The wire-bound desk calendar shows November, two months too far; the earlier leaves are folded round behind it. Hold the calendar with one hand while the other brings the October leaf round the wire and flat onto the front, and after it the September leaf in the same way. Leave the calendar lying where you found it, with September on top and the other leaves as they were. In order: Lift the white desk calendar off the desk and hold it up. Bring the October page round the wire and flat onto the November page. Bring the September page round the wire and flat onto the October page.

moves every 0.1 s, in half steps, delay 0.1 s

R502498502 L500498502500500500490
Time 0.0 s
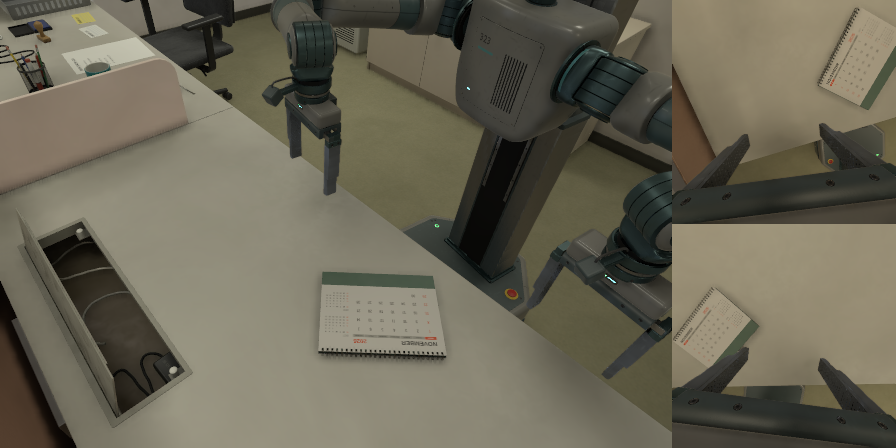C545 R494638429500600500446500584128e484583512 L597643339500600500446500584128e680588353

R509504497498504500500 L489502504500502500500
R520516489498508500493 L469512505500508500481
R538532475496514499500 L438526507500514500500
R557550460496522499494 L410540509500520500480
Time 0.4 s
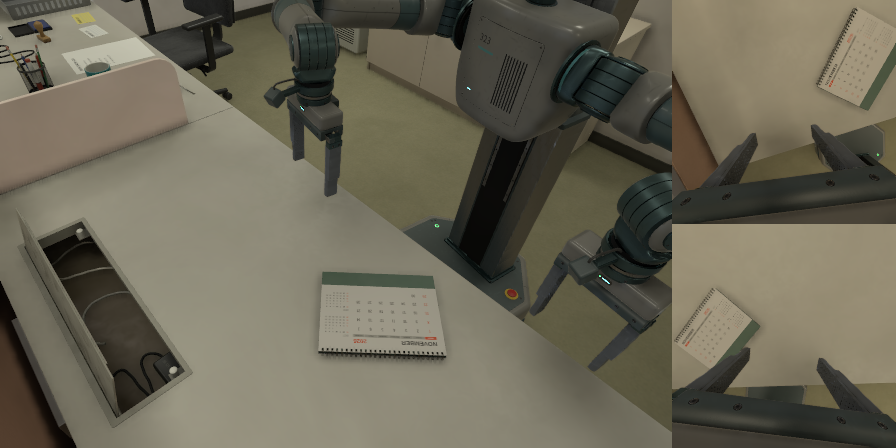C545 R495639427500600500448500585121e484583512 L595644339500600500448500585099e679587353

R570562450494528499500 L387550511500526500500
R577568445492530497495 L375556512500528500481
R581568443492530497500 L371558513498530502500e371488483
R581568443492532497496 L371558513498530502480
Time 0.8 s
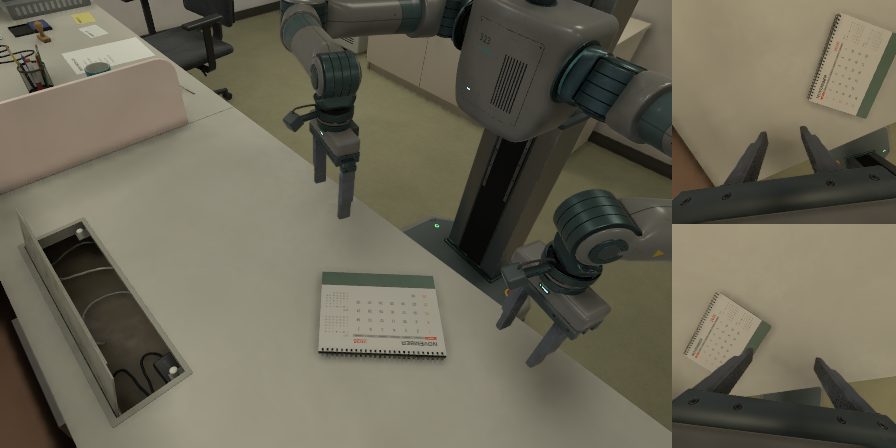C545 R506649419500600497461503592112e486588506 L577652340501600501460500591060e664585350

R581568443492532499500 L371556513498530502500
R581568443492532499495 L371556513500530502481
R579568445492530499500 L371558513500530502500
R577568447492530497497 L371558513500530502479
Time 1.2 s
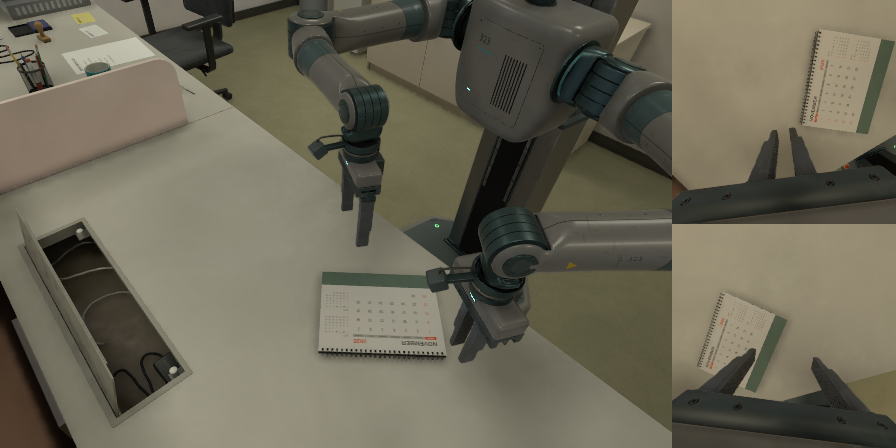C545 R518660410500600493477507597103e491595497 L557661341501600500475500597021e644585348

R568568450492528497500 L379558514500528502500e372524515
R559568454492524497500 L388560516498526502500e384528519
R544566460494520499500 L408562519498524502500e402532520
R531566466494516499500 L428564520497520504500e425534517
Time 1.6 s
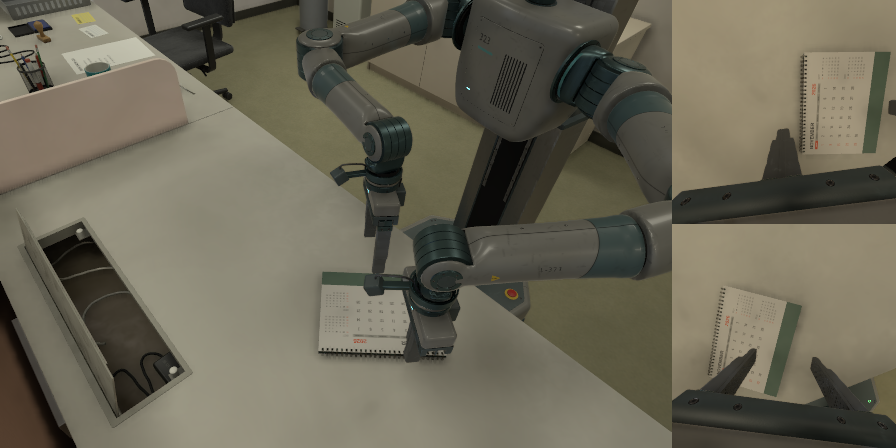C545 R528671402501599490492510599100e497601489 L538671343501600501490500600000e624588350

R521564471496514499500 L454568523500516502500e443536514
R510564475496512499500 L474570524500512502500
R505556481 L488566525500510502500
R500548486498506500500 L499556520498508502500
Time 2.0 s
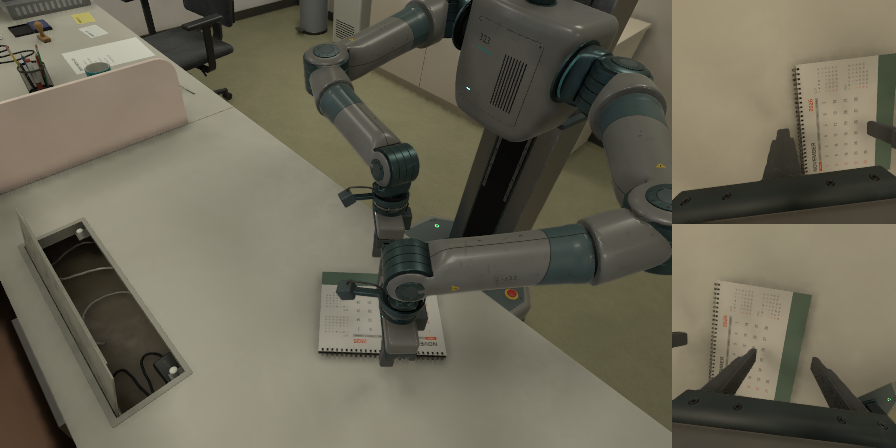C545 R532681397500599488500512599100e501608485 L531682347501600500499500600000e614593352

R501532492 L500538516
R501516496
hold
hold
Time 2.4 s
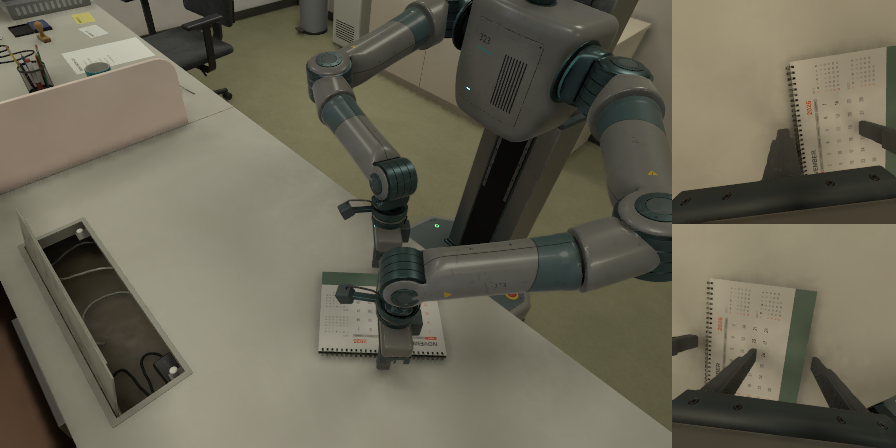C545 R531687395500599487502513599100e503612483 L530688348500600500502500600000e613597352

hold
hold
hold
L501496504
R501496504 L503494505
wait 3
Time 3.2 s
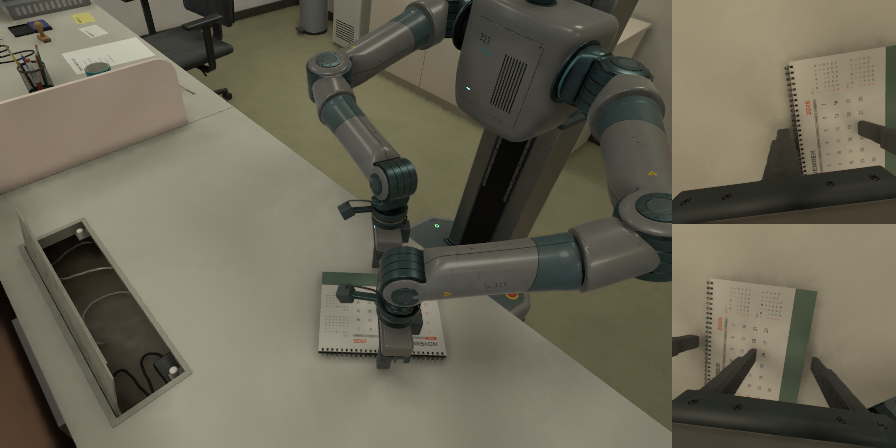C545 R532687395500599487502513599100e502612484 L531688349500600500502500600000e613597352

hold
R502500500 L499500504
R502504498 L501502506
R502508498 L501506506
R500512498 L501510506
R500512500 L501512504
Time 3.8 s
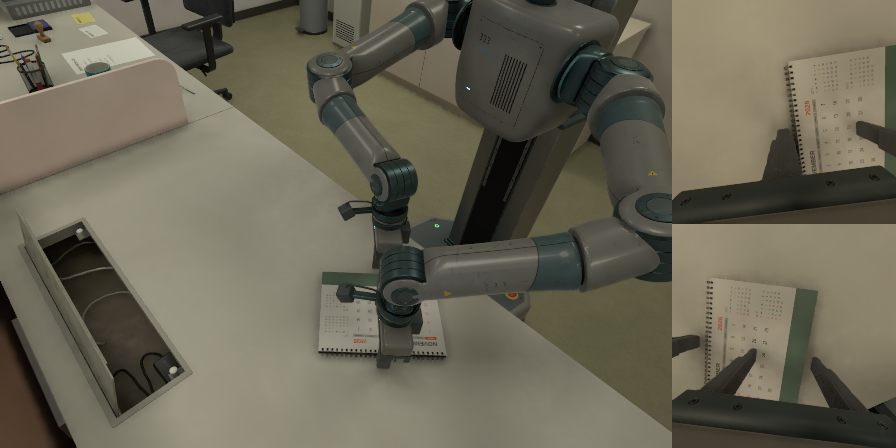C545 R532687395500599487502513599100e503612483 L531689349500600500502500600000e613597352

R500514502 L500514502
R500514502 L500512502
R500514502 L500512502
R502514502 L502512502
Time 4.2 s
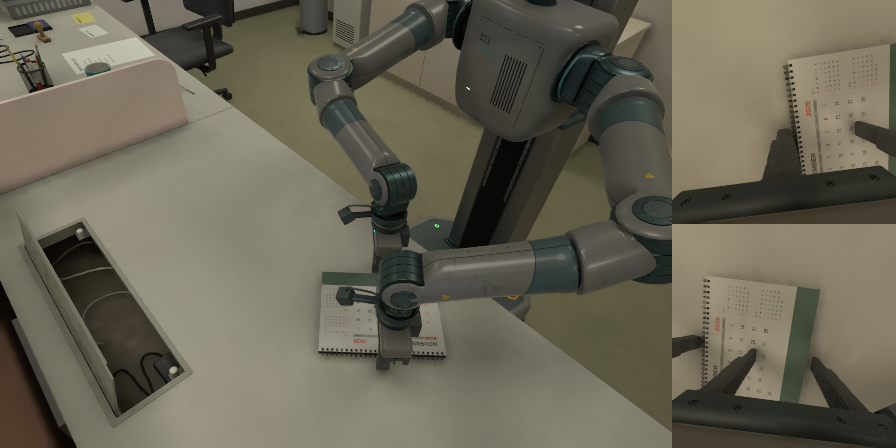C545 R532690394500599487502513599100e503614483 L531691349500600500502500600000e612598352

R502498502 L502496502
hold
hold
hold
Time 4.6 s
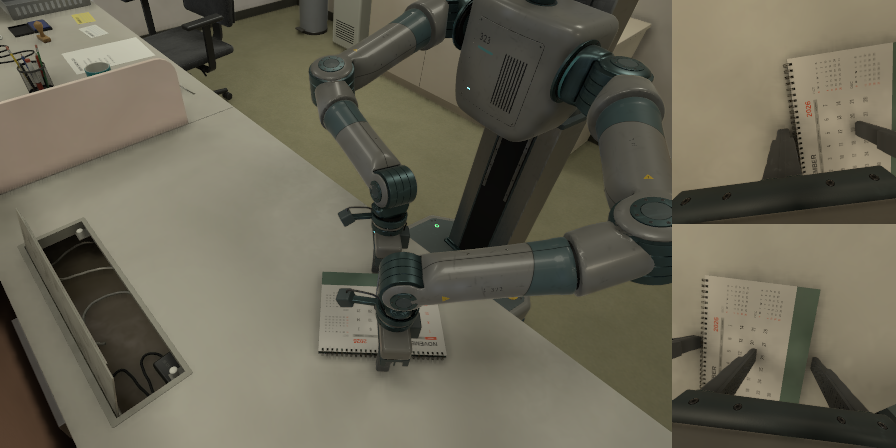C545 R532690394500599488502512599100e504614482 L531692349500600500502500600000e612599352

hold
hold
R500498498 L501496506
R501498494 L500496510
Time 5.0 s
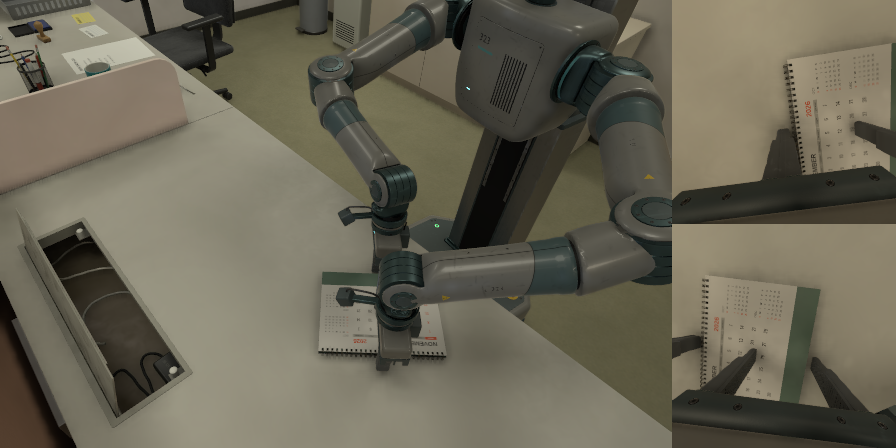C545 R532690394500599488502512599100e503614483 L531691349500600500502500600000e613599352

R500498490 L500496512
R500498488 L500496512
L500498510
R501498494 L501498508
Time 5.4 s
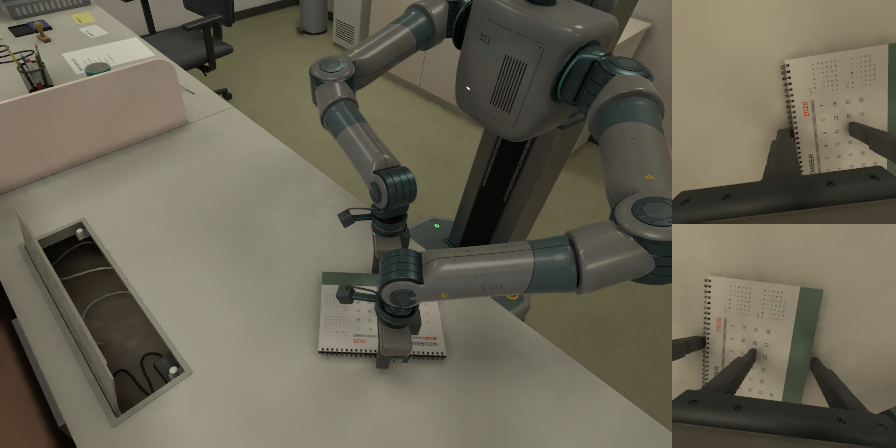C545 R532690393500599488502512599100e504614482 L531691351500600500502500600000e613599352

hold
hold
hold
R500490500490500500500
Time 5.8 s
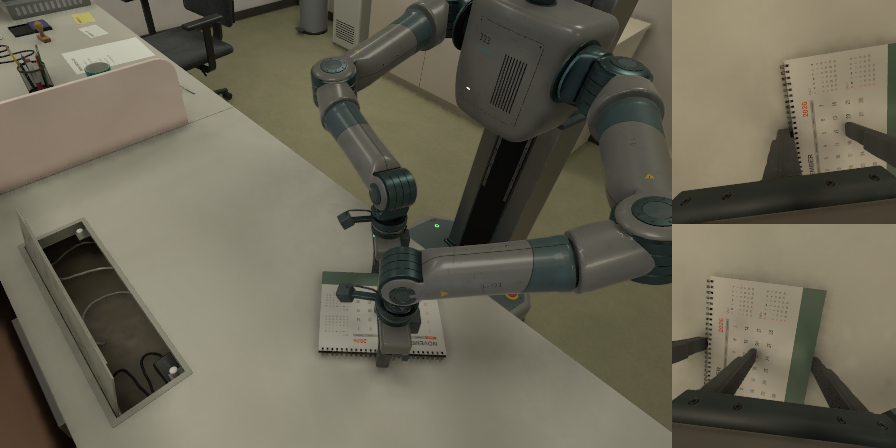C545 R531690392500599488502512599100e505614481 L531691351500600499502501600000e613599352

R500484500484500502500
R500474500476500500500
R500466500470500500500
R502456500464500501500
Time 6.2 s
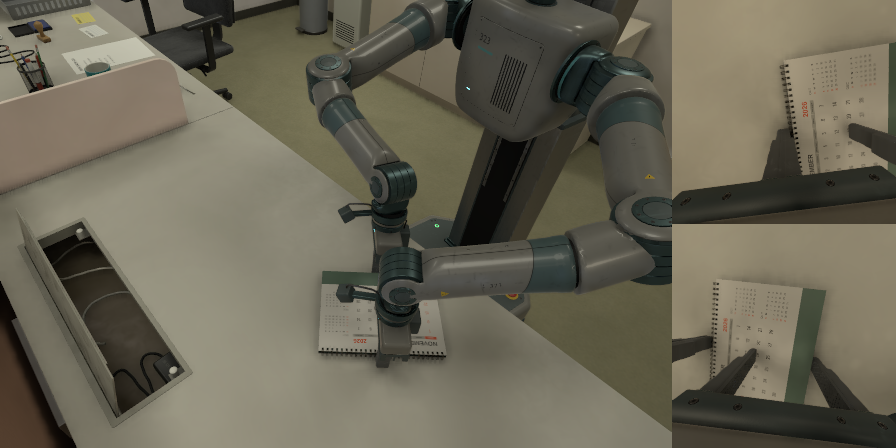C545 R531688392500598480502520598100e502614484 L531691351500600499502501600000e613599352

R500446500460500500494
R500436500453500501500
R500432502449500501485
R501432504447500500500
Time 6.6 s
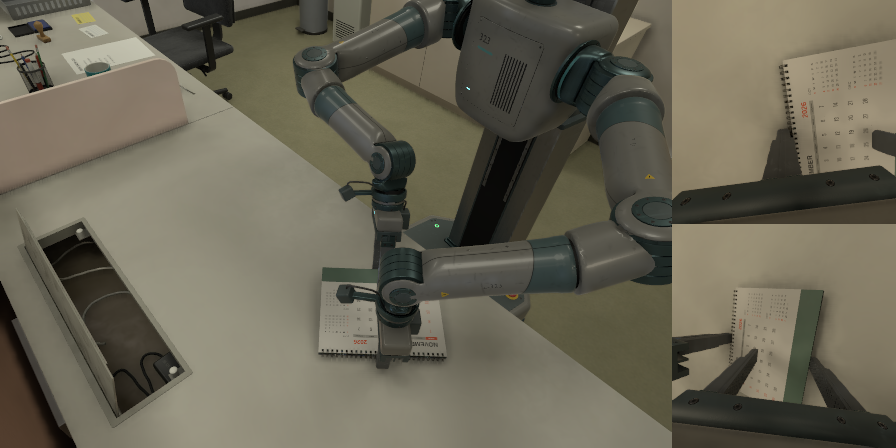C545 R531681393499592461502539592086e495614494 L531691350500600498501502600000e613599352

R501434504445500500489
R502438502445500500500
R500442498447500500488
R501446492451500501500
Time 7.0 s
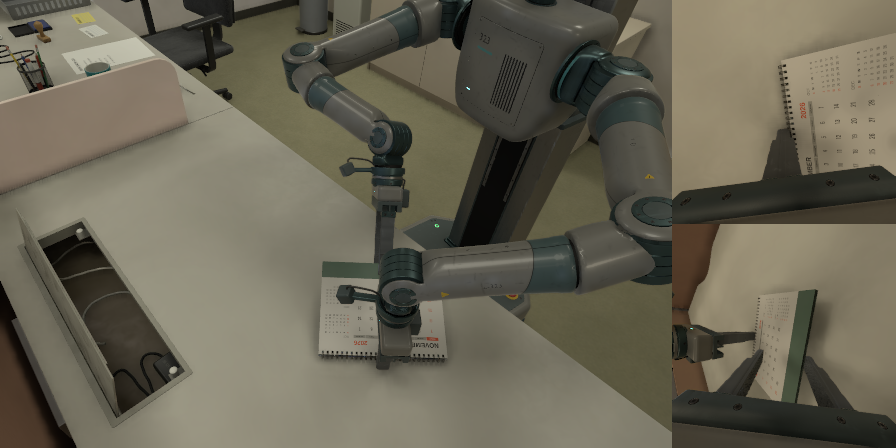C545 R532672394499578438501562578065e487617506 L531692350500600498501502600000e613599352

R500452486453500501490
R501460482460500500500
R501470480466500499490
R501482480476500500500
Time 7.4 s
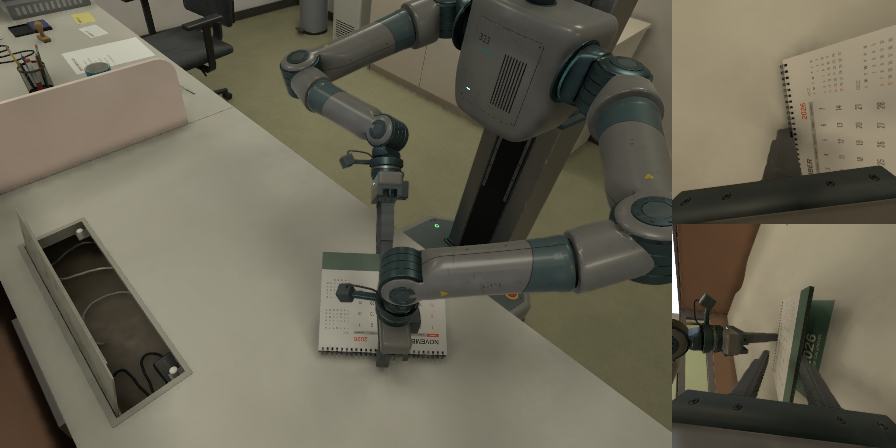C545 R531665392499562422501578562044e485625515 L531691351500600499502501600000e613599352

R500494484484500500478
R501506494
R503518507496500499478
R502520512
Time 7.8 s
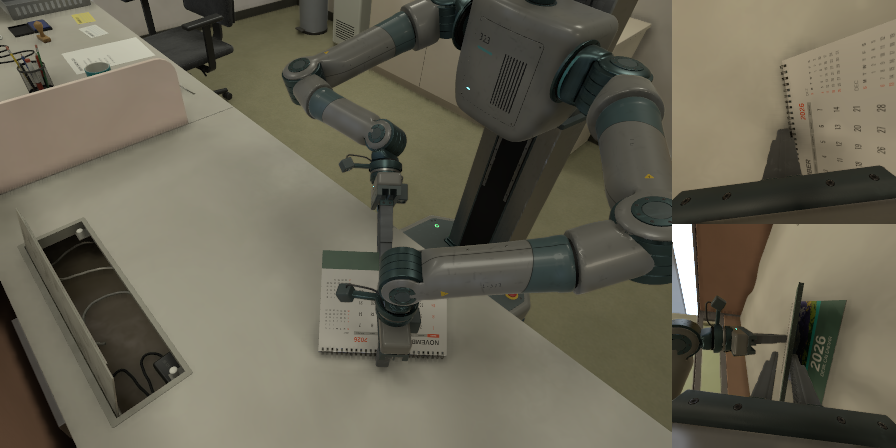C545 R531664389499555417501583555010e486631517 L531691351500600500502500600000e613599352

R502514512
R500508510
hold
hold
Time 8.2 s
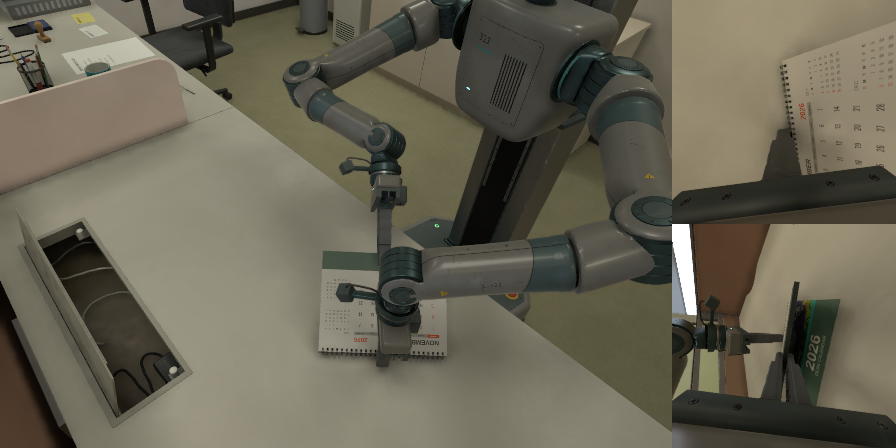C545 R532667391499555416501584555007e487634518 L531691351500600499502501600000e613599352

R500500502500500500500
R500500502
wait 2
R498482502 L507484481501502506500
R495460503 L512466459500504514500
R489426504500500500500e480440497 L516438446498504524500
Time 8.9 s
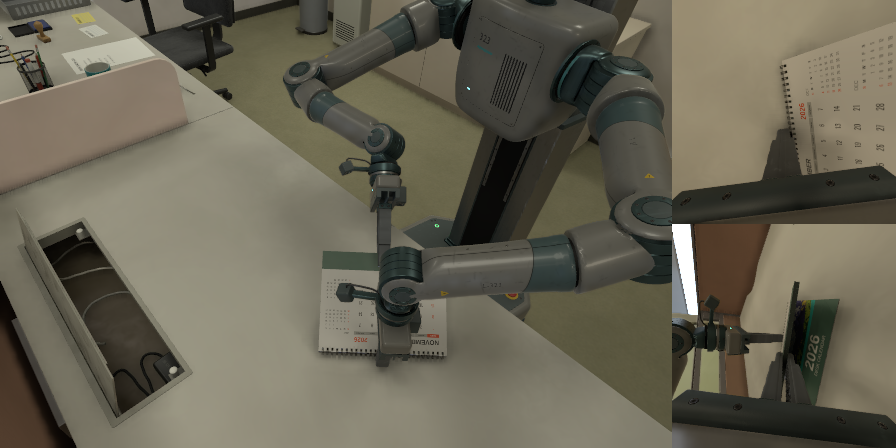C545 R532667391499554416501584554007e487635519 L531691351499600500502500600000e613599352

R487400508 L516416446498504530500
R474390514492498499500 L513406455495504534500
R460392522490498497500 L506406462495504536500e585474486
R443400530485498494500 L495410479494504538500
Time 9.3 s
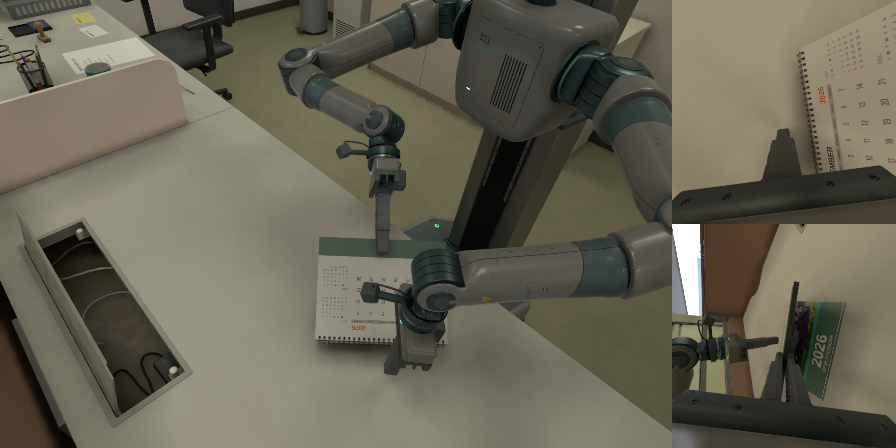C545 R529655392499555417501583555007e483624519 L533681342485599499504502600000e626596349

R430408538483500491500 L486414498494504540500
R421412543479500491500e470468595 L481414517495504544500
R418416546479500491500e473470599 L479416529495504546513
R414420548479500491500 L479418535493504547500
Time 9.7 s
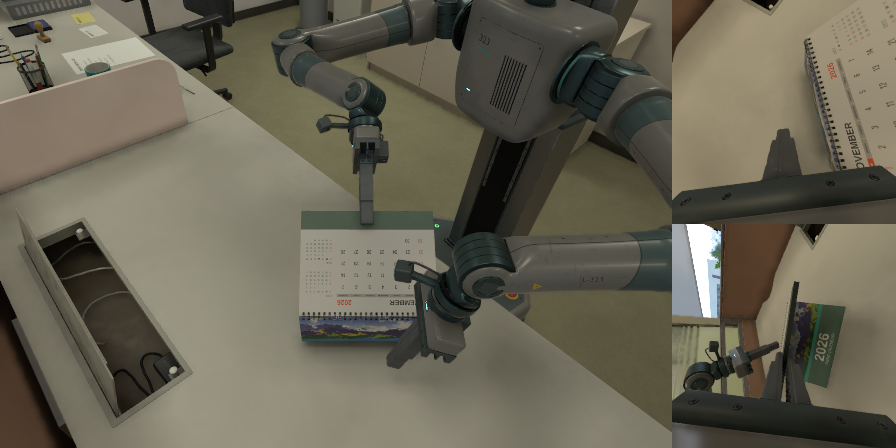C545 R519641397503549413504587549007e478617530 L531667340465594496506506600000e640593348

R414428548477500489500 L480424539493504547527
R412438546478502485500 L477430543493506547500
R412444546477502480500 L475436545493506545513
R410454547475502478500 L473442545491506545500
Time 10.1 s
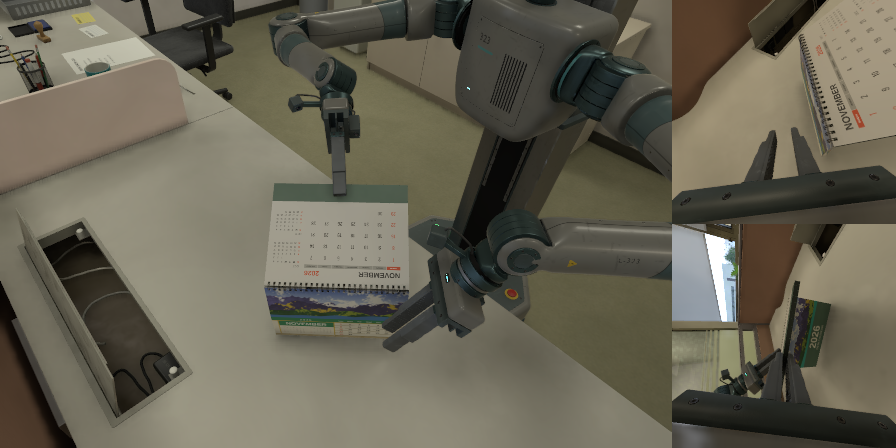C545 R506630404505539408510591540007e475613546 L528655345442582494505511599027e652593348

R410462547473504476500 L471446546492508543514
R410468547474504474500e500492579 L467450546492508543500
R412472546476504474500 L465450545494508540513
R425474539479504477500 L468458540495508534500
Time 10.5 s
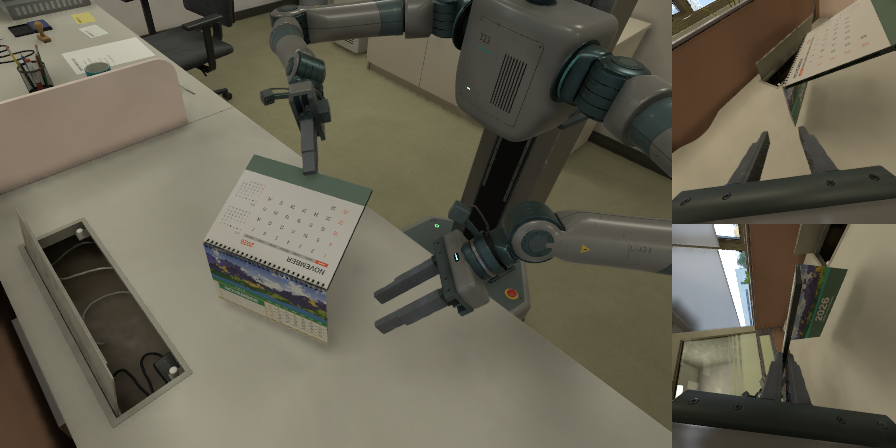C545 R492624410508527404523593528007e475613559 L523647352425565493506517598054e659596348

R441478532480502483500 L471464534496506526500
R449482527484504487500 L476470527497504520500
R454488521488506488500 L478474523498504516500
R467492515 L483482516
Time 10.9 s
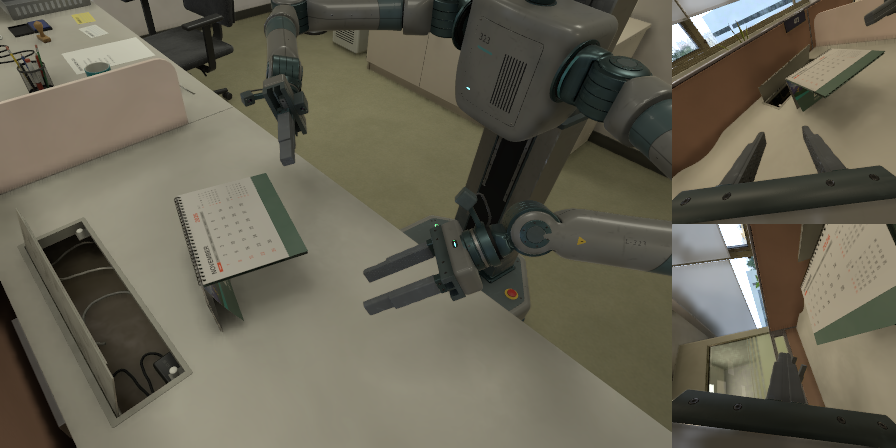C545 R482620416510515402533593518000e475606567 L519641357415553494506520598067e660599348

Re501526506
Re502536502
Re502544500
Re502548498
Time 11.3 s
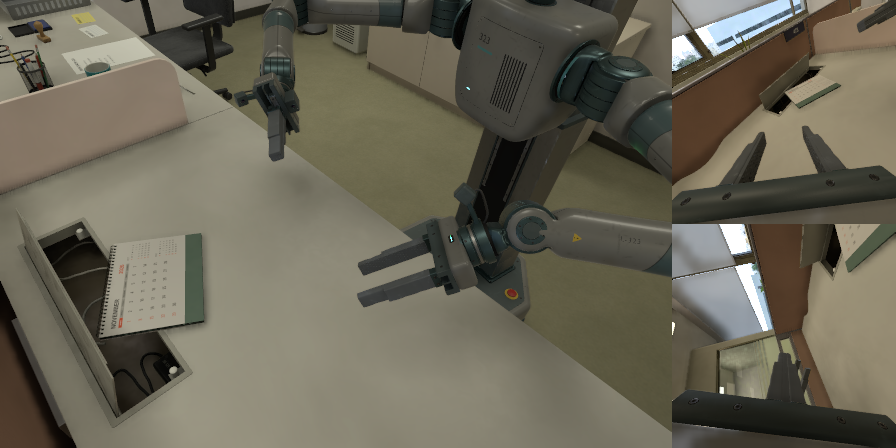C545 R477620417508512401537592514000e475602569 L516639359413549495506521598067e659600348

hold
hold
R495510495507502507510e500506488
R481524489516502517518e499504478
R465546479530504529500e496490461
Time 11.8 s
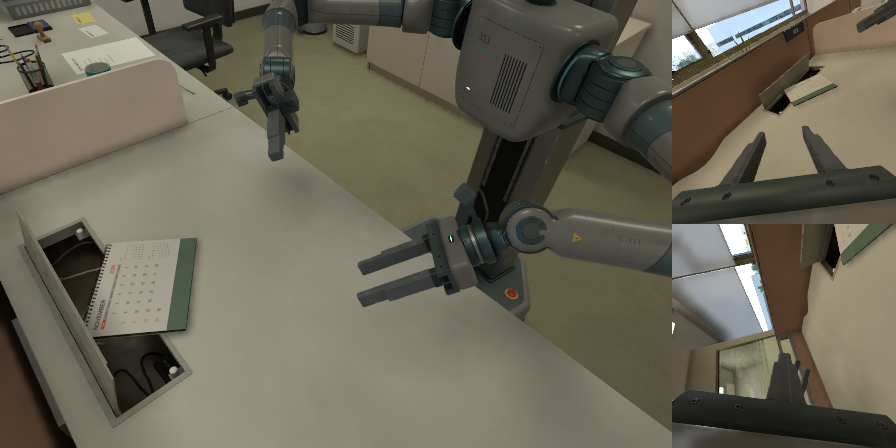C545 R477620417507513401536592515000e474602569 L516639359413549495506521598067e659600348

R450562472541506536511e494470443
R440572469548508544500e495460428
R432576470550510546512e497450423
R427576471551510548500e501448413
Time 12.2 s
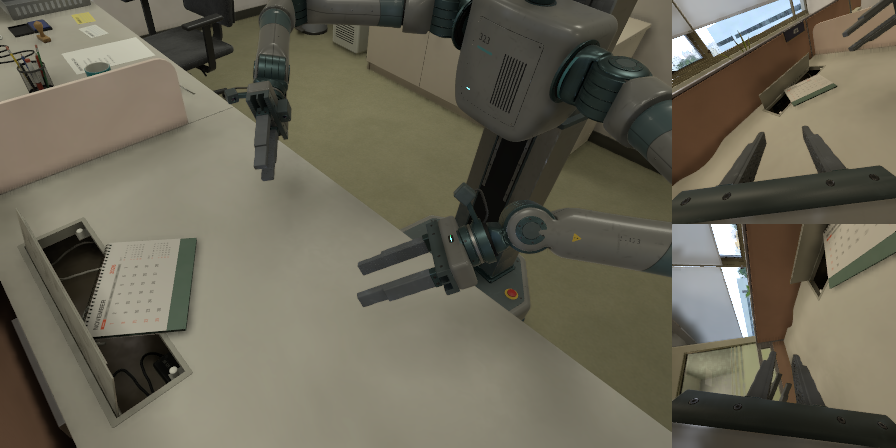C545 R470629413501532405521593531029e474599562 L516639359413549495506521598067e659600348

R425576473551510548512e504450404
R425574473553508548500e509456396
R425572473553508548511e514464383
R425570473553510548500e520468378
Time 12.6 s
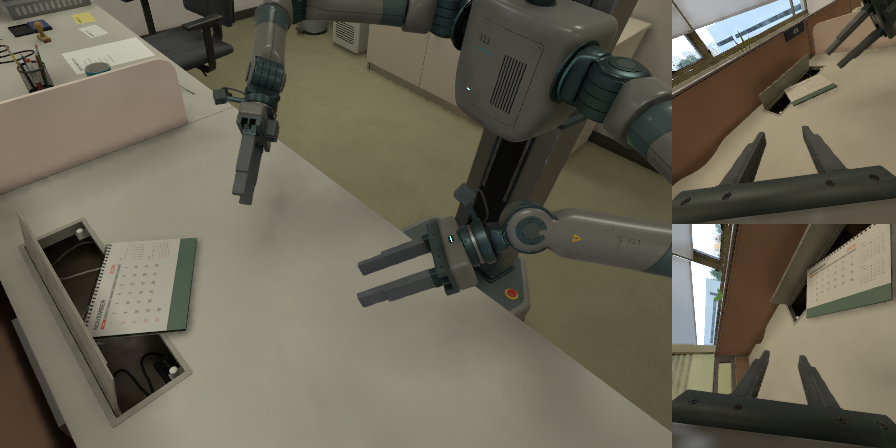C545 R459641408486555417500583555053e474592548 L516639359413549495506521598067e659600348

R425568475551510550512e525476372
R425568475551510550500e534480366
R425566477551510550512
R425566477551510548500
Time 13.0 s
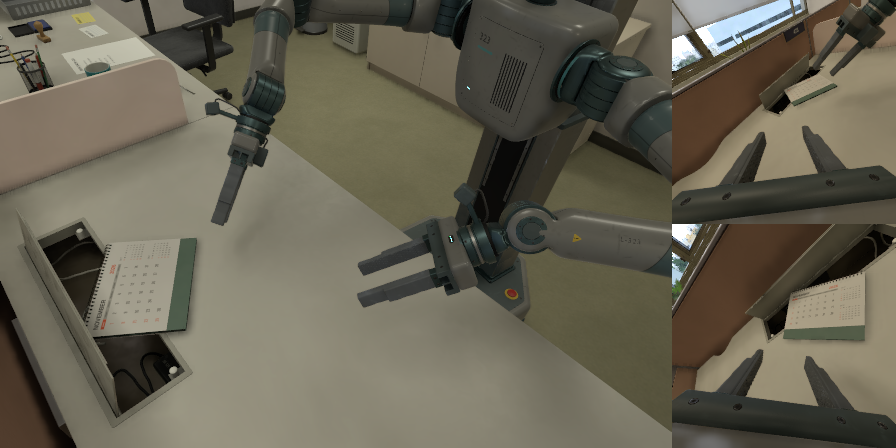C545 R447652403466569436483562576076e477587530 L516639359413549495506521598067e659599348

R425562477551508548511
R429562477550508546500
R434562480546508543500
R446564484539506538500
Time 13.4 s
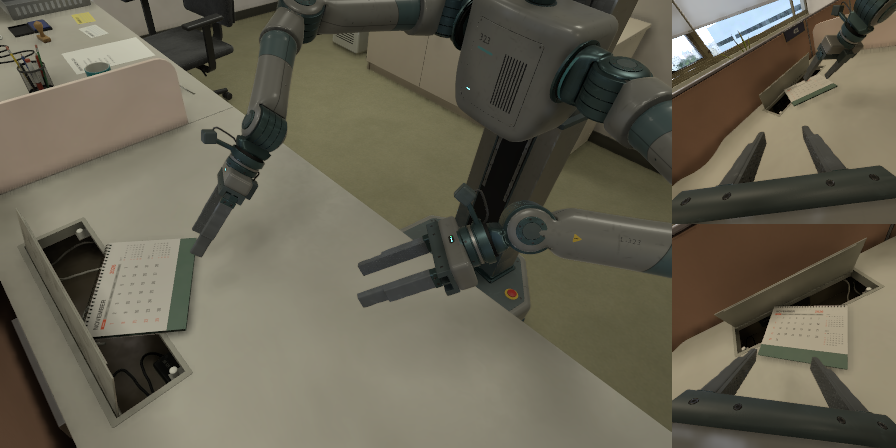C545 R434663399446573458475533591099e485588508 L516639359413549495506521598067e659600348

R453566489531506533500
R462570494524504526500
R468572499521504521500
R475564502516502517500
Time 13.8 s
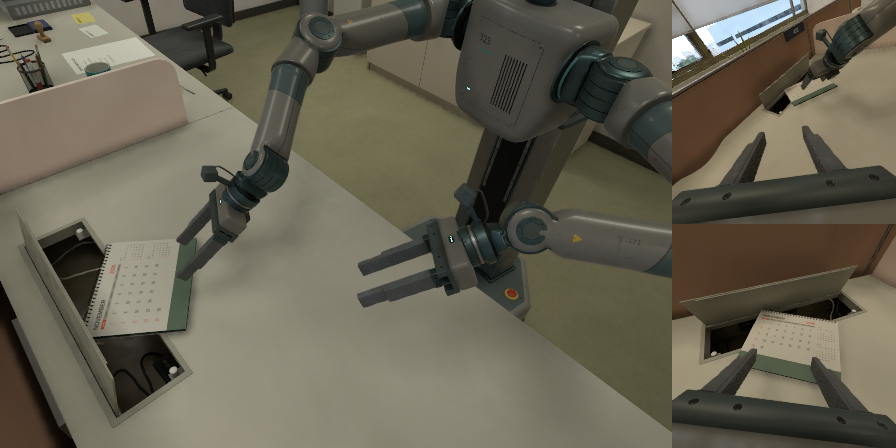C545 R426673397431568474474510596099e495598492 L516639359413549495506521598067e659600348

R483552504510502512500
R489532504
hold
hold
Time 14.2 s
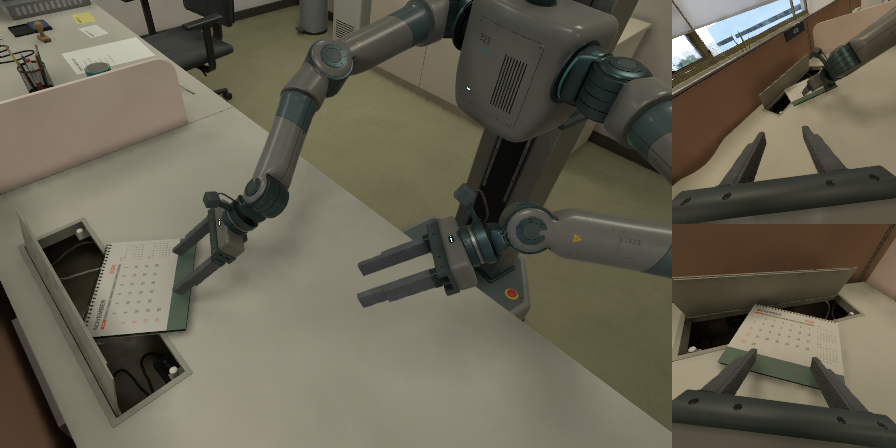C545 R422682396426565480474501597099e501607485 L516639359413549495506521598067e659600348

hold
R504498503500500500500
hold
hold
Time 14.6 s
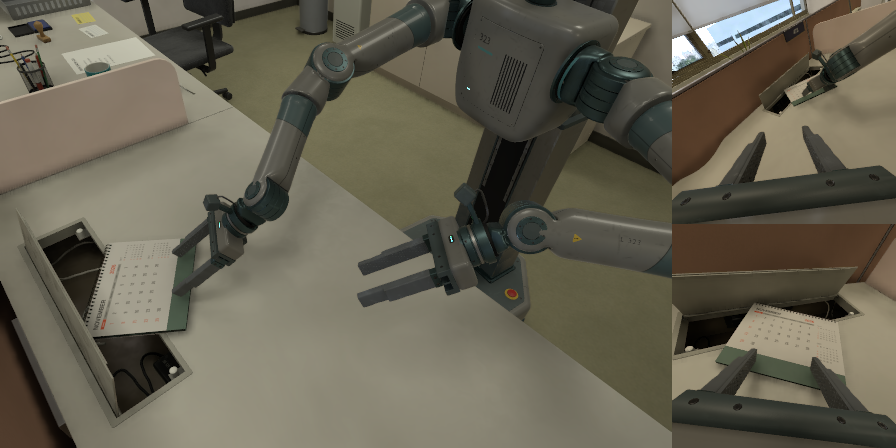C545 R422683397426564480474500597099e501608484 L516639359413549495506521598067e659600348

R499502504
R497508504
R497512504
R500514502
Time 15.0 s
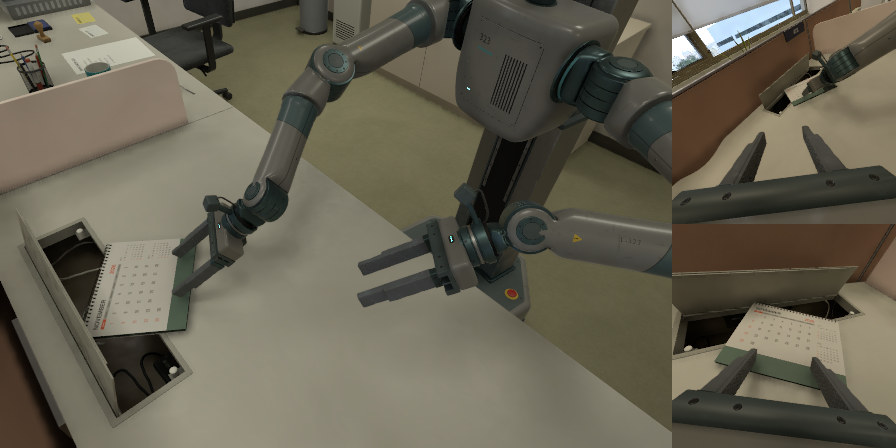C545 R422684397426564480475500597099e501609484 L516639359413549495506521598067e659600348

R501512504
R501512504
R501512504
R501512504
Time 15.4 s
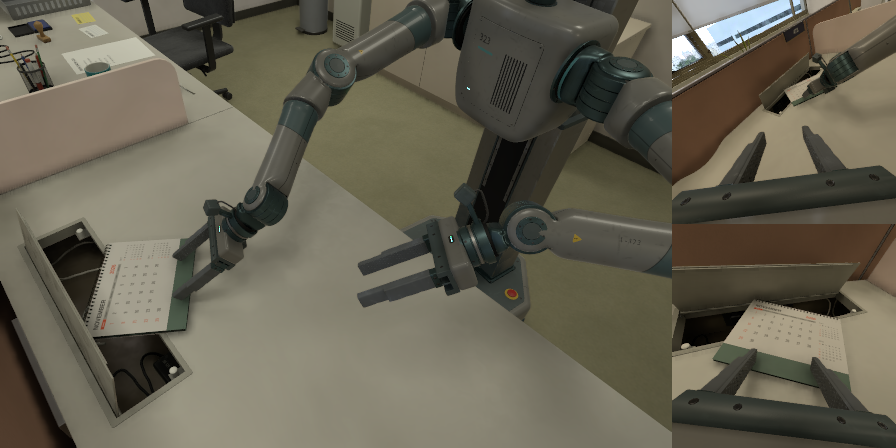C545 R421686396426564480474500597099e502611483 L516639359413549495506521598067e659600348

R501512504
R501514504
R501498504
R503496505
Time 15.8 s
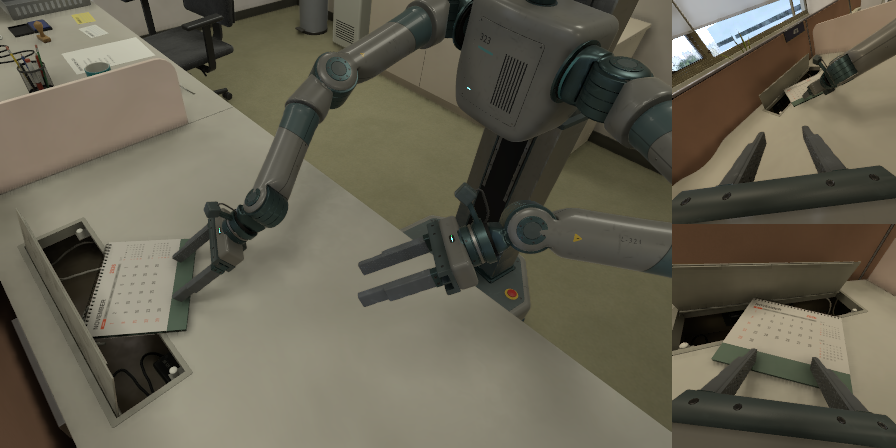C545 R421687396426564480474500597099e503613483 L517639359413549495506521598067e659600348

hold
hold
hold
hold
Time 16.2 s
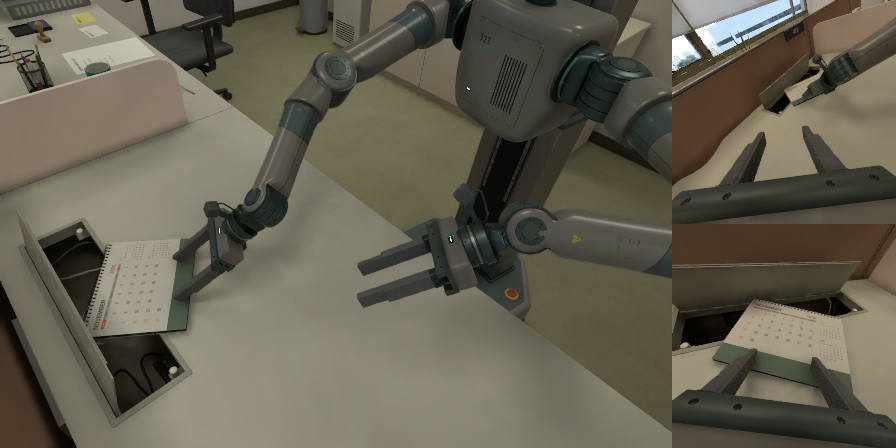C545 R421687396426564480474501597099e503612483 L516639359413549495506521598067e659600348

R503502509502500500500
R502504510
R506504511502500498500
R512504512502498498500
R526502514503494496500
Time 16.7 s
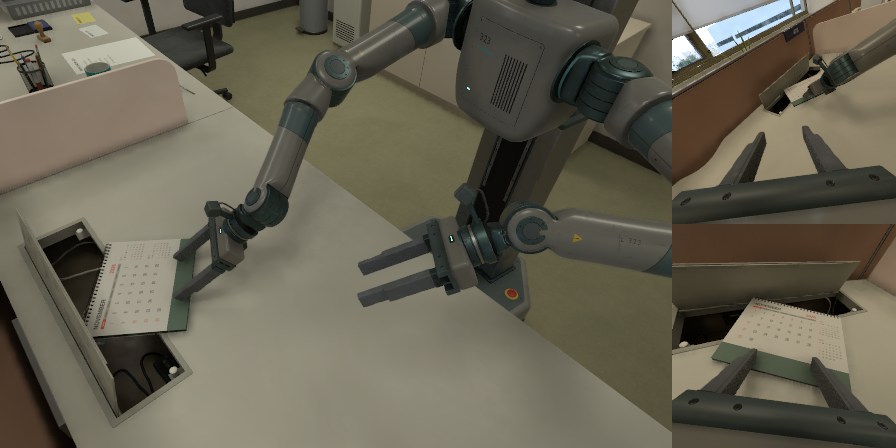C545 R421687397426564480474500597099e502612484 L516639359413549495506521598067e659600348

R538502518503492494500
R551502522503488492500
R559502525503486492500
R565502526503484490500
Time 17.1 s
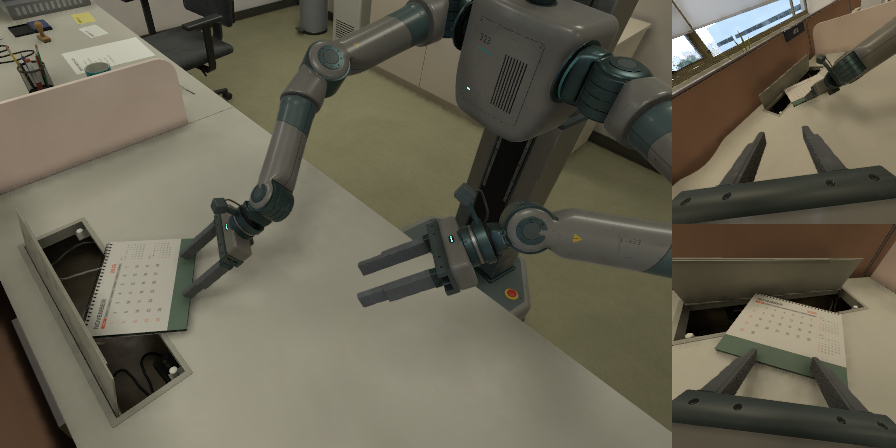C545 R426688399428566478471500596099e498607488 L516639359413549495506521598067e659600348

R561500525503486492500
R543498521501490494500
R527496512501494496500
hold
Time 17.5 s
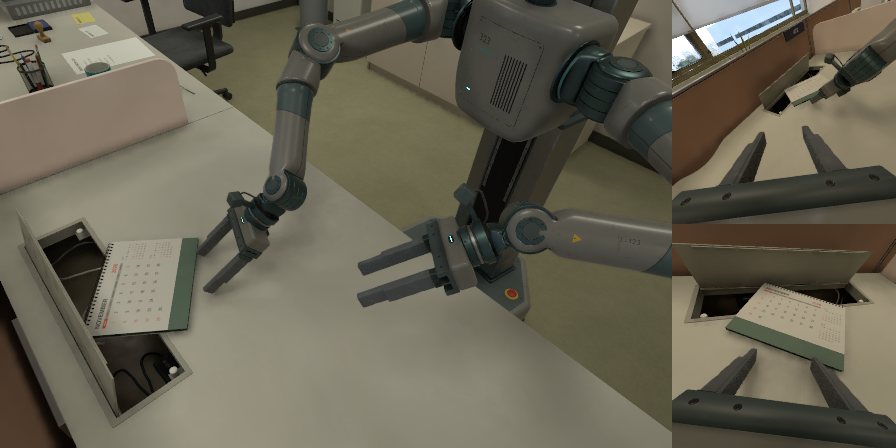C545 R435688402432569474464499593099e493601494 L516639359413549495506521598067e659600348

R504496503
hold
hold
R493484503
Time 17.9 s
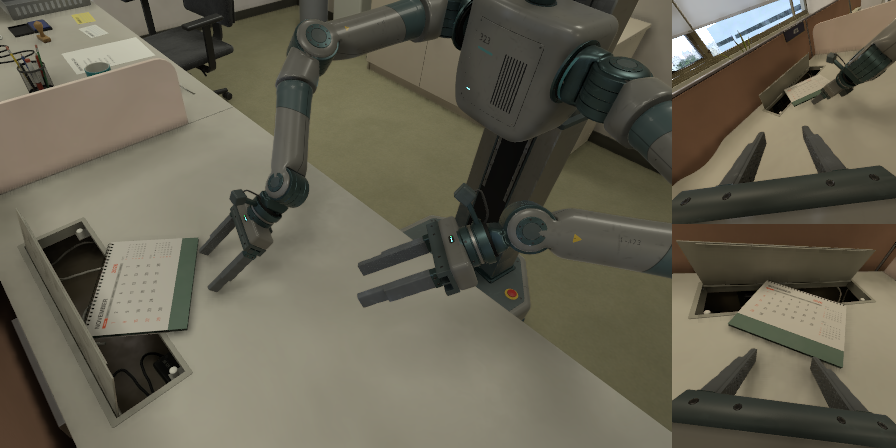C545 R436688403433570473463500593099e492600495 L516639359413549495506521598067e659600348

R484474502500500500496
R465466503
R447468506500500500493
R430476510
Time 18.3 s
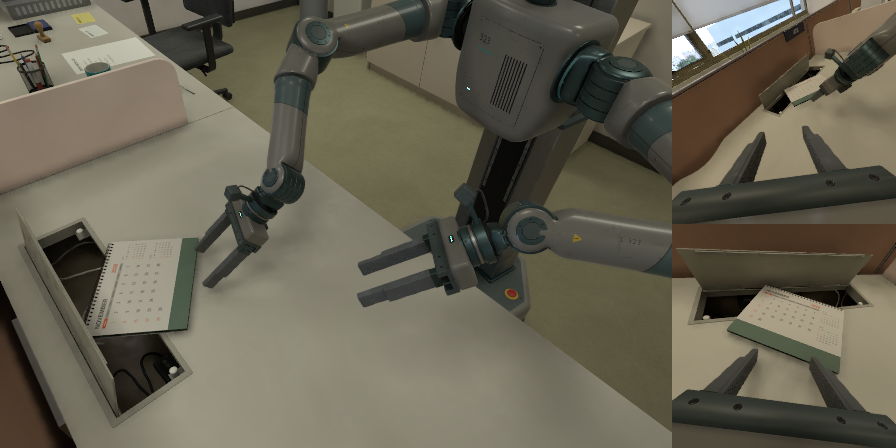C545 R433685403433570473463500593088e492599496 L516639359413549495506521598067e659600348

R419486512500500500493
R415494514
R419500514
R432506510
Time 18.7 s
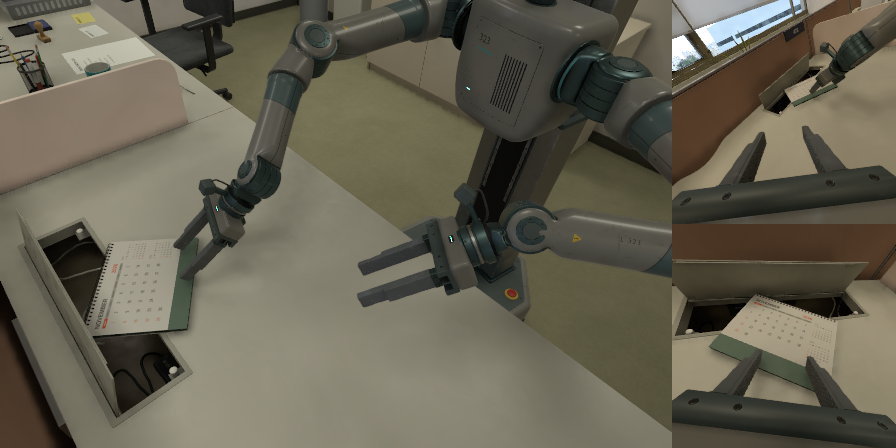C545 R421683404434570474463499593081e491601496 L516639359413549495506521598067e659600348

R448514506
R465518505
R479516503
R491514503
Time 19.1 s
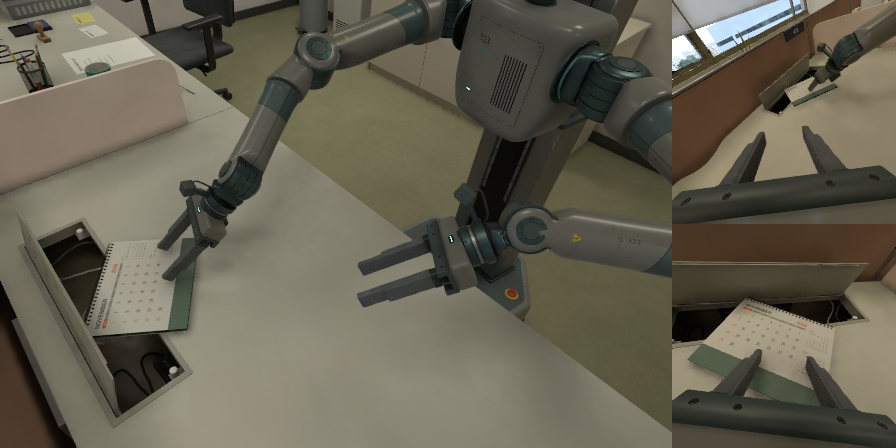C545 R412685405434570474463499593081e493607494 L516639359413549495506521598067e659600348

R497510504
R501510504
R501508504
R501506504
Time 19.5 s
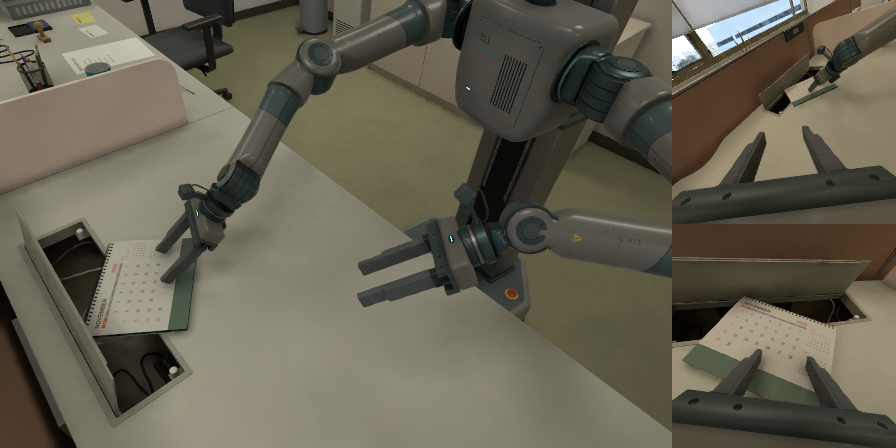C545 R411687404433570473462500593081e494610493 L516639359413549495506521598067e659600348

hold
hold
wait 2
R505504505
R507504507
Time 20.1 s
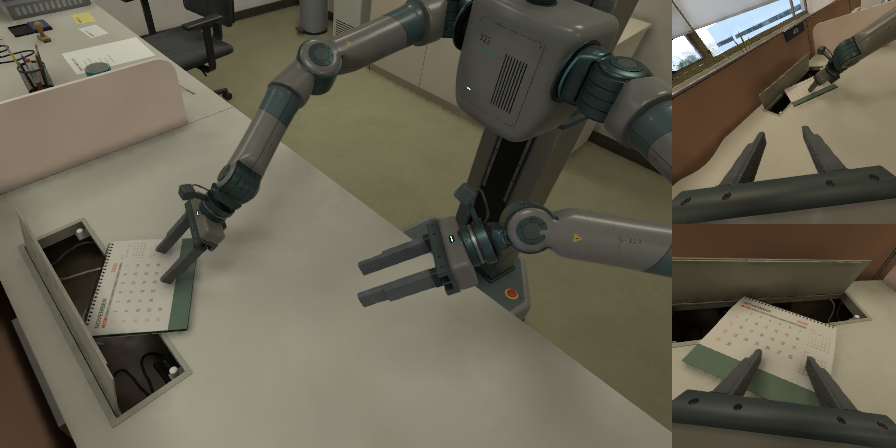C545 R411687404433569473462500593081e494610493 L516639359413549495506521598067e659600348

R511504508
R513504508
R517504509
R517504509
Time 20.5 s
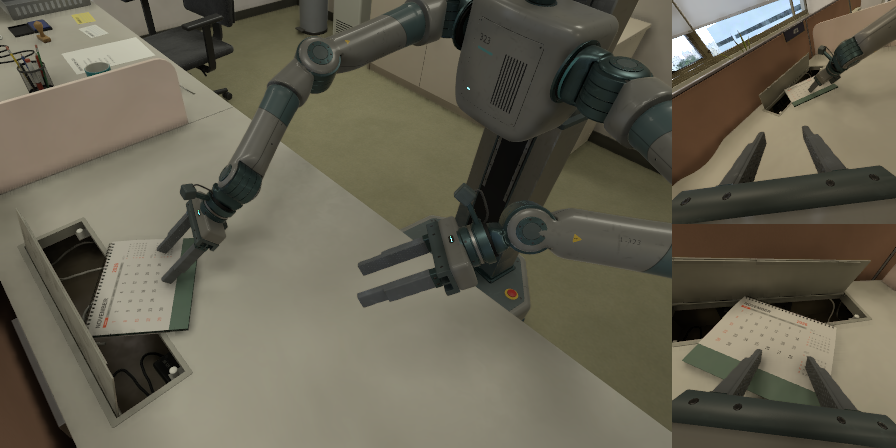C545 R412687405433569473463500593081e494609494 L516639359413549495506521598067e659600348

R517504509
R515504508
R513504508
hold
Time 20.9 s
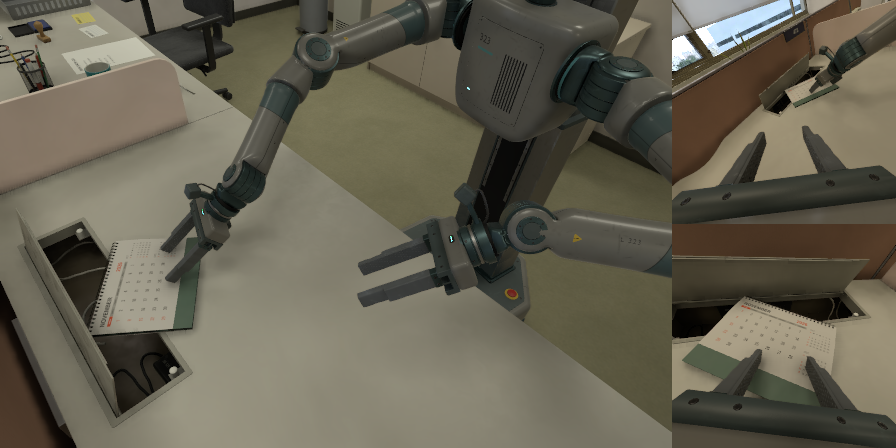C545 R414687405433569473463500593081e492608495 L516639359413549495506521598067e659600348

hold
hold
hold
R509506505502498498500
R515506508502496498500
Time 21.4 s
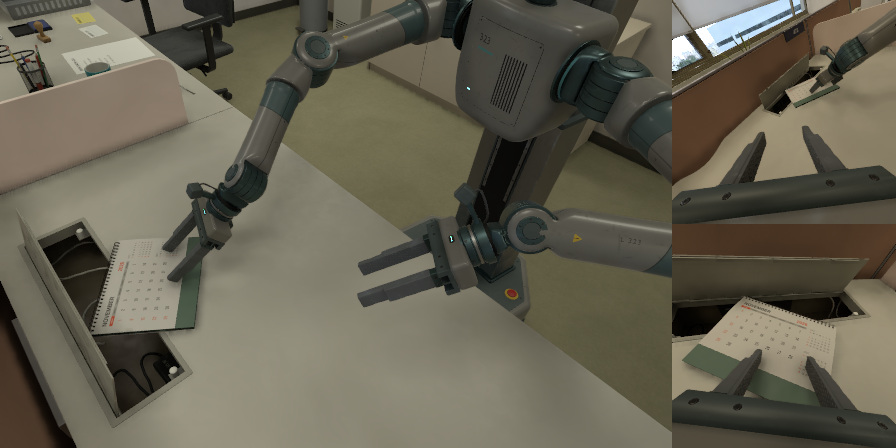C545 R415687406433569473463500593081e492607496 L516639359413549495506521598067e659600348

R523506509
R530506513503494496500
R540506516503492496500
R550506520503488494500
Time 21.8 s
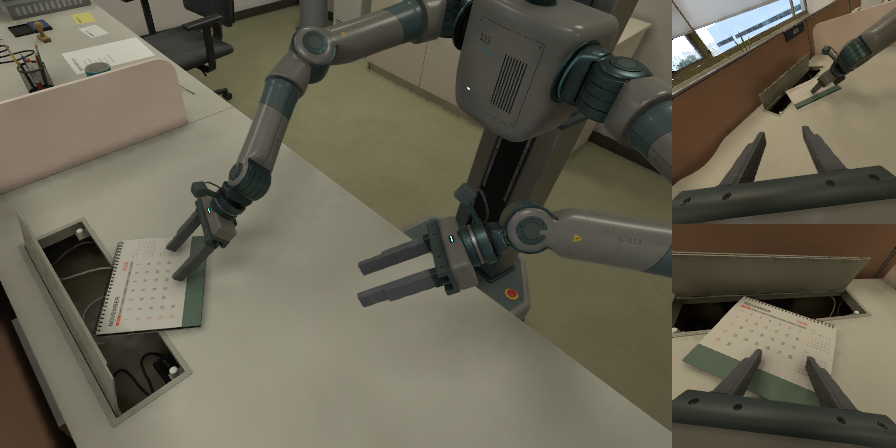C545 R417687406434570472460500592081e491605498 L516639359413549495506521598067e659600348

R559506525503486494500
R565506526503484492500
R573506529505482493500
R576506530505480493500
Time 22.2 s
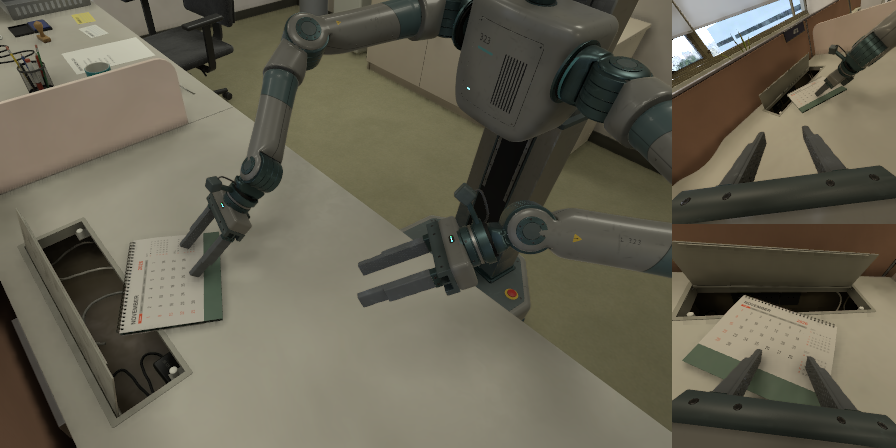C545 R426687409438571468454500589081e487600504 L516639359413549495506521598067e659600348

R578506532505478493500
R578506532505476493500
R578506532505474493500e484470542
R578506532505472493500
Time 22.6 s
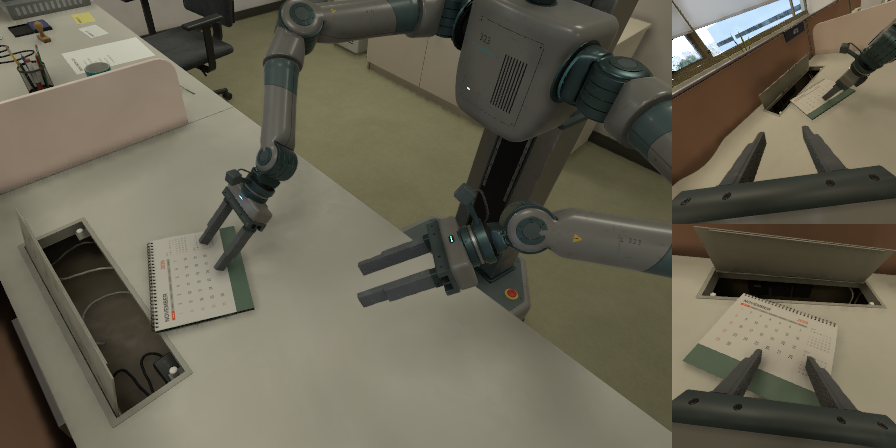C545 R437688414444574462443499582081e483595512 L516639359413549495506521598067e659600348

R578506532505470493500
R578506534505470493500e483490548
R578506534505468493500e479506558
R578504536507466493500
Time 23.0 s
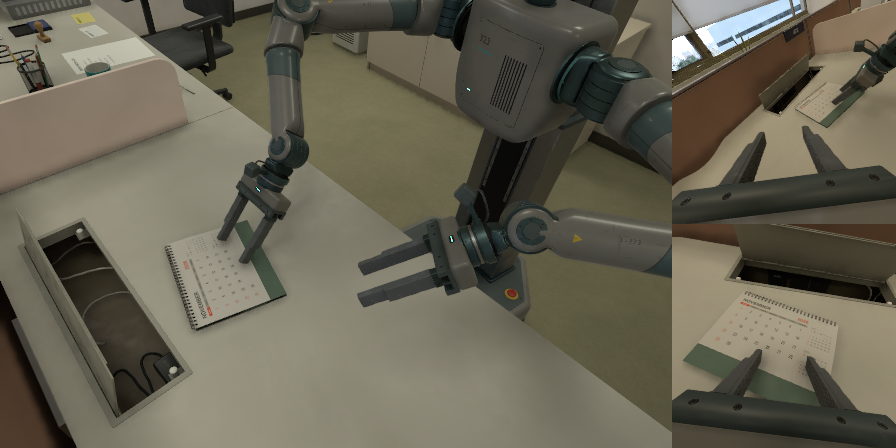C545 R449688418453576456431500573081e480591519 L516639359413549495506521598067e659600348

R578504536507464493500
R578504534507462495500
R578504534507462495500
R576504536507460495500e492488539
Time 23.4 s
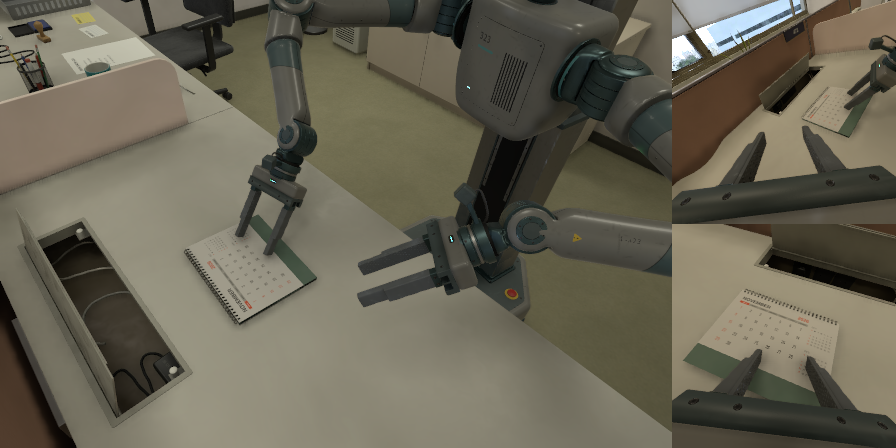C545 R460688423464579450419499558081e477590528 L516639359413549495506521598067e659599348

R575504538507458495500e492496541
R575504538507458495500e492498543
R572504535507458497500e492500539
R566504532507460497500e496498530
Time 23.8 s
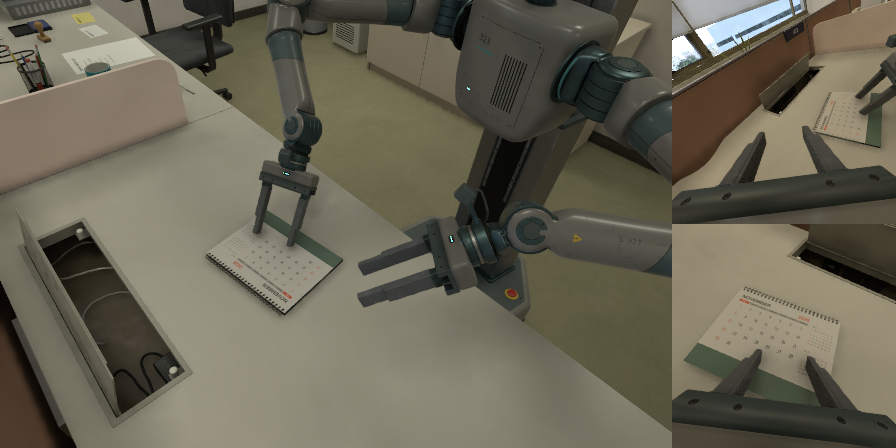C545 R472688428477581446408500539081e476588535 L516639359413549495506521598067e659600348

R556504529505464497500e497496522
R549504525504470499500
R537504520504476499500
R530504517502482498500e499498506
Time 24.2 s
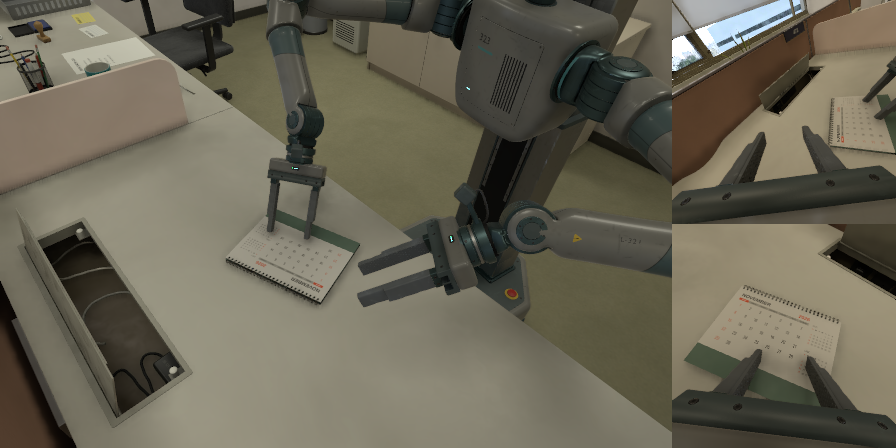C545 R480688432488582445402500521081e475587540 L516639359413549495506521598067e659600348

Re499502504
hold
hold
hold
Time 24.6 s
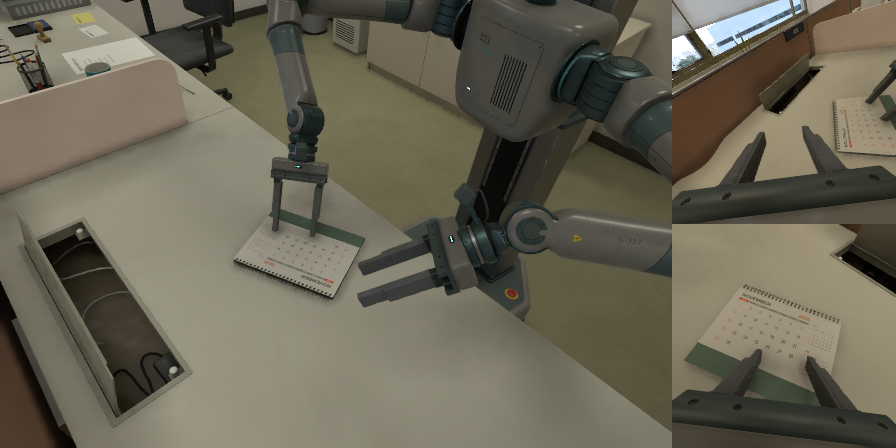C545 R482688433491583444401500515081e475587541 L516639359413549495506521598067e659600348

hold
R505492505503504496500 L486508512499502492495
R505480505503512494500 L468520522499504482485
R503466505504526488500 L444536536499506467500
R501456504504538484504 L426550546496508457489
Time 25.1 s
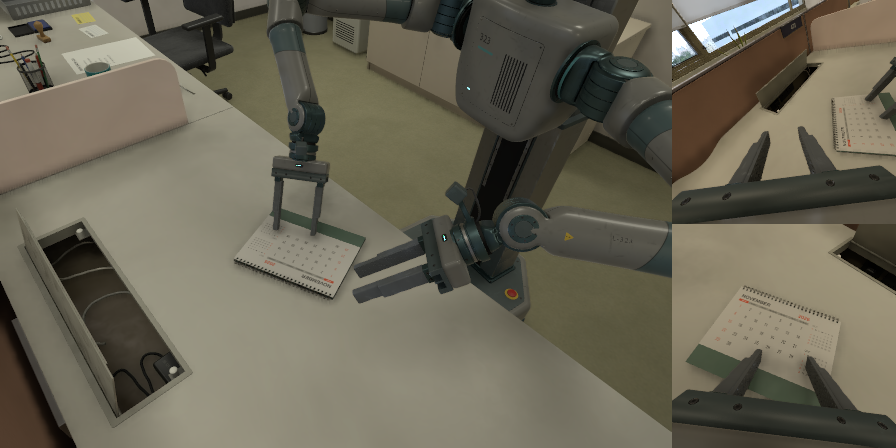C545 R483687433491583446402501519081e475586541 L514641360415553496509521597052e656599348

R503460505507552481500 L415558554497510451500
R507472507508562477506 L413562558496510447490
R511484506508570473500 L411562557496510445500e309460534
R511490508508574473504 L413560558496510445489
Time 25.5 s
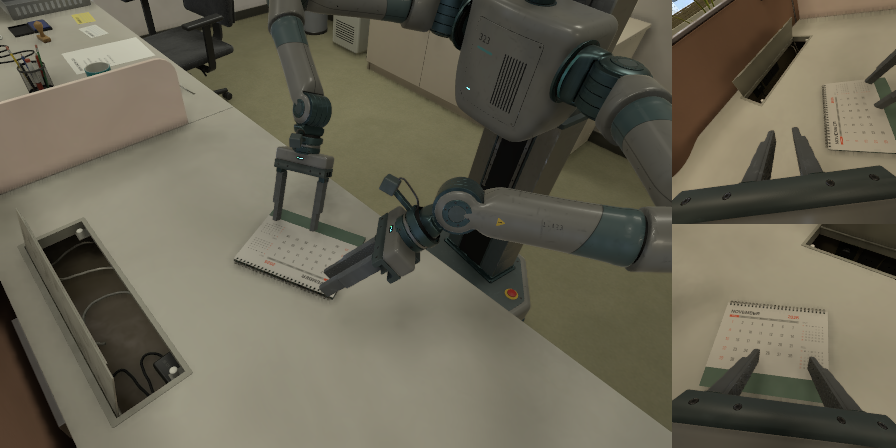C545 R483681434486586452411510545089e476584540 L501651368432573499519519596031e633595348

R511492508508576471500 L411558557496510445500
R513492508508576471504e508500459 L413558558496510445490
R515492506508576471500 L414556558496510445500
R515494506510576473503 L418556559496510447490
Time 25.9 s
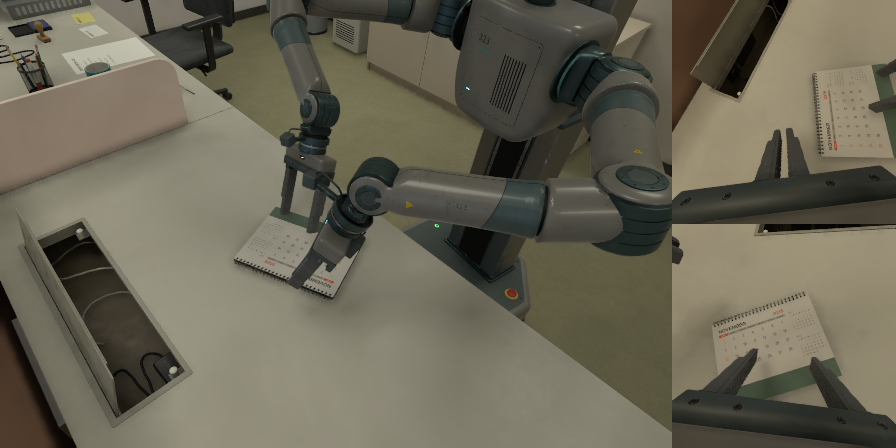C545 R485680434482591463439520577097e476584535 L486661376457590501529513595010e602590357

R517494507510576473500 L427558556495510451500
R519498507510576471500 L441560554496508457500
R521504507508576471500 L460562549497506463500
R527510506508574471500e507516467 L477564545497504469500
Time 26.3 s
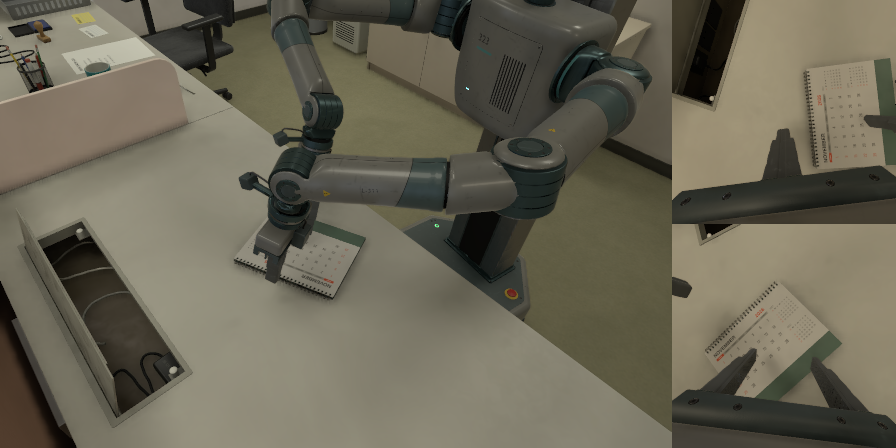C545 R487680435484595475479521595100e478584529 L475670385483598501537505593000e574592375

R530516504508574473500e507520465 L496566540498504475500
R532520503508572473500e507522467 L507566537497504481500
R530518502508564477500e506522473 L514558528498504488500
R524514502507552481500e505520479 L515548522498502490500
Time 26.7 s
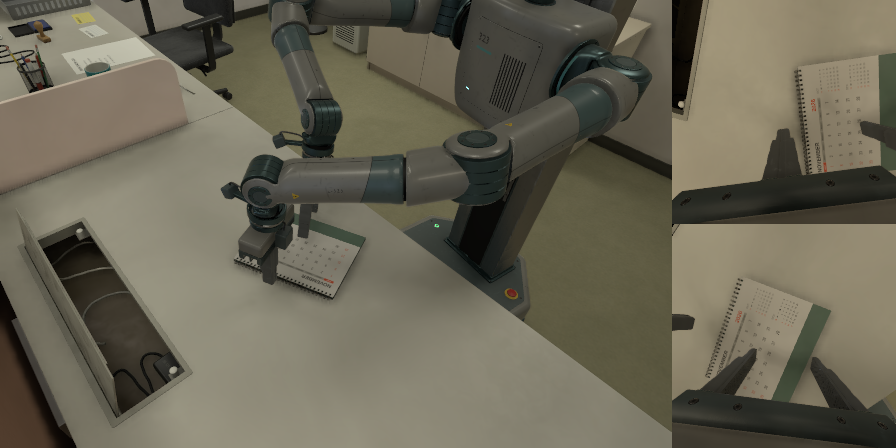C545 R491683436490598485521517596100e479586524 L473681391497600500540501592000e561599388

R516508502504532488500 L512530516
R508504501 L507514509
R506500501500506498500
R504500501
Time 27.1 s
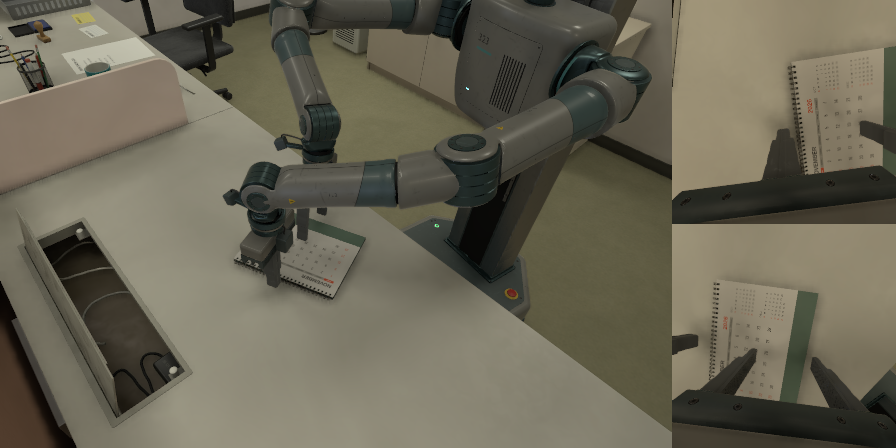C545 R494684436495599488539513591100e479588522 L475686393500600500540500592000e559602391

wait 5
R502498500 L504498501
hold
hold
hold
hold
R502502500 L503500505
R500506500 L503504507
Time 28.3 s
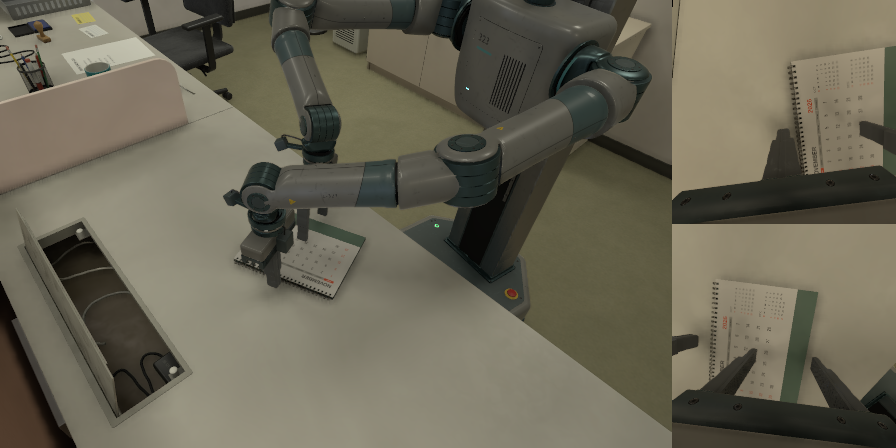C545 R494684436495599488540513591100e479588522 L475686393500600500540500592000e559603391

R500510502 L503508509
R500512502 L503512509
R500514502 L503512507
R500514500 L503514505
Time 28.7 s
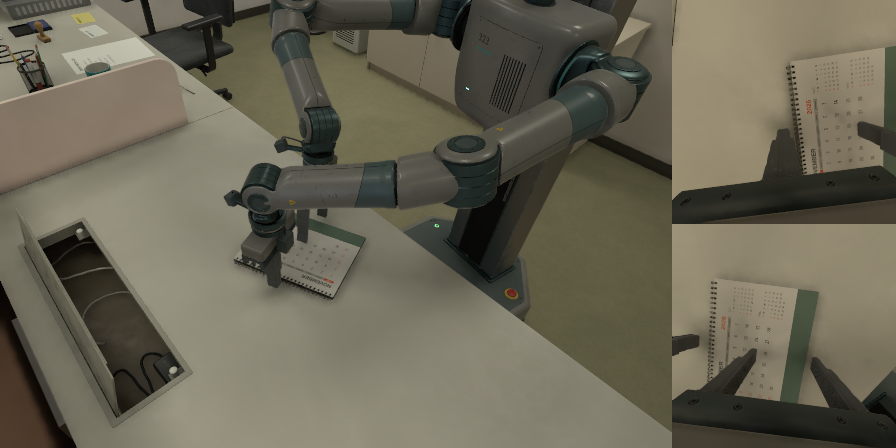C545 R494686436495599488540513591100e479589522 L475687394500600500540500592000e559603392

R500514500 L504512503
R502514500 L502514500
R502514500 L502512500
R502514500 L502514500
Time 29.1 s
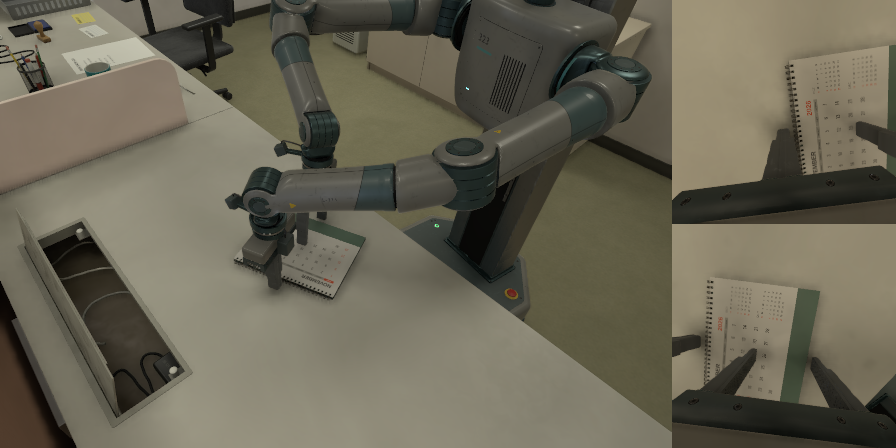C545 R493688436495599489540513591100e479591521 L475690394500600500540500592000e559605392

R502514500 L502514500
R502514502 L502514500
R502498500 L504498501
hold
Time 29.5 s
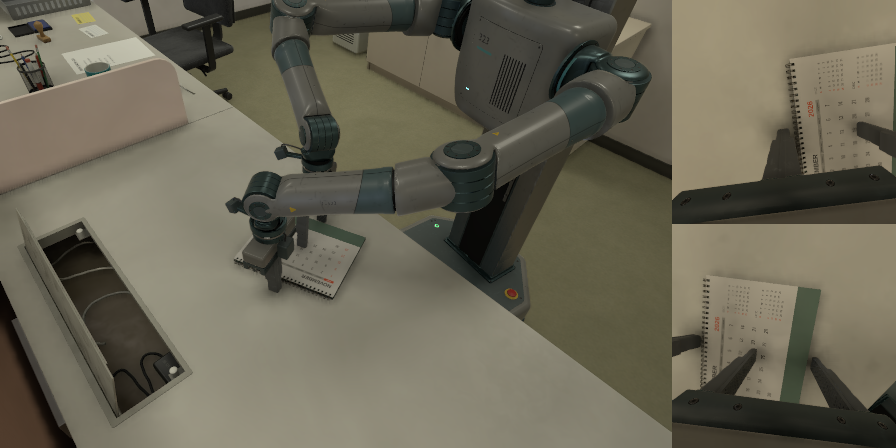C545 R493690436495599489540512591100e479592521 L475692394500600500540500592000e558607392

hold
hold
hold
L502496502
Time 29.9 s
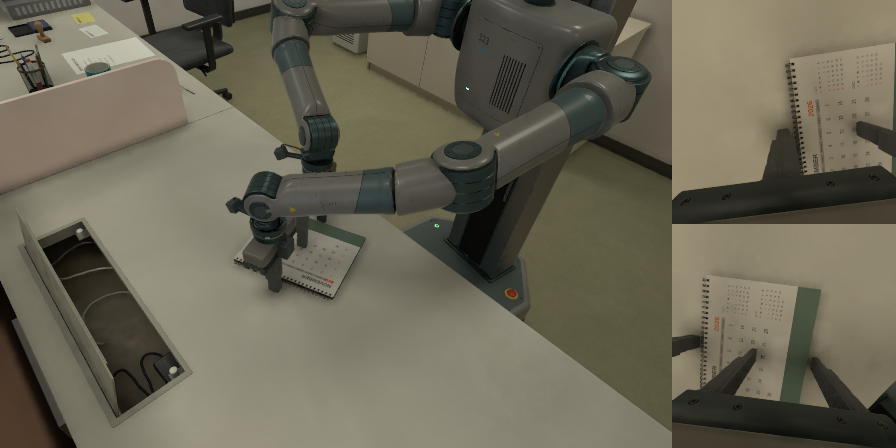C545 R493690436495599489540512591100e479592521 L475692394500600500540500592000e559606392

hold
R500498498
R499498494 L505498507
R497498491 L507498509
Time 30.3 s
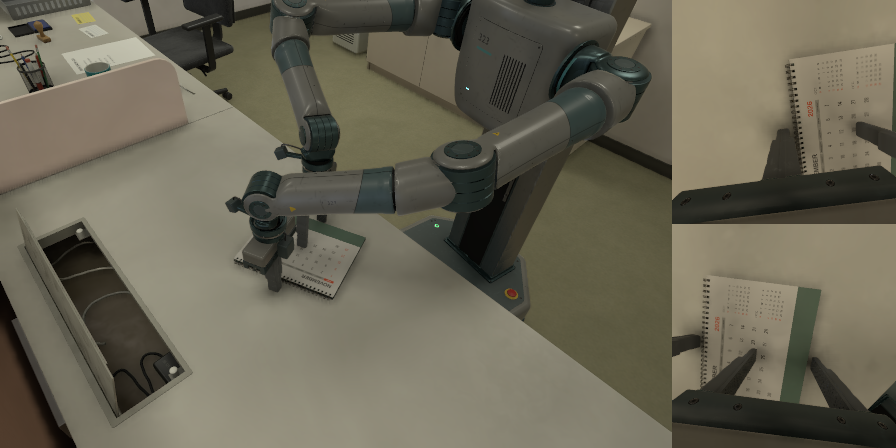C545 R493690436495599489540513591100e479592521 L475692394500600500540500592000e559606392

R498498490 L506498511
R498498490 L507496509
hold
R499498496 L505496505
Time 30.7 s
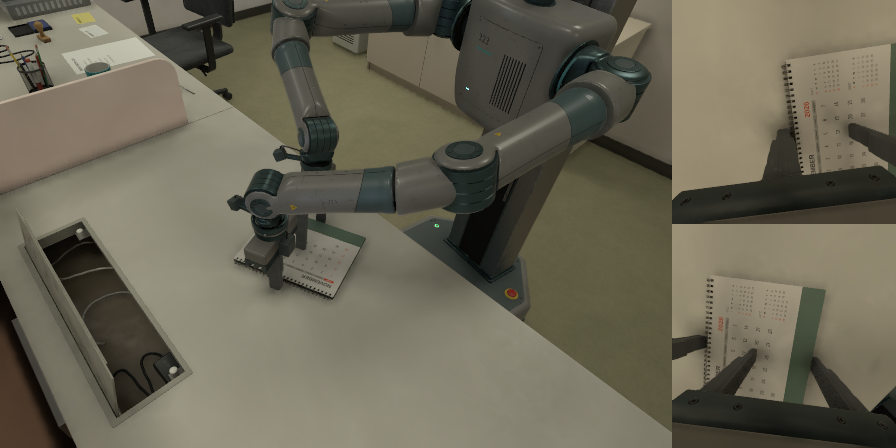C545 R493690434495599489540513591100e480593520 L475692396500600499540500592000e559606392

L504498503
R500498500
hold
hold
R500498498
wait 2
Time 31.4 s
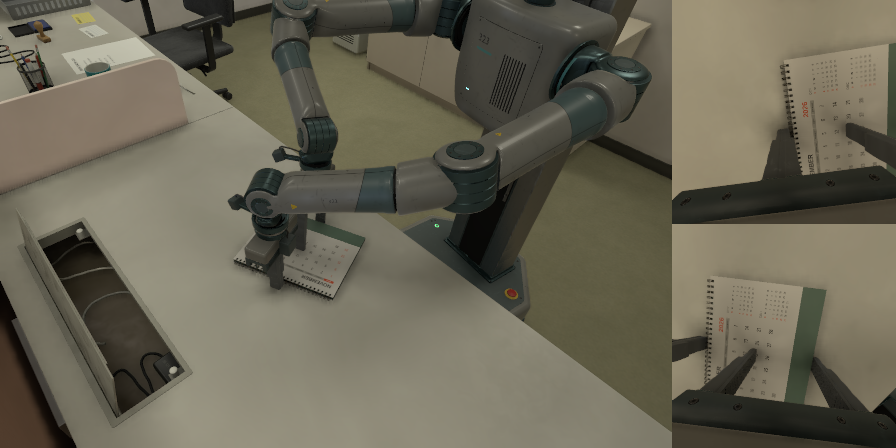C545 R492690434495599489540512591100e480593519 L476691396500600499540500592000e559606391

R500498498
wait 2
R500492498493502503500
R500484498487502506500
R500476498478500509500
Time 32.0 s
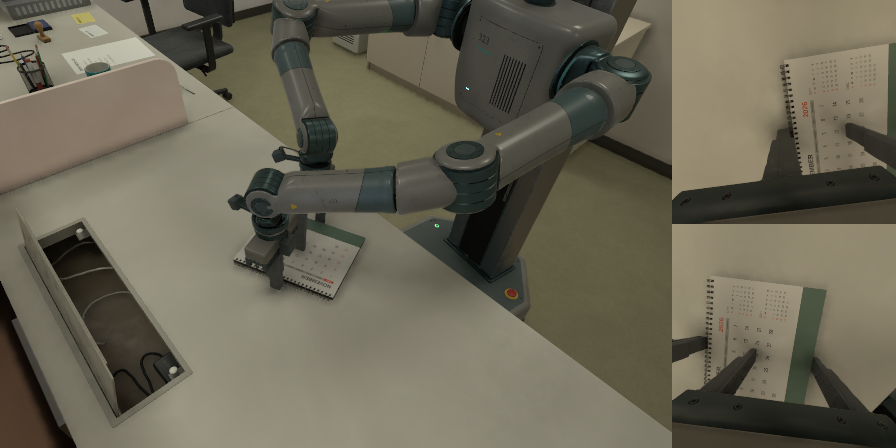C545 R492690433495599489540513591100e480593519 L475691396500600499540501592000e559606391

R500466498472500512500
R500456498467500515500
R500446498463500517494
R502440500457500518500
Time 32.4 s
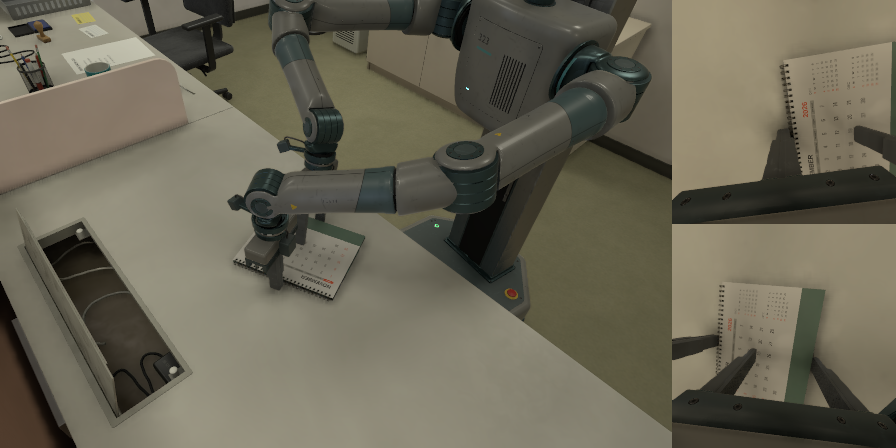C545 R492686433489597477539526588100e478591526 L475692396500600499540501592000e559606391

R500434500455500519489
R502434502450500521500
R502434500450500521489e486528581
R502438498450500521500e489542575
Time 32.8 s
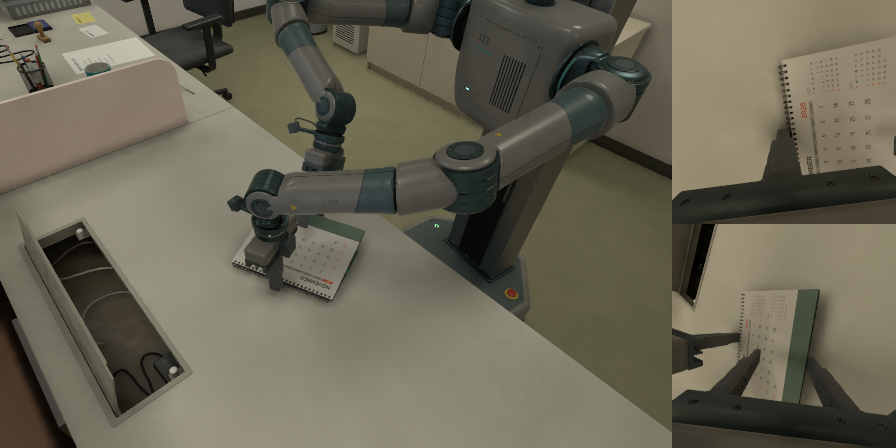C545 R492677434480588456535548580085e475590538 L475692395500600499540501592000e559606391

R501442494452500521488e492548566 Le495504509
R498448490455500519500
R494452483459500518490
R494462483463500515500
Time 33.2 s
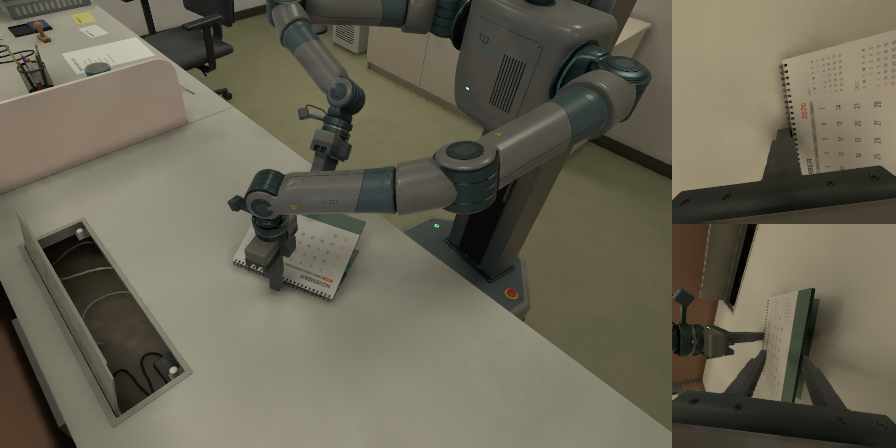C545 R493669434472572437529569566064e474596549 L475692396500600499540501592000e559606391

R495470481470500514490
R495482481478500509500
R494496483485500506478
R499508492
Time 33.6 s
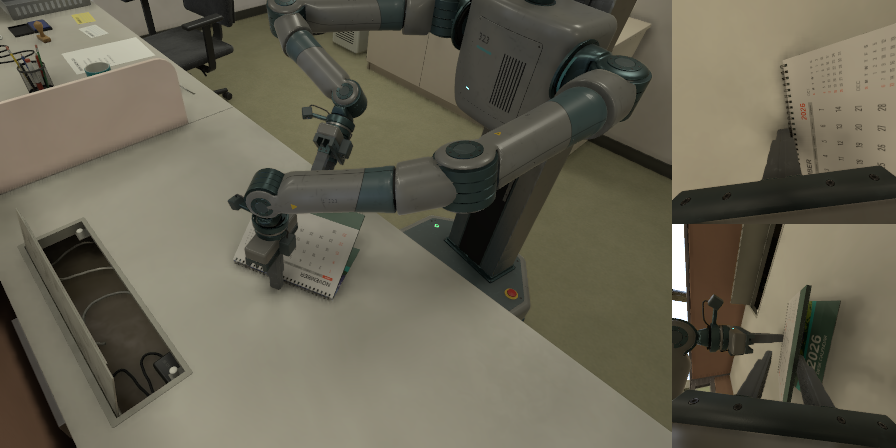C545 R491664432467558426523581553044e474604554 L476692396500600499540500592000e559606391

R504518503496500501478
R507520509
R507514509
R505510507498500502500
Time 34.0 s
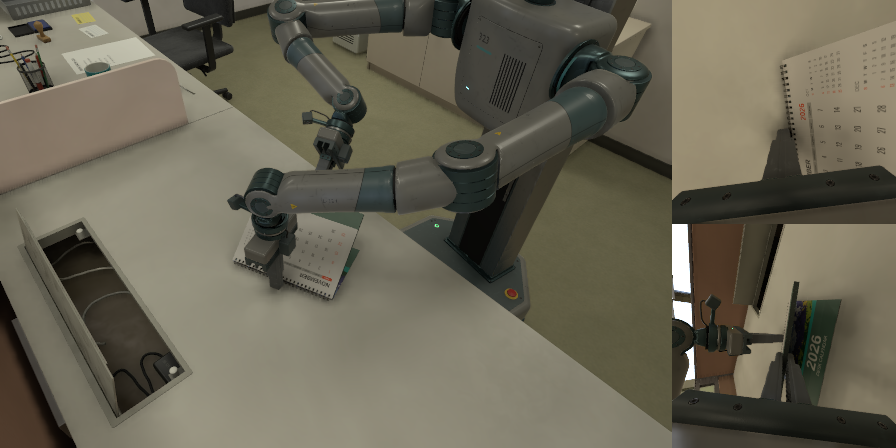C545 R491666431467556424523583551007e474608554 L475691396500600499540501592000e559606391

hold
hold
hold
R500484500502498500500 L502486476503500507500
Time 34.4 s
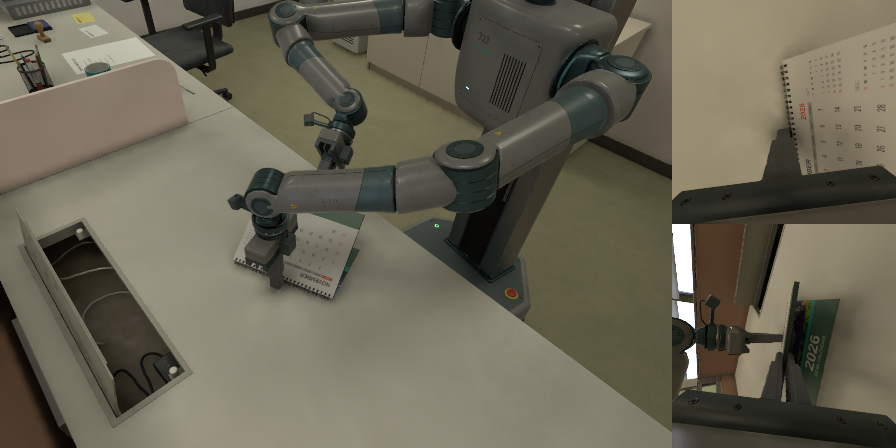C545 R492667432466554423522584549007e474611556 L476691396500600499540500592000e559606391

R498464500502496500500 L501470452506500515500
R494434499502494500500 L504444430507498523500
R490406497498492502500 L513424425508498527500
R488394496494488501500 L520408422507494533500
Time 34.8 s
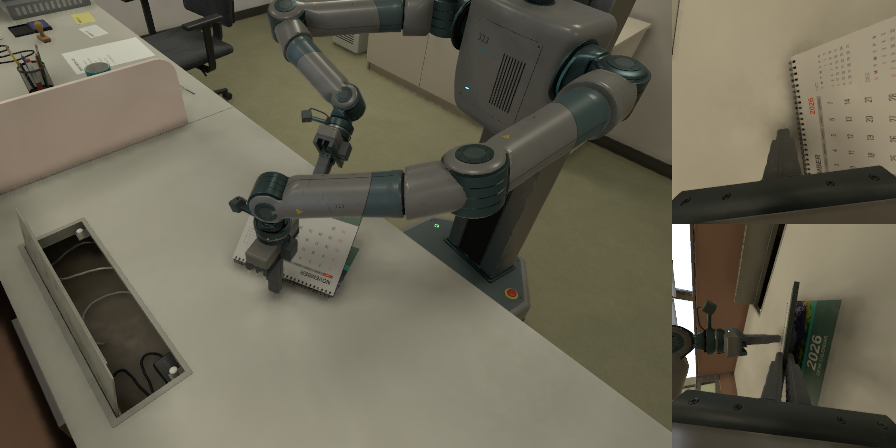C545 R491664432468556423522583551007e474607556 L475688391495600501540501592000e563604386

R485390494490486500500e500430542 L530402420509492536500e606460399
R479390491484484498500e503440549 L540400423508488540500e624460399
R473394488478482497500e506454552 L551398429508486542500
R472398486475482494500 L561398442508486544500
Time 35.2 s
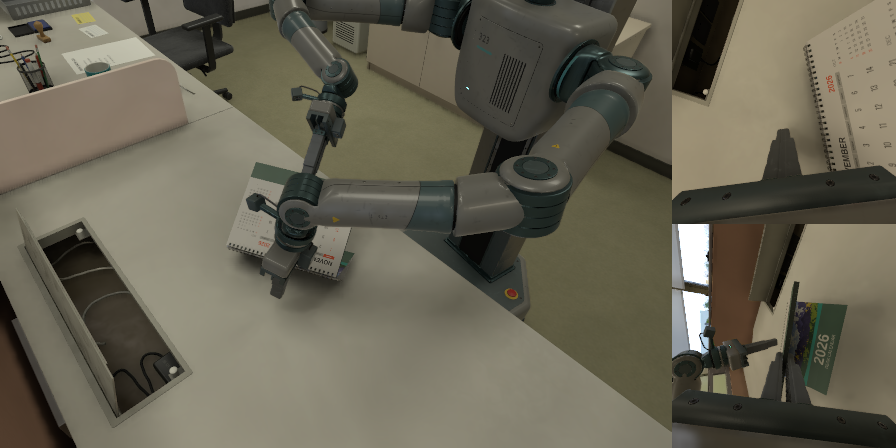C545 R489648431474553419519585550007e474595562 L479674378476597505536504593000e580598370

R472404486473482494500 L568400453505486545513
R470414485473484492500 L570408462505486545500
R472424484473486490500 L572418466503488547515
R472438482473488488500 L571430472503490547500
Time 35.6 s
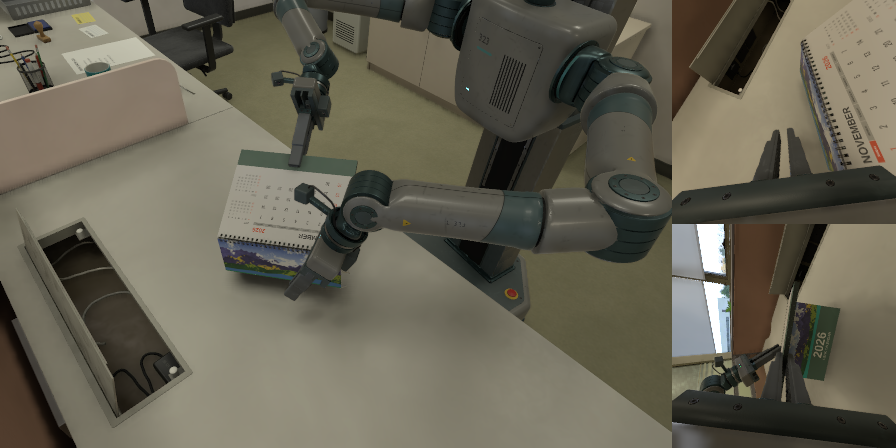C545 R484633429485543411518590541007e475590571 L488659369453588505527509596013e605593355

R475448480474490484500 L571442474501490547513
R475460480474490482500 L570452478499492544500
R477468478475492480500 L565456481497494544514e630524481
R477472478475492478500 L563458485496496542500e619522487
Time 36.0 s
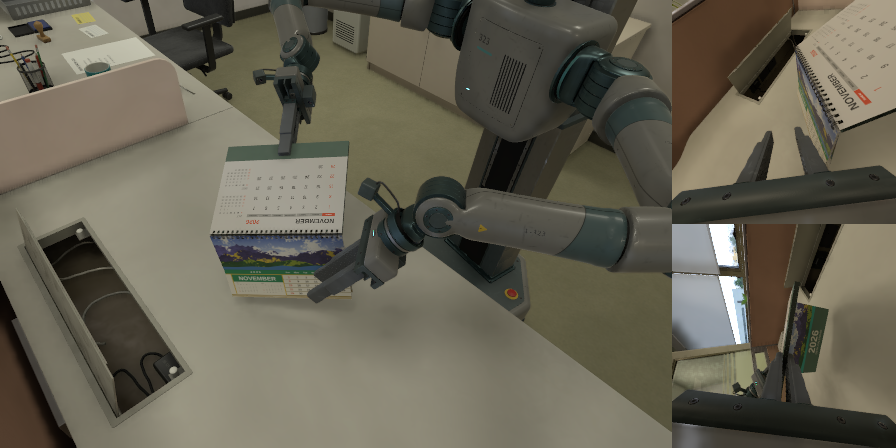C545 R480625425495532405523592530007e475590573 L499649364432574501518514597040e629596349

R477474478475492478500 L558458489496496540513
R477474478475492478500 L554456492496496538500
R479476481475494478500 L548456493497496536500
R480478483477496480500 L541460496495498532500
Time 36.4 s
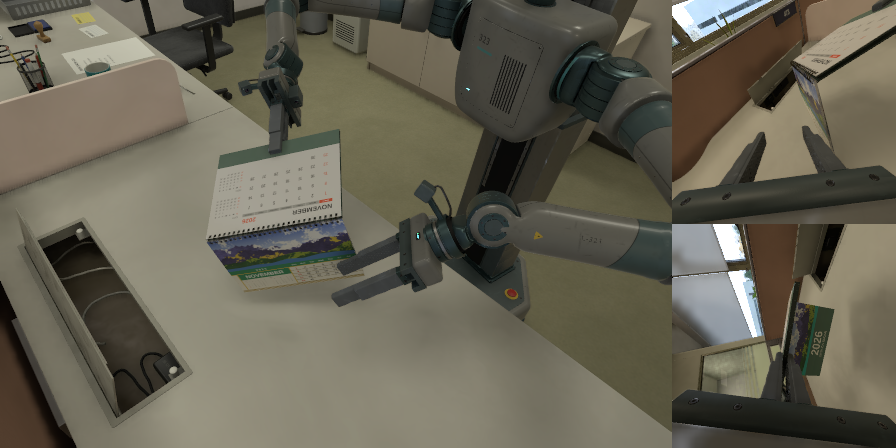C545 R476621422504520402533592520007e475594572 L508643362418557498511520597067e647600347

R486482488480496485500 L535468499496498526500
R491486493 L524478502497500518500
R496490497491498495500
hold
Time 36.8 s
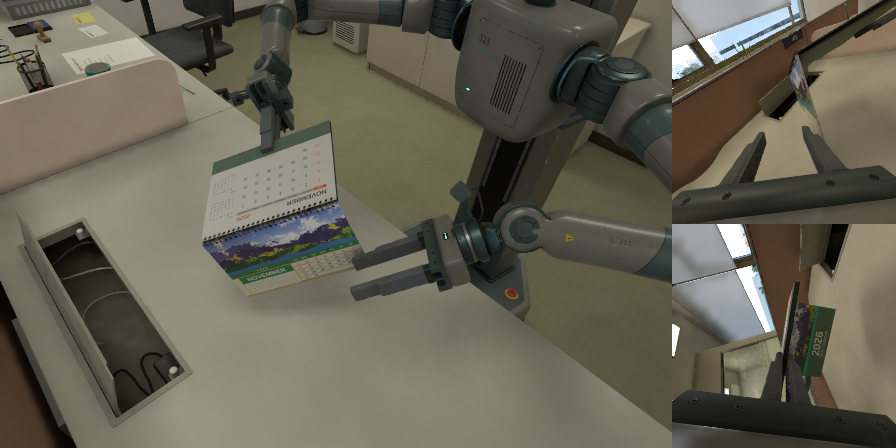C545 R474619419508510401541591512007e475600570 L514638361410544496507523597067e658603348

hold
hold
hold
hold
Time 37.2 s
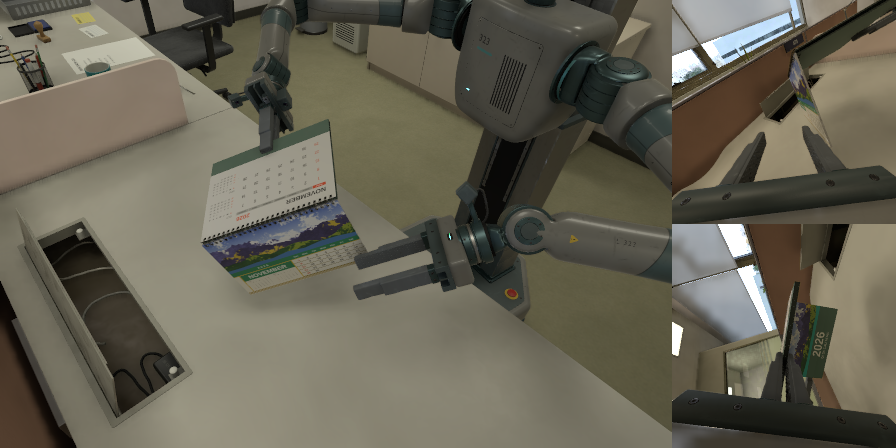C545 R473619419508509401542590511007e475601570 L514637361409542496506523597067e659604348

hold
R502494502
R502494502496500499500
hold
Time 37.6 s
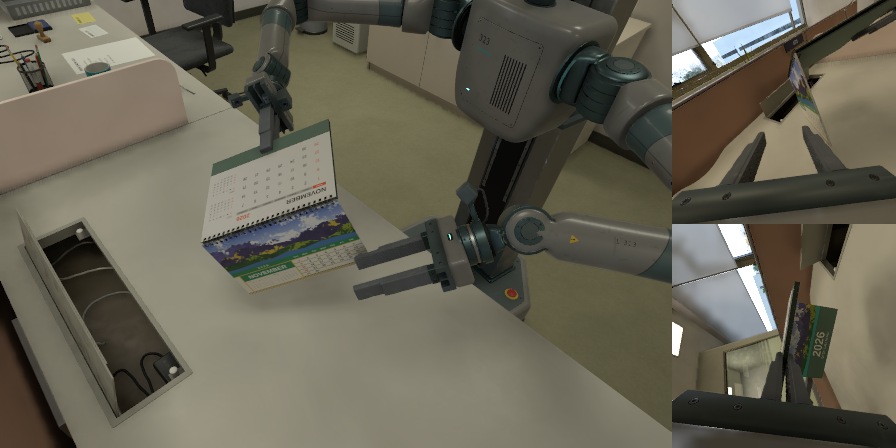C545 R474619419508509401542590511007e475601570 L515637361409542496506523597067e659604348

hold
hold
L491502509
L483508518
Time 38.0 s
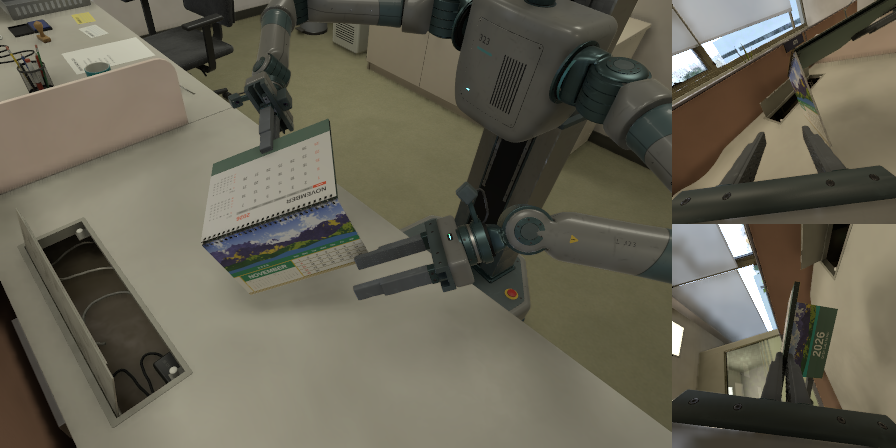C545 R474619419508508401542590511007e475601570 L515637361410542496506523597067e659604348

L482510542
L488508567
L493502586
R501494504 L498500597
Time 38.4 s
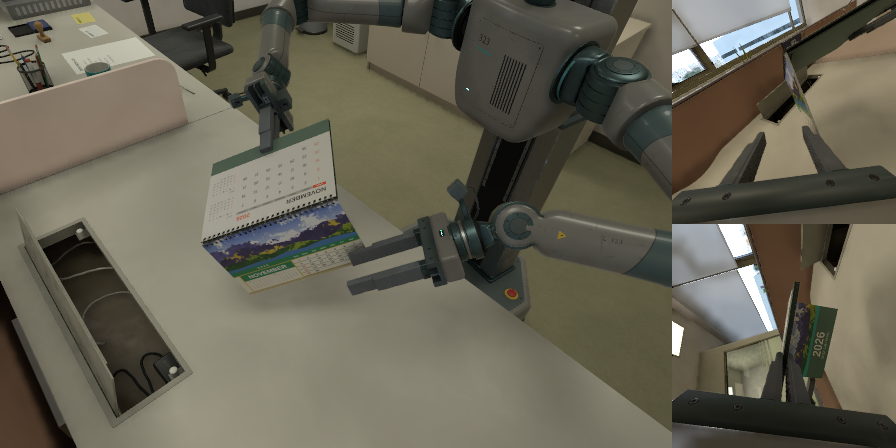C545 R473619419508508401542590511007e475601570 L512639366410542496507523597067e656606348

L497496599
L495492598502500500500
L491486600504500501500e439516501
L487480597504498501500e429510502
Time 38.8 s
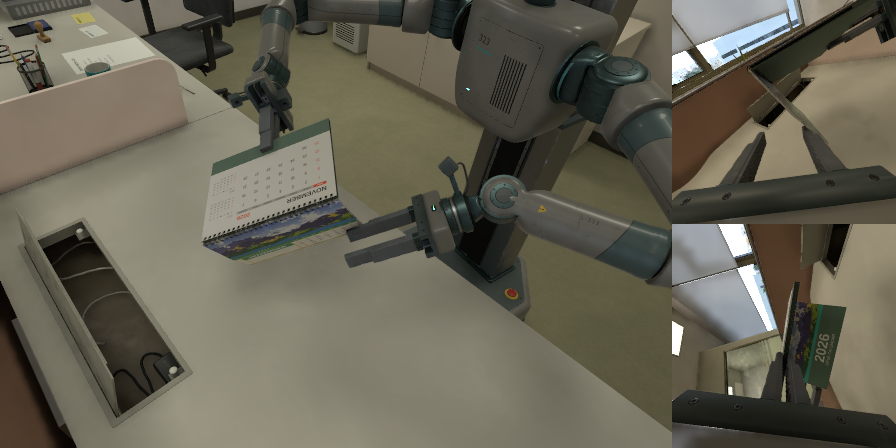C545 R474618419508508401542590511007e475600570 L511639380410542496506523597067e650610348

L486472595506498501500e425504503
L482464590506498501500
L477454584508498501500
L474446579508498501500
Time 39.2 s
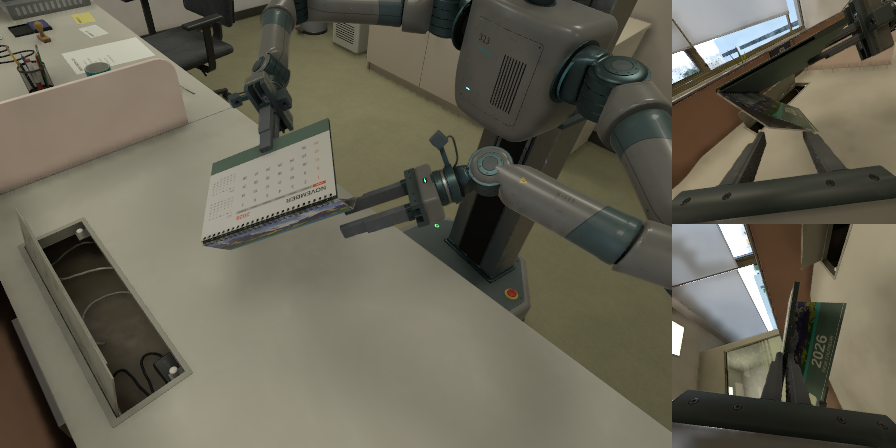C545 R473618419508508401542590511007e475601570 L509636395410542496505520598067e639611348

L471438574508496501500
L469434570
L468432564506498501500e413462515
L469432558e421458516
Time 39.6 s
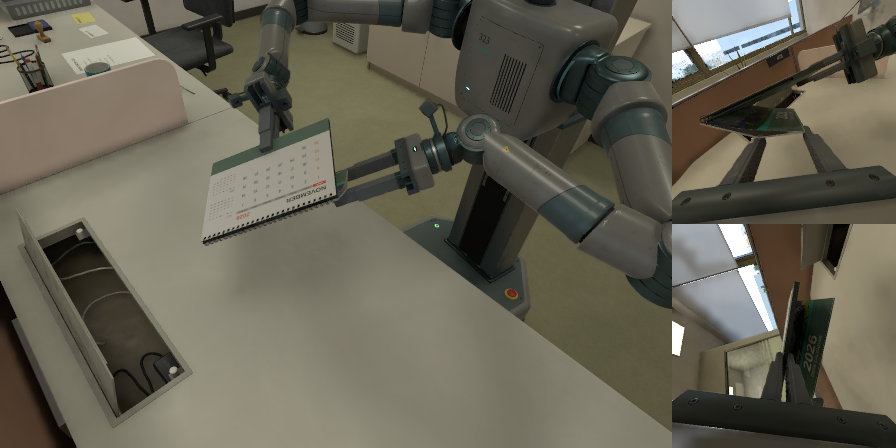C545 R473618419508508401542590511007e475601570 L504627406409542496503516599067e625609350

L473438546504500501500
L478448537
L484460526
L489472519500500500500
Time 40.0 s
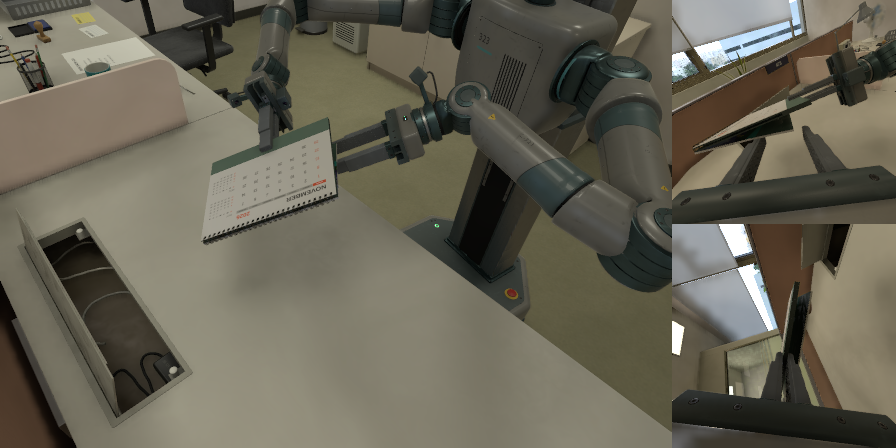C545 R473618419508508401542590511007e475601570 L500618414409542496502514599067e614603352

L494480515
L498488514
hold
hold
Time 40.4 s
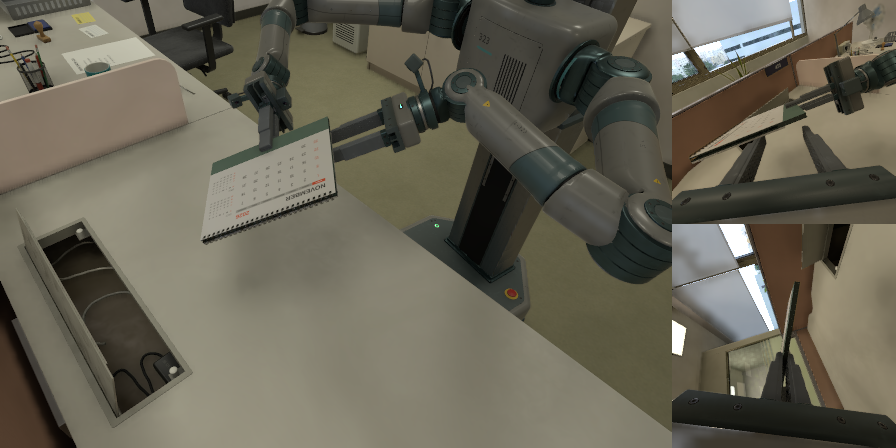C545 R473618419508507401543590510007e475602571 L498614417410543496502514599067e610600353

hold
hold
L503496494
L502496486
L504498476
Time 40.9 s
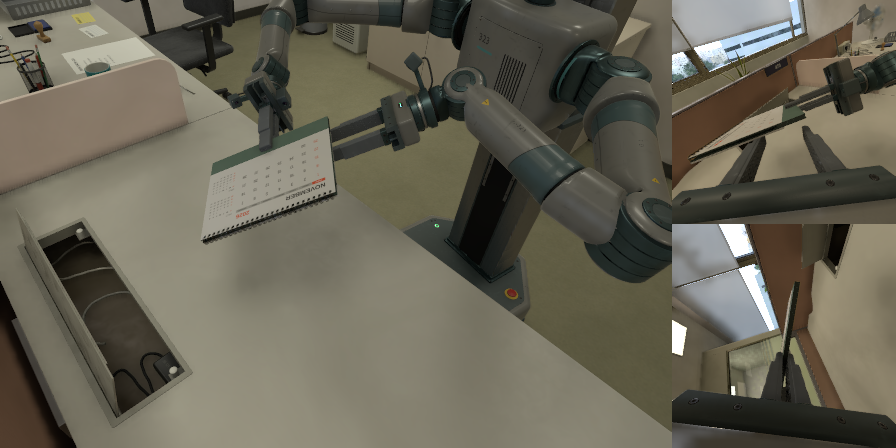C545 R473618419508507401543590510007e475602571 L498614417410543496502514599067e609600354

L504498470
L505498466
L505496466504496501500
L503492468516492502500
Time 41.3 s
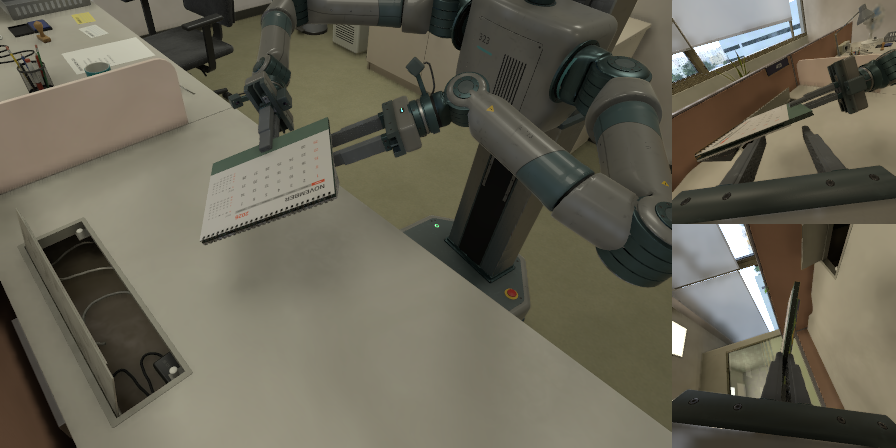C545 R473618419507507401543590510007e475603570 L498614413410543496503514599067e613601352

L500490472528486502500
L499490478532484503500
L500492484530486502500
L502494488524488502500
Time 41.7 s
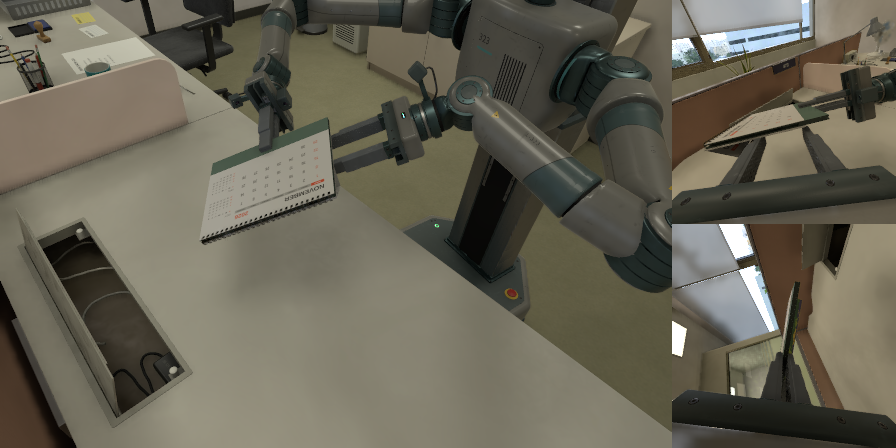C545 R473618419507507401543590510007e475603570 L498614408410543497496500600067e616603351

L501496490520490501493
L501496494520488501500
L503498496524486502500
L504500501532484503500e498518502
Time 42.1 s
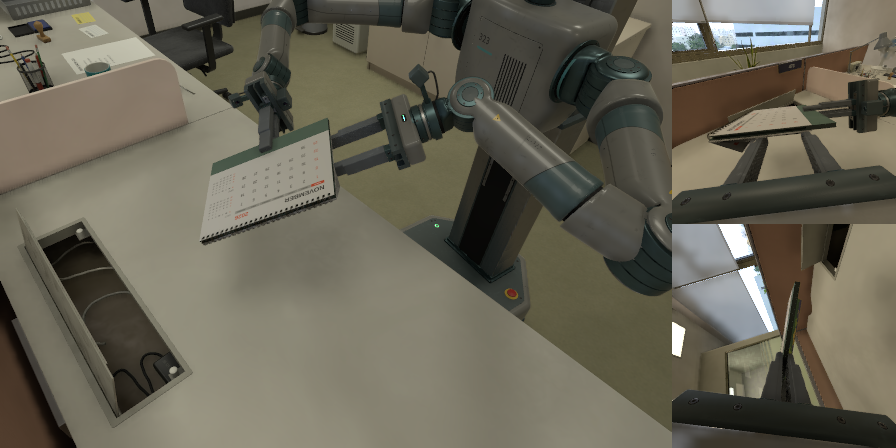C545 R473618419507508401542590510007e475602570 L498613407410543497490488599060e617604351

L504504501540480504505
L508508503546478503500
L509510507552474504506
L508512513556474504500
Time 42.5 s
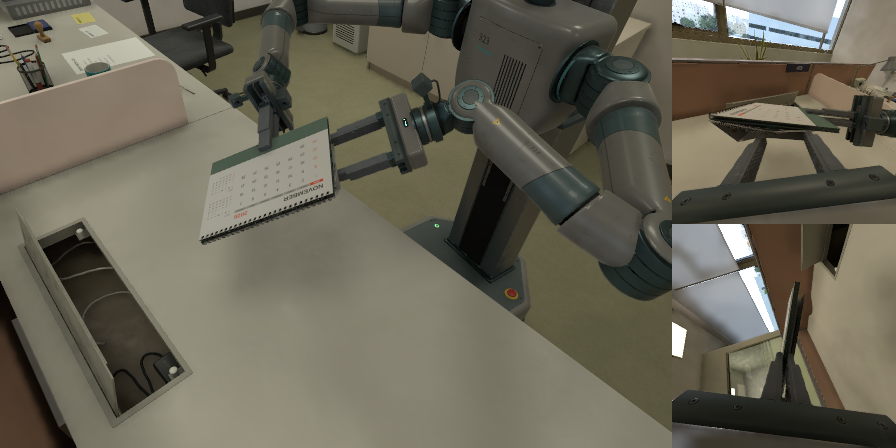C545 R473618419507507401543590510007e475602571 L499615407410543496481467592071e617608352

L506510517556474504500
L506506517548478505500
L504502515536484503500
L501496506512494502500
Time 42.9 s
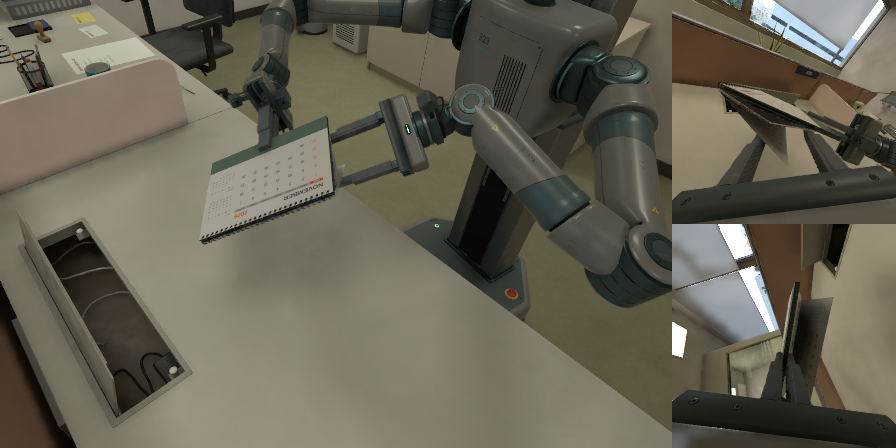C545 R473618419507507401544589510007e475602571 L500617409410543496470443577070e616615353

L498490498488506502500e502486498
L496484489462518500500
L494478483443526500500
L493474481430532498500
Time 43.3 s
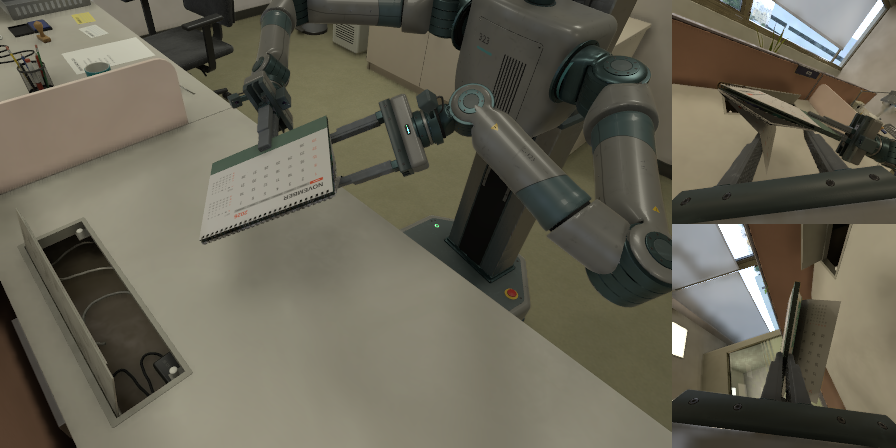C545 R473618419507507401544589510007e475602571 L499617408410543496472449581070e616614353

L492474483423536499500
L494480485427534499500
L498490488437530499500
L502494486458518500500
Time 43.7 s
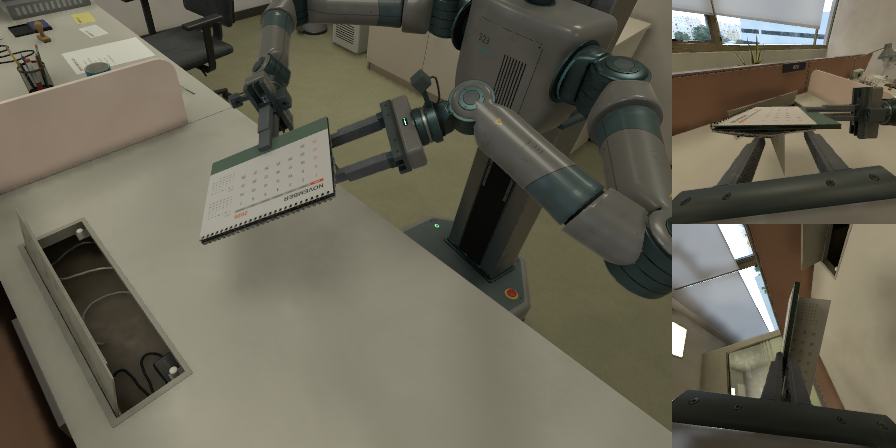C545 R473618419507508401543590510007e475602571 L498614405410542496489485598071e618606351

L504498486476510498468
L503498490
hold
hold
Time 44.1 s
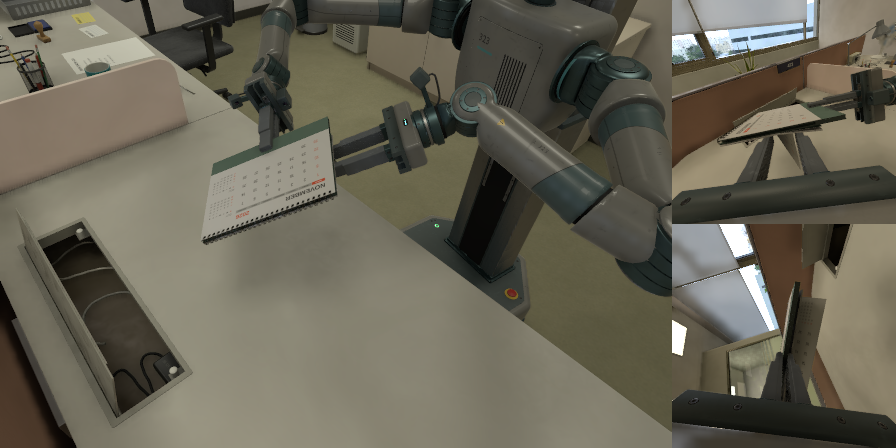C545 R473618419508507401543590510007e475602571 L498614403410543496495499600039e620603350

L504500501
L510514500500500502500e510510498
L518530499e521520497
R502496500500500502500 L527550496498502502500e531528497
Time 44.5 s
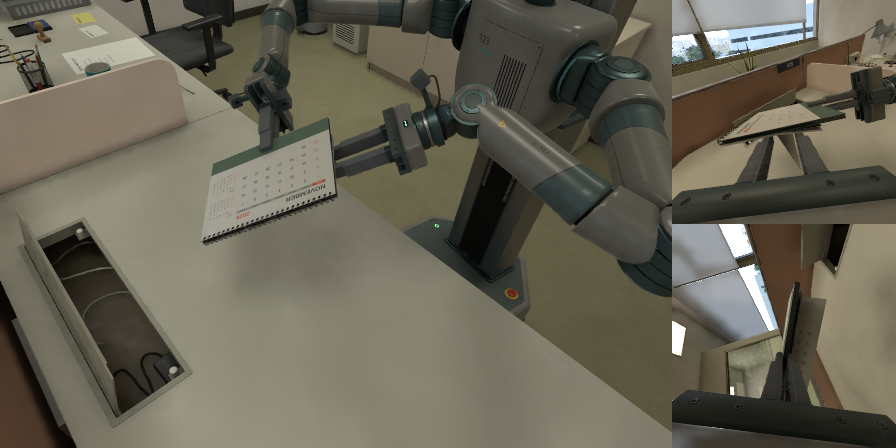C545 R473619419508508401542590510007e475602570 L499615403410542496495499600039e621603350

L534562491496502499500
L537574483496502499500
L538576473
L540576463
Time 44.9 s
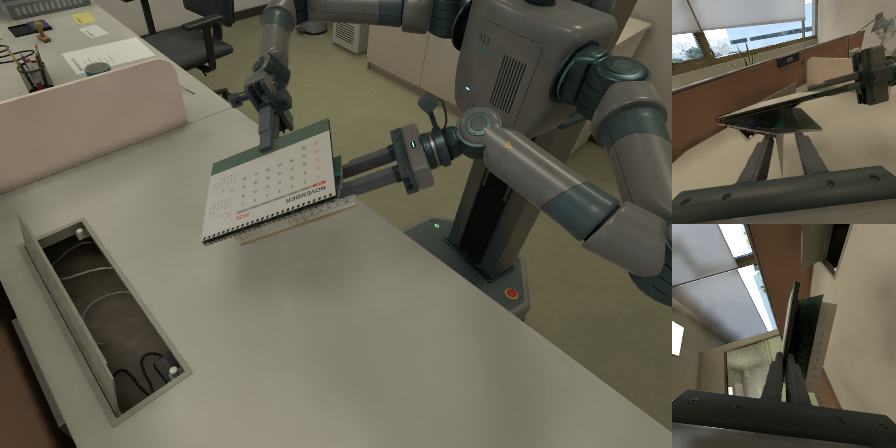C545 R473619419508508401542590511007e475601570 L504625401410542496496501600039e627608349

L540574451
L537568441
L535562430
L532552424498500500500
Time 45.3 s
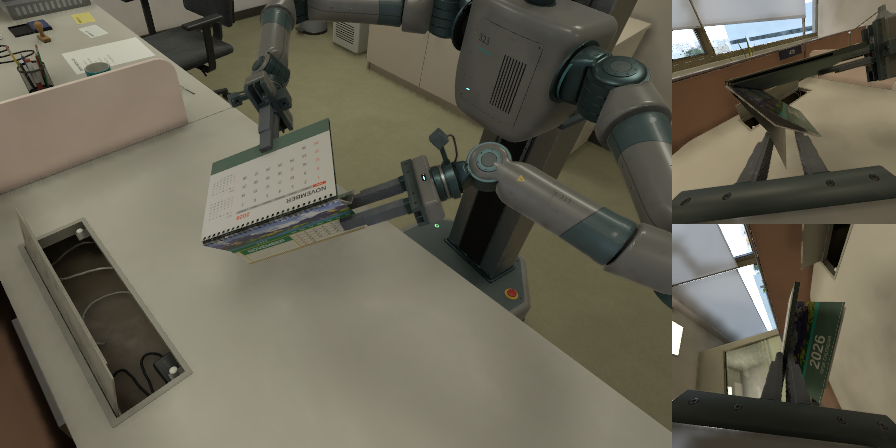C545 R473618419508509401541590511007e475600570 L509636393409542496496501600039e639614349

L526542419496502499500e569494500
L522530418492504501500e559482501
L516520418490504500489e551478499
L511510425480508499500
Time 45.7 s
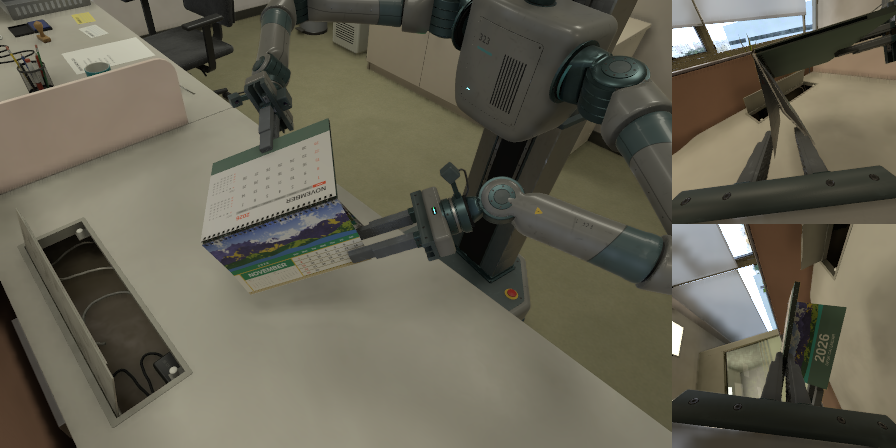C545 R473618419508509401542590511007e475601570 L513643381409542496498504600039e651614349

L506500430470514500469
L501486425450522499500
L494474416436530496500
L489458411442526497500
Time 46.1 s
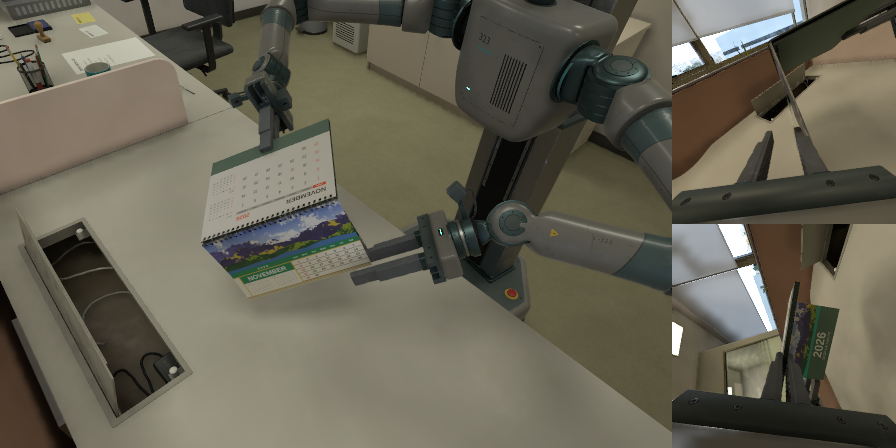C545 R473619419508509401541590511007e475600570 L514643369409542496506522597039e656610348

L483448412458518498500
L481440426476510498500
L478440442
L483454465
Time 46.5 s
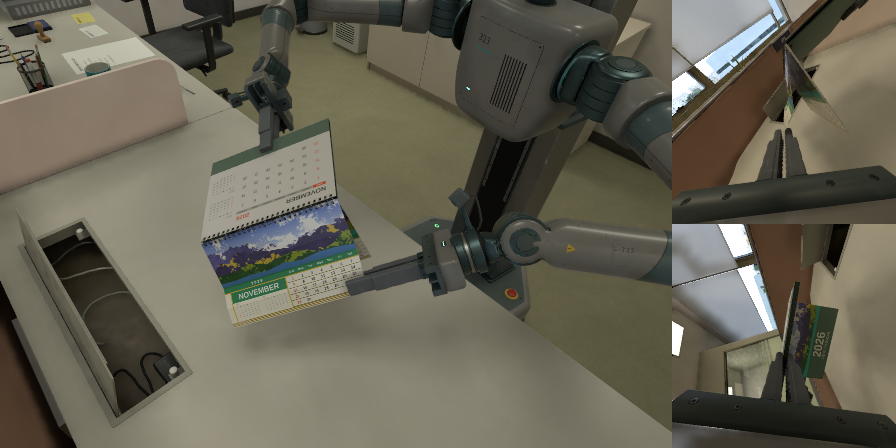C545 R473618419508508401542590511007e475601570 L511636355410542496516543589006e657601348

L490472482
hold
hold
hold
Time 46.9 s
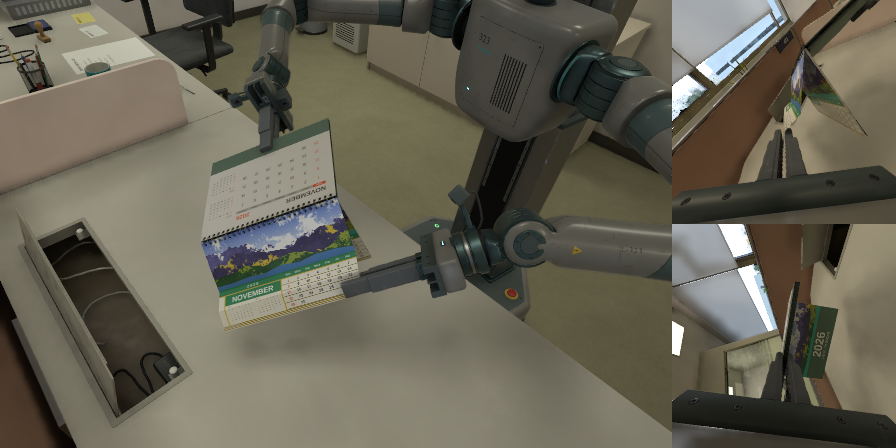C545 R473618419508508401542590511007e475601570 L509632352410543496517544588006e655597348

hold
hold
L497486493476512500500
L490472482450524499500
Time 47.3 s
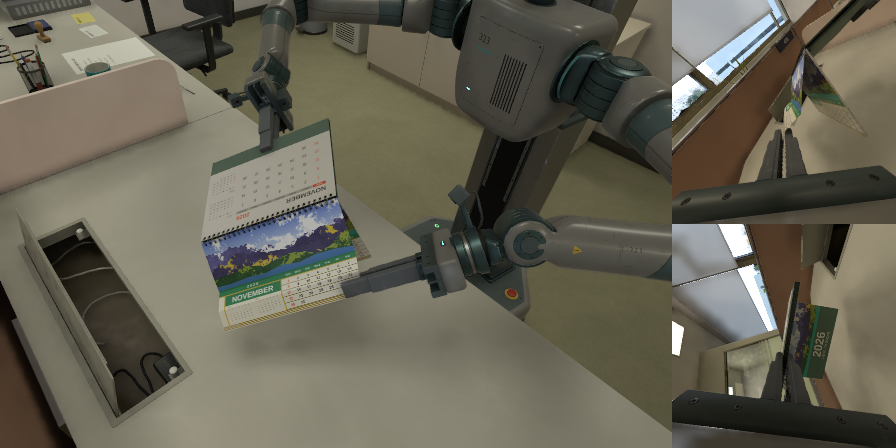C545 R473618419508508401542590511007e475601570 L509632352410543496517544588006e655597348

L482452469424534497500e476448500
L477438462410540497500
L469422463402544495500
L464410468398548495500
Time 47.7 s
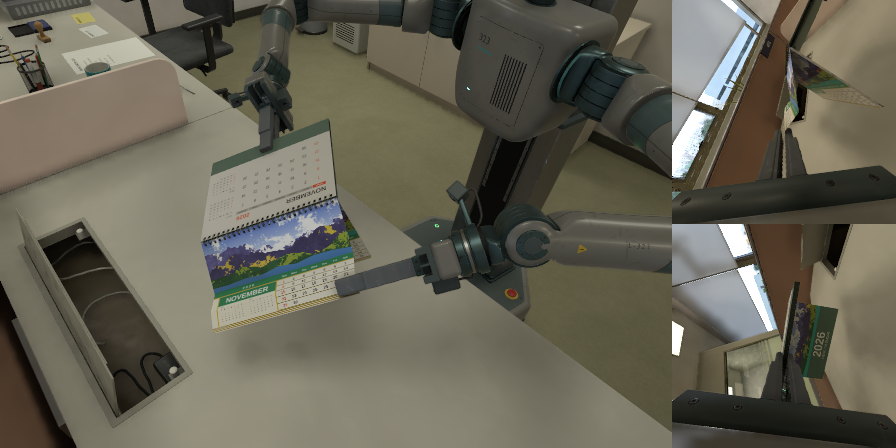C545 R473618419508508401542590511007e475601570 L506625347409542496531573560006e653591348

L457396479394550494500
L453388493391550496500
L448380512389550496500
L447378532391550496500e437434515
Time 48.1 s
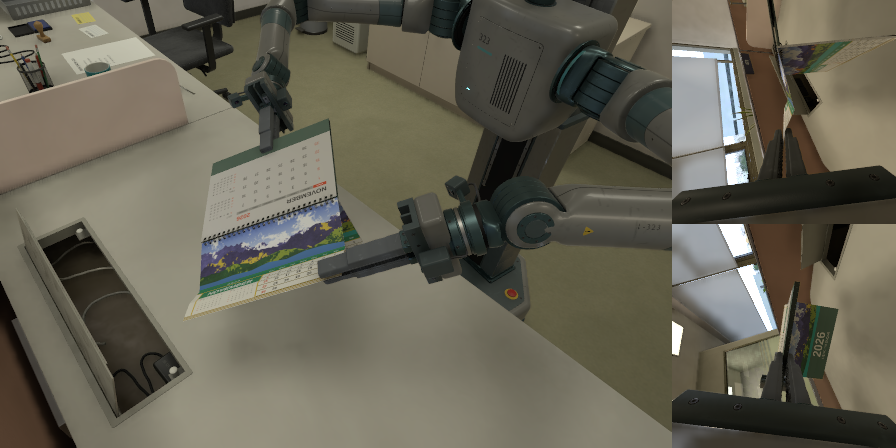C545 R474618419508509401542590511007e475600570 L499610343409542496542591502006e647581349

L446380551391550496500
L449388571393548496500
L452398588395548496500
L458412605398548495500
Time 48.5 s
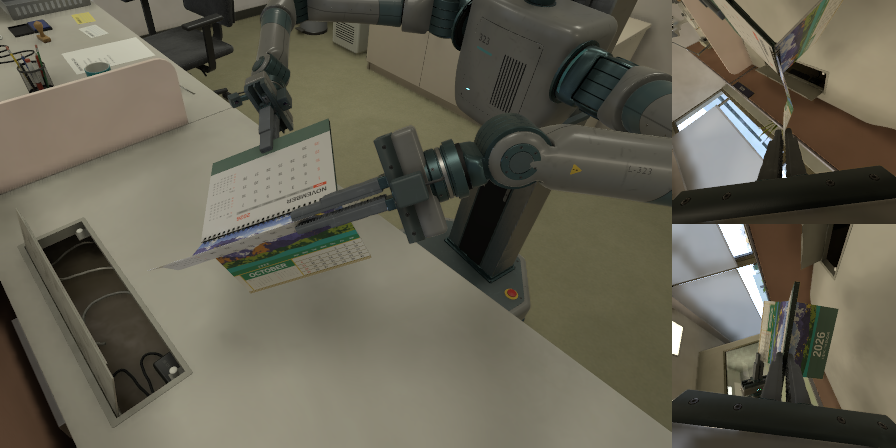C545 R474618419508509401541590511007e475600570 L491592351409542496536573442006e638571351

L464428618400546495500e447432529
L473448629402544495500e451434531
L482466637406544496500e457436532
L491486640411542497500
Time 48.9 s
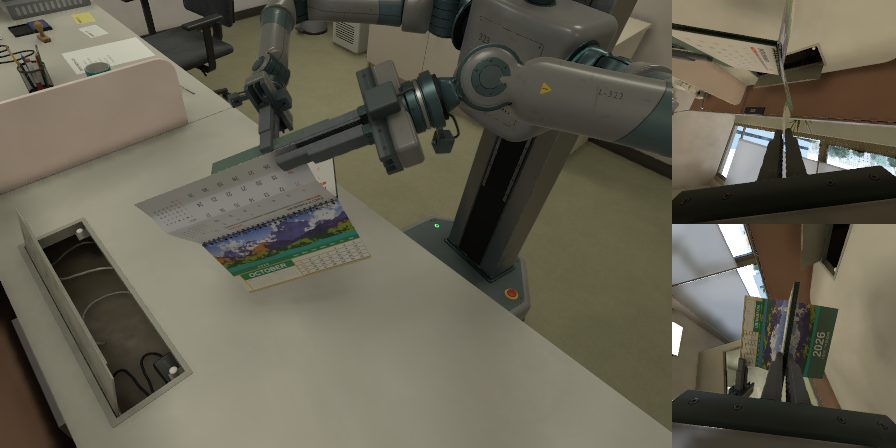C545 R473619419508509401541590511007e475600570 L485581369410542496518529406006e630561355

L501506640418540496500
L510526633424536497500
L518544624428534497500
L524556609434532498500
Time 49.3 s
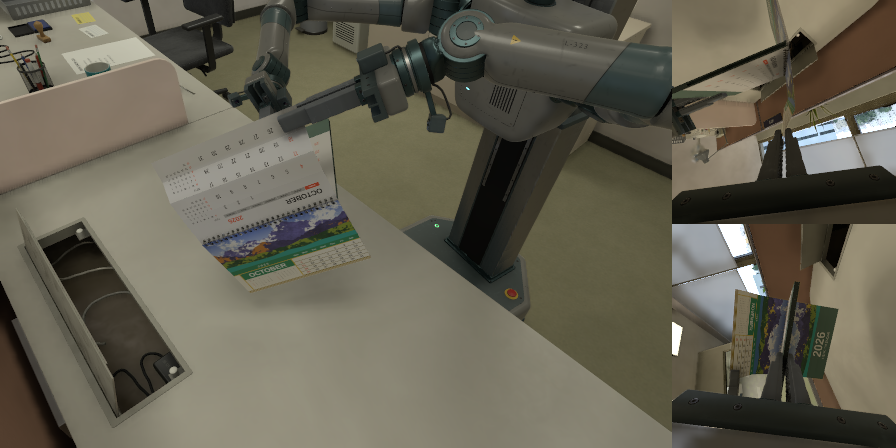C545 R473619419508509401541590512007e475600570 L485583390409542496497484401006e625553359

L528564595440530497500
L531568575446526496500
L532566559452522497500
L530560545458520498500
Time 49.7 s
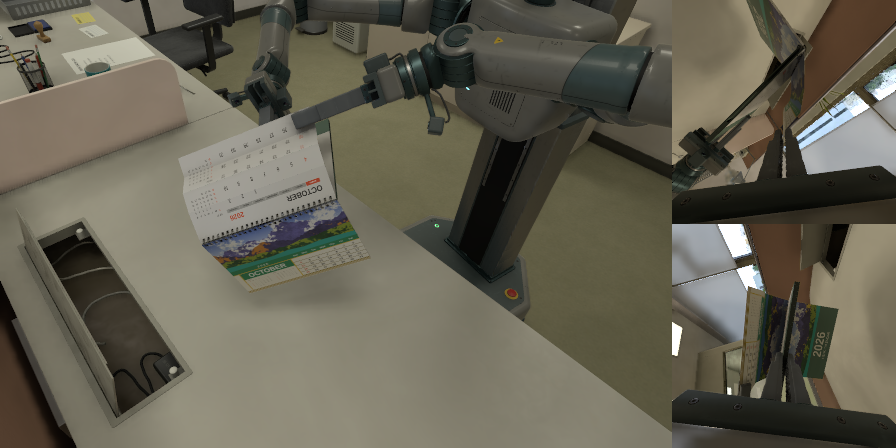C545 R473619419508509401541590512007e475600570 L489593404409542496482453414006e621552361

L526550532466516499500
L517530519
L511514510
L505504505496502499500
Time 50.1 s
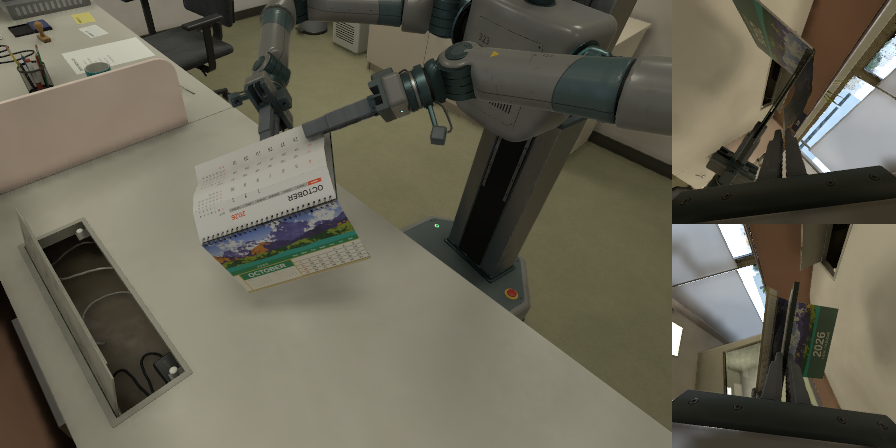C545 R473619419508509401541590512007e475600570 L492600409409542496475439425006e619554361

hold
hold
hold
hold
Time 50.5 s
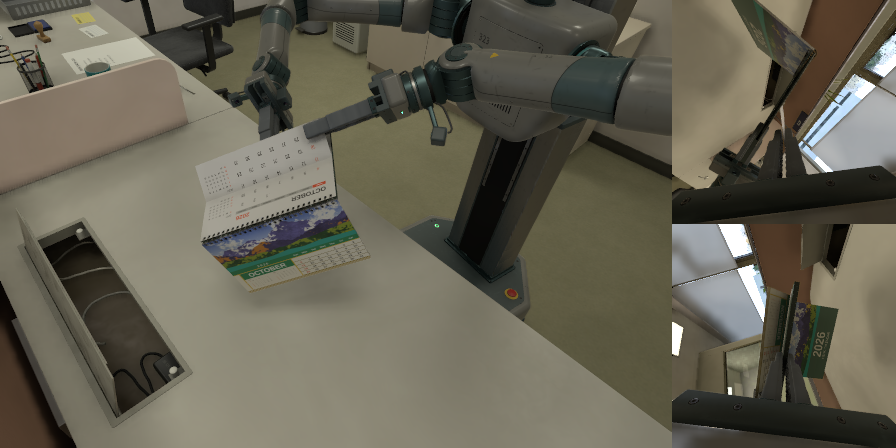C545 R473618419508509401541590511007e475600570 L492601409409542496475438426006e619554361

hold
L512492502500500500510
L524488502
L542480502
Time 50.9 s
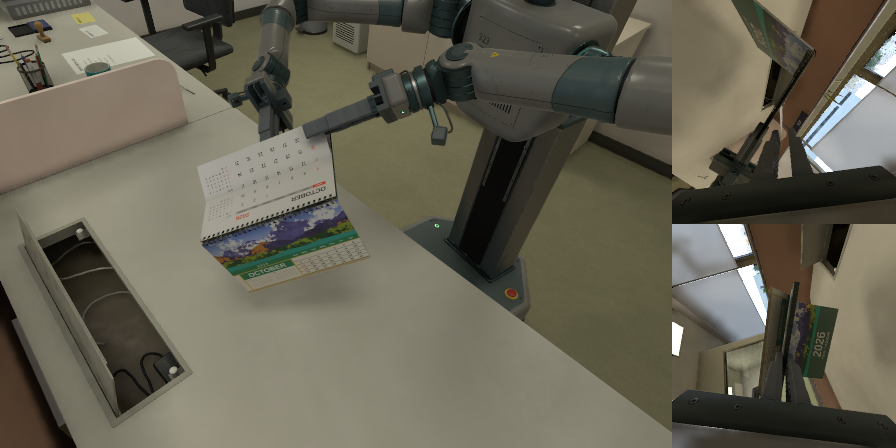C545 R473619419508509401542590511007e475600570 L493600409409542496475438426016e619553361

R504496501496500499500 L556474502502498500500
L562474491516492500500
R502496502 L558480476534484501507
L545494454562472503500
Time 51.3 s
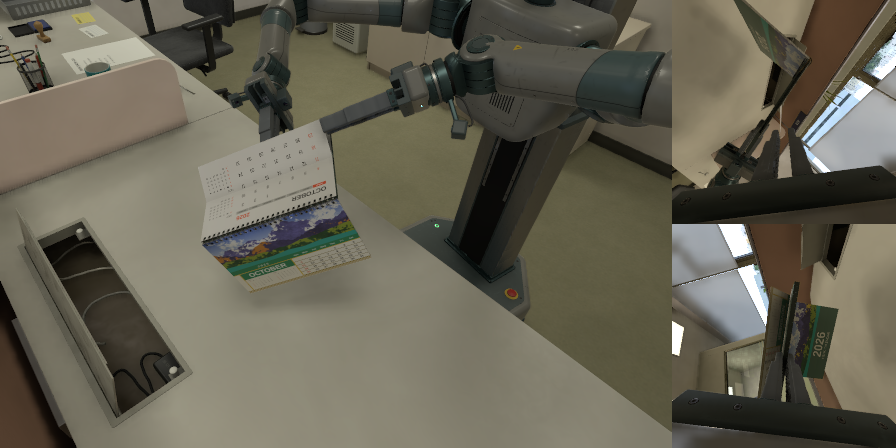C545 R474619419508508401542590511007e475601570 L501597409409542496476441423023e625552360

L532506436584462505505
L524516423598454505500
L518520420604452505504
L518522422606450506500
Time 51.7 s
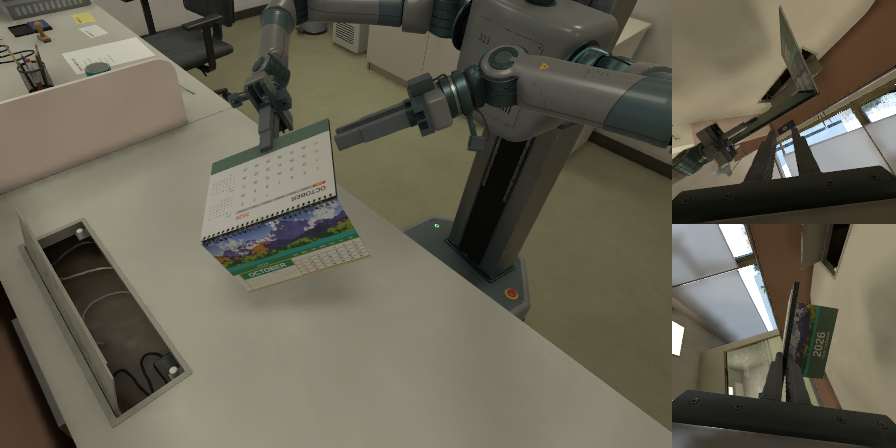C545 R473619419508508401542590511007e475601570 L505598399410542496495480402032e635561355

L517524424606450506505e548572477
L519526426606450506500
L521530428606450506504
L522532433608450506500
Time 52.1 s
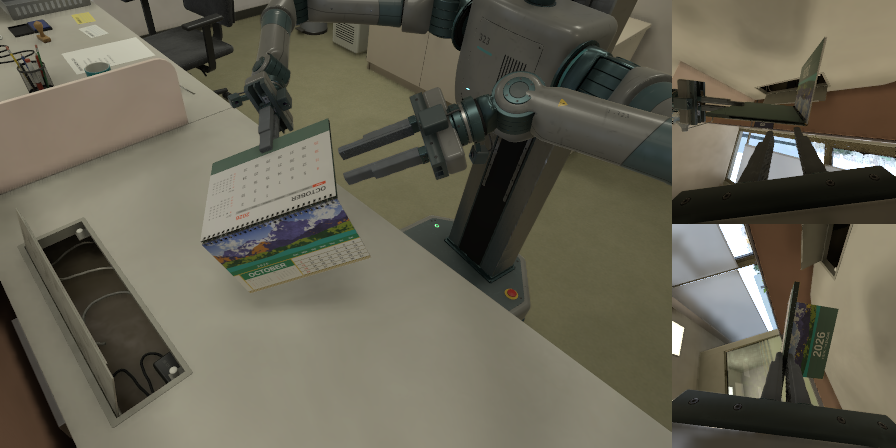C545 R473619419508508401542590511007e475601570 L508602387409542496521537410041e643573350

L524536437609450504505
L523538441609450504500
L524540445606450506505
L525544451606450506500
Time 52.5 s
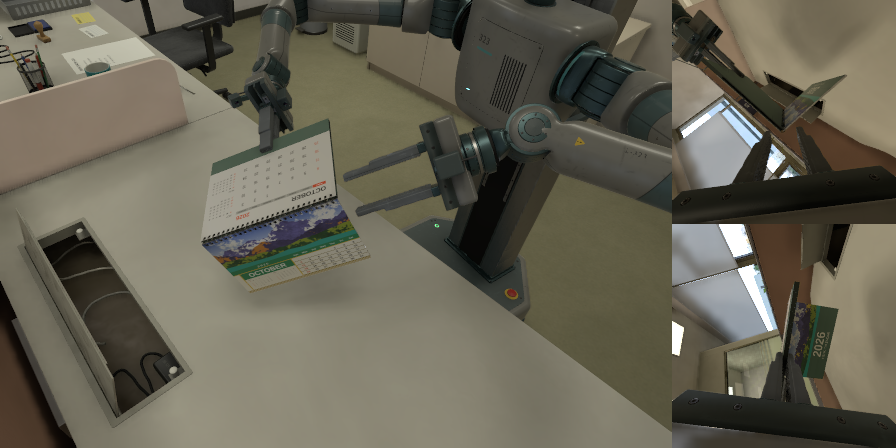C545 R473619419508508401542590511007e475601570 L511608377410542497539580454051e651583348

L527546454606448506504e535546499
L527548457607448504500
L528550460609450504505
L530554464608450506500
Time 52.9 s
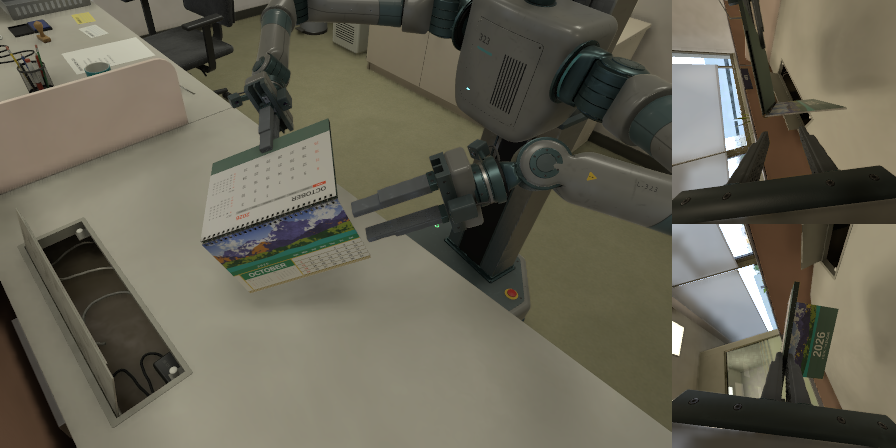C545 R473618419508508401542590511007e475601570 L515615369409542496541590516060e657591348

L531558466608450506504
L533558471606450506500
L532558472607450504504
L530554476598454505500
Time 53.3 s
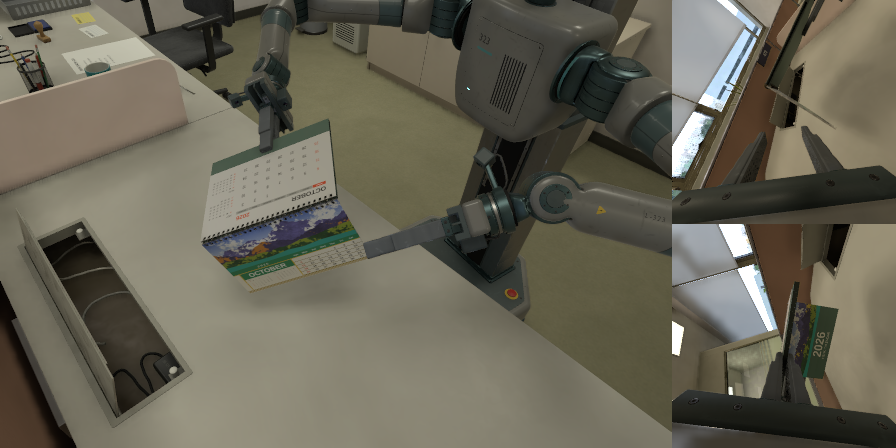C545 R473619419508508401542590511007e475601570 L520625363409542496526564573068e664598349

L521550481584460505500
L491546491558472503500
L459544504e449522492
L438538521
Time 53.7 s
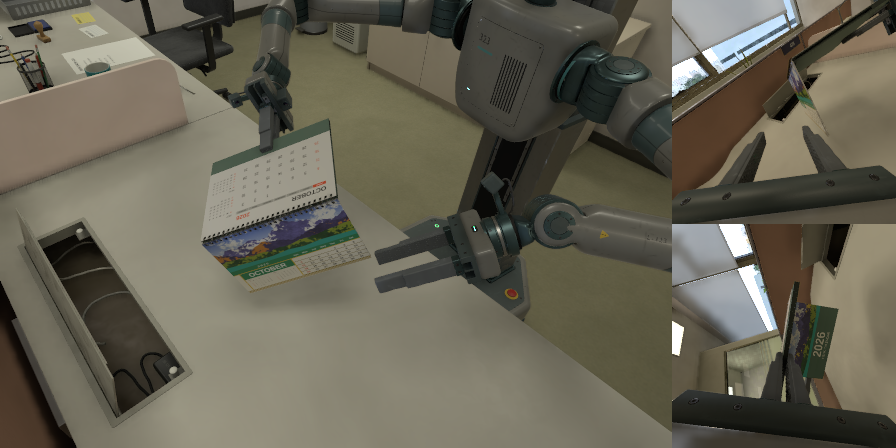C545 R474618419508508401542590511007e475601570 L522633360409542496508526596068e668603350

L438534537
L457524558
L476514577
R504494503 L488504591
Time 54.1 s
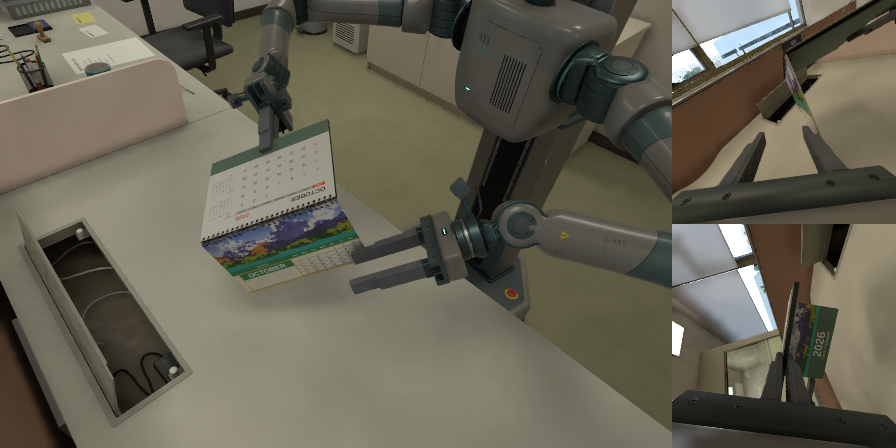C545 R473619419508508401542590511007e475601570 L513639366410542496507523597068e657607348

L493500598
L493496602502500500500
L491490602
L489482599504498501500
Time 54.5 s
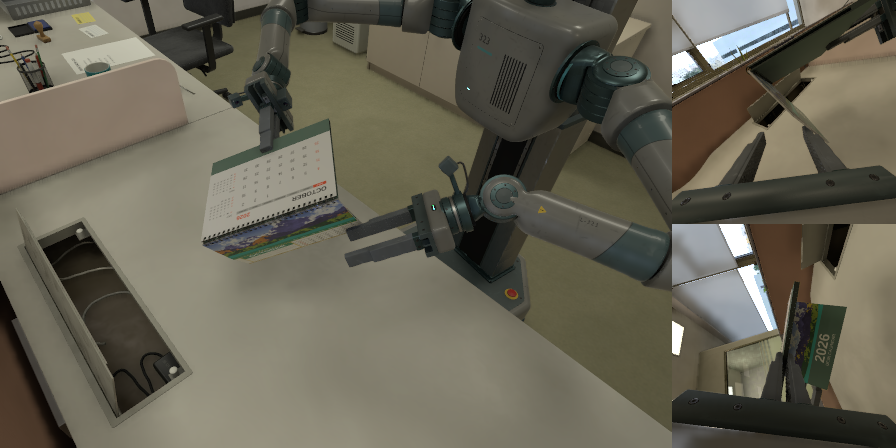C545 R474618419508508401542590511007e475601570 L511639381410542496506523597068e651612348

L487474597504498501500e425512503
L482464594506498501500e417502504
L479456588508498501500
L473448583508496501500
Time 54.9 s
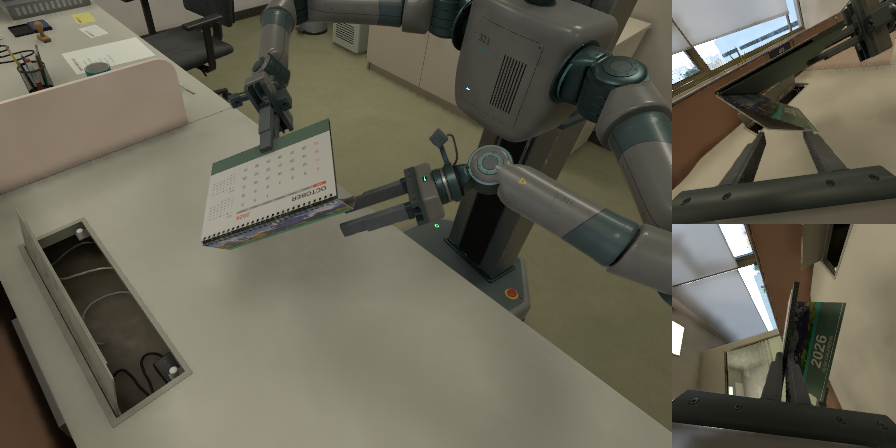C545 R473618419508508401542590511007e475601570 L509635396409542496505521598068e640614349

L472440577508496501500
L469434572506496501500
L468430568506498501500
L469430560
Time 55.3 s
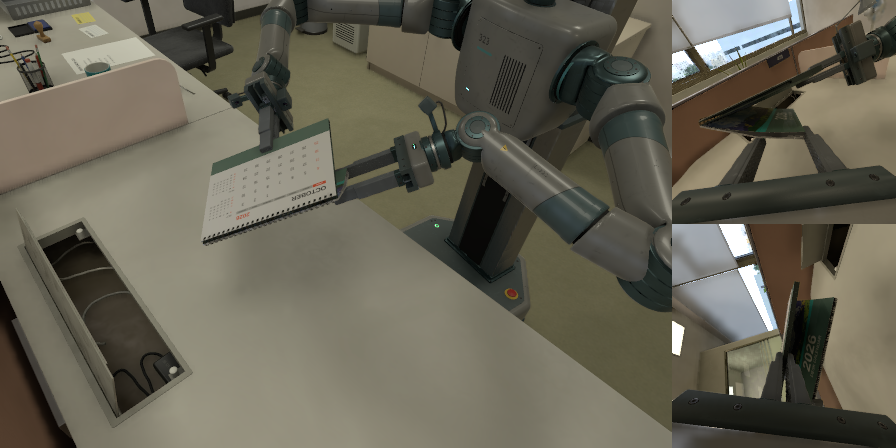C545 R473619419508508401542590511007e475601570 L504626407409542496503517599068e625612350

L470434552504500501500
L476446541
L481454530502500500500e458470510
L489470521
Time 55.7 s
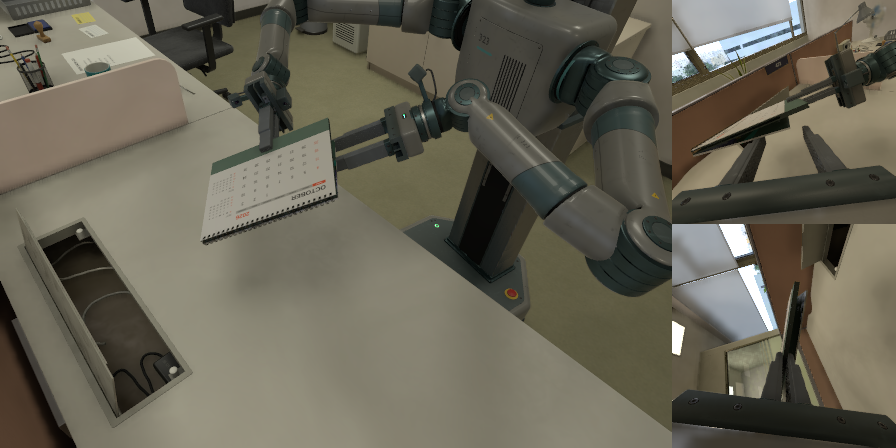C545 R473618419508508401542590511007e475601570 L499617415409542496502515599068e613607353

L493480517
L498490512
hold
hold
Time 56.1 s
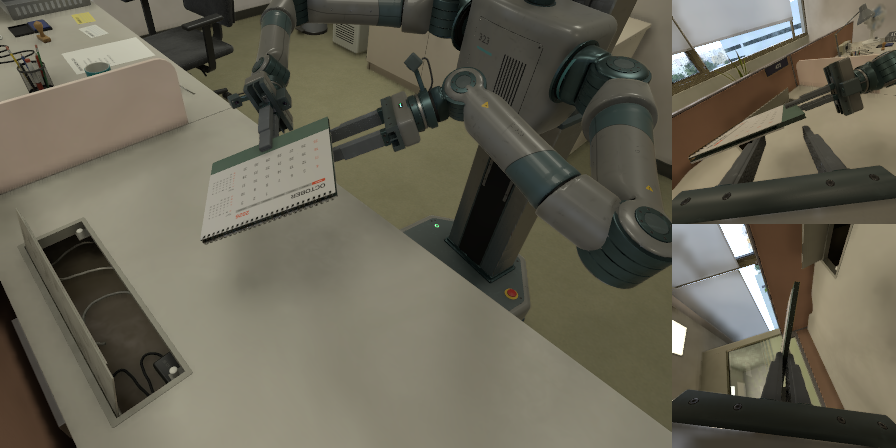C545 R473618419508507401543590510007e475602571 L498614417410543495502514599068e609604354

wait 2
L503496494
L502496486
L504498476
L504498470
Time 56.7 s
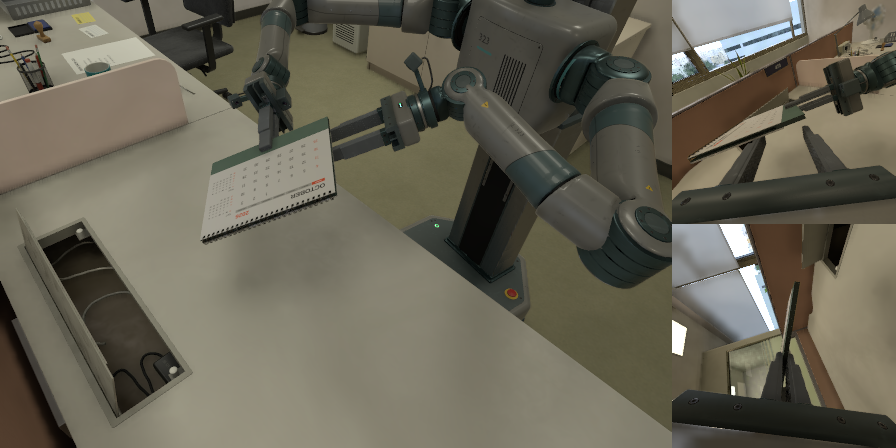C545 R473618419508507401543590510007e475602570 L498614417410543496502514599068e609604354

L505498468
R504498503500498502500 L505496466504496501500
L502492470516492502500
L500488474528486502500
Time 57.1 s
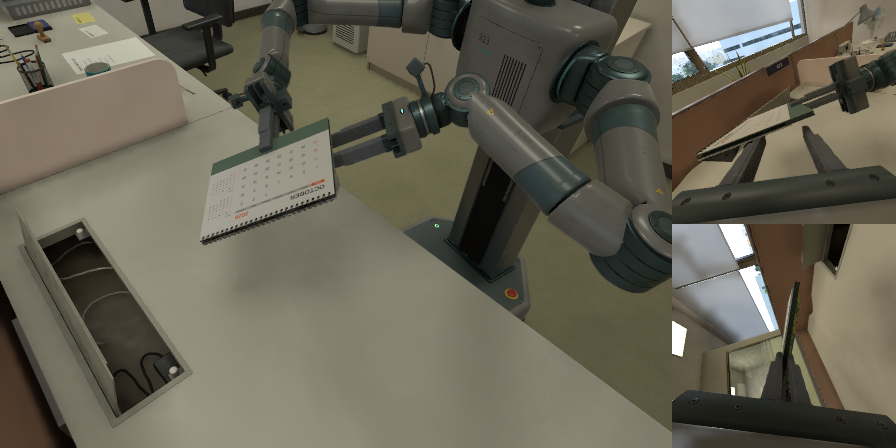C545 R473618419507507401543590510007e475603570 L498614412410543496502513599067e613605352

L499488478532484503500
L501492482530484502500
L502494486524488502500
L501496490520490503492
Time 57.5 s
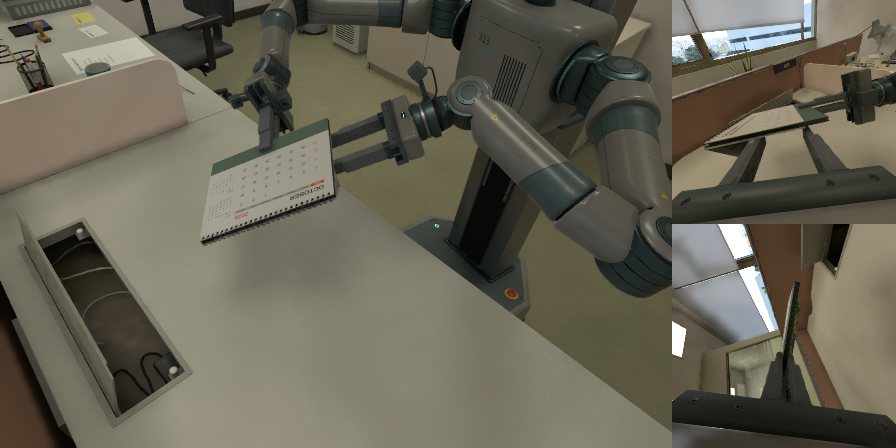C545 R473618419507508401543590510007e475603570 L498613408410543497495498600067e615607352

L501496494520490503500
L502498498524488502500e498512502
L502498500532484503500
L504502501540480502505
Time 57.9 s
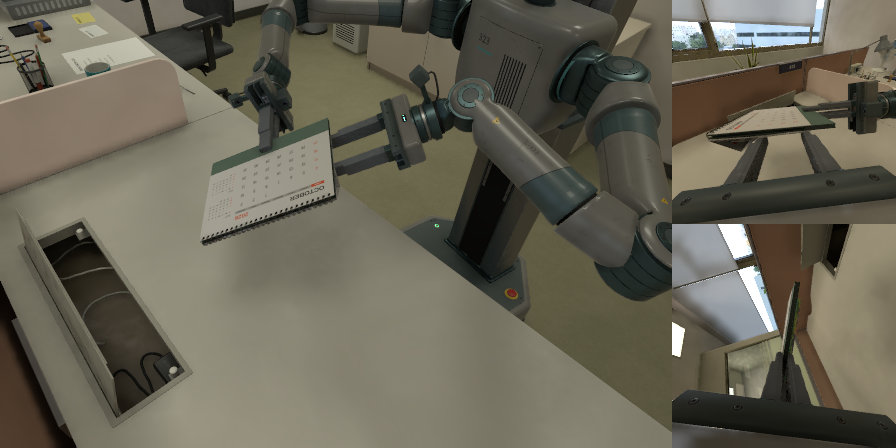C545 R473618419507508401543590510007e475602570 L498613407409542497490486598060e616609352

L508508503546476503500
L509510507552474504506
L508512511556472504500
L506510515556474504500
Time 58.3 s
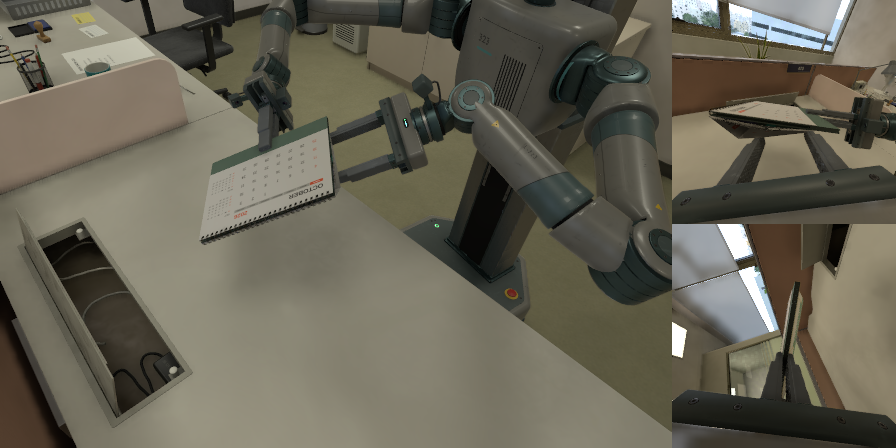C545 R473618419507507401544589510007e475602570 L499615407410543496479464591071e616613353

L506508517548478505500e486540514
L504502515536484503500e489526508
R506500501 L501496508512494502500e493508503
L498490498488506500500e503488496
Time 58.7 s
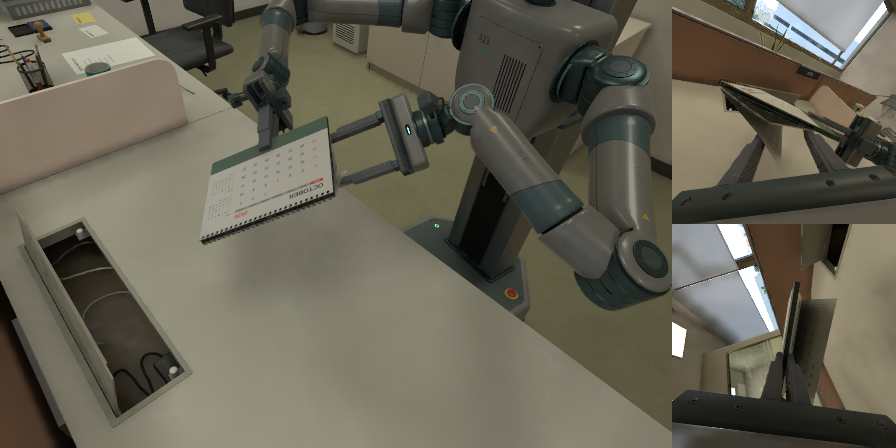C545 R473618419508507401544589510007e475602570 L500617409410543496469442575070e614620354

L496484489462518500500e512468490
L492478483443528500500
L493474481429534500500
L492474483423536499500
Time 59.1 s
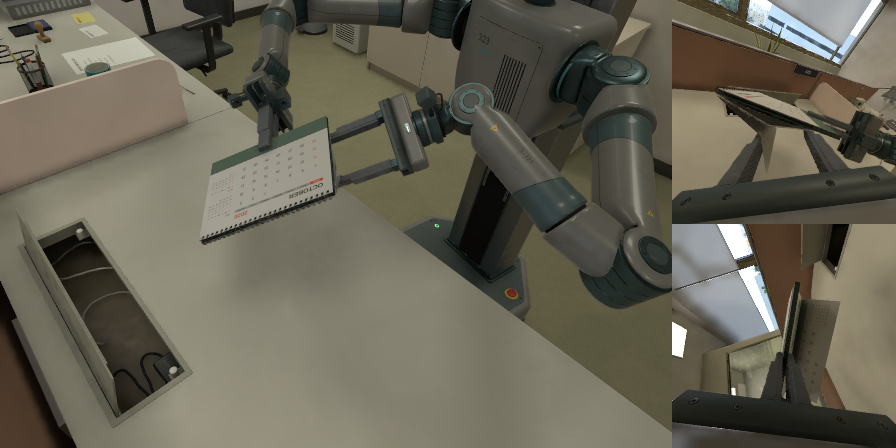C545 R473618419508507401544589510007e475602570 L499616408410543496474453584070e615616353

L496480485428532497500
L498488490437528499500
L502494486458518500500
L504498486478510501468
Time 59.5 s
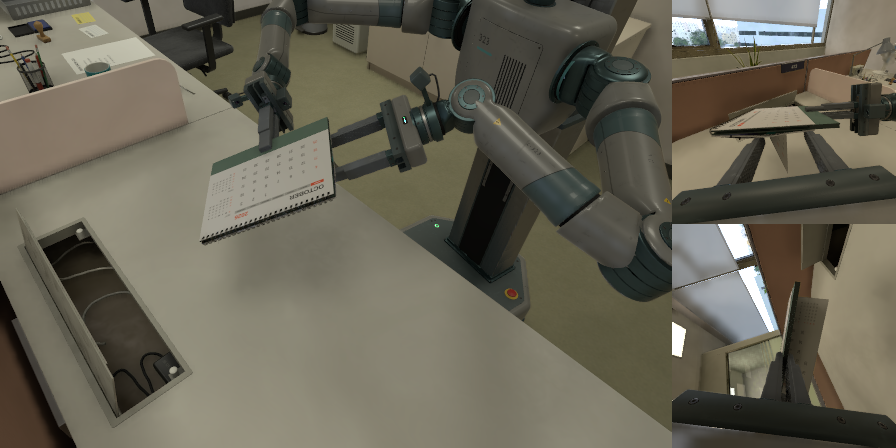C545 R473618419507508401543590510007e475602570 L498613405410543496491489599071e617608351

L504500486490504500500
hold
hold
L502500502
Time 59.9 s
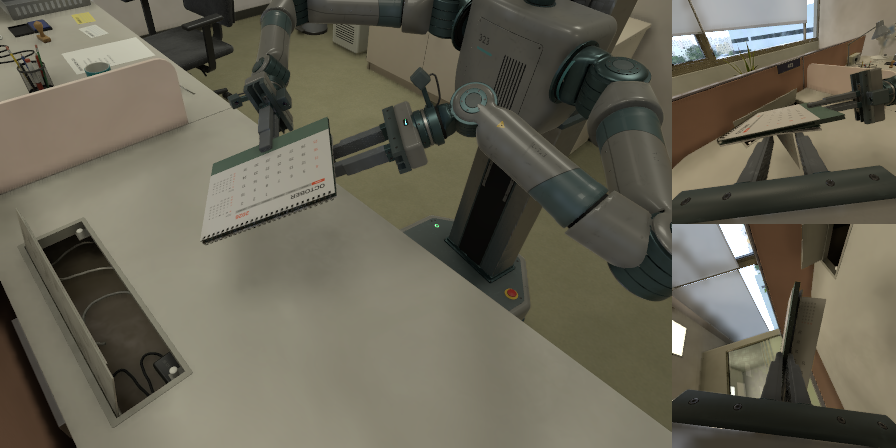C545 R473618419508507401543590510007e475602570 L498614403409542496495499600039e620607351

L510512501
L518530501498500500500
L527550496496502499500
L534564491e545536495
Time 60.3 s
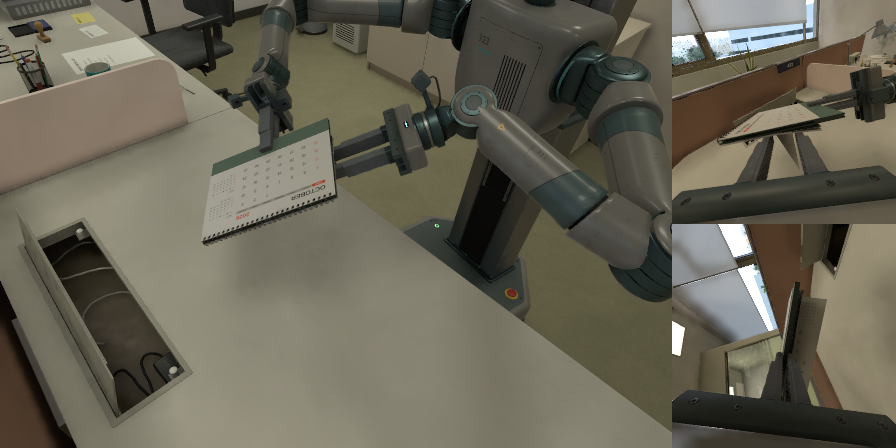C545 R473619419508508401542590511007e475601570 L499615403409542496495500600039e621608351

L537572481e557538494
L540576474e568538494
L540578462e576538495
L540574451e584532494
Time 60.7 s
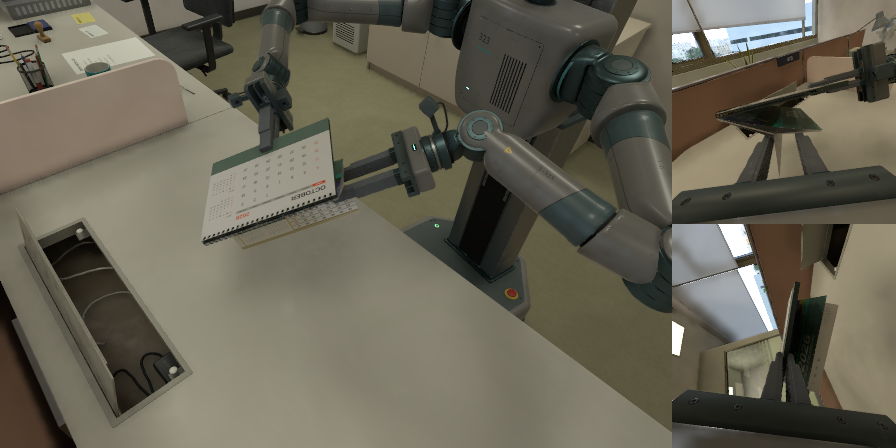C545 R473618419508508401542590511007e475601570 L504626401410542496496501600039e629613350

L537568441e581522498
L536562433498500500500
L532552424
L526542421496502499500
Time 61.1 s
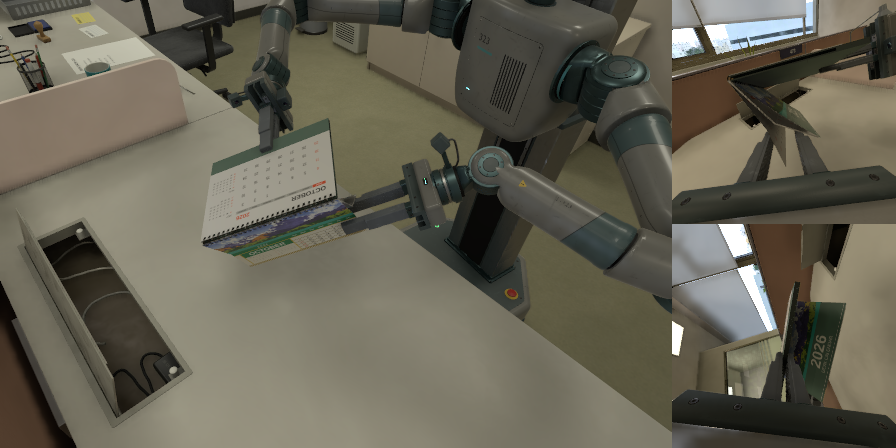C545 R473618419508508401542590511007e475601570 L510637392410542496496501600039e642618349

L521530416494504501500
L516520418490506500489
L512510423480508499500
L506500430468514499480
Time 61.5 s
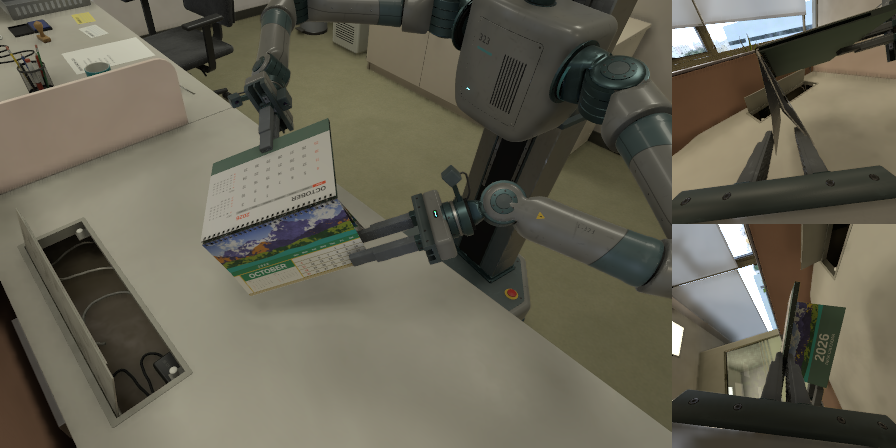C545 R473619419508508401542590511007e475601570 L513643379409542497498504600028e653617349

L499486427450522499500
L494474416436528496500
L489458409442526497500
L485448413458520498500e497438493
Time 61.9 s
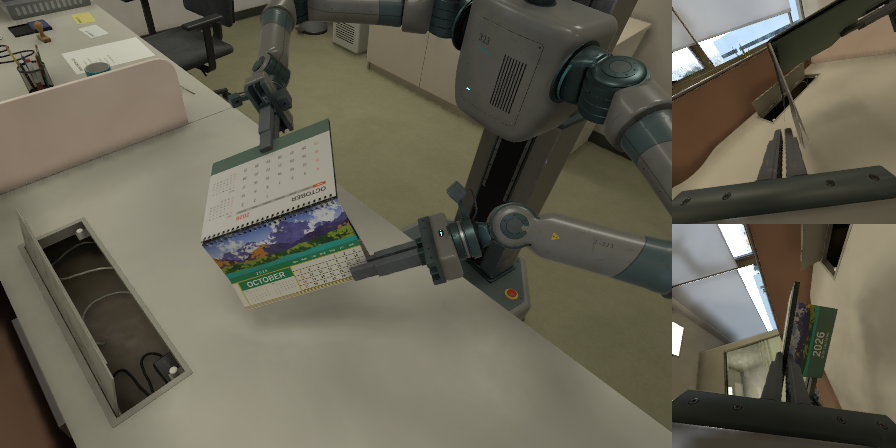C545 R473618419508509401542590511007e475601570 L513643367409542496508526596006e657611349

L481440426476510498500e489444494
L478440442
L483452465
hold
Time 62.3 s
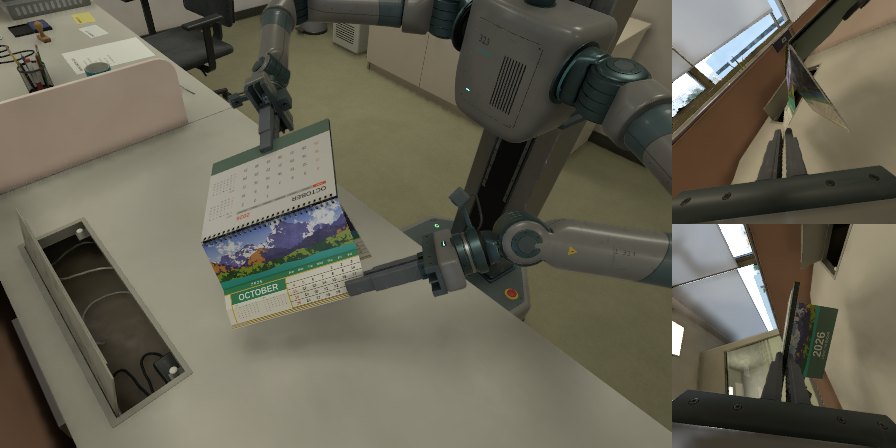C545 R473618419508508401542590511007e475601570 L511635354410542496517543589006e656602348

hold
hold
hold
hold
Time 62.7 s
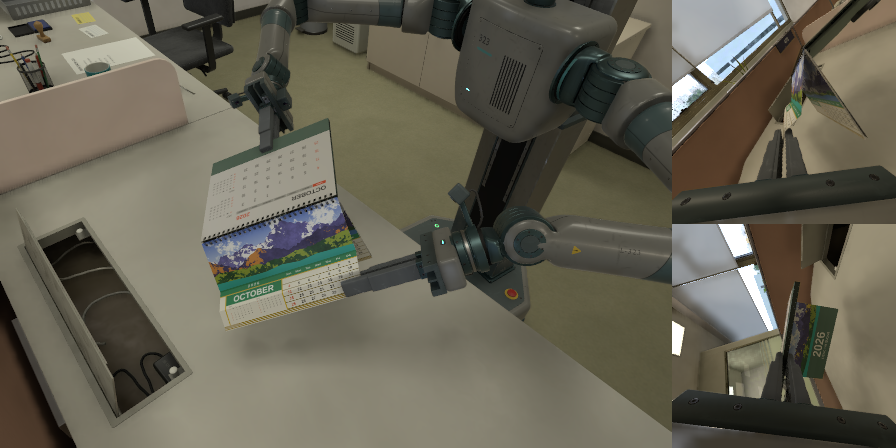C545 R474618419508508401542590511007e475601570 L509632352410543496517544588006e655600348

hold
L497486491476512500500
L493472481450524499500
L485454467424536497500
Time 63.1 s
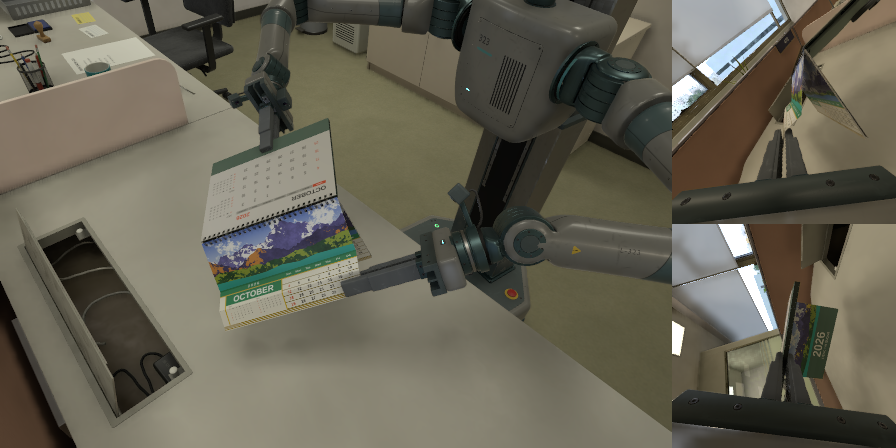C545 R473618419508508401542590511007e475601570 L509632352410542496517546587006e655600348

L477438462410542497500
L469422463402546495500
L462406468396548495500e455440501
L456392481391550496500e445432504
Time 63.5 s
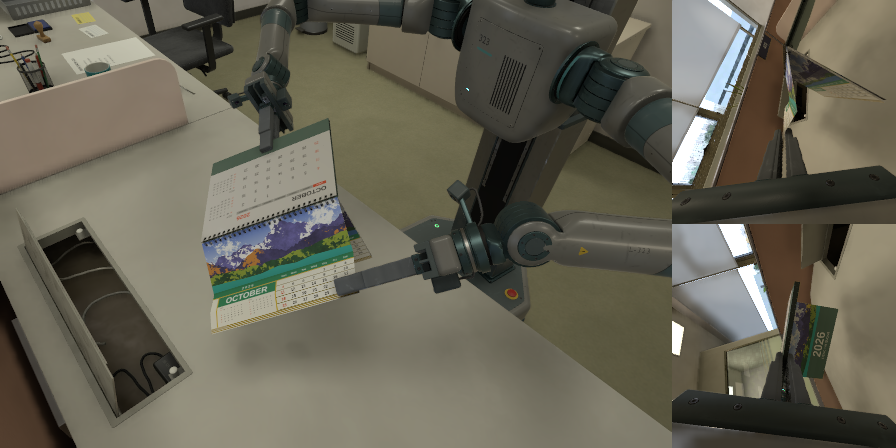C545 R474618419508508401542590511007e475601570 L506624346409542496534577554006e652594348

L450384495387550495500
L447380514387550495500
R500496502498502500500 L445378532389550496500
L446380553392550494500
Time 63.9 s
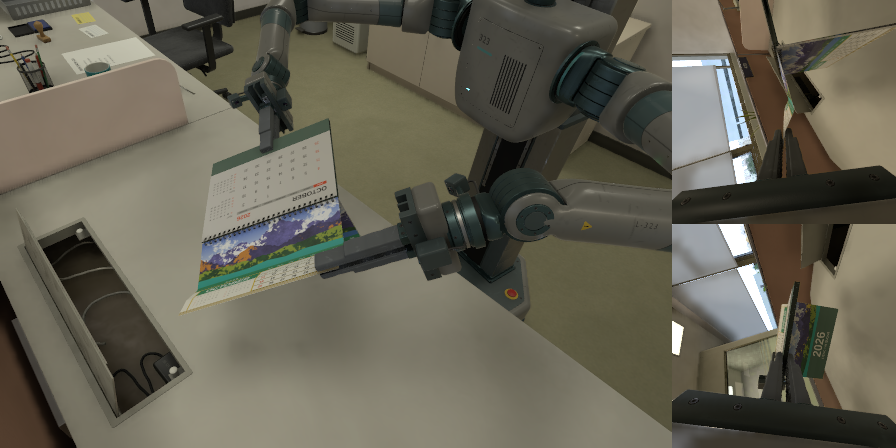C545 R474619419509508401542590511007e475600570 L498607344409542496542590492006e645583348

L449388573394550494500
L454400590396548495500e438432521
L460414607397548497500e442432524
L466430620399546497500e447432527
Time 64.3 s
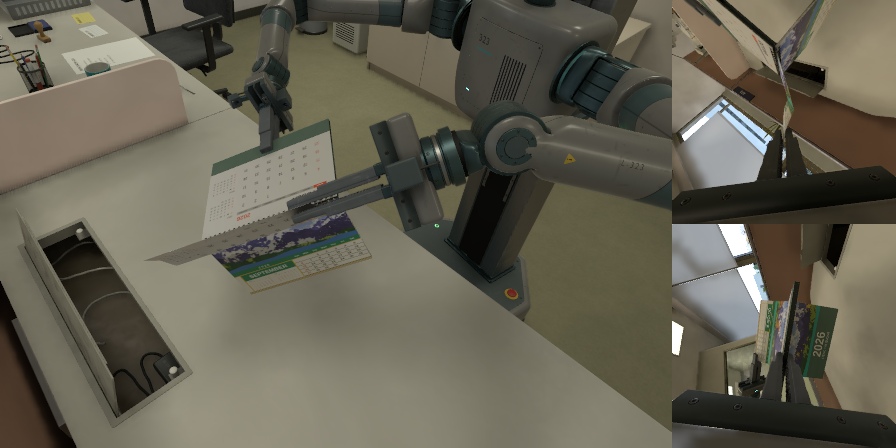C545 R474619419509508401542590511007e475600570 L490590353410543496535567434006e635573351

L475448630404544496500
L484468637408544496500
L491488640412542495500
R502494502 L501510640418540496500
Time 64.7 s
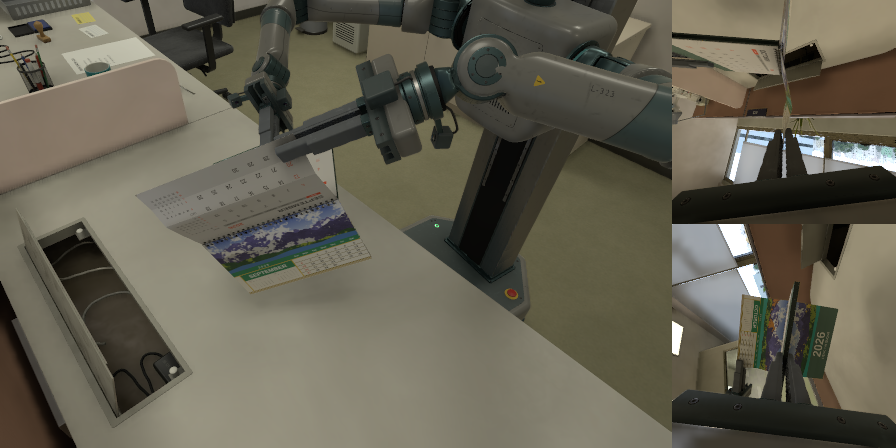C545 R474619419508509401541590511007e475600570 L485581372410542495515522404006e628563355

L510528633424536497500
L518544622430534498500
L524556607436530496500
L529564591440528497500
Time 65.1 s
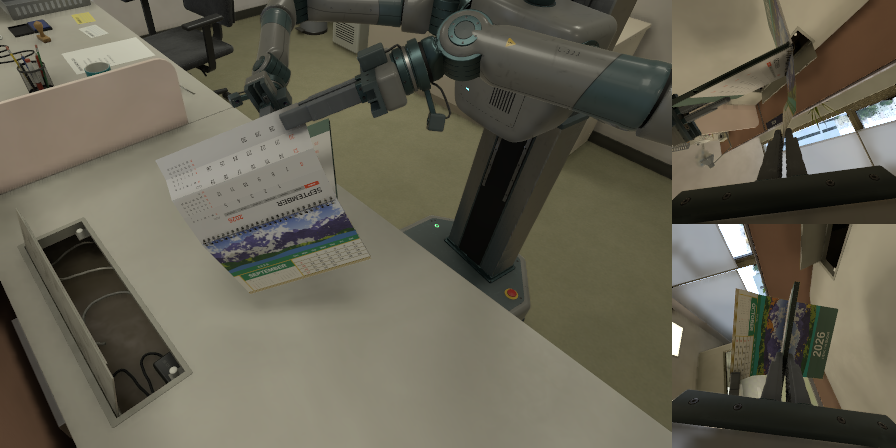C545 R474619419508509401542590511007e475600570 L485584393409542496495478403006e622558358

L531568575446526496500
L532566559452524497500
L530560543458520498500
L524548530468516499500
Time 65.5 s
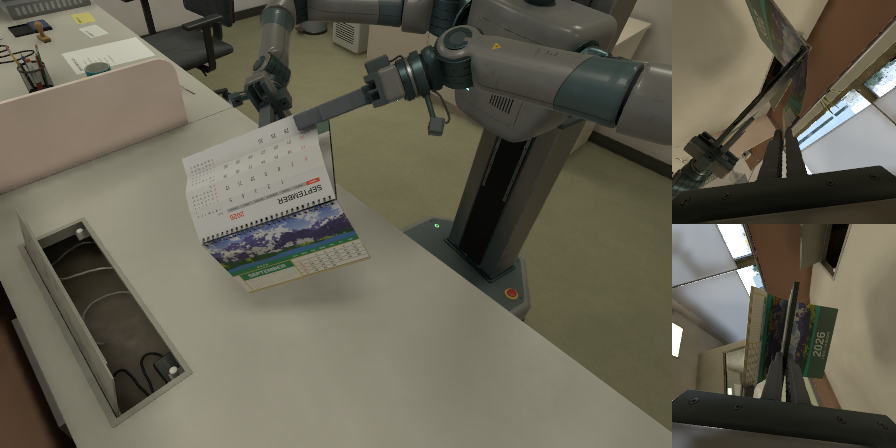C545 R473619419508509401542590512007e475600570 L489594406409542496481450416006e619558359

L517530519480510499500
hold
hold
hold
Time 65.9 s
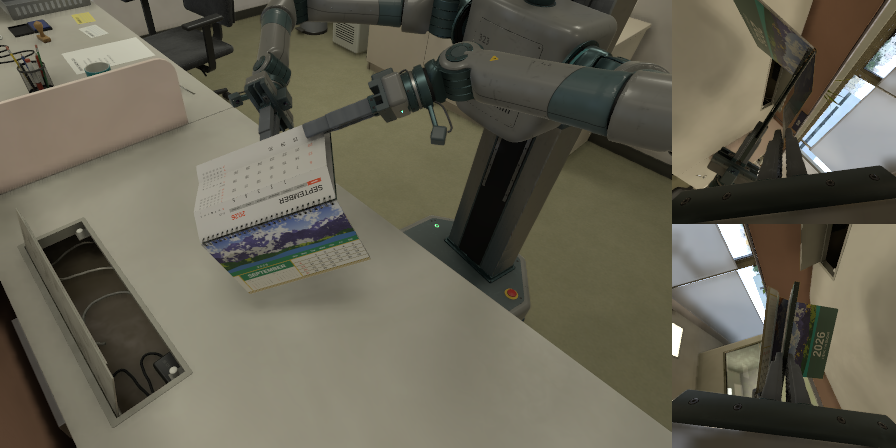C545 R473619419507509401542590511007e475601570 L492600410409542496475438425006e618559359

hold
hold
L512492502500500500510
L524488502
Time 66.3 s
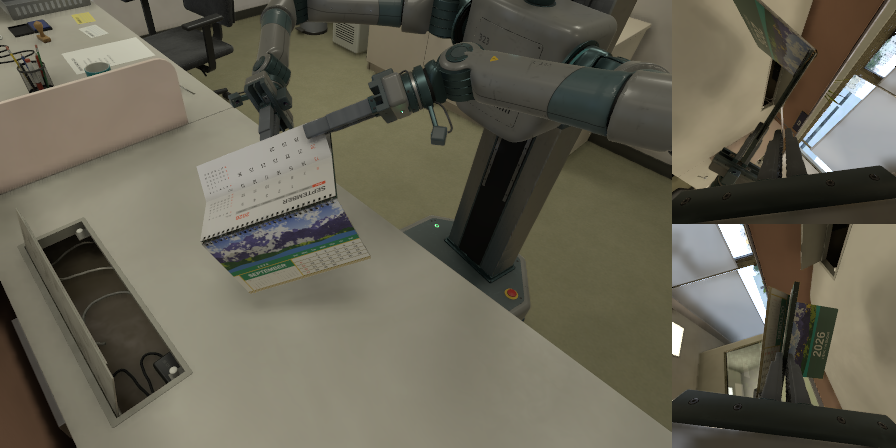C545 R473618419508509401542590511007e475601570 L492601410409542496475438426006e618559359

L542478502
R506496503 L557472500502498500500
R518502505501500506500 L561464487510490501500e555484494
R535510509506498513500 L559460470520482501500
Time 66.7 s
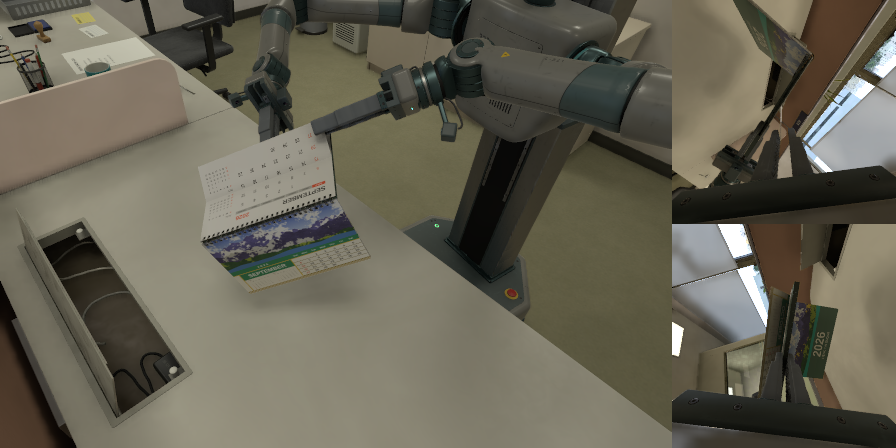C545 R473618419508509401542590511007e475601570 L497598410409542496475438425016e622558358

R563522513513498522500 L555456456528474502500
R584530519520498531500 L554456449534470503500
R600538521525498536500 L553462443536470505500
R604540524525498538500 L554470437535470507505
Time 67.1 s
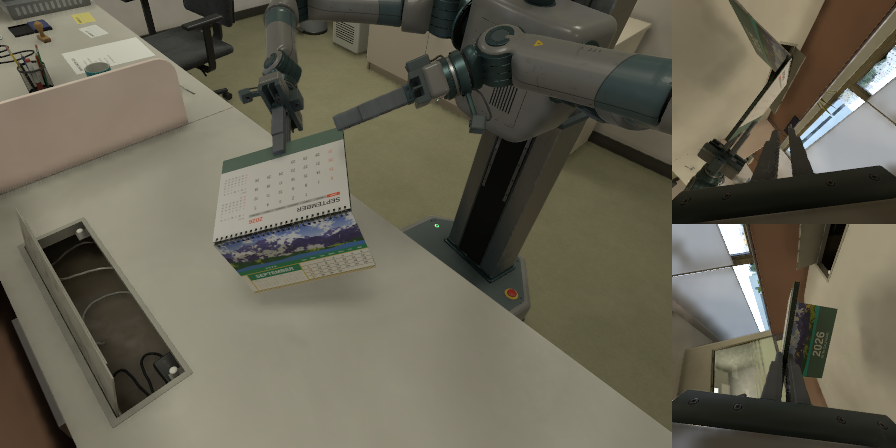C545 R481622421506517402532593518007e475600572 L506592404410542491484448416016e632556357

R606540524526496540500 L553484429535470509500
R604540522525496538500 L554496421535470511505
R601534503524496532500 L555506417535470511500
R595528476519496525500 L555510413534468513504
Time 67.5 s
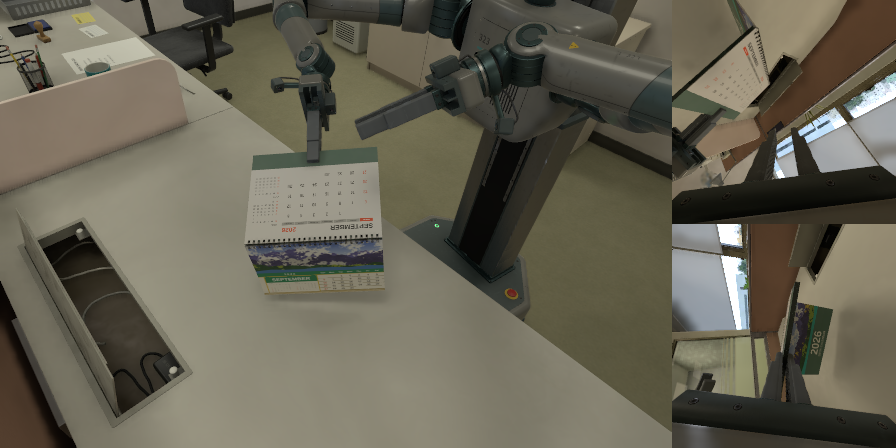C545 R497629424501533406512594533007e474598569 L514589393410541484501465406026e643561354

R587522442514496514500 L555512413532468513500
R581526417511498508500e503496357 L555514413532470513504
R577536404508498501500e510508350 L555512413532470513500
R573548402508498501500e516520353 L557514414534470513504
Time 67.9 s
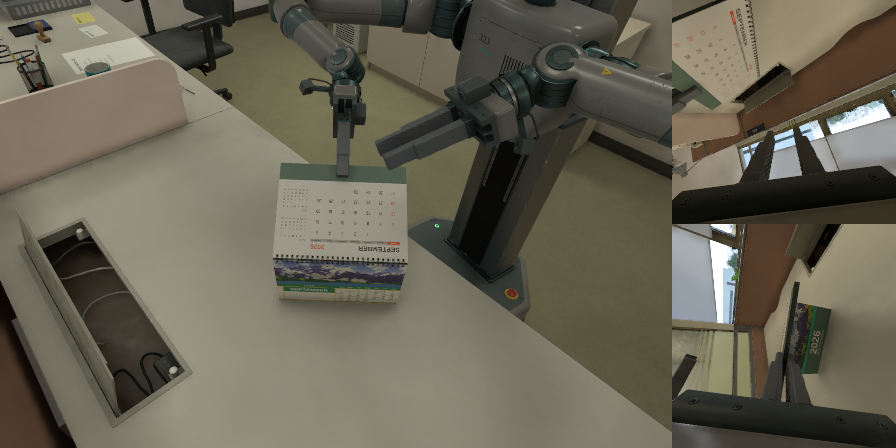C545 R511634417498543410501590543007e474596553 L522591380411538476519484403034e655570351

R568564409508498499500e522540368 L557514414534470513500
R563572418506500499500e526554381 L557514414534470513504
R557578432506500499500e527562399 L555512415532470513500
R551582443506500499500e529562411 L555512415532470513505
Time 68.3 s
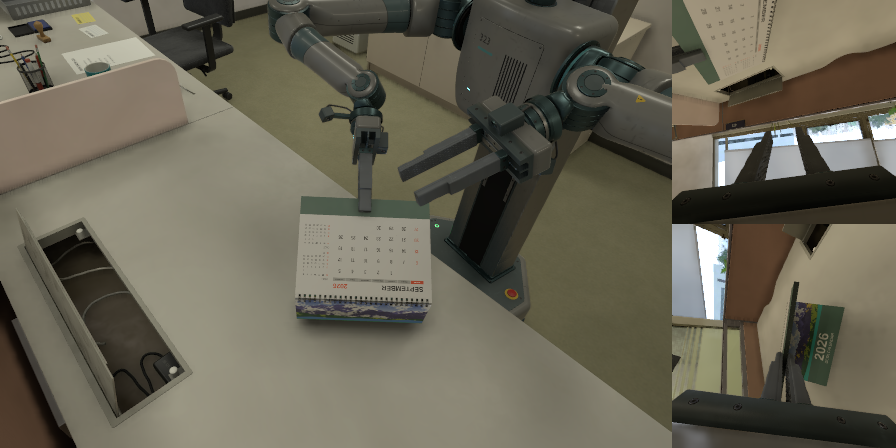C545 R521643402498548413501587548007e476600532 L531593365412537469535504406042e667578351

R541580456e526558431 L555512417532470513500
R535578467506500501500e525552443 L557514416534468513504
R528568476e523548455 L557514416534468513500
R523560481504500501500e519542464 L557514416535470511504
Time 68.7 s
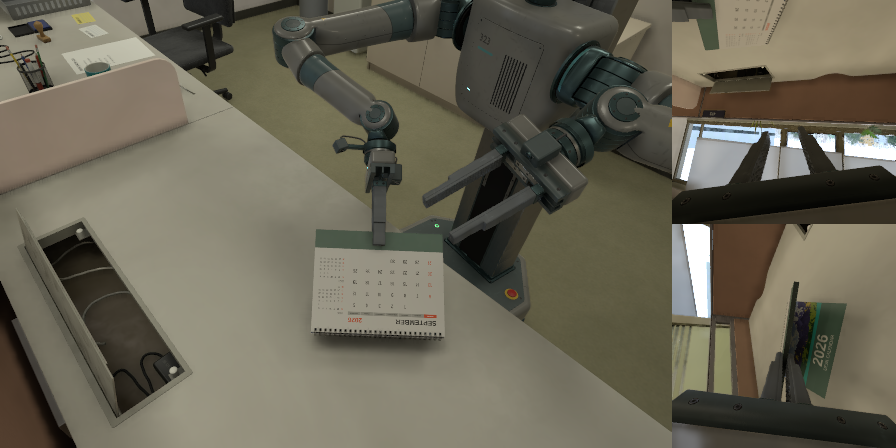C545 R528656393498552414501586551007e480609519 L539596352415537462548523416051e677584353

R516550486e516536474 L557514416535470511500
R511536492502498500500e513528482 L557514416534470513505
R509522497e510522487 L557516416532470513500
Re505512495 L555514419530470513500
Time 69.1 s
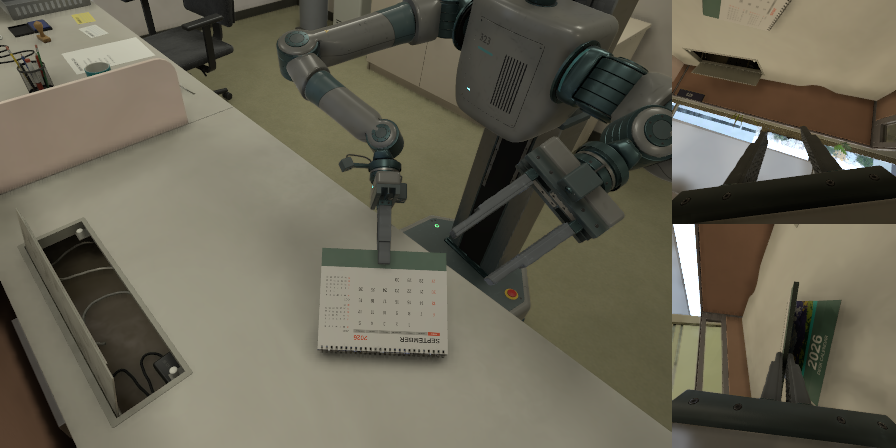C545 R531665390499554416501584554007e483614515 L548599338420540456559542431060e685589355

L541510443523478509500
L525504469
hold
R500496502500502500500
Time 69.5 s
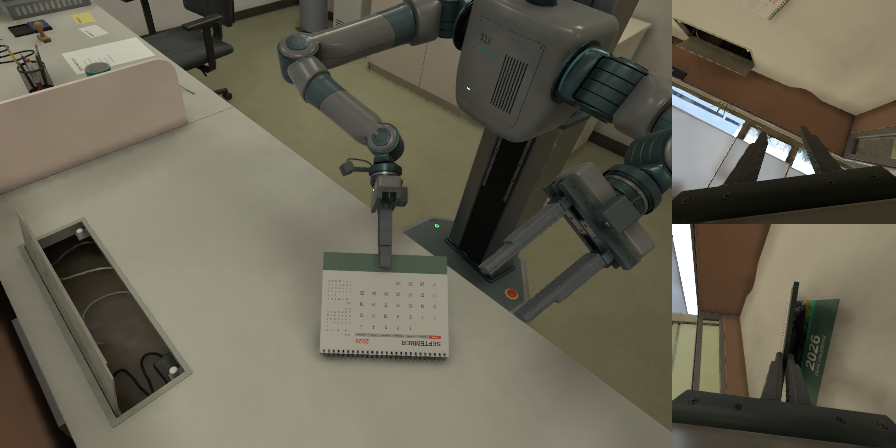C545 R532667390499554416501584554007e483615514 L555601327423542451564554446060e690592357

R500496502
hold
hold
hold
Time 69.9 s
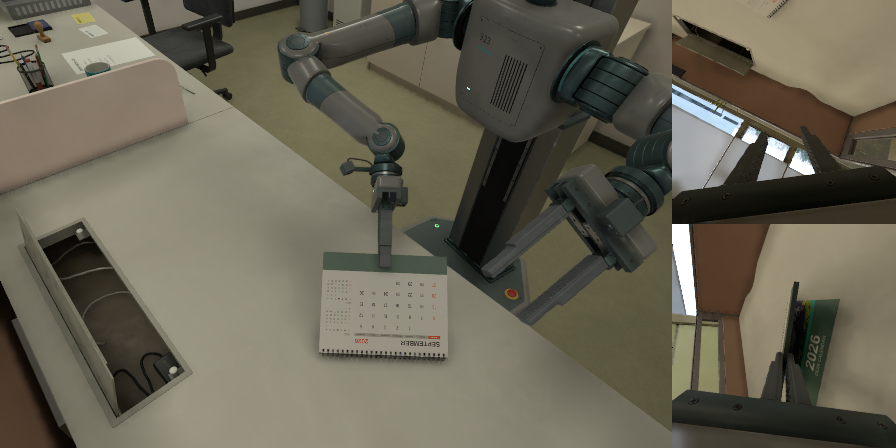C545 R532667390498555417502583555007e483615514 L555601327424542451564555446060e690592357

hold
L499496504
R499496504 L499494504
hold
hold
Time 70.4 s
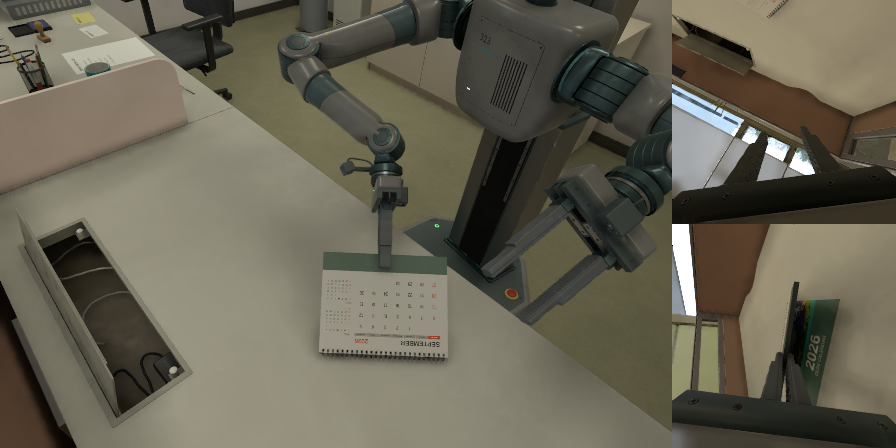C545 R532667390498555417502584555007e483615514 L555601327424542451564555446060e690592357

R500496502
hold
hold
hold
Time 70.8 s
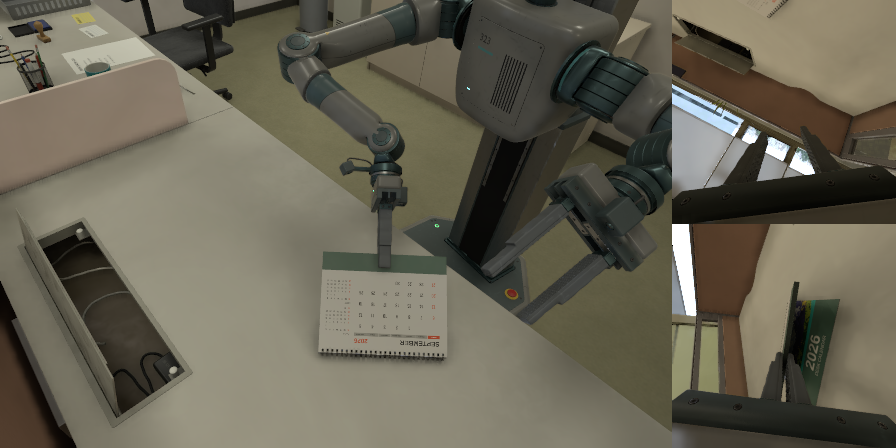C545 R532667390498555417502583555007e483615514 L555601327424542451564555446060e690592357

hold
R500496500500500500513
R500494500500500500533
R500492500504500501500
R502490502508500501505
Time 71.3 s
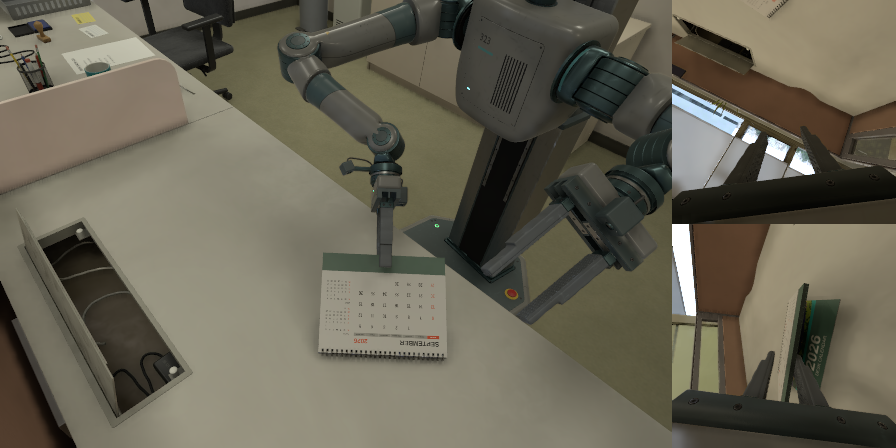C545 R532666390498555417501583555040e483614514 L555601327424542451564555446060e690592357

R500504512514500500500
R502522525520500499500
R501542536524500500500
R502554541528500500500
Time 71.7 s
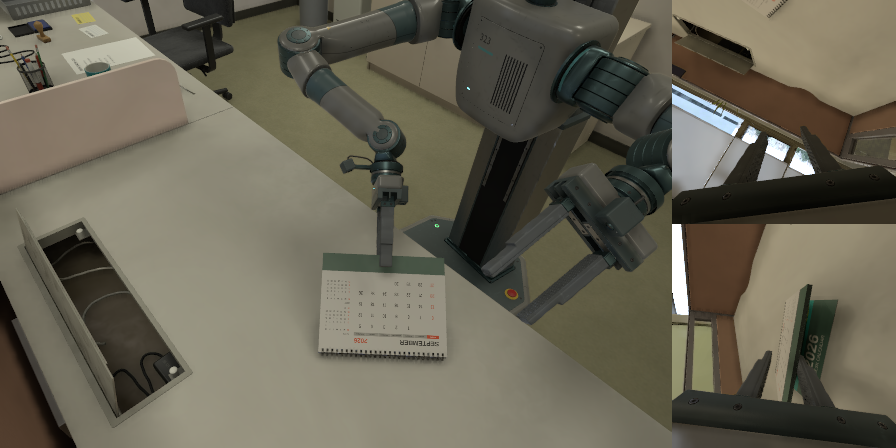C545 R532667391498560420501580560045e483610512 L555601327424542451564555446060e690592357

R500562538533500499500
R501566533536500499500
R500566524538500500500
R501562520538500500500
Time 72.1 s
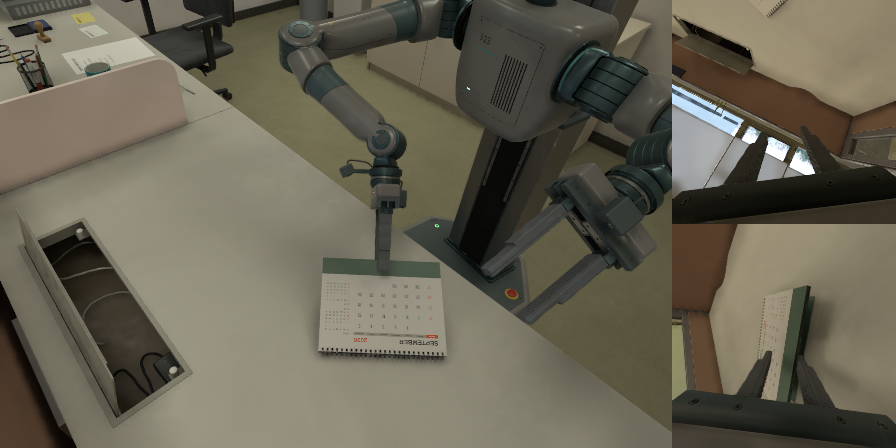C545 R532677396499572431502569572045e484605509 L555601327424542451564555446060e690592357

R502550516535500499500
R502538516528500500500
R501522520520500499500
R502506525
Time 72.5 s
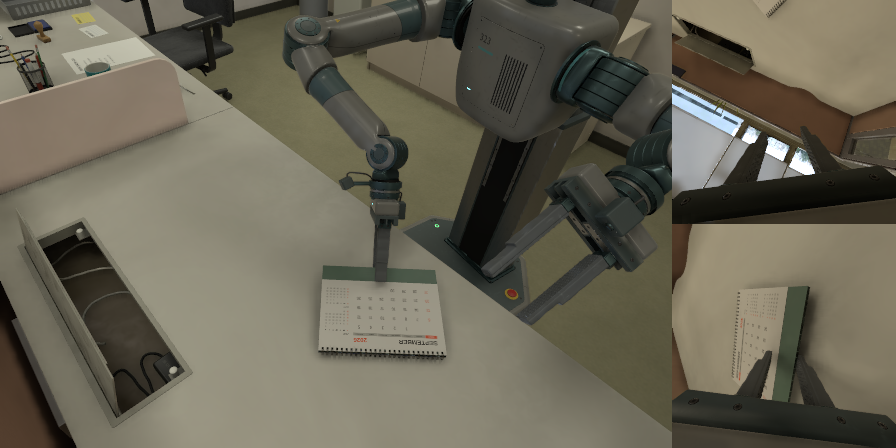C545 R532686399499584446502554584045e488601502 L555601327424542451564555446060e689592357

R500484524e497476506
R497460522502500500508e494460511
R482434515
R466414511500500500511
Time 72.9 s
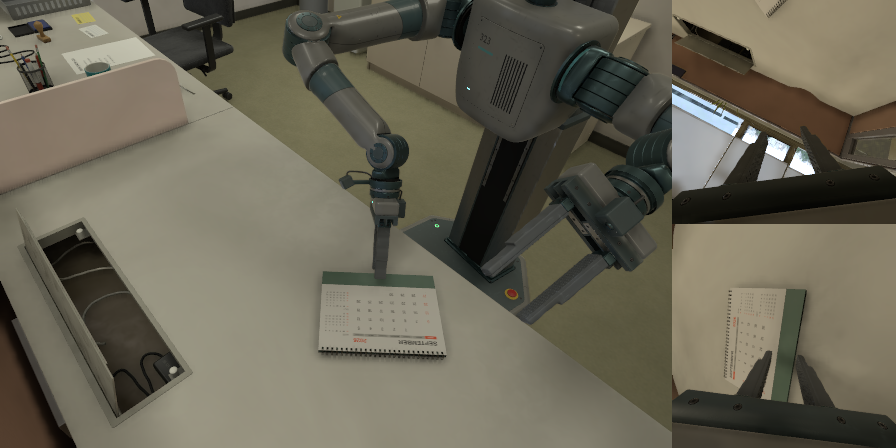C545 R532685402499587450502550587053e488597502 L555601327424542451564555446060e689592357

R447402504
R433398502500500500511
R425398499
R426400497500500500505
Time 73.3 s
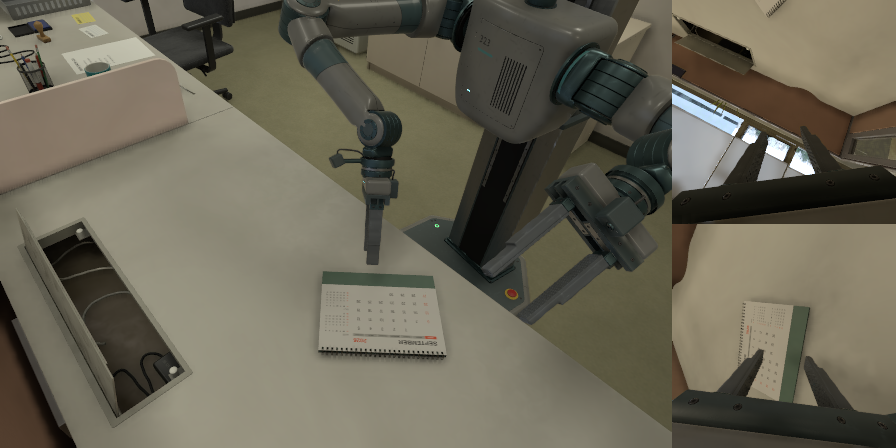C545 R525671403499587451502549587075e486587507 L555601327423542451564555446060e689592357

R434412496e494452529
R448430498
R468456499
R484476500
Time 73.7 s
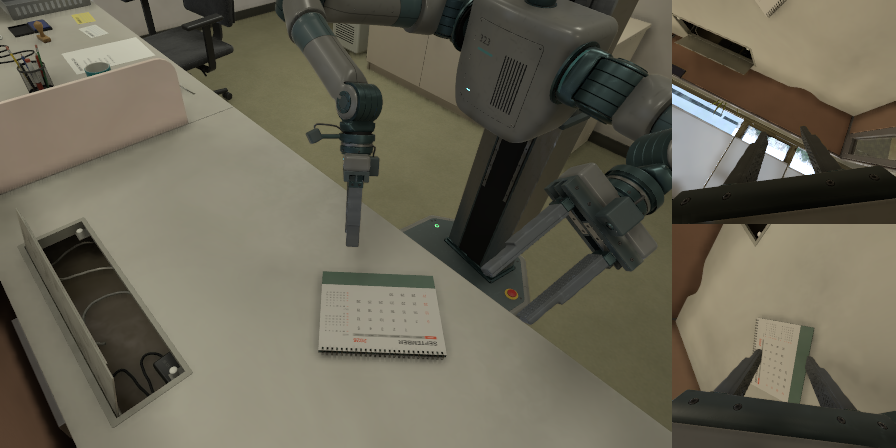C545 R514657402499587451502549587080e485579513 L555600327424542451564555446060e689592357

R494490501
hold
hold
hold
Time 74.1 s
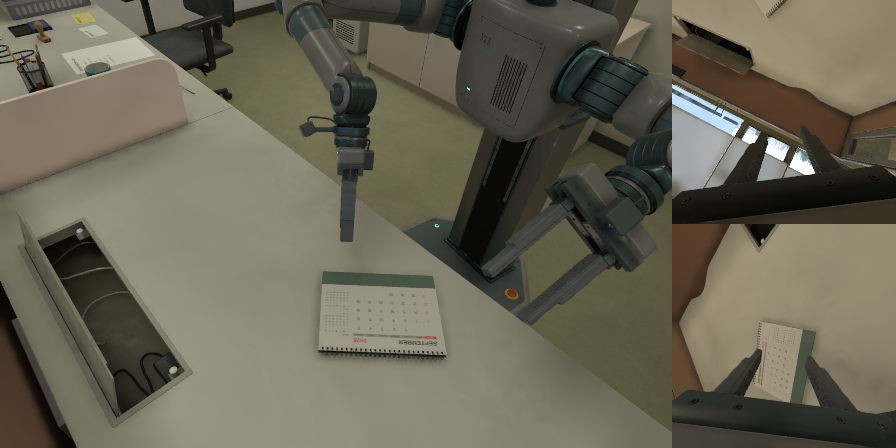C545 R512655402499587451502549587080e484577513 L555601327424542451564555446060e690592357

hold
hold
R502500502
hold
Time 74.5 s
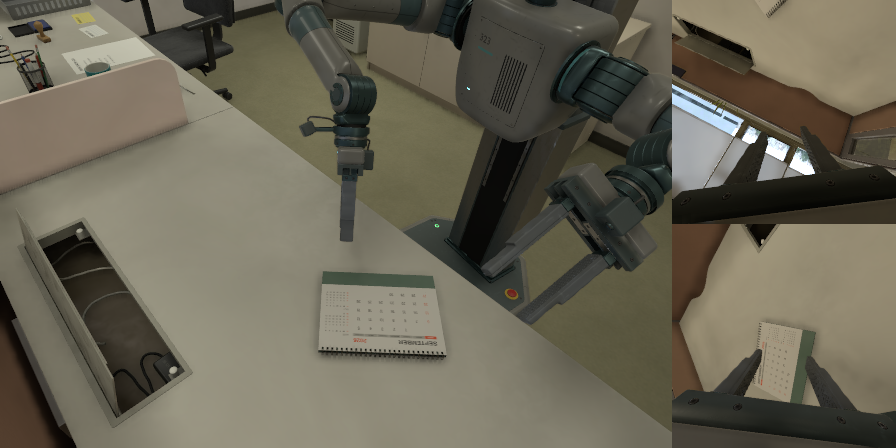C545 R512655402499587451502549587080e484577513 L555601327424542451564555446060e690592357

hold
hold
hold
hold
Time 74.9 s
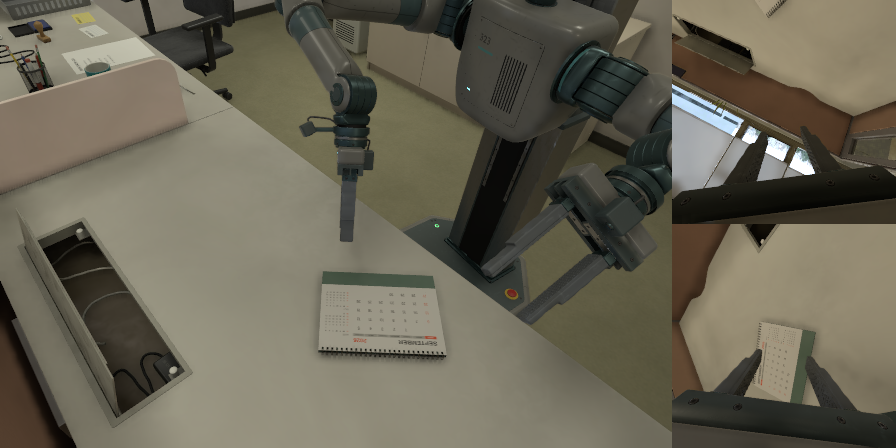C545 R512655402499587451502549587080e484577513 L555601327424542451564555446060e690592357

done
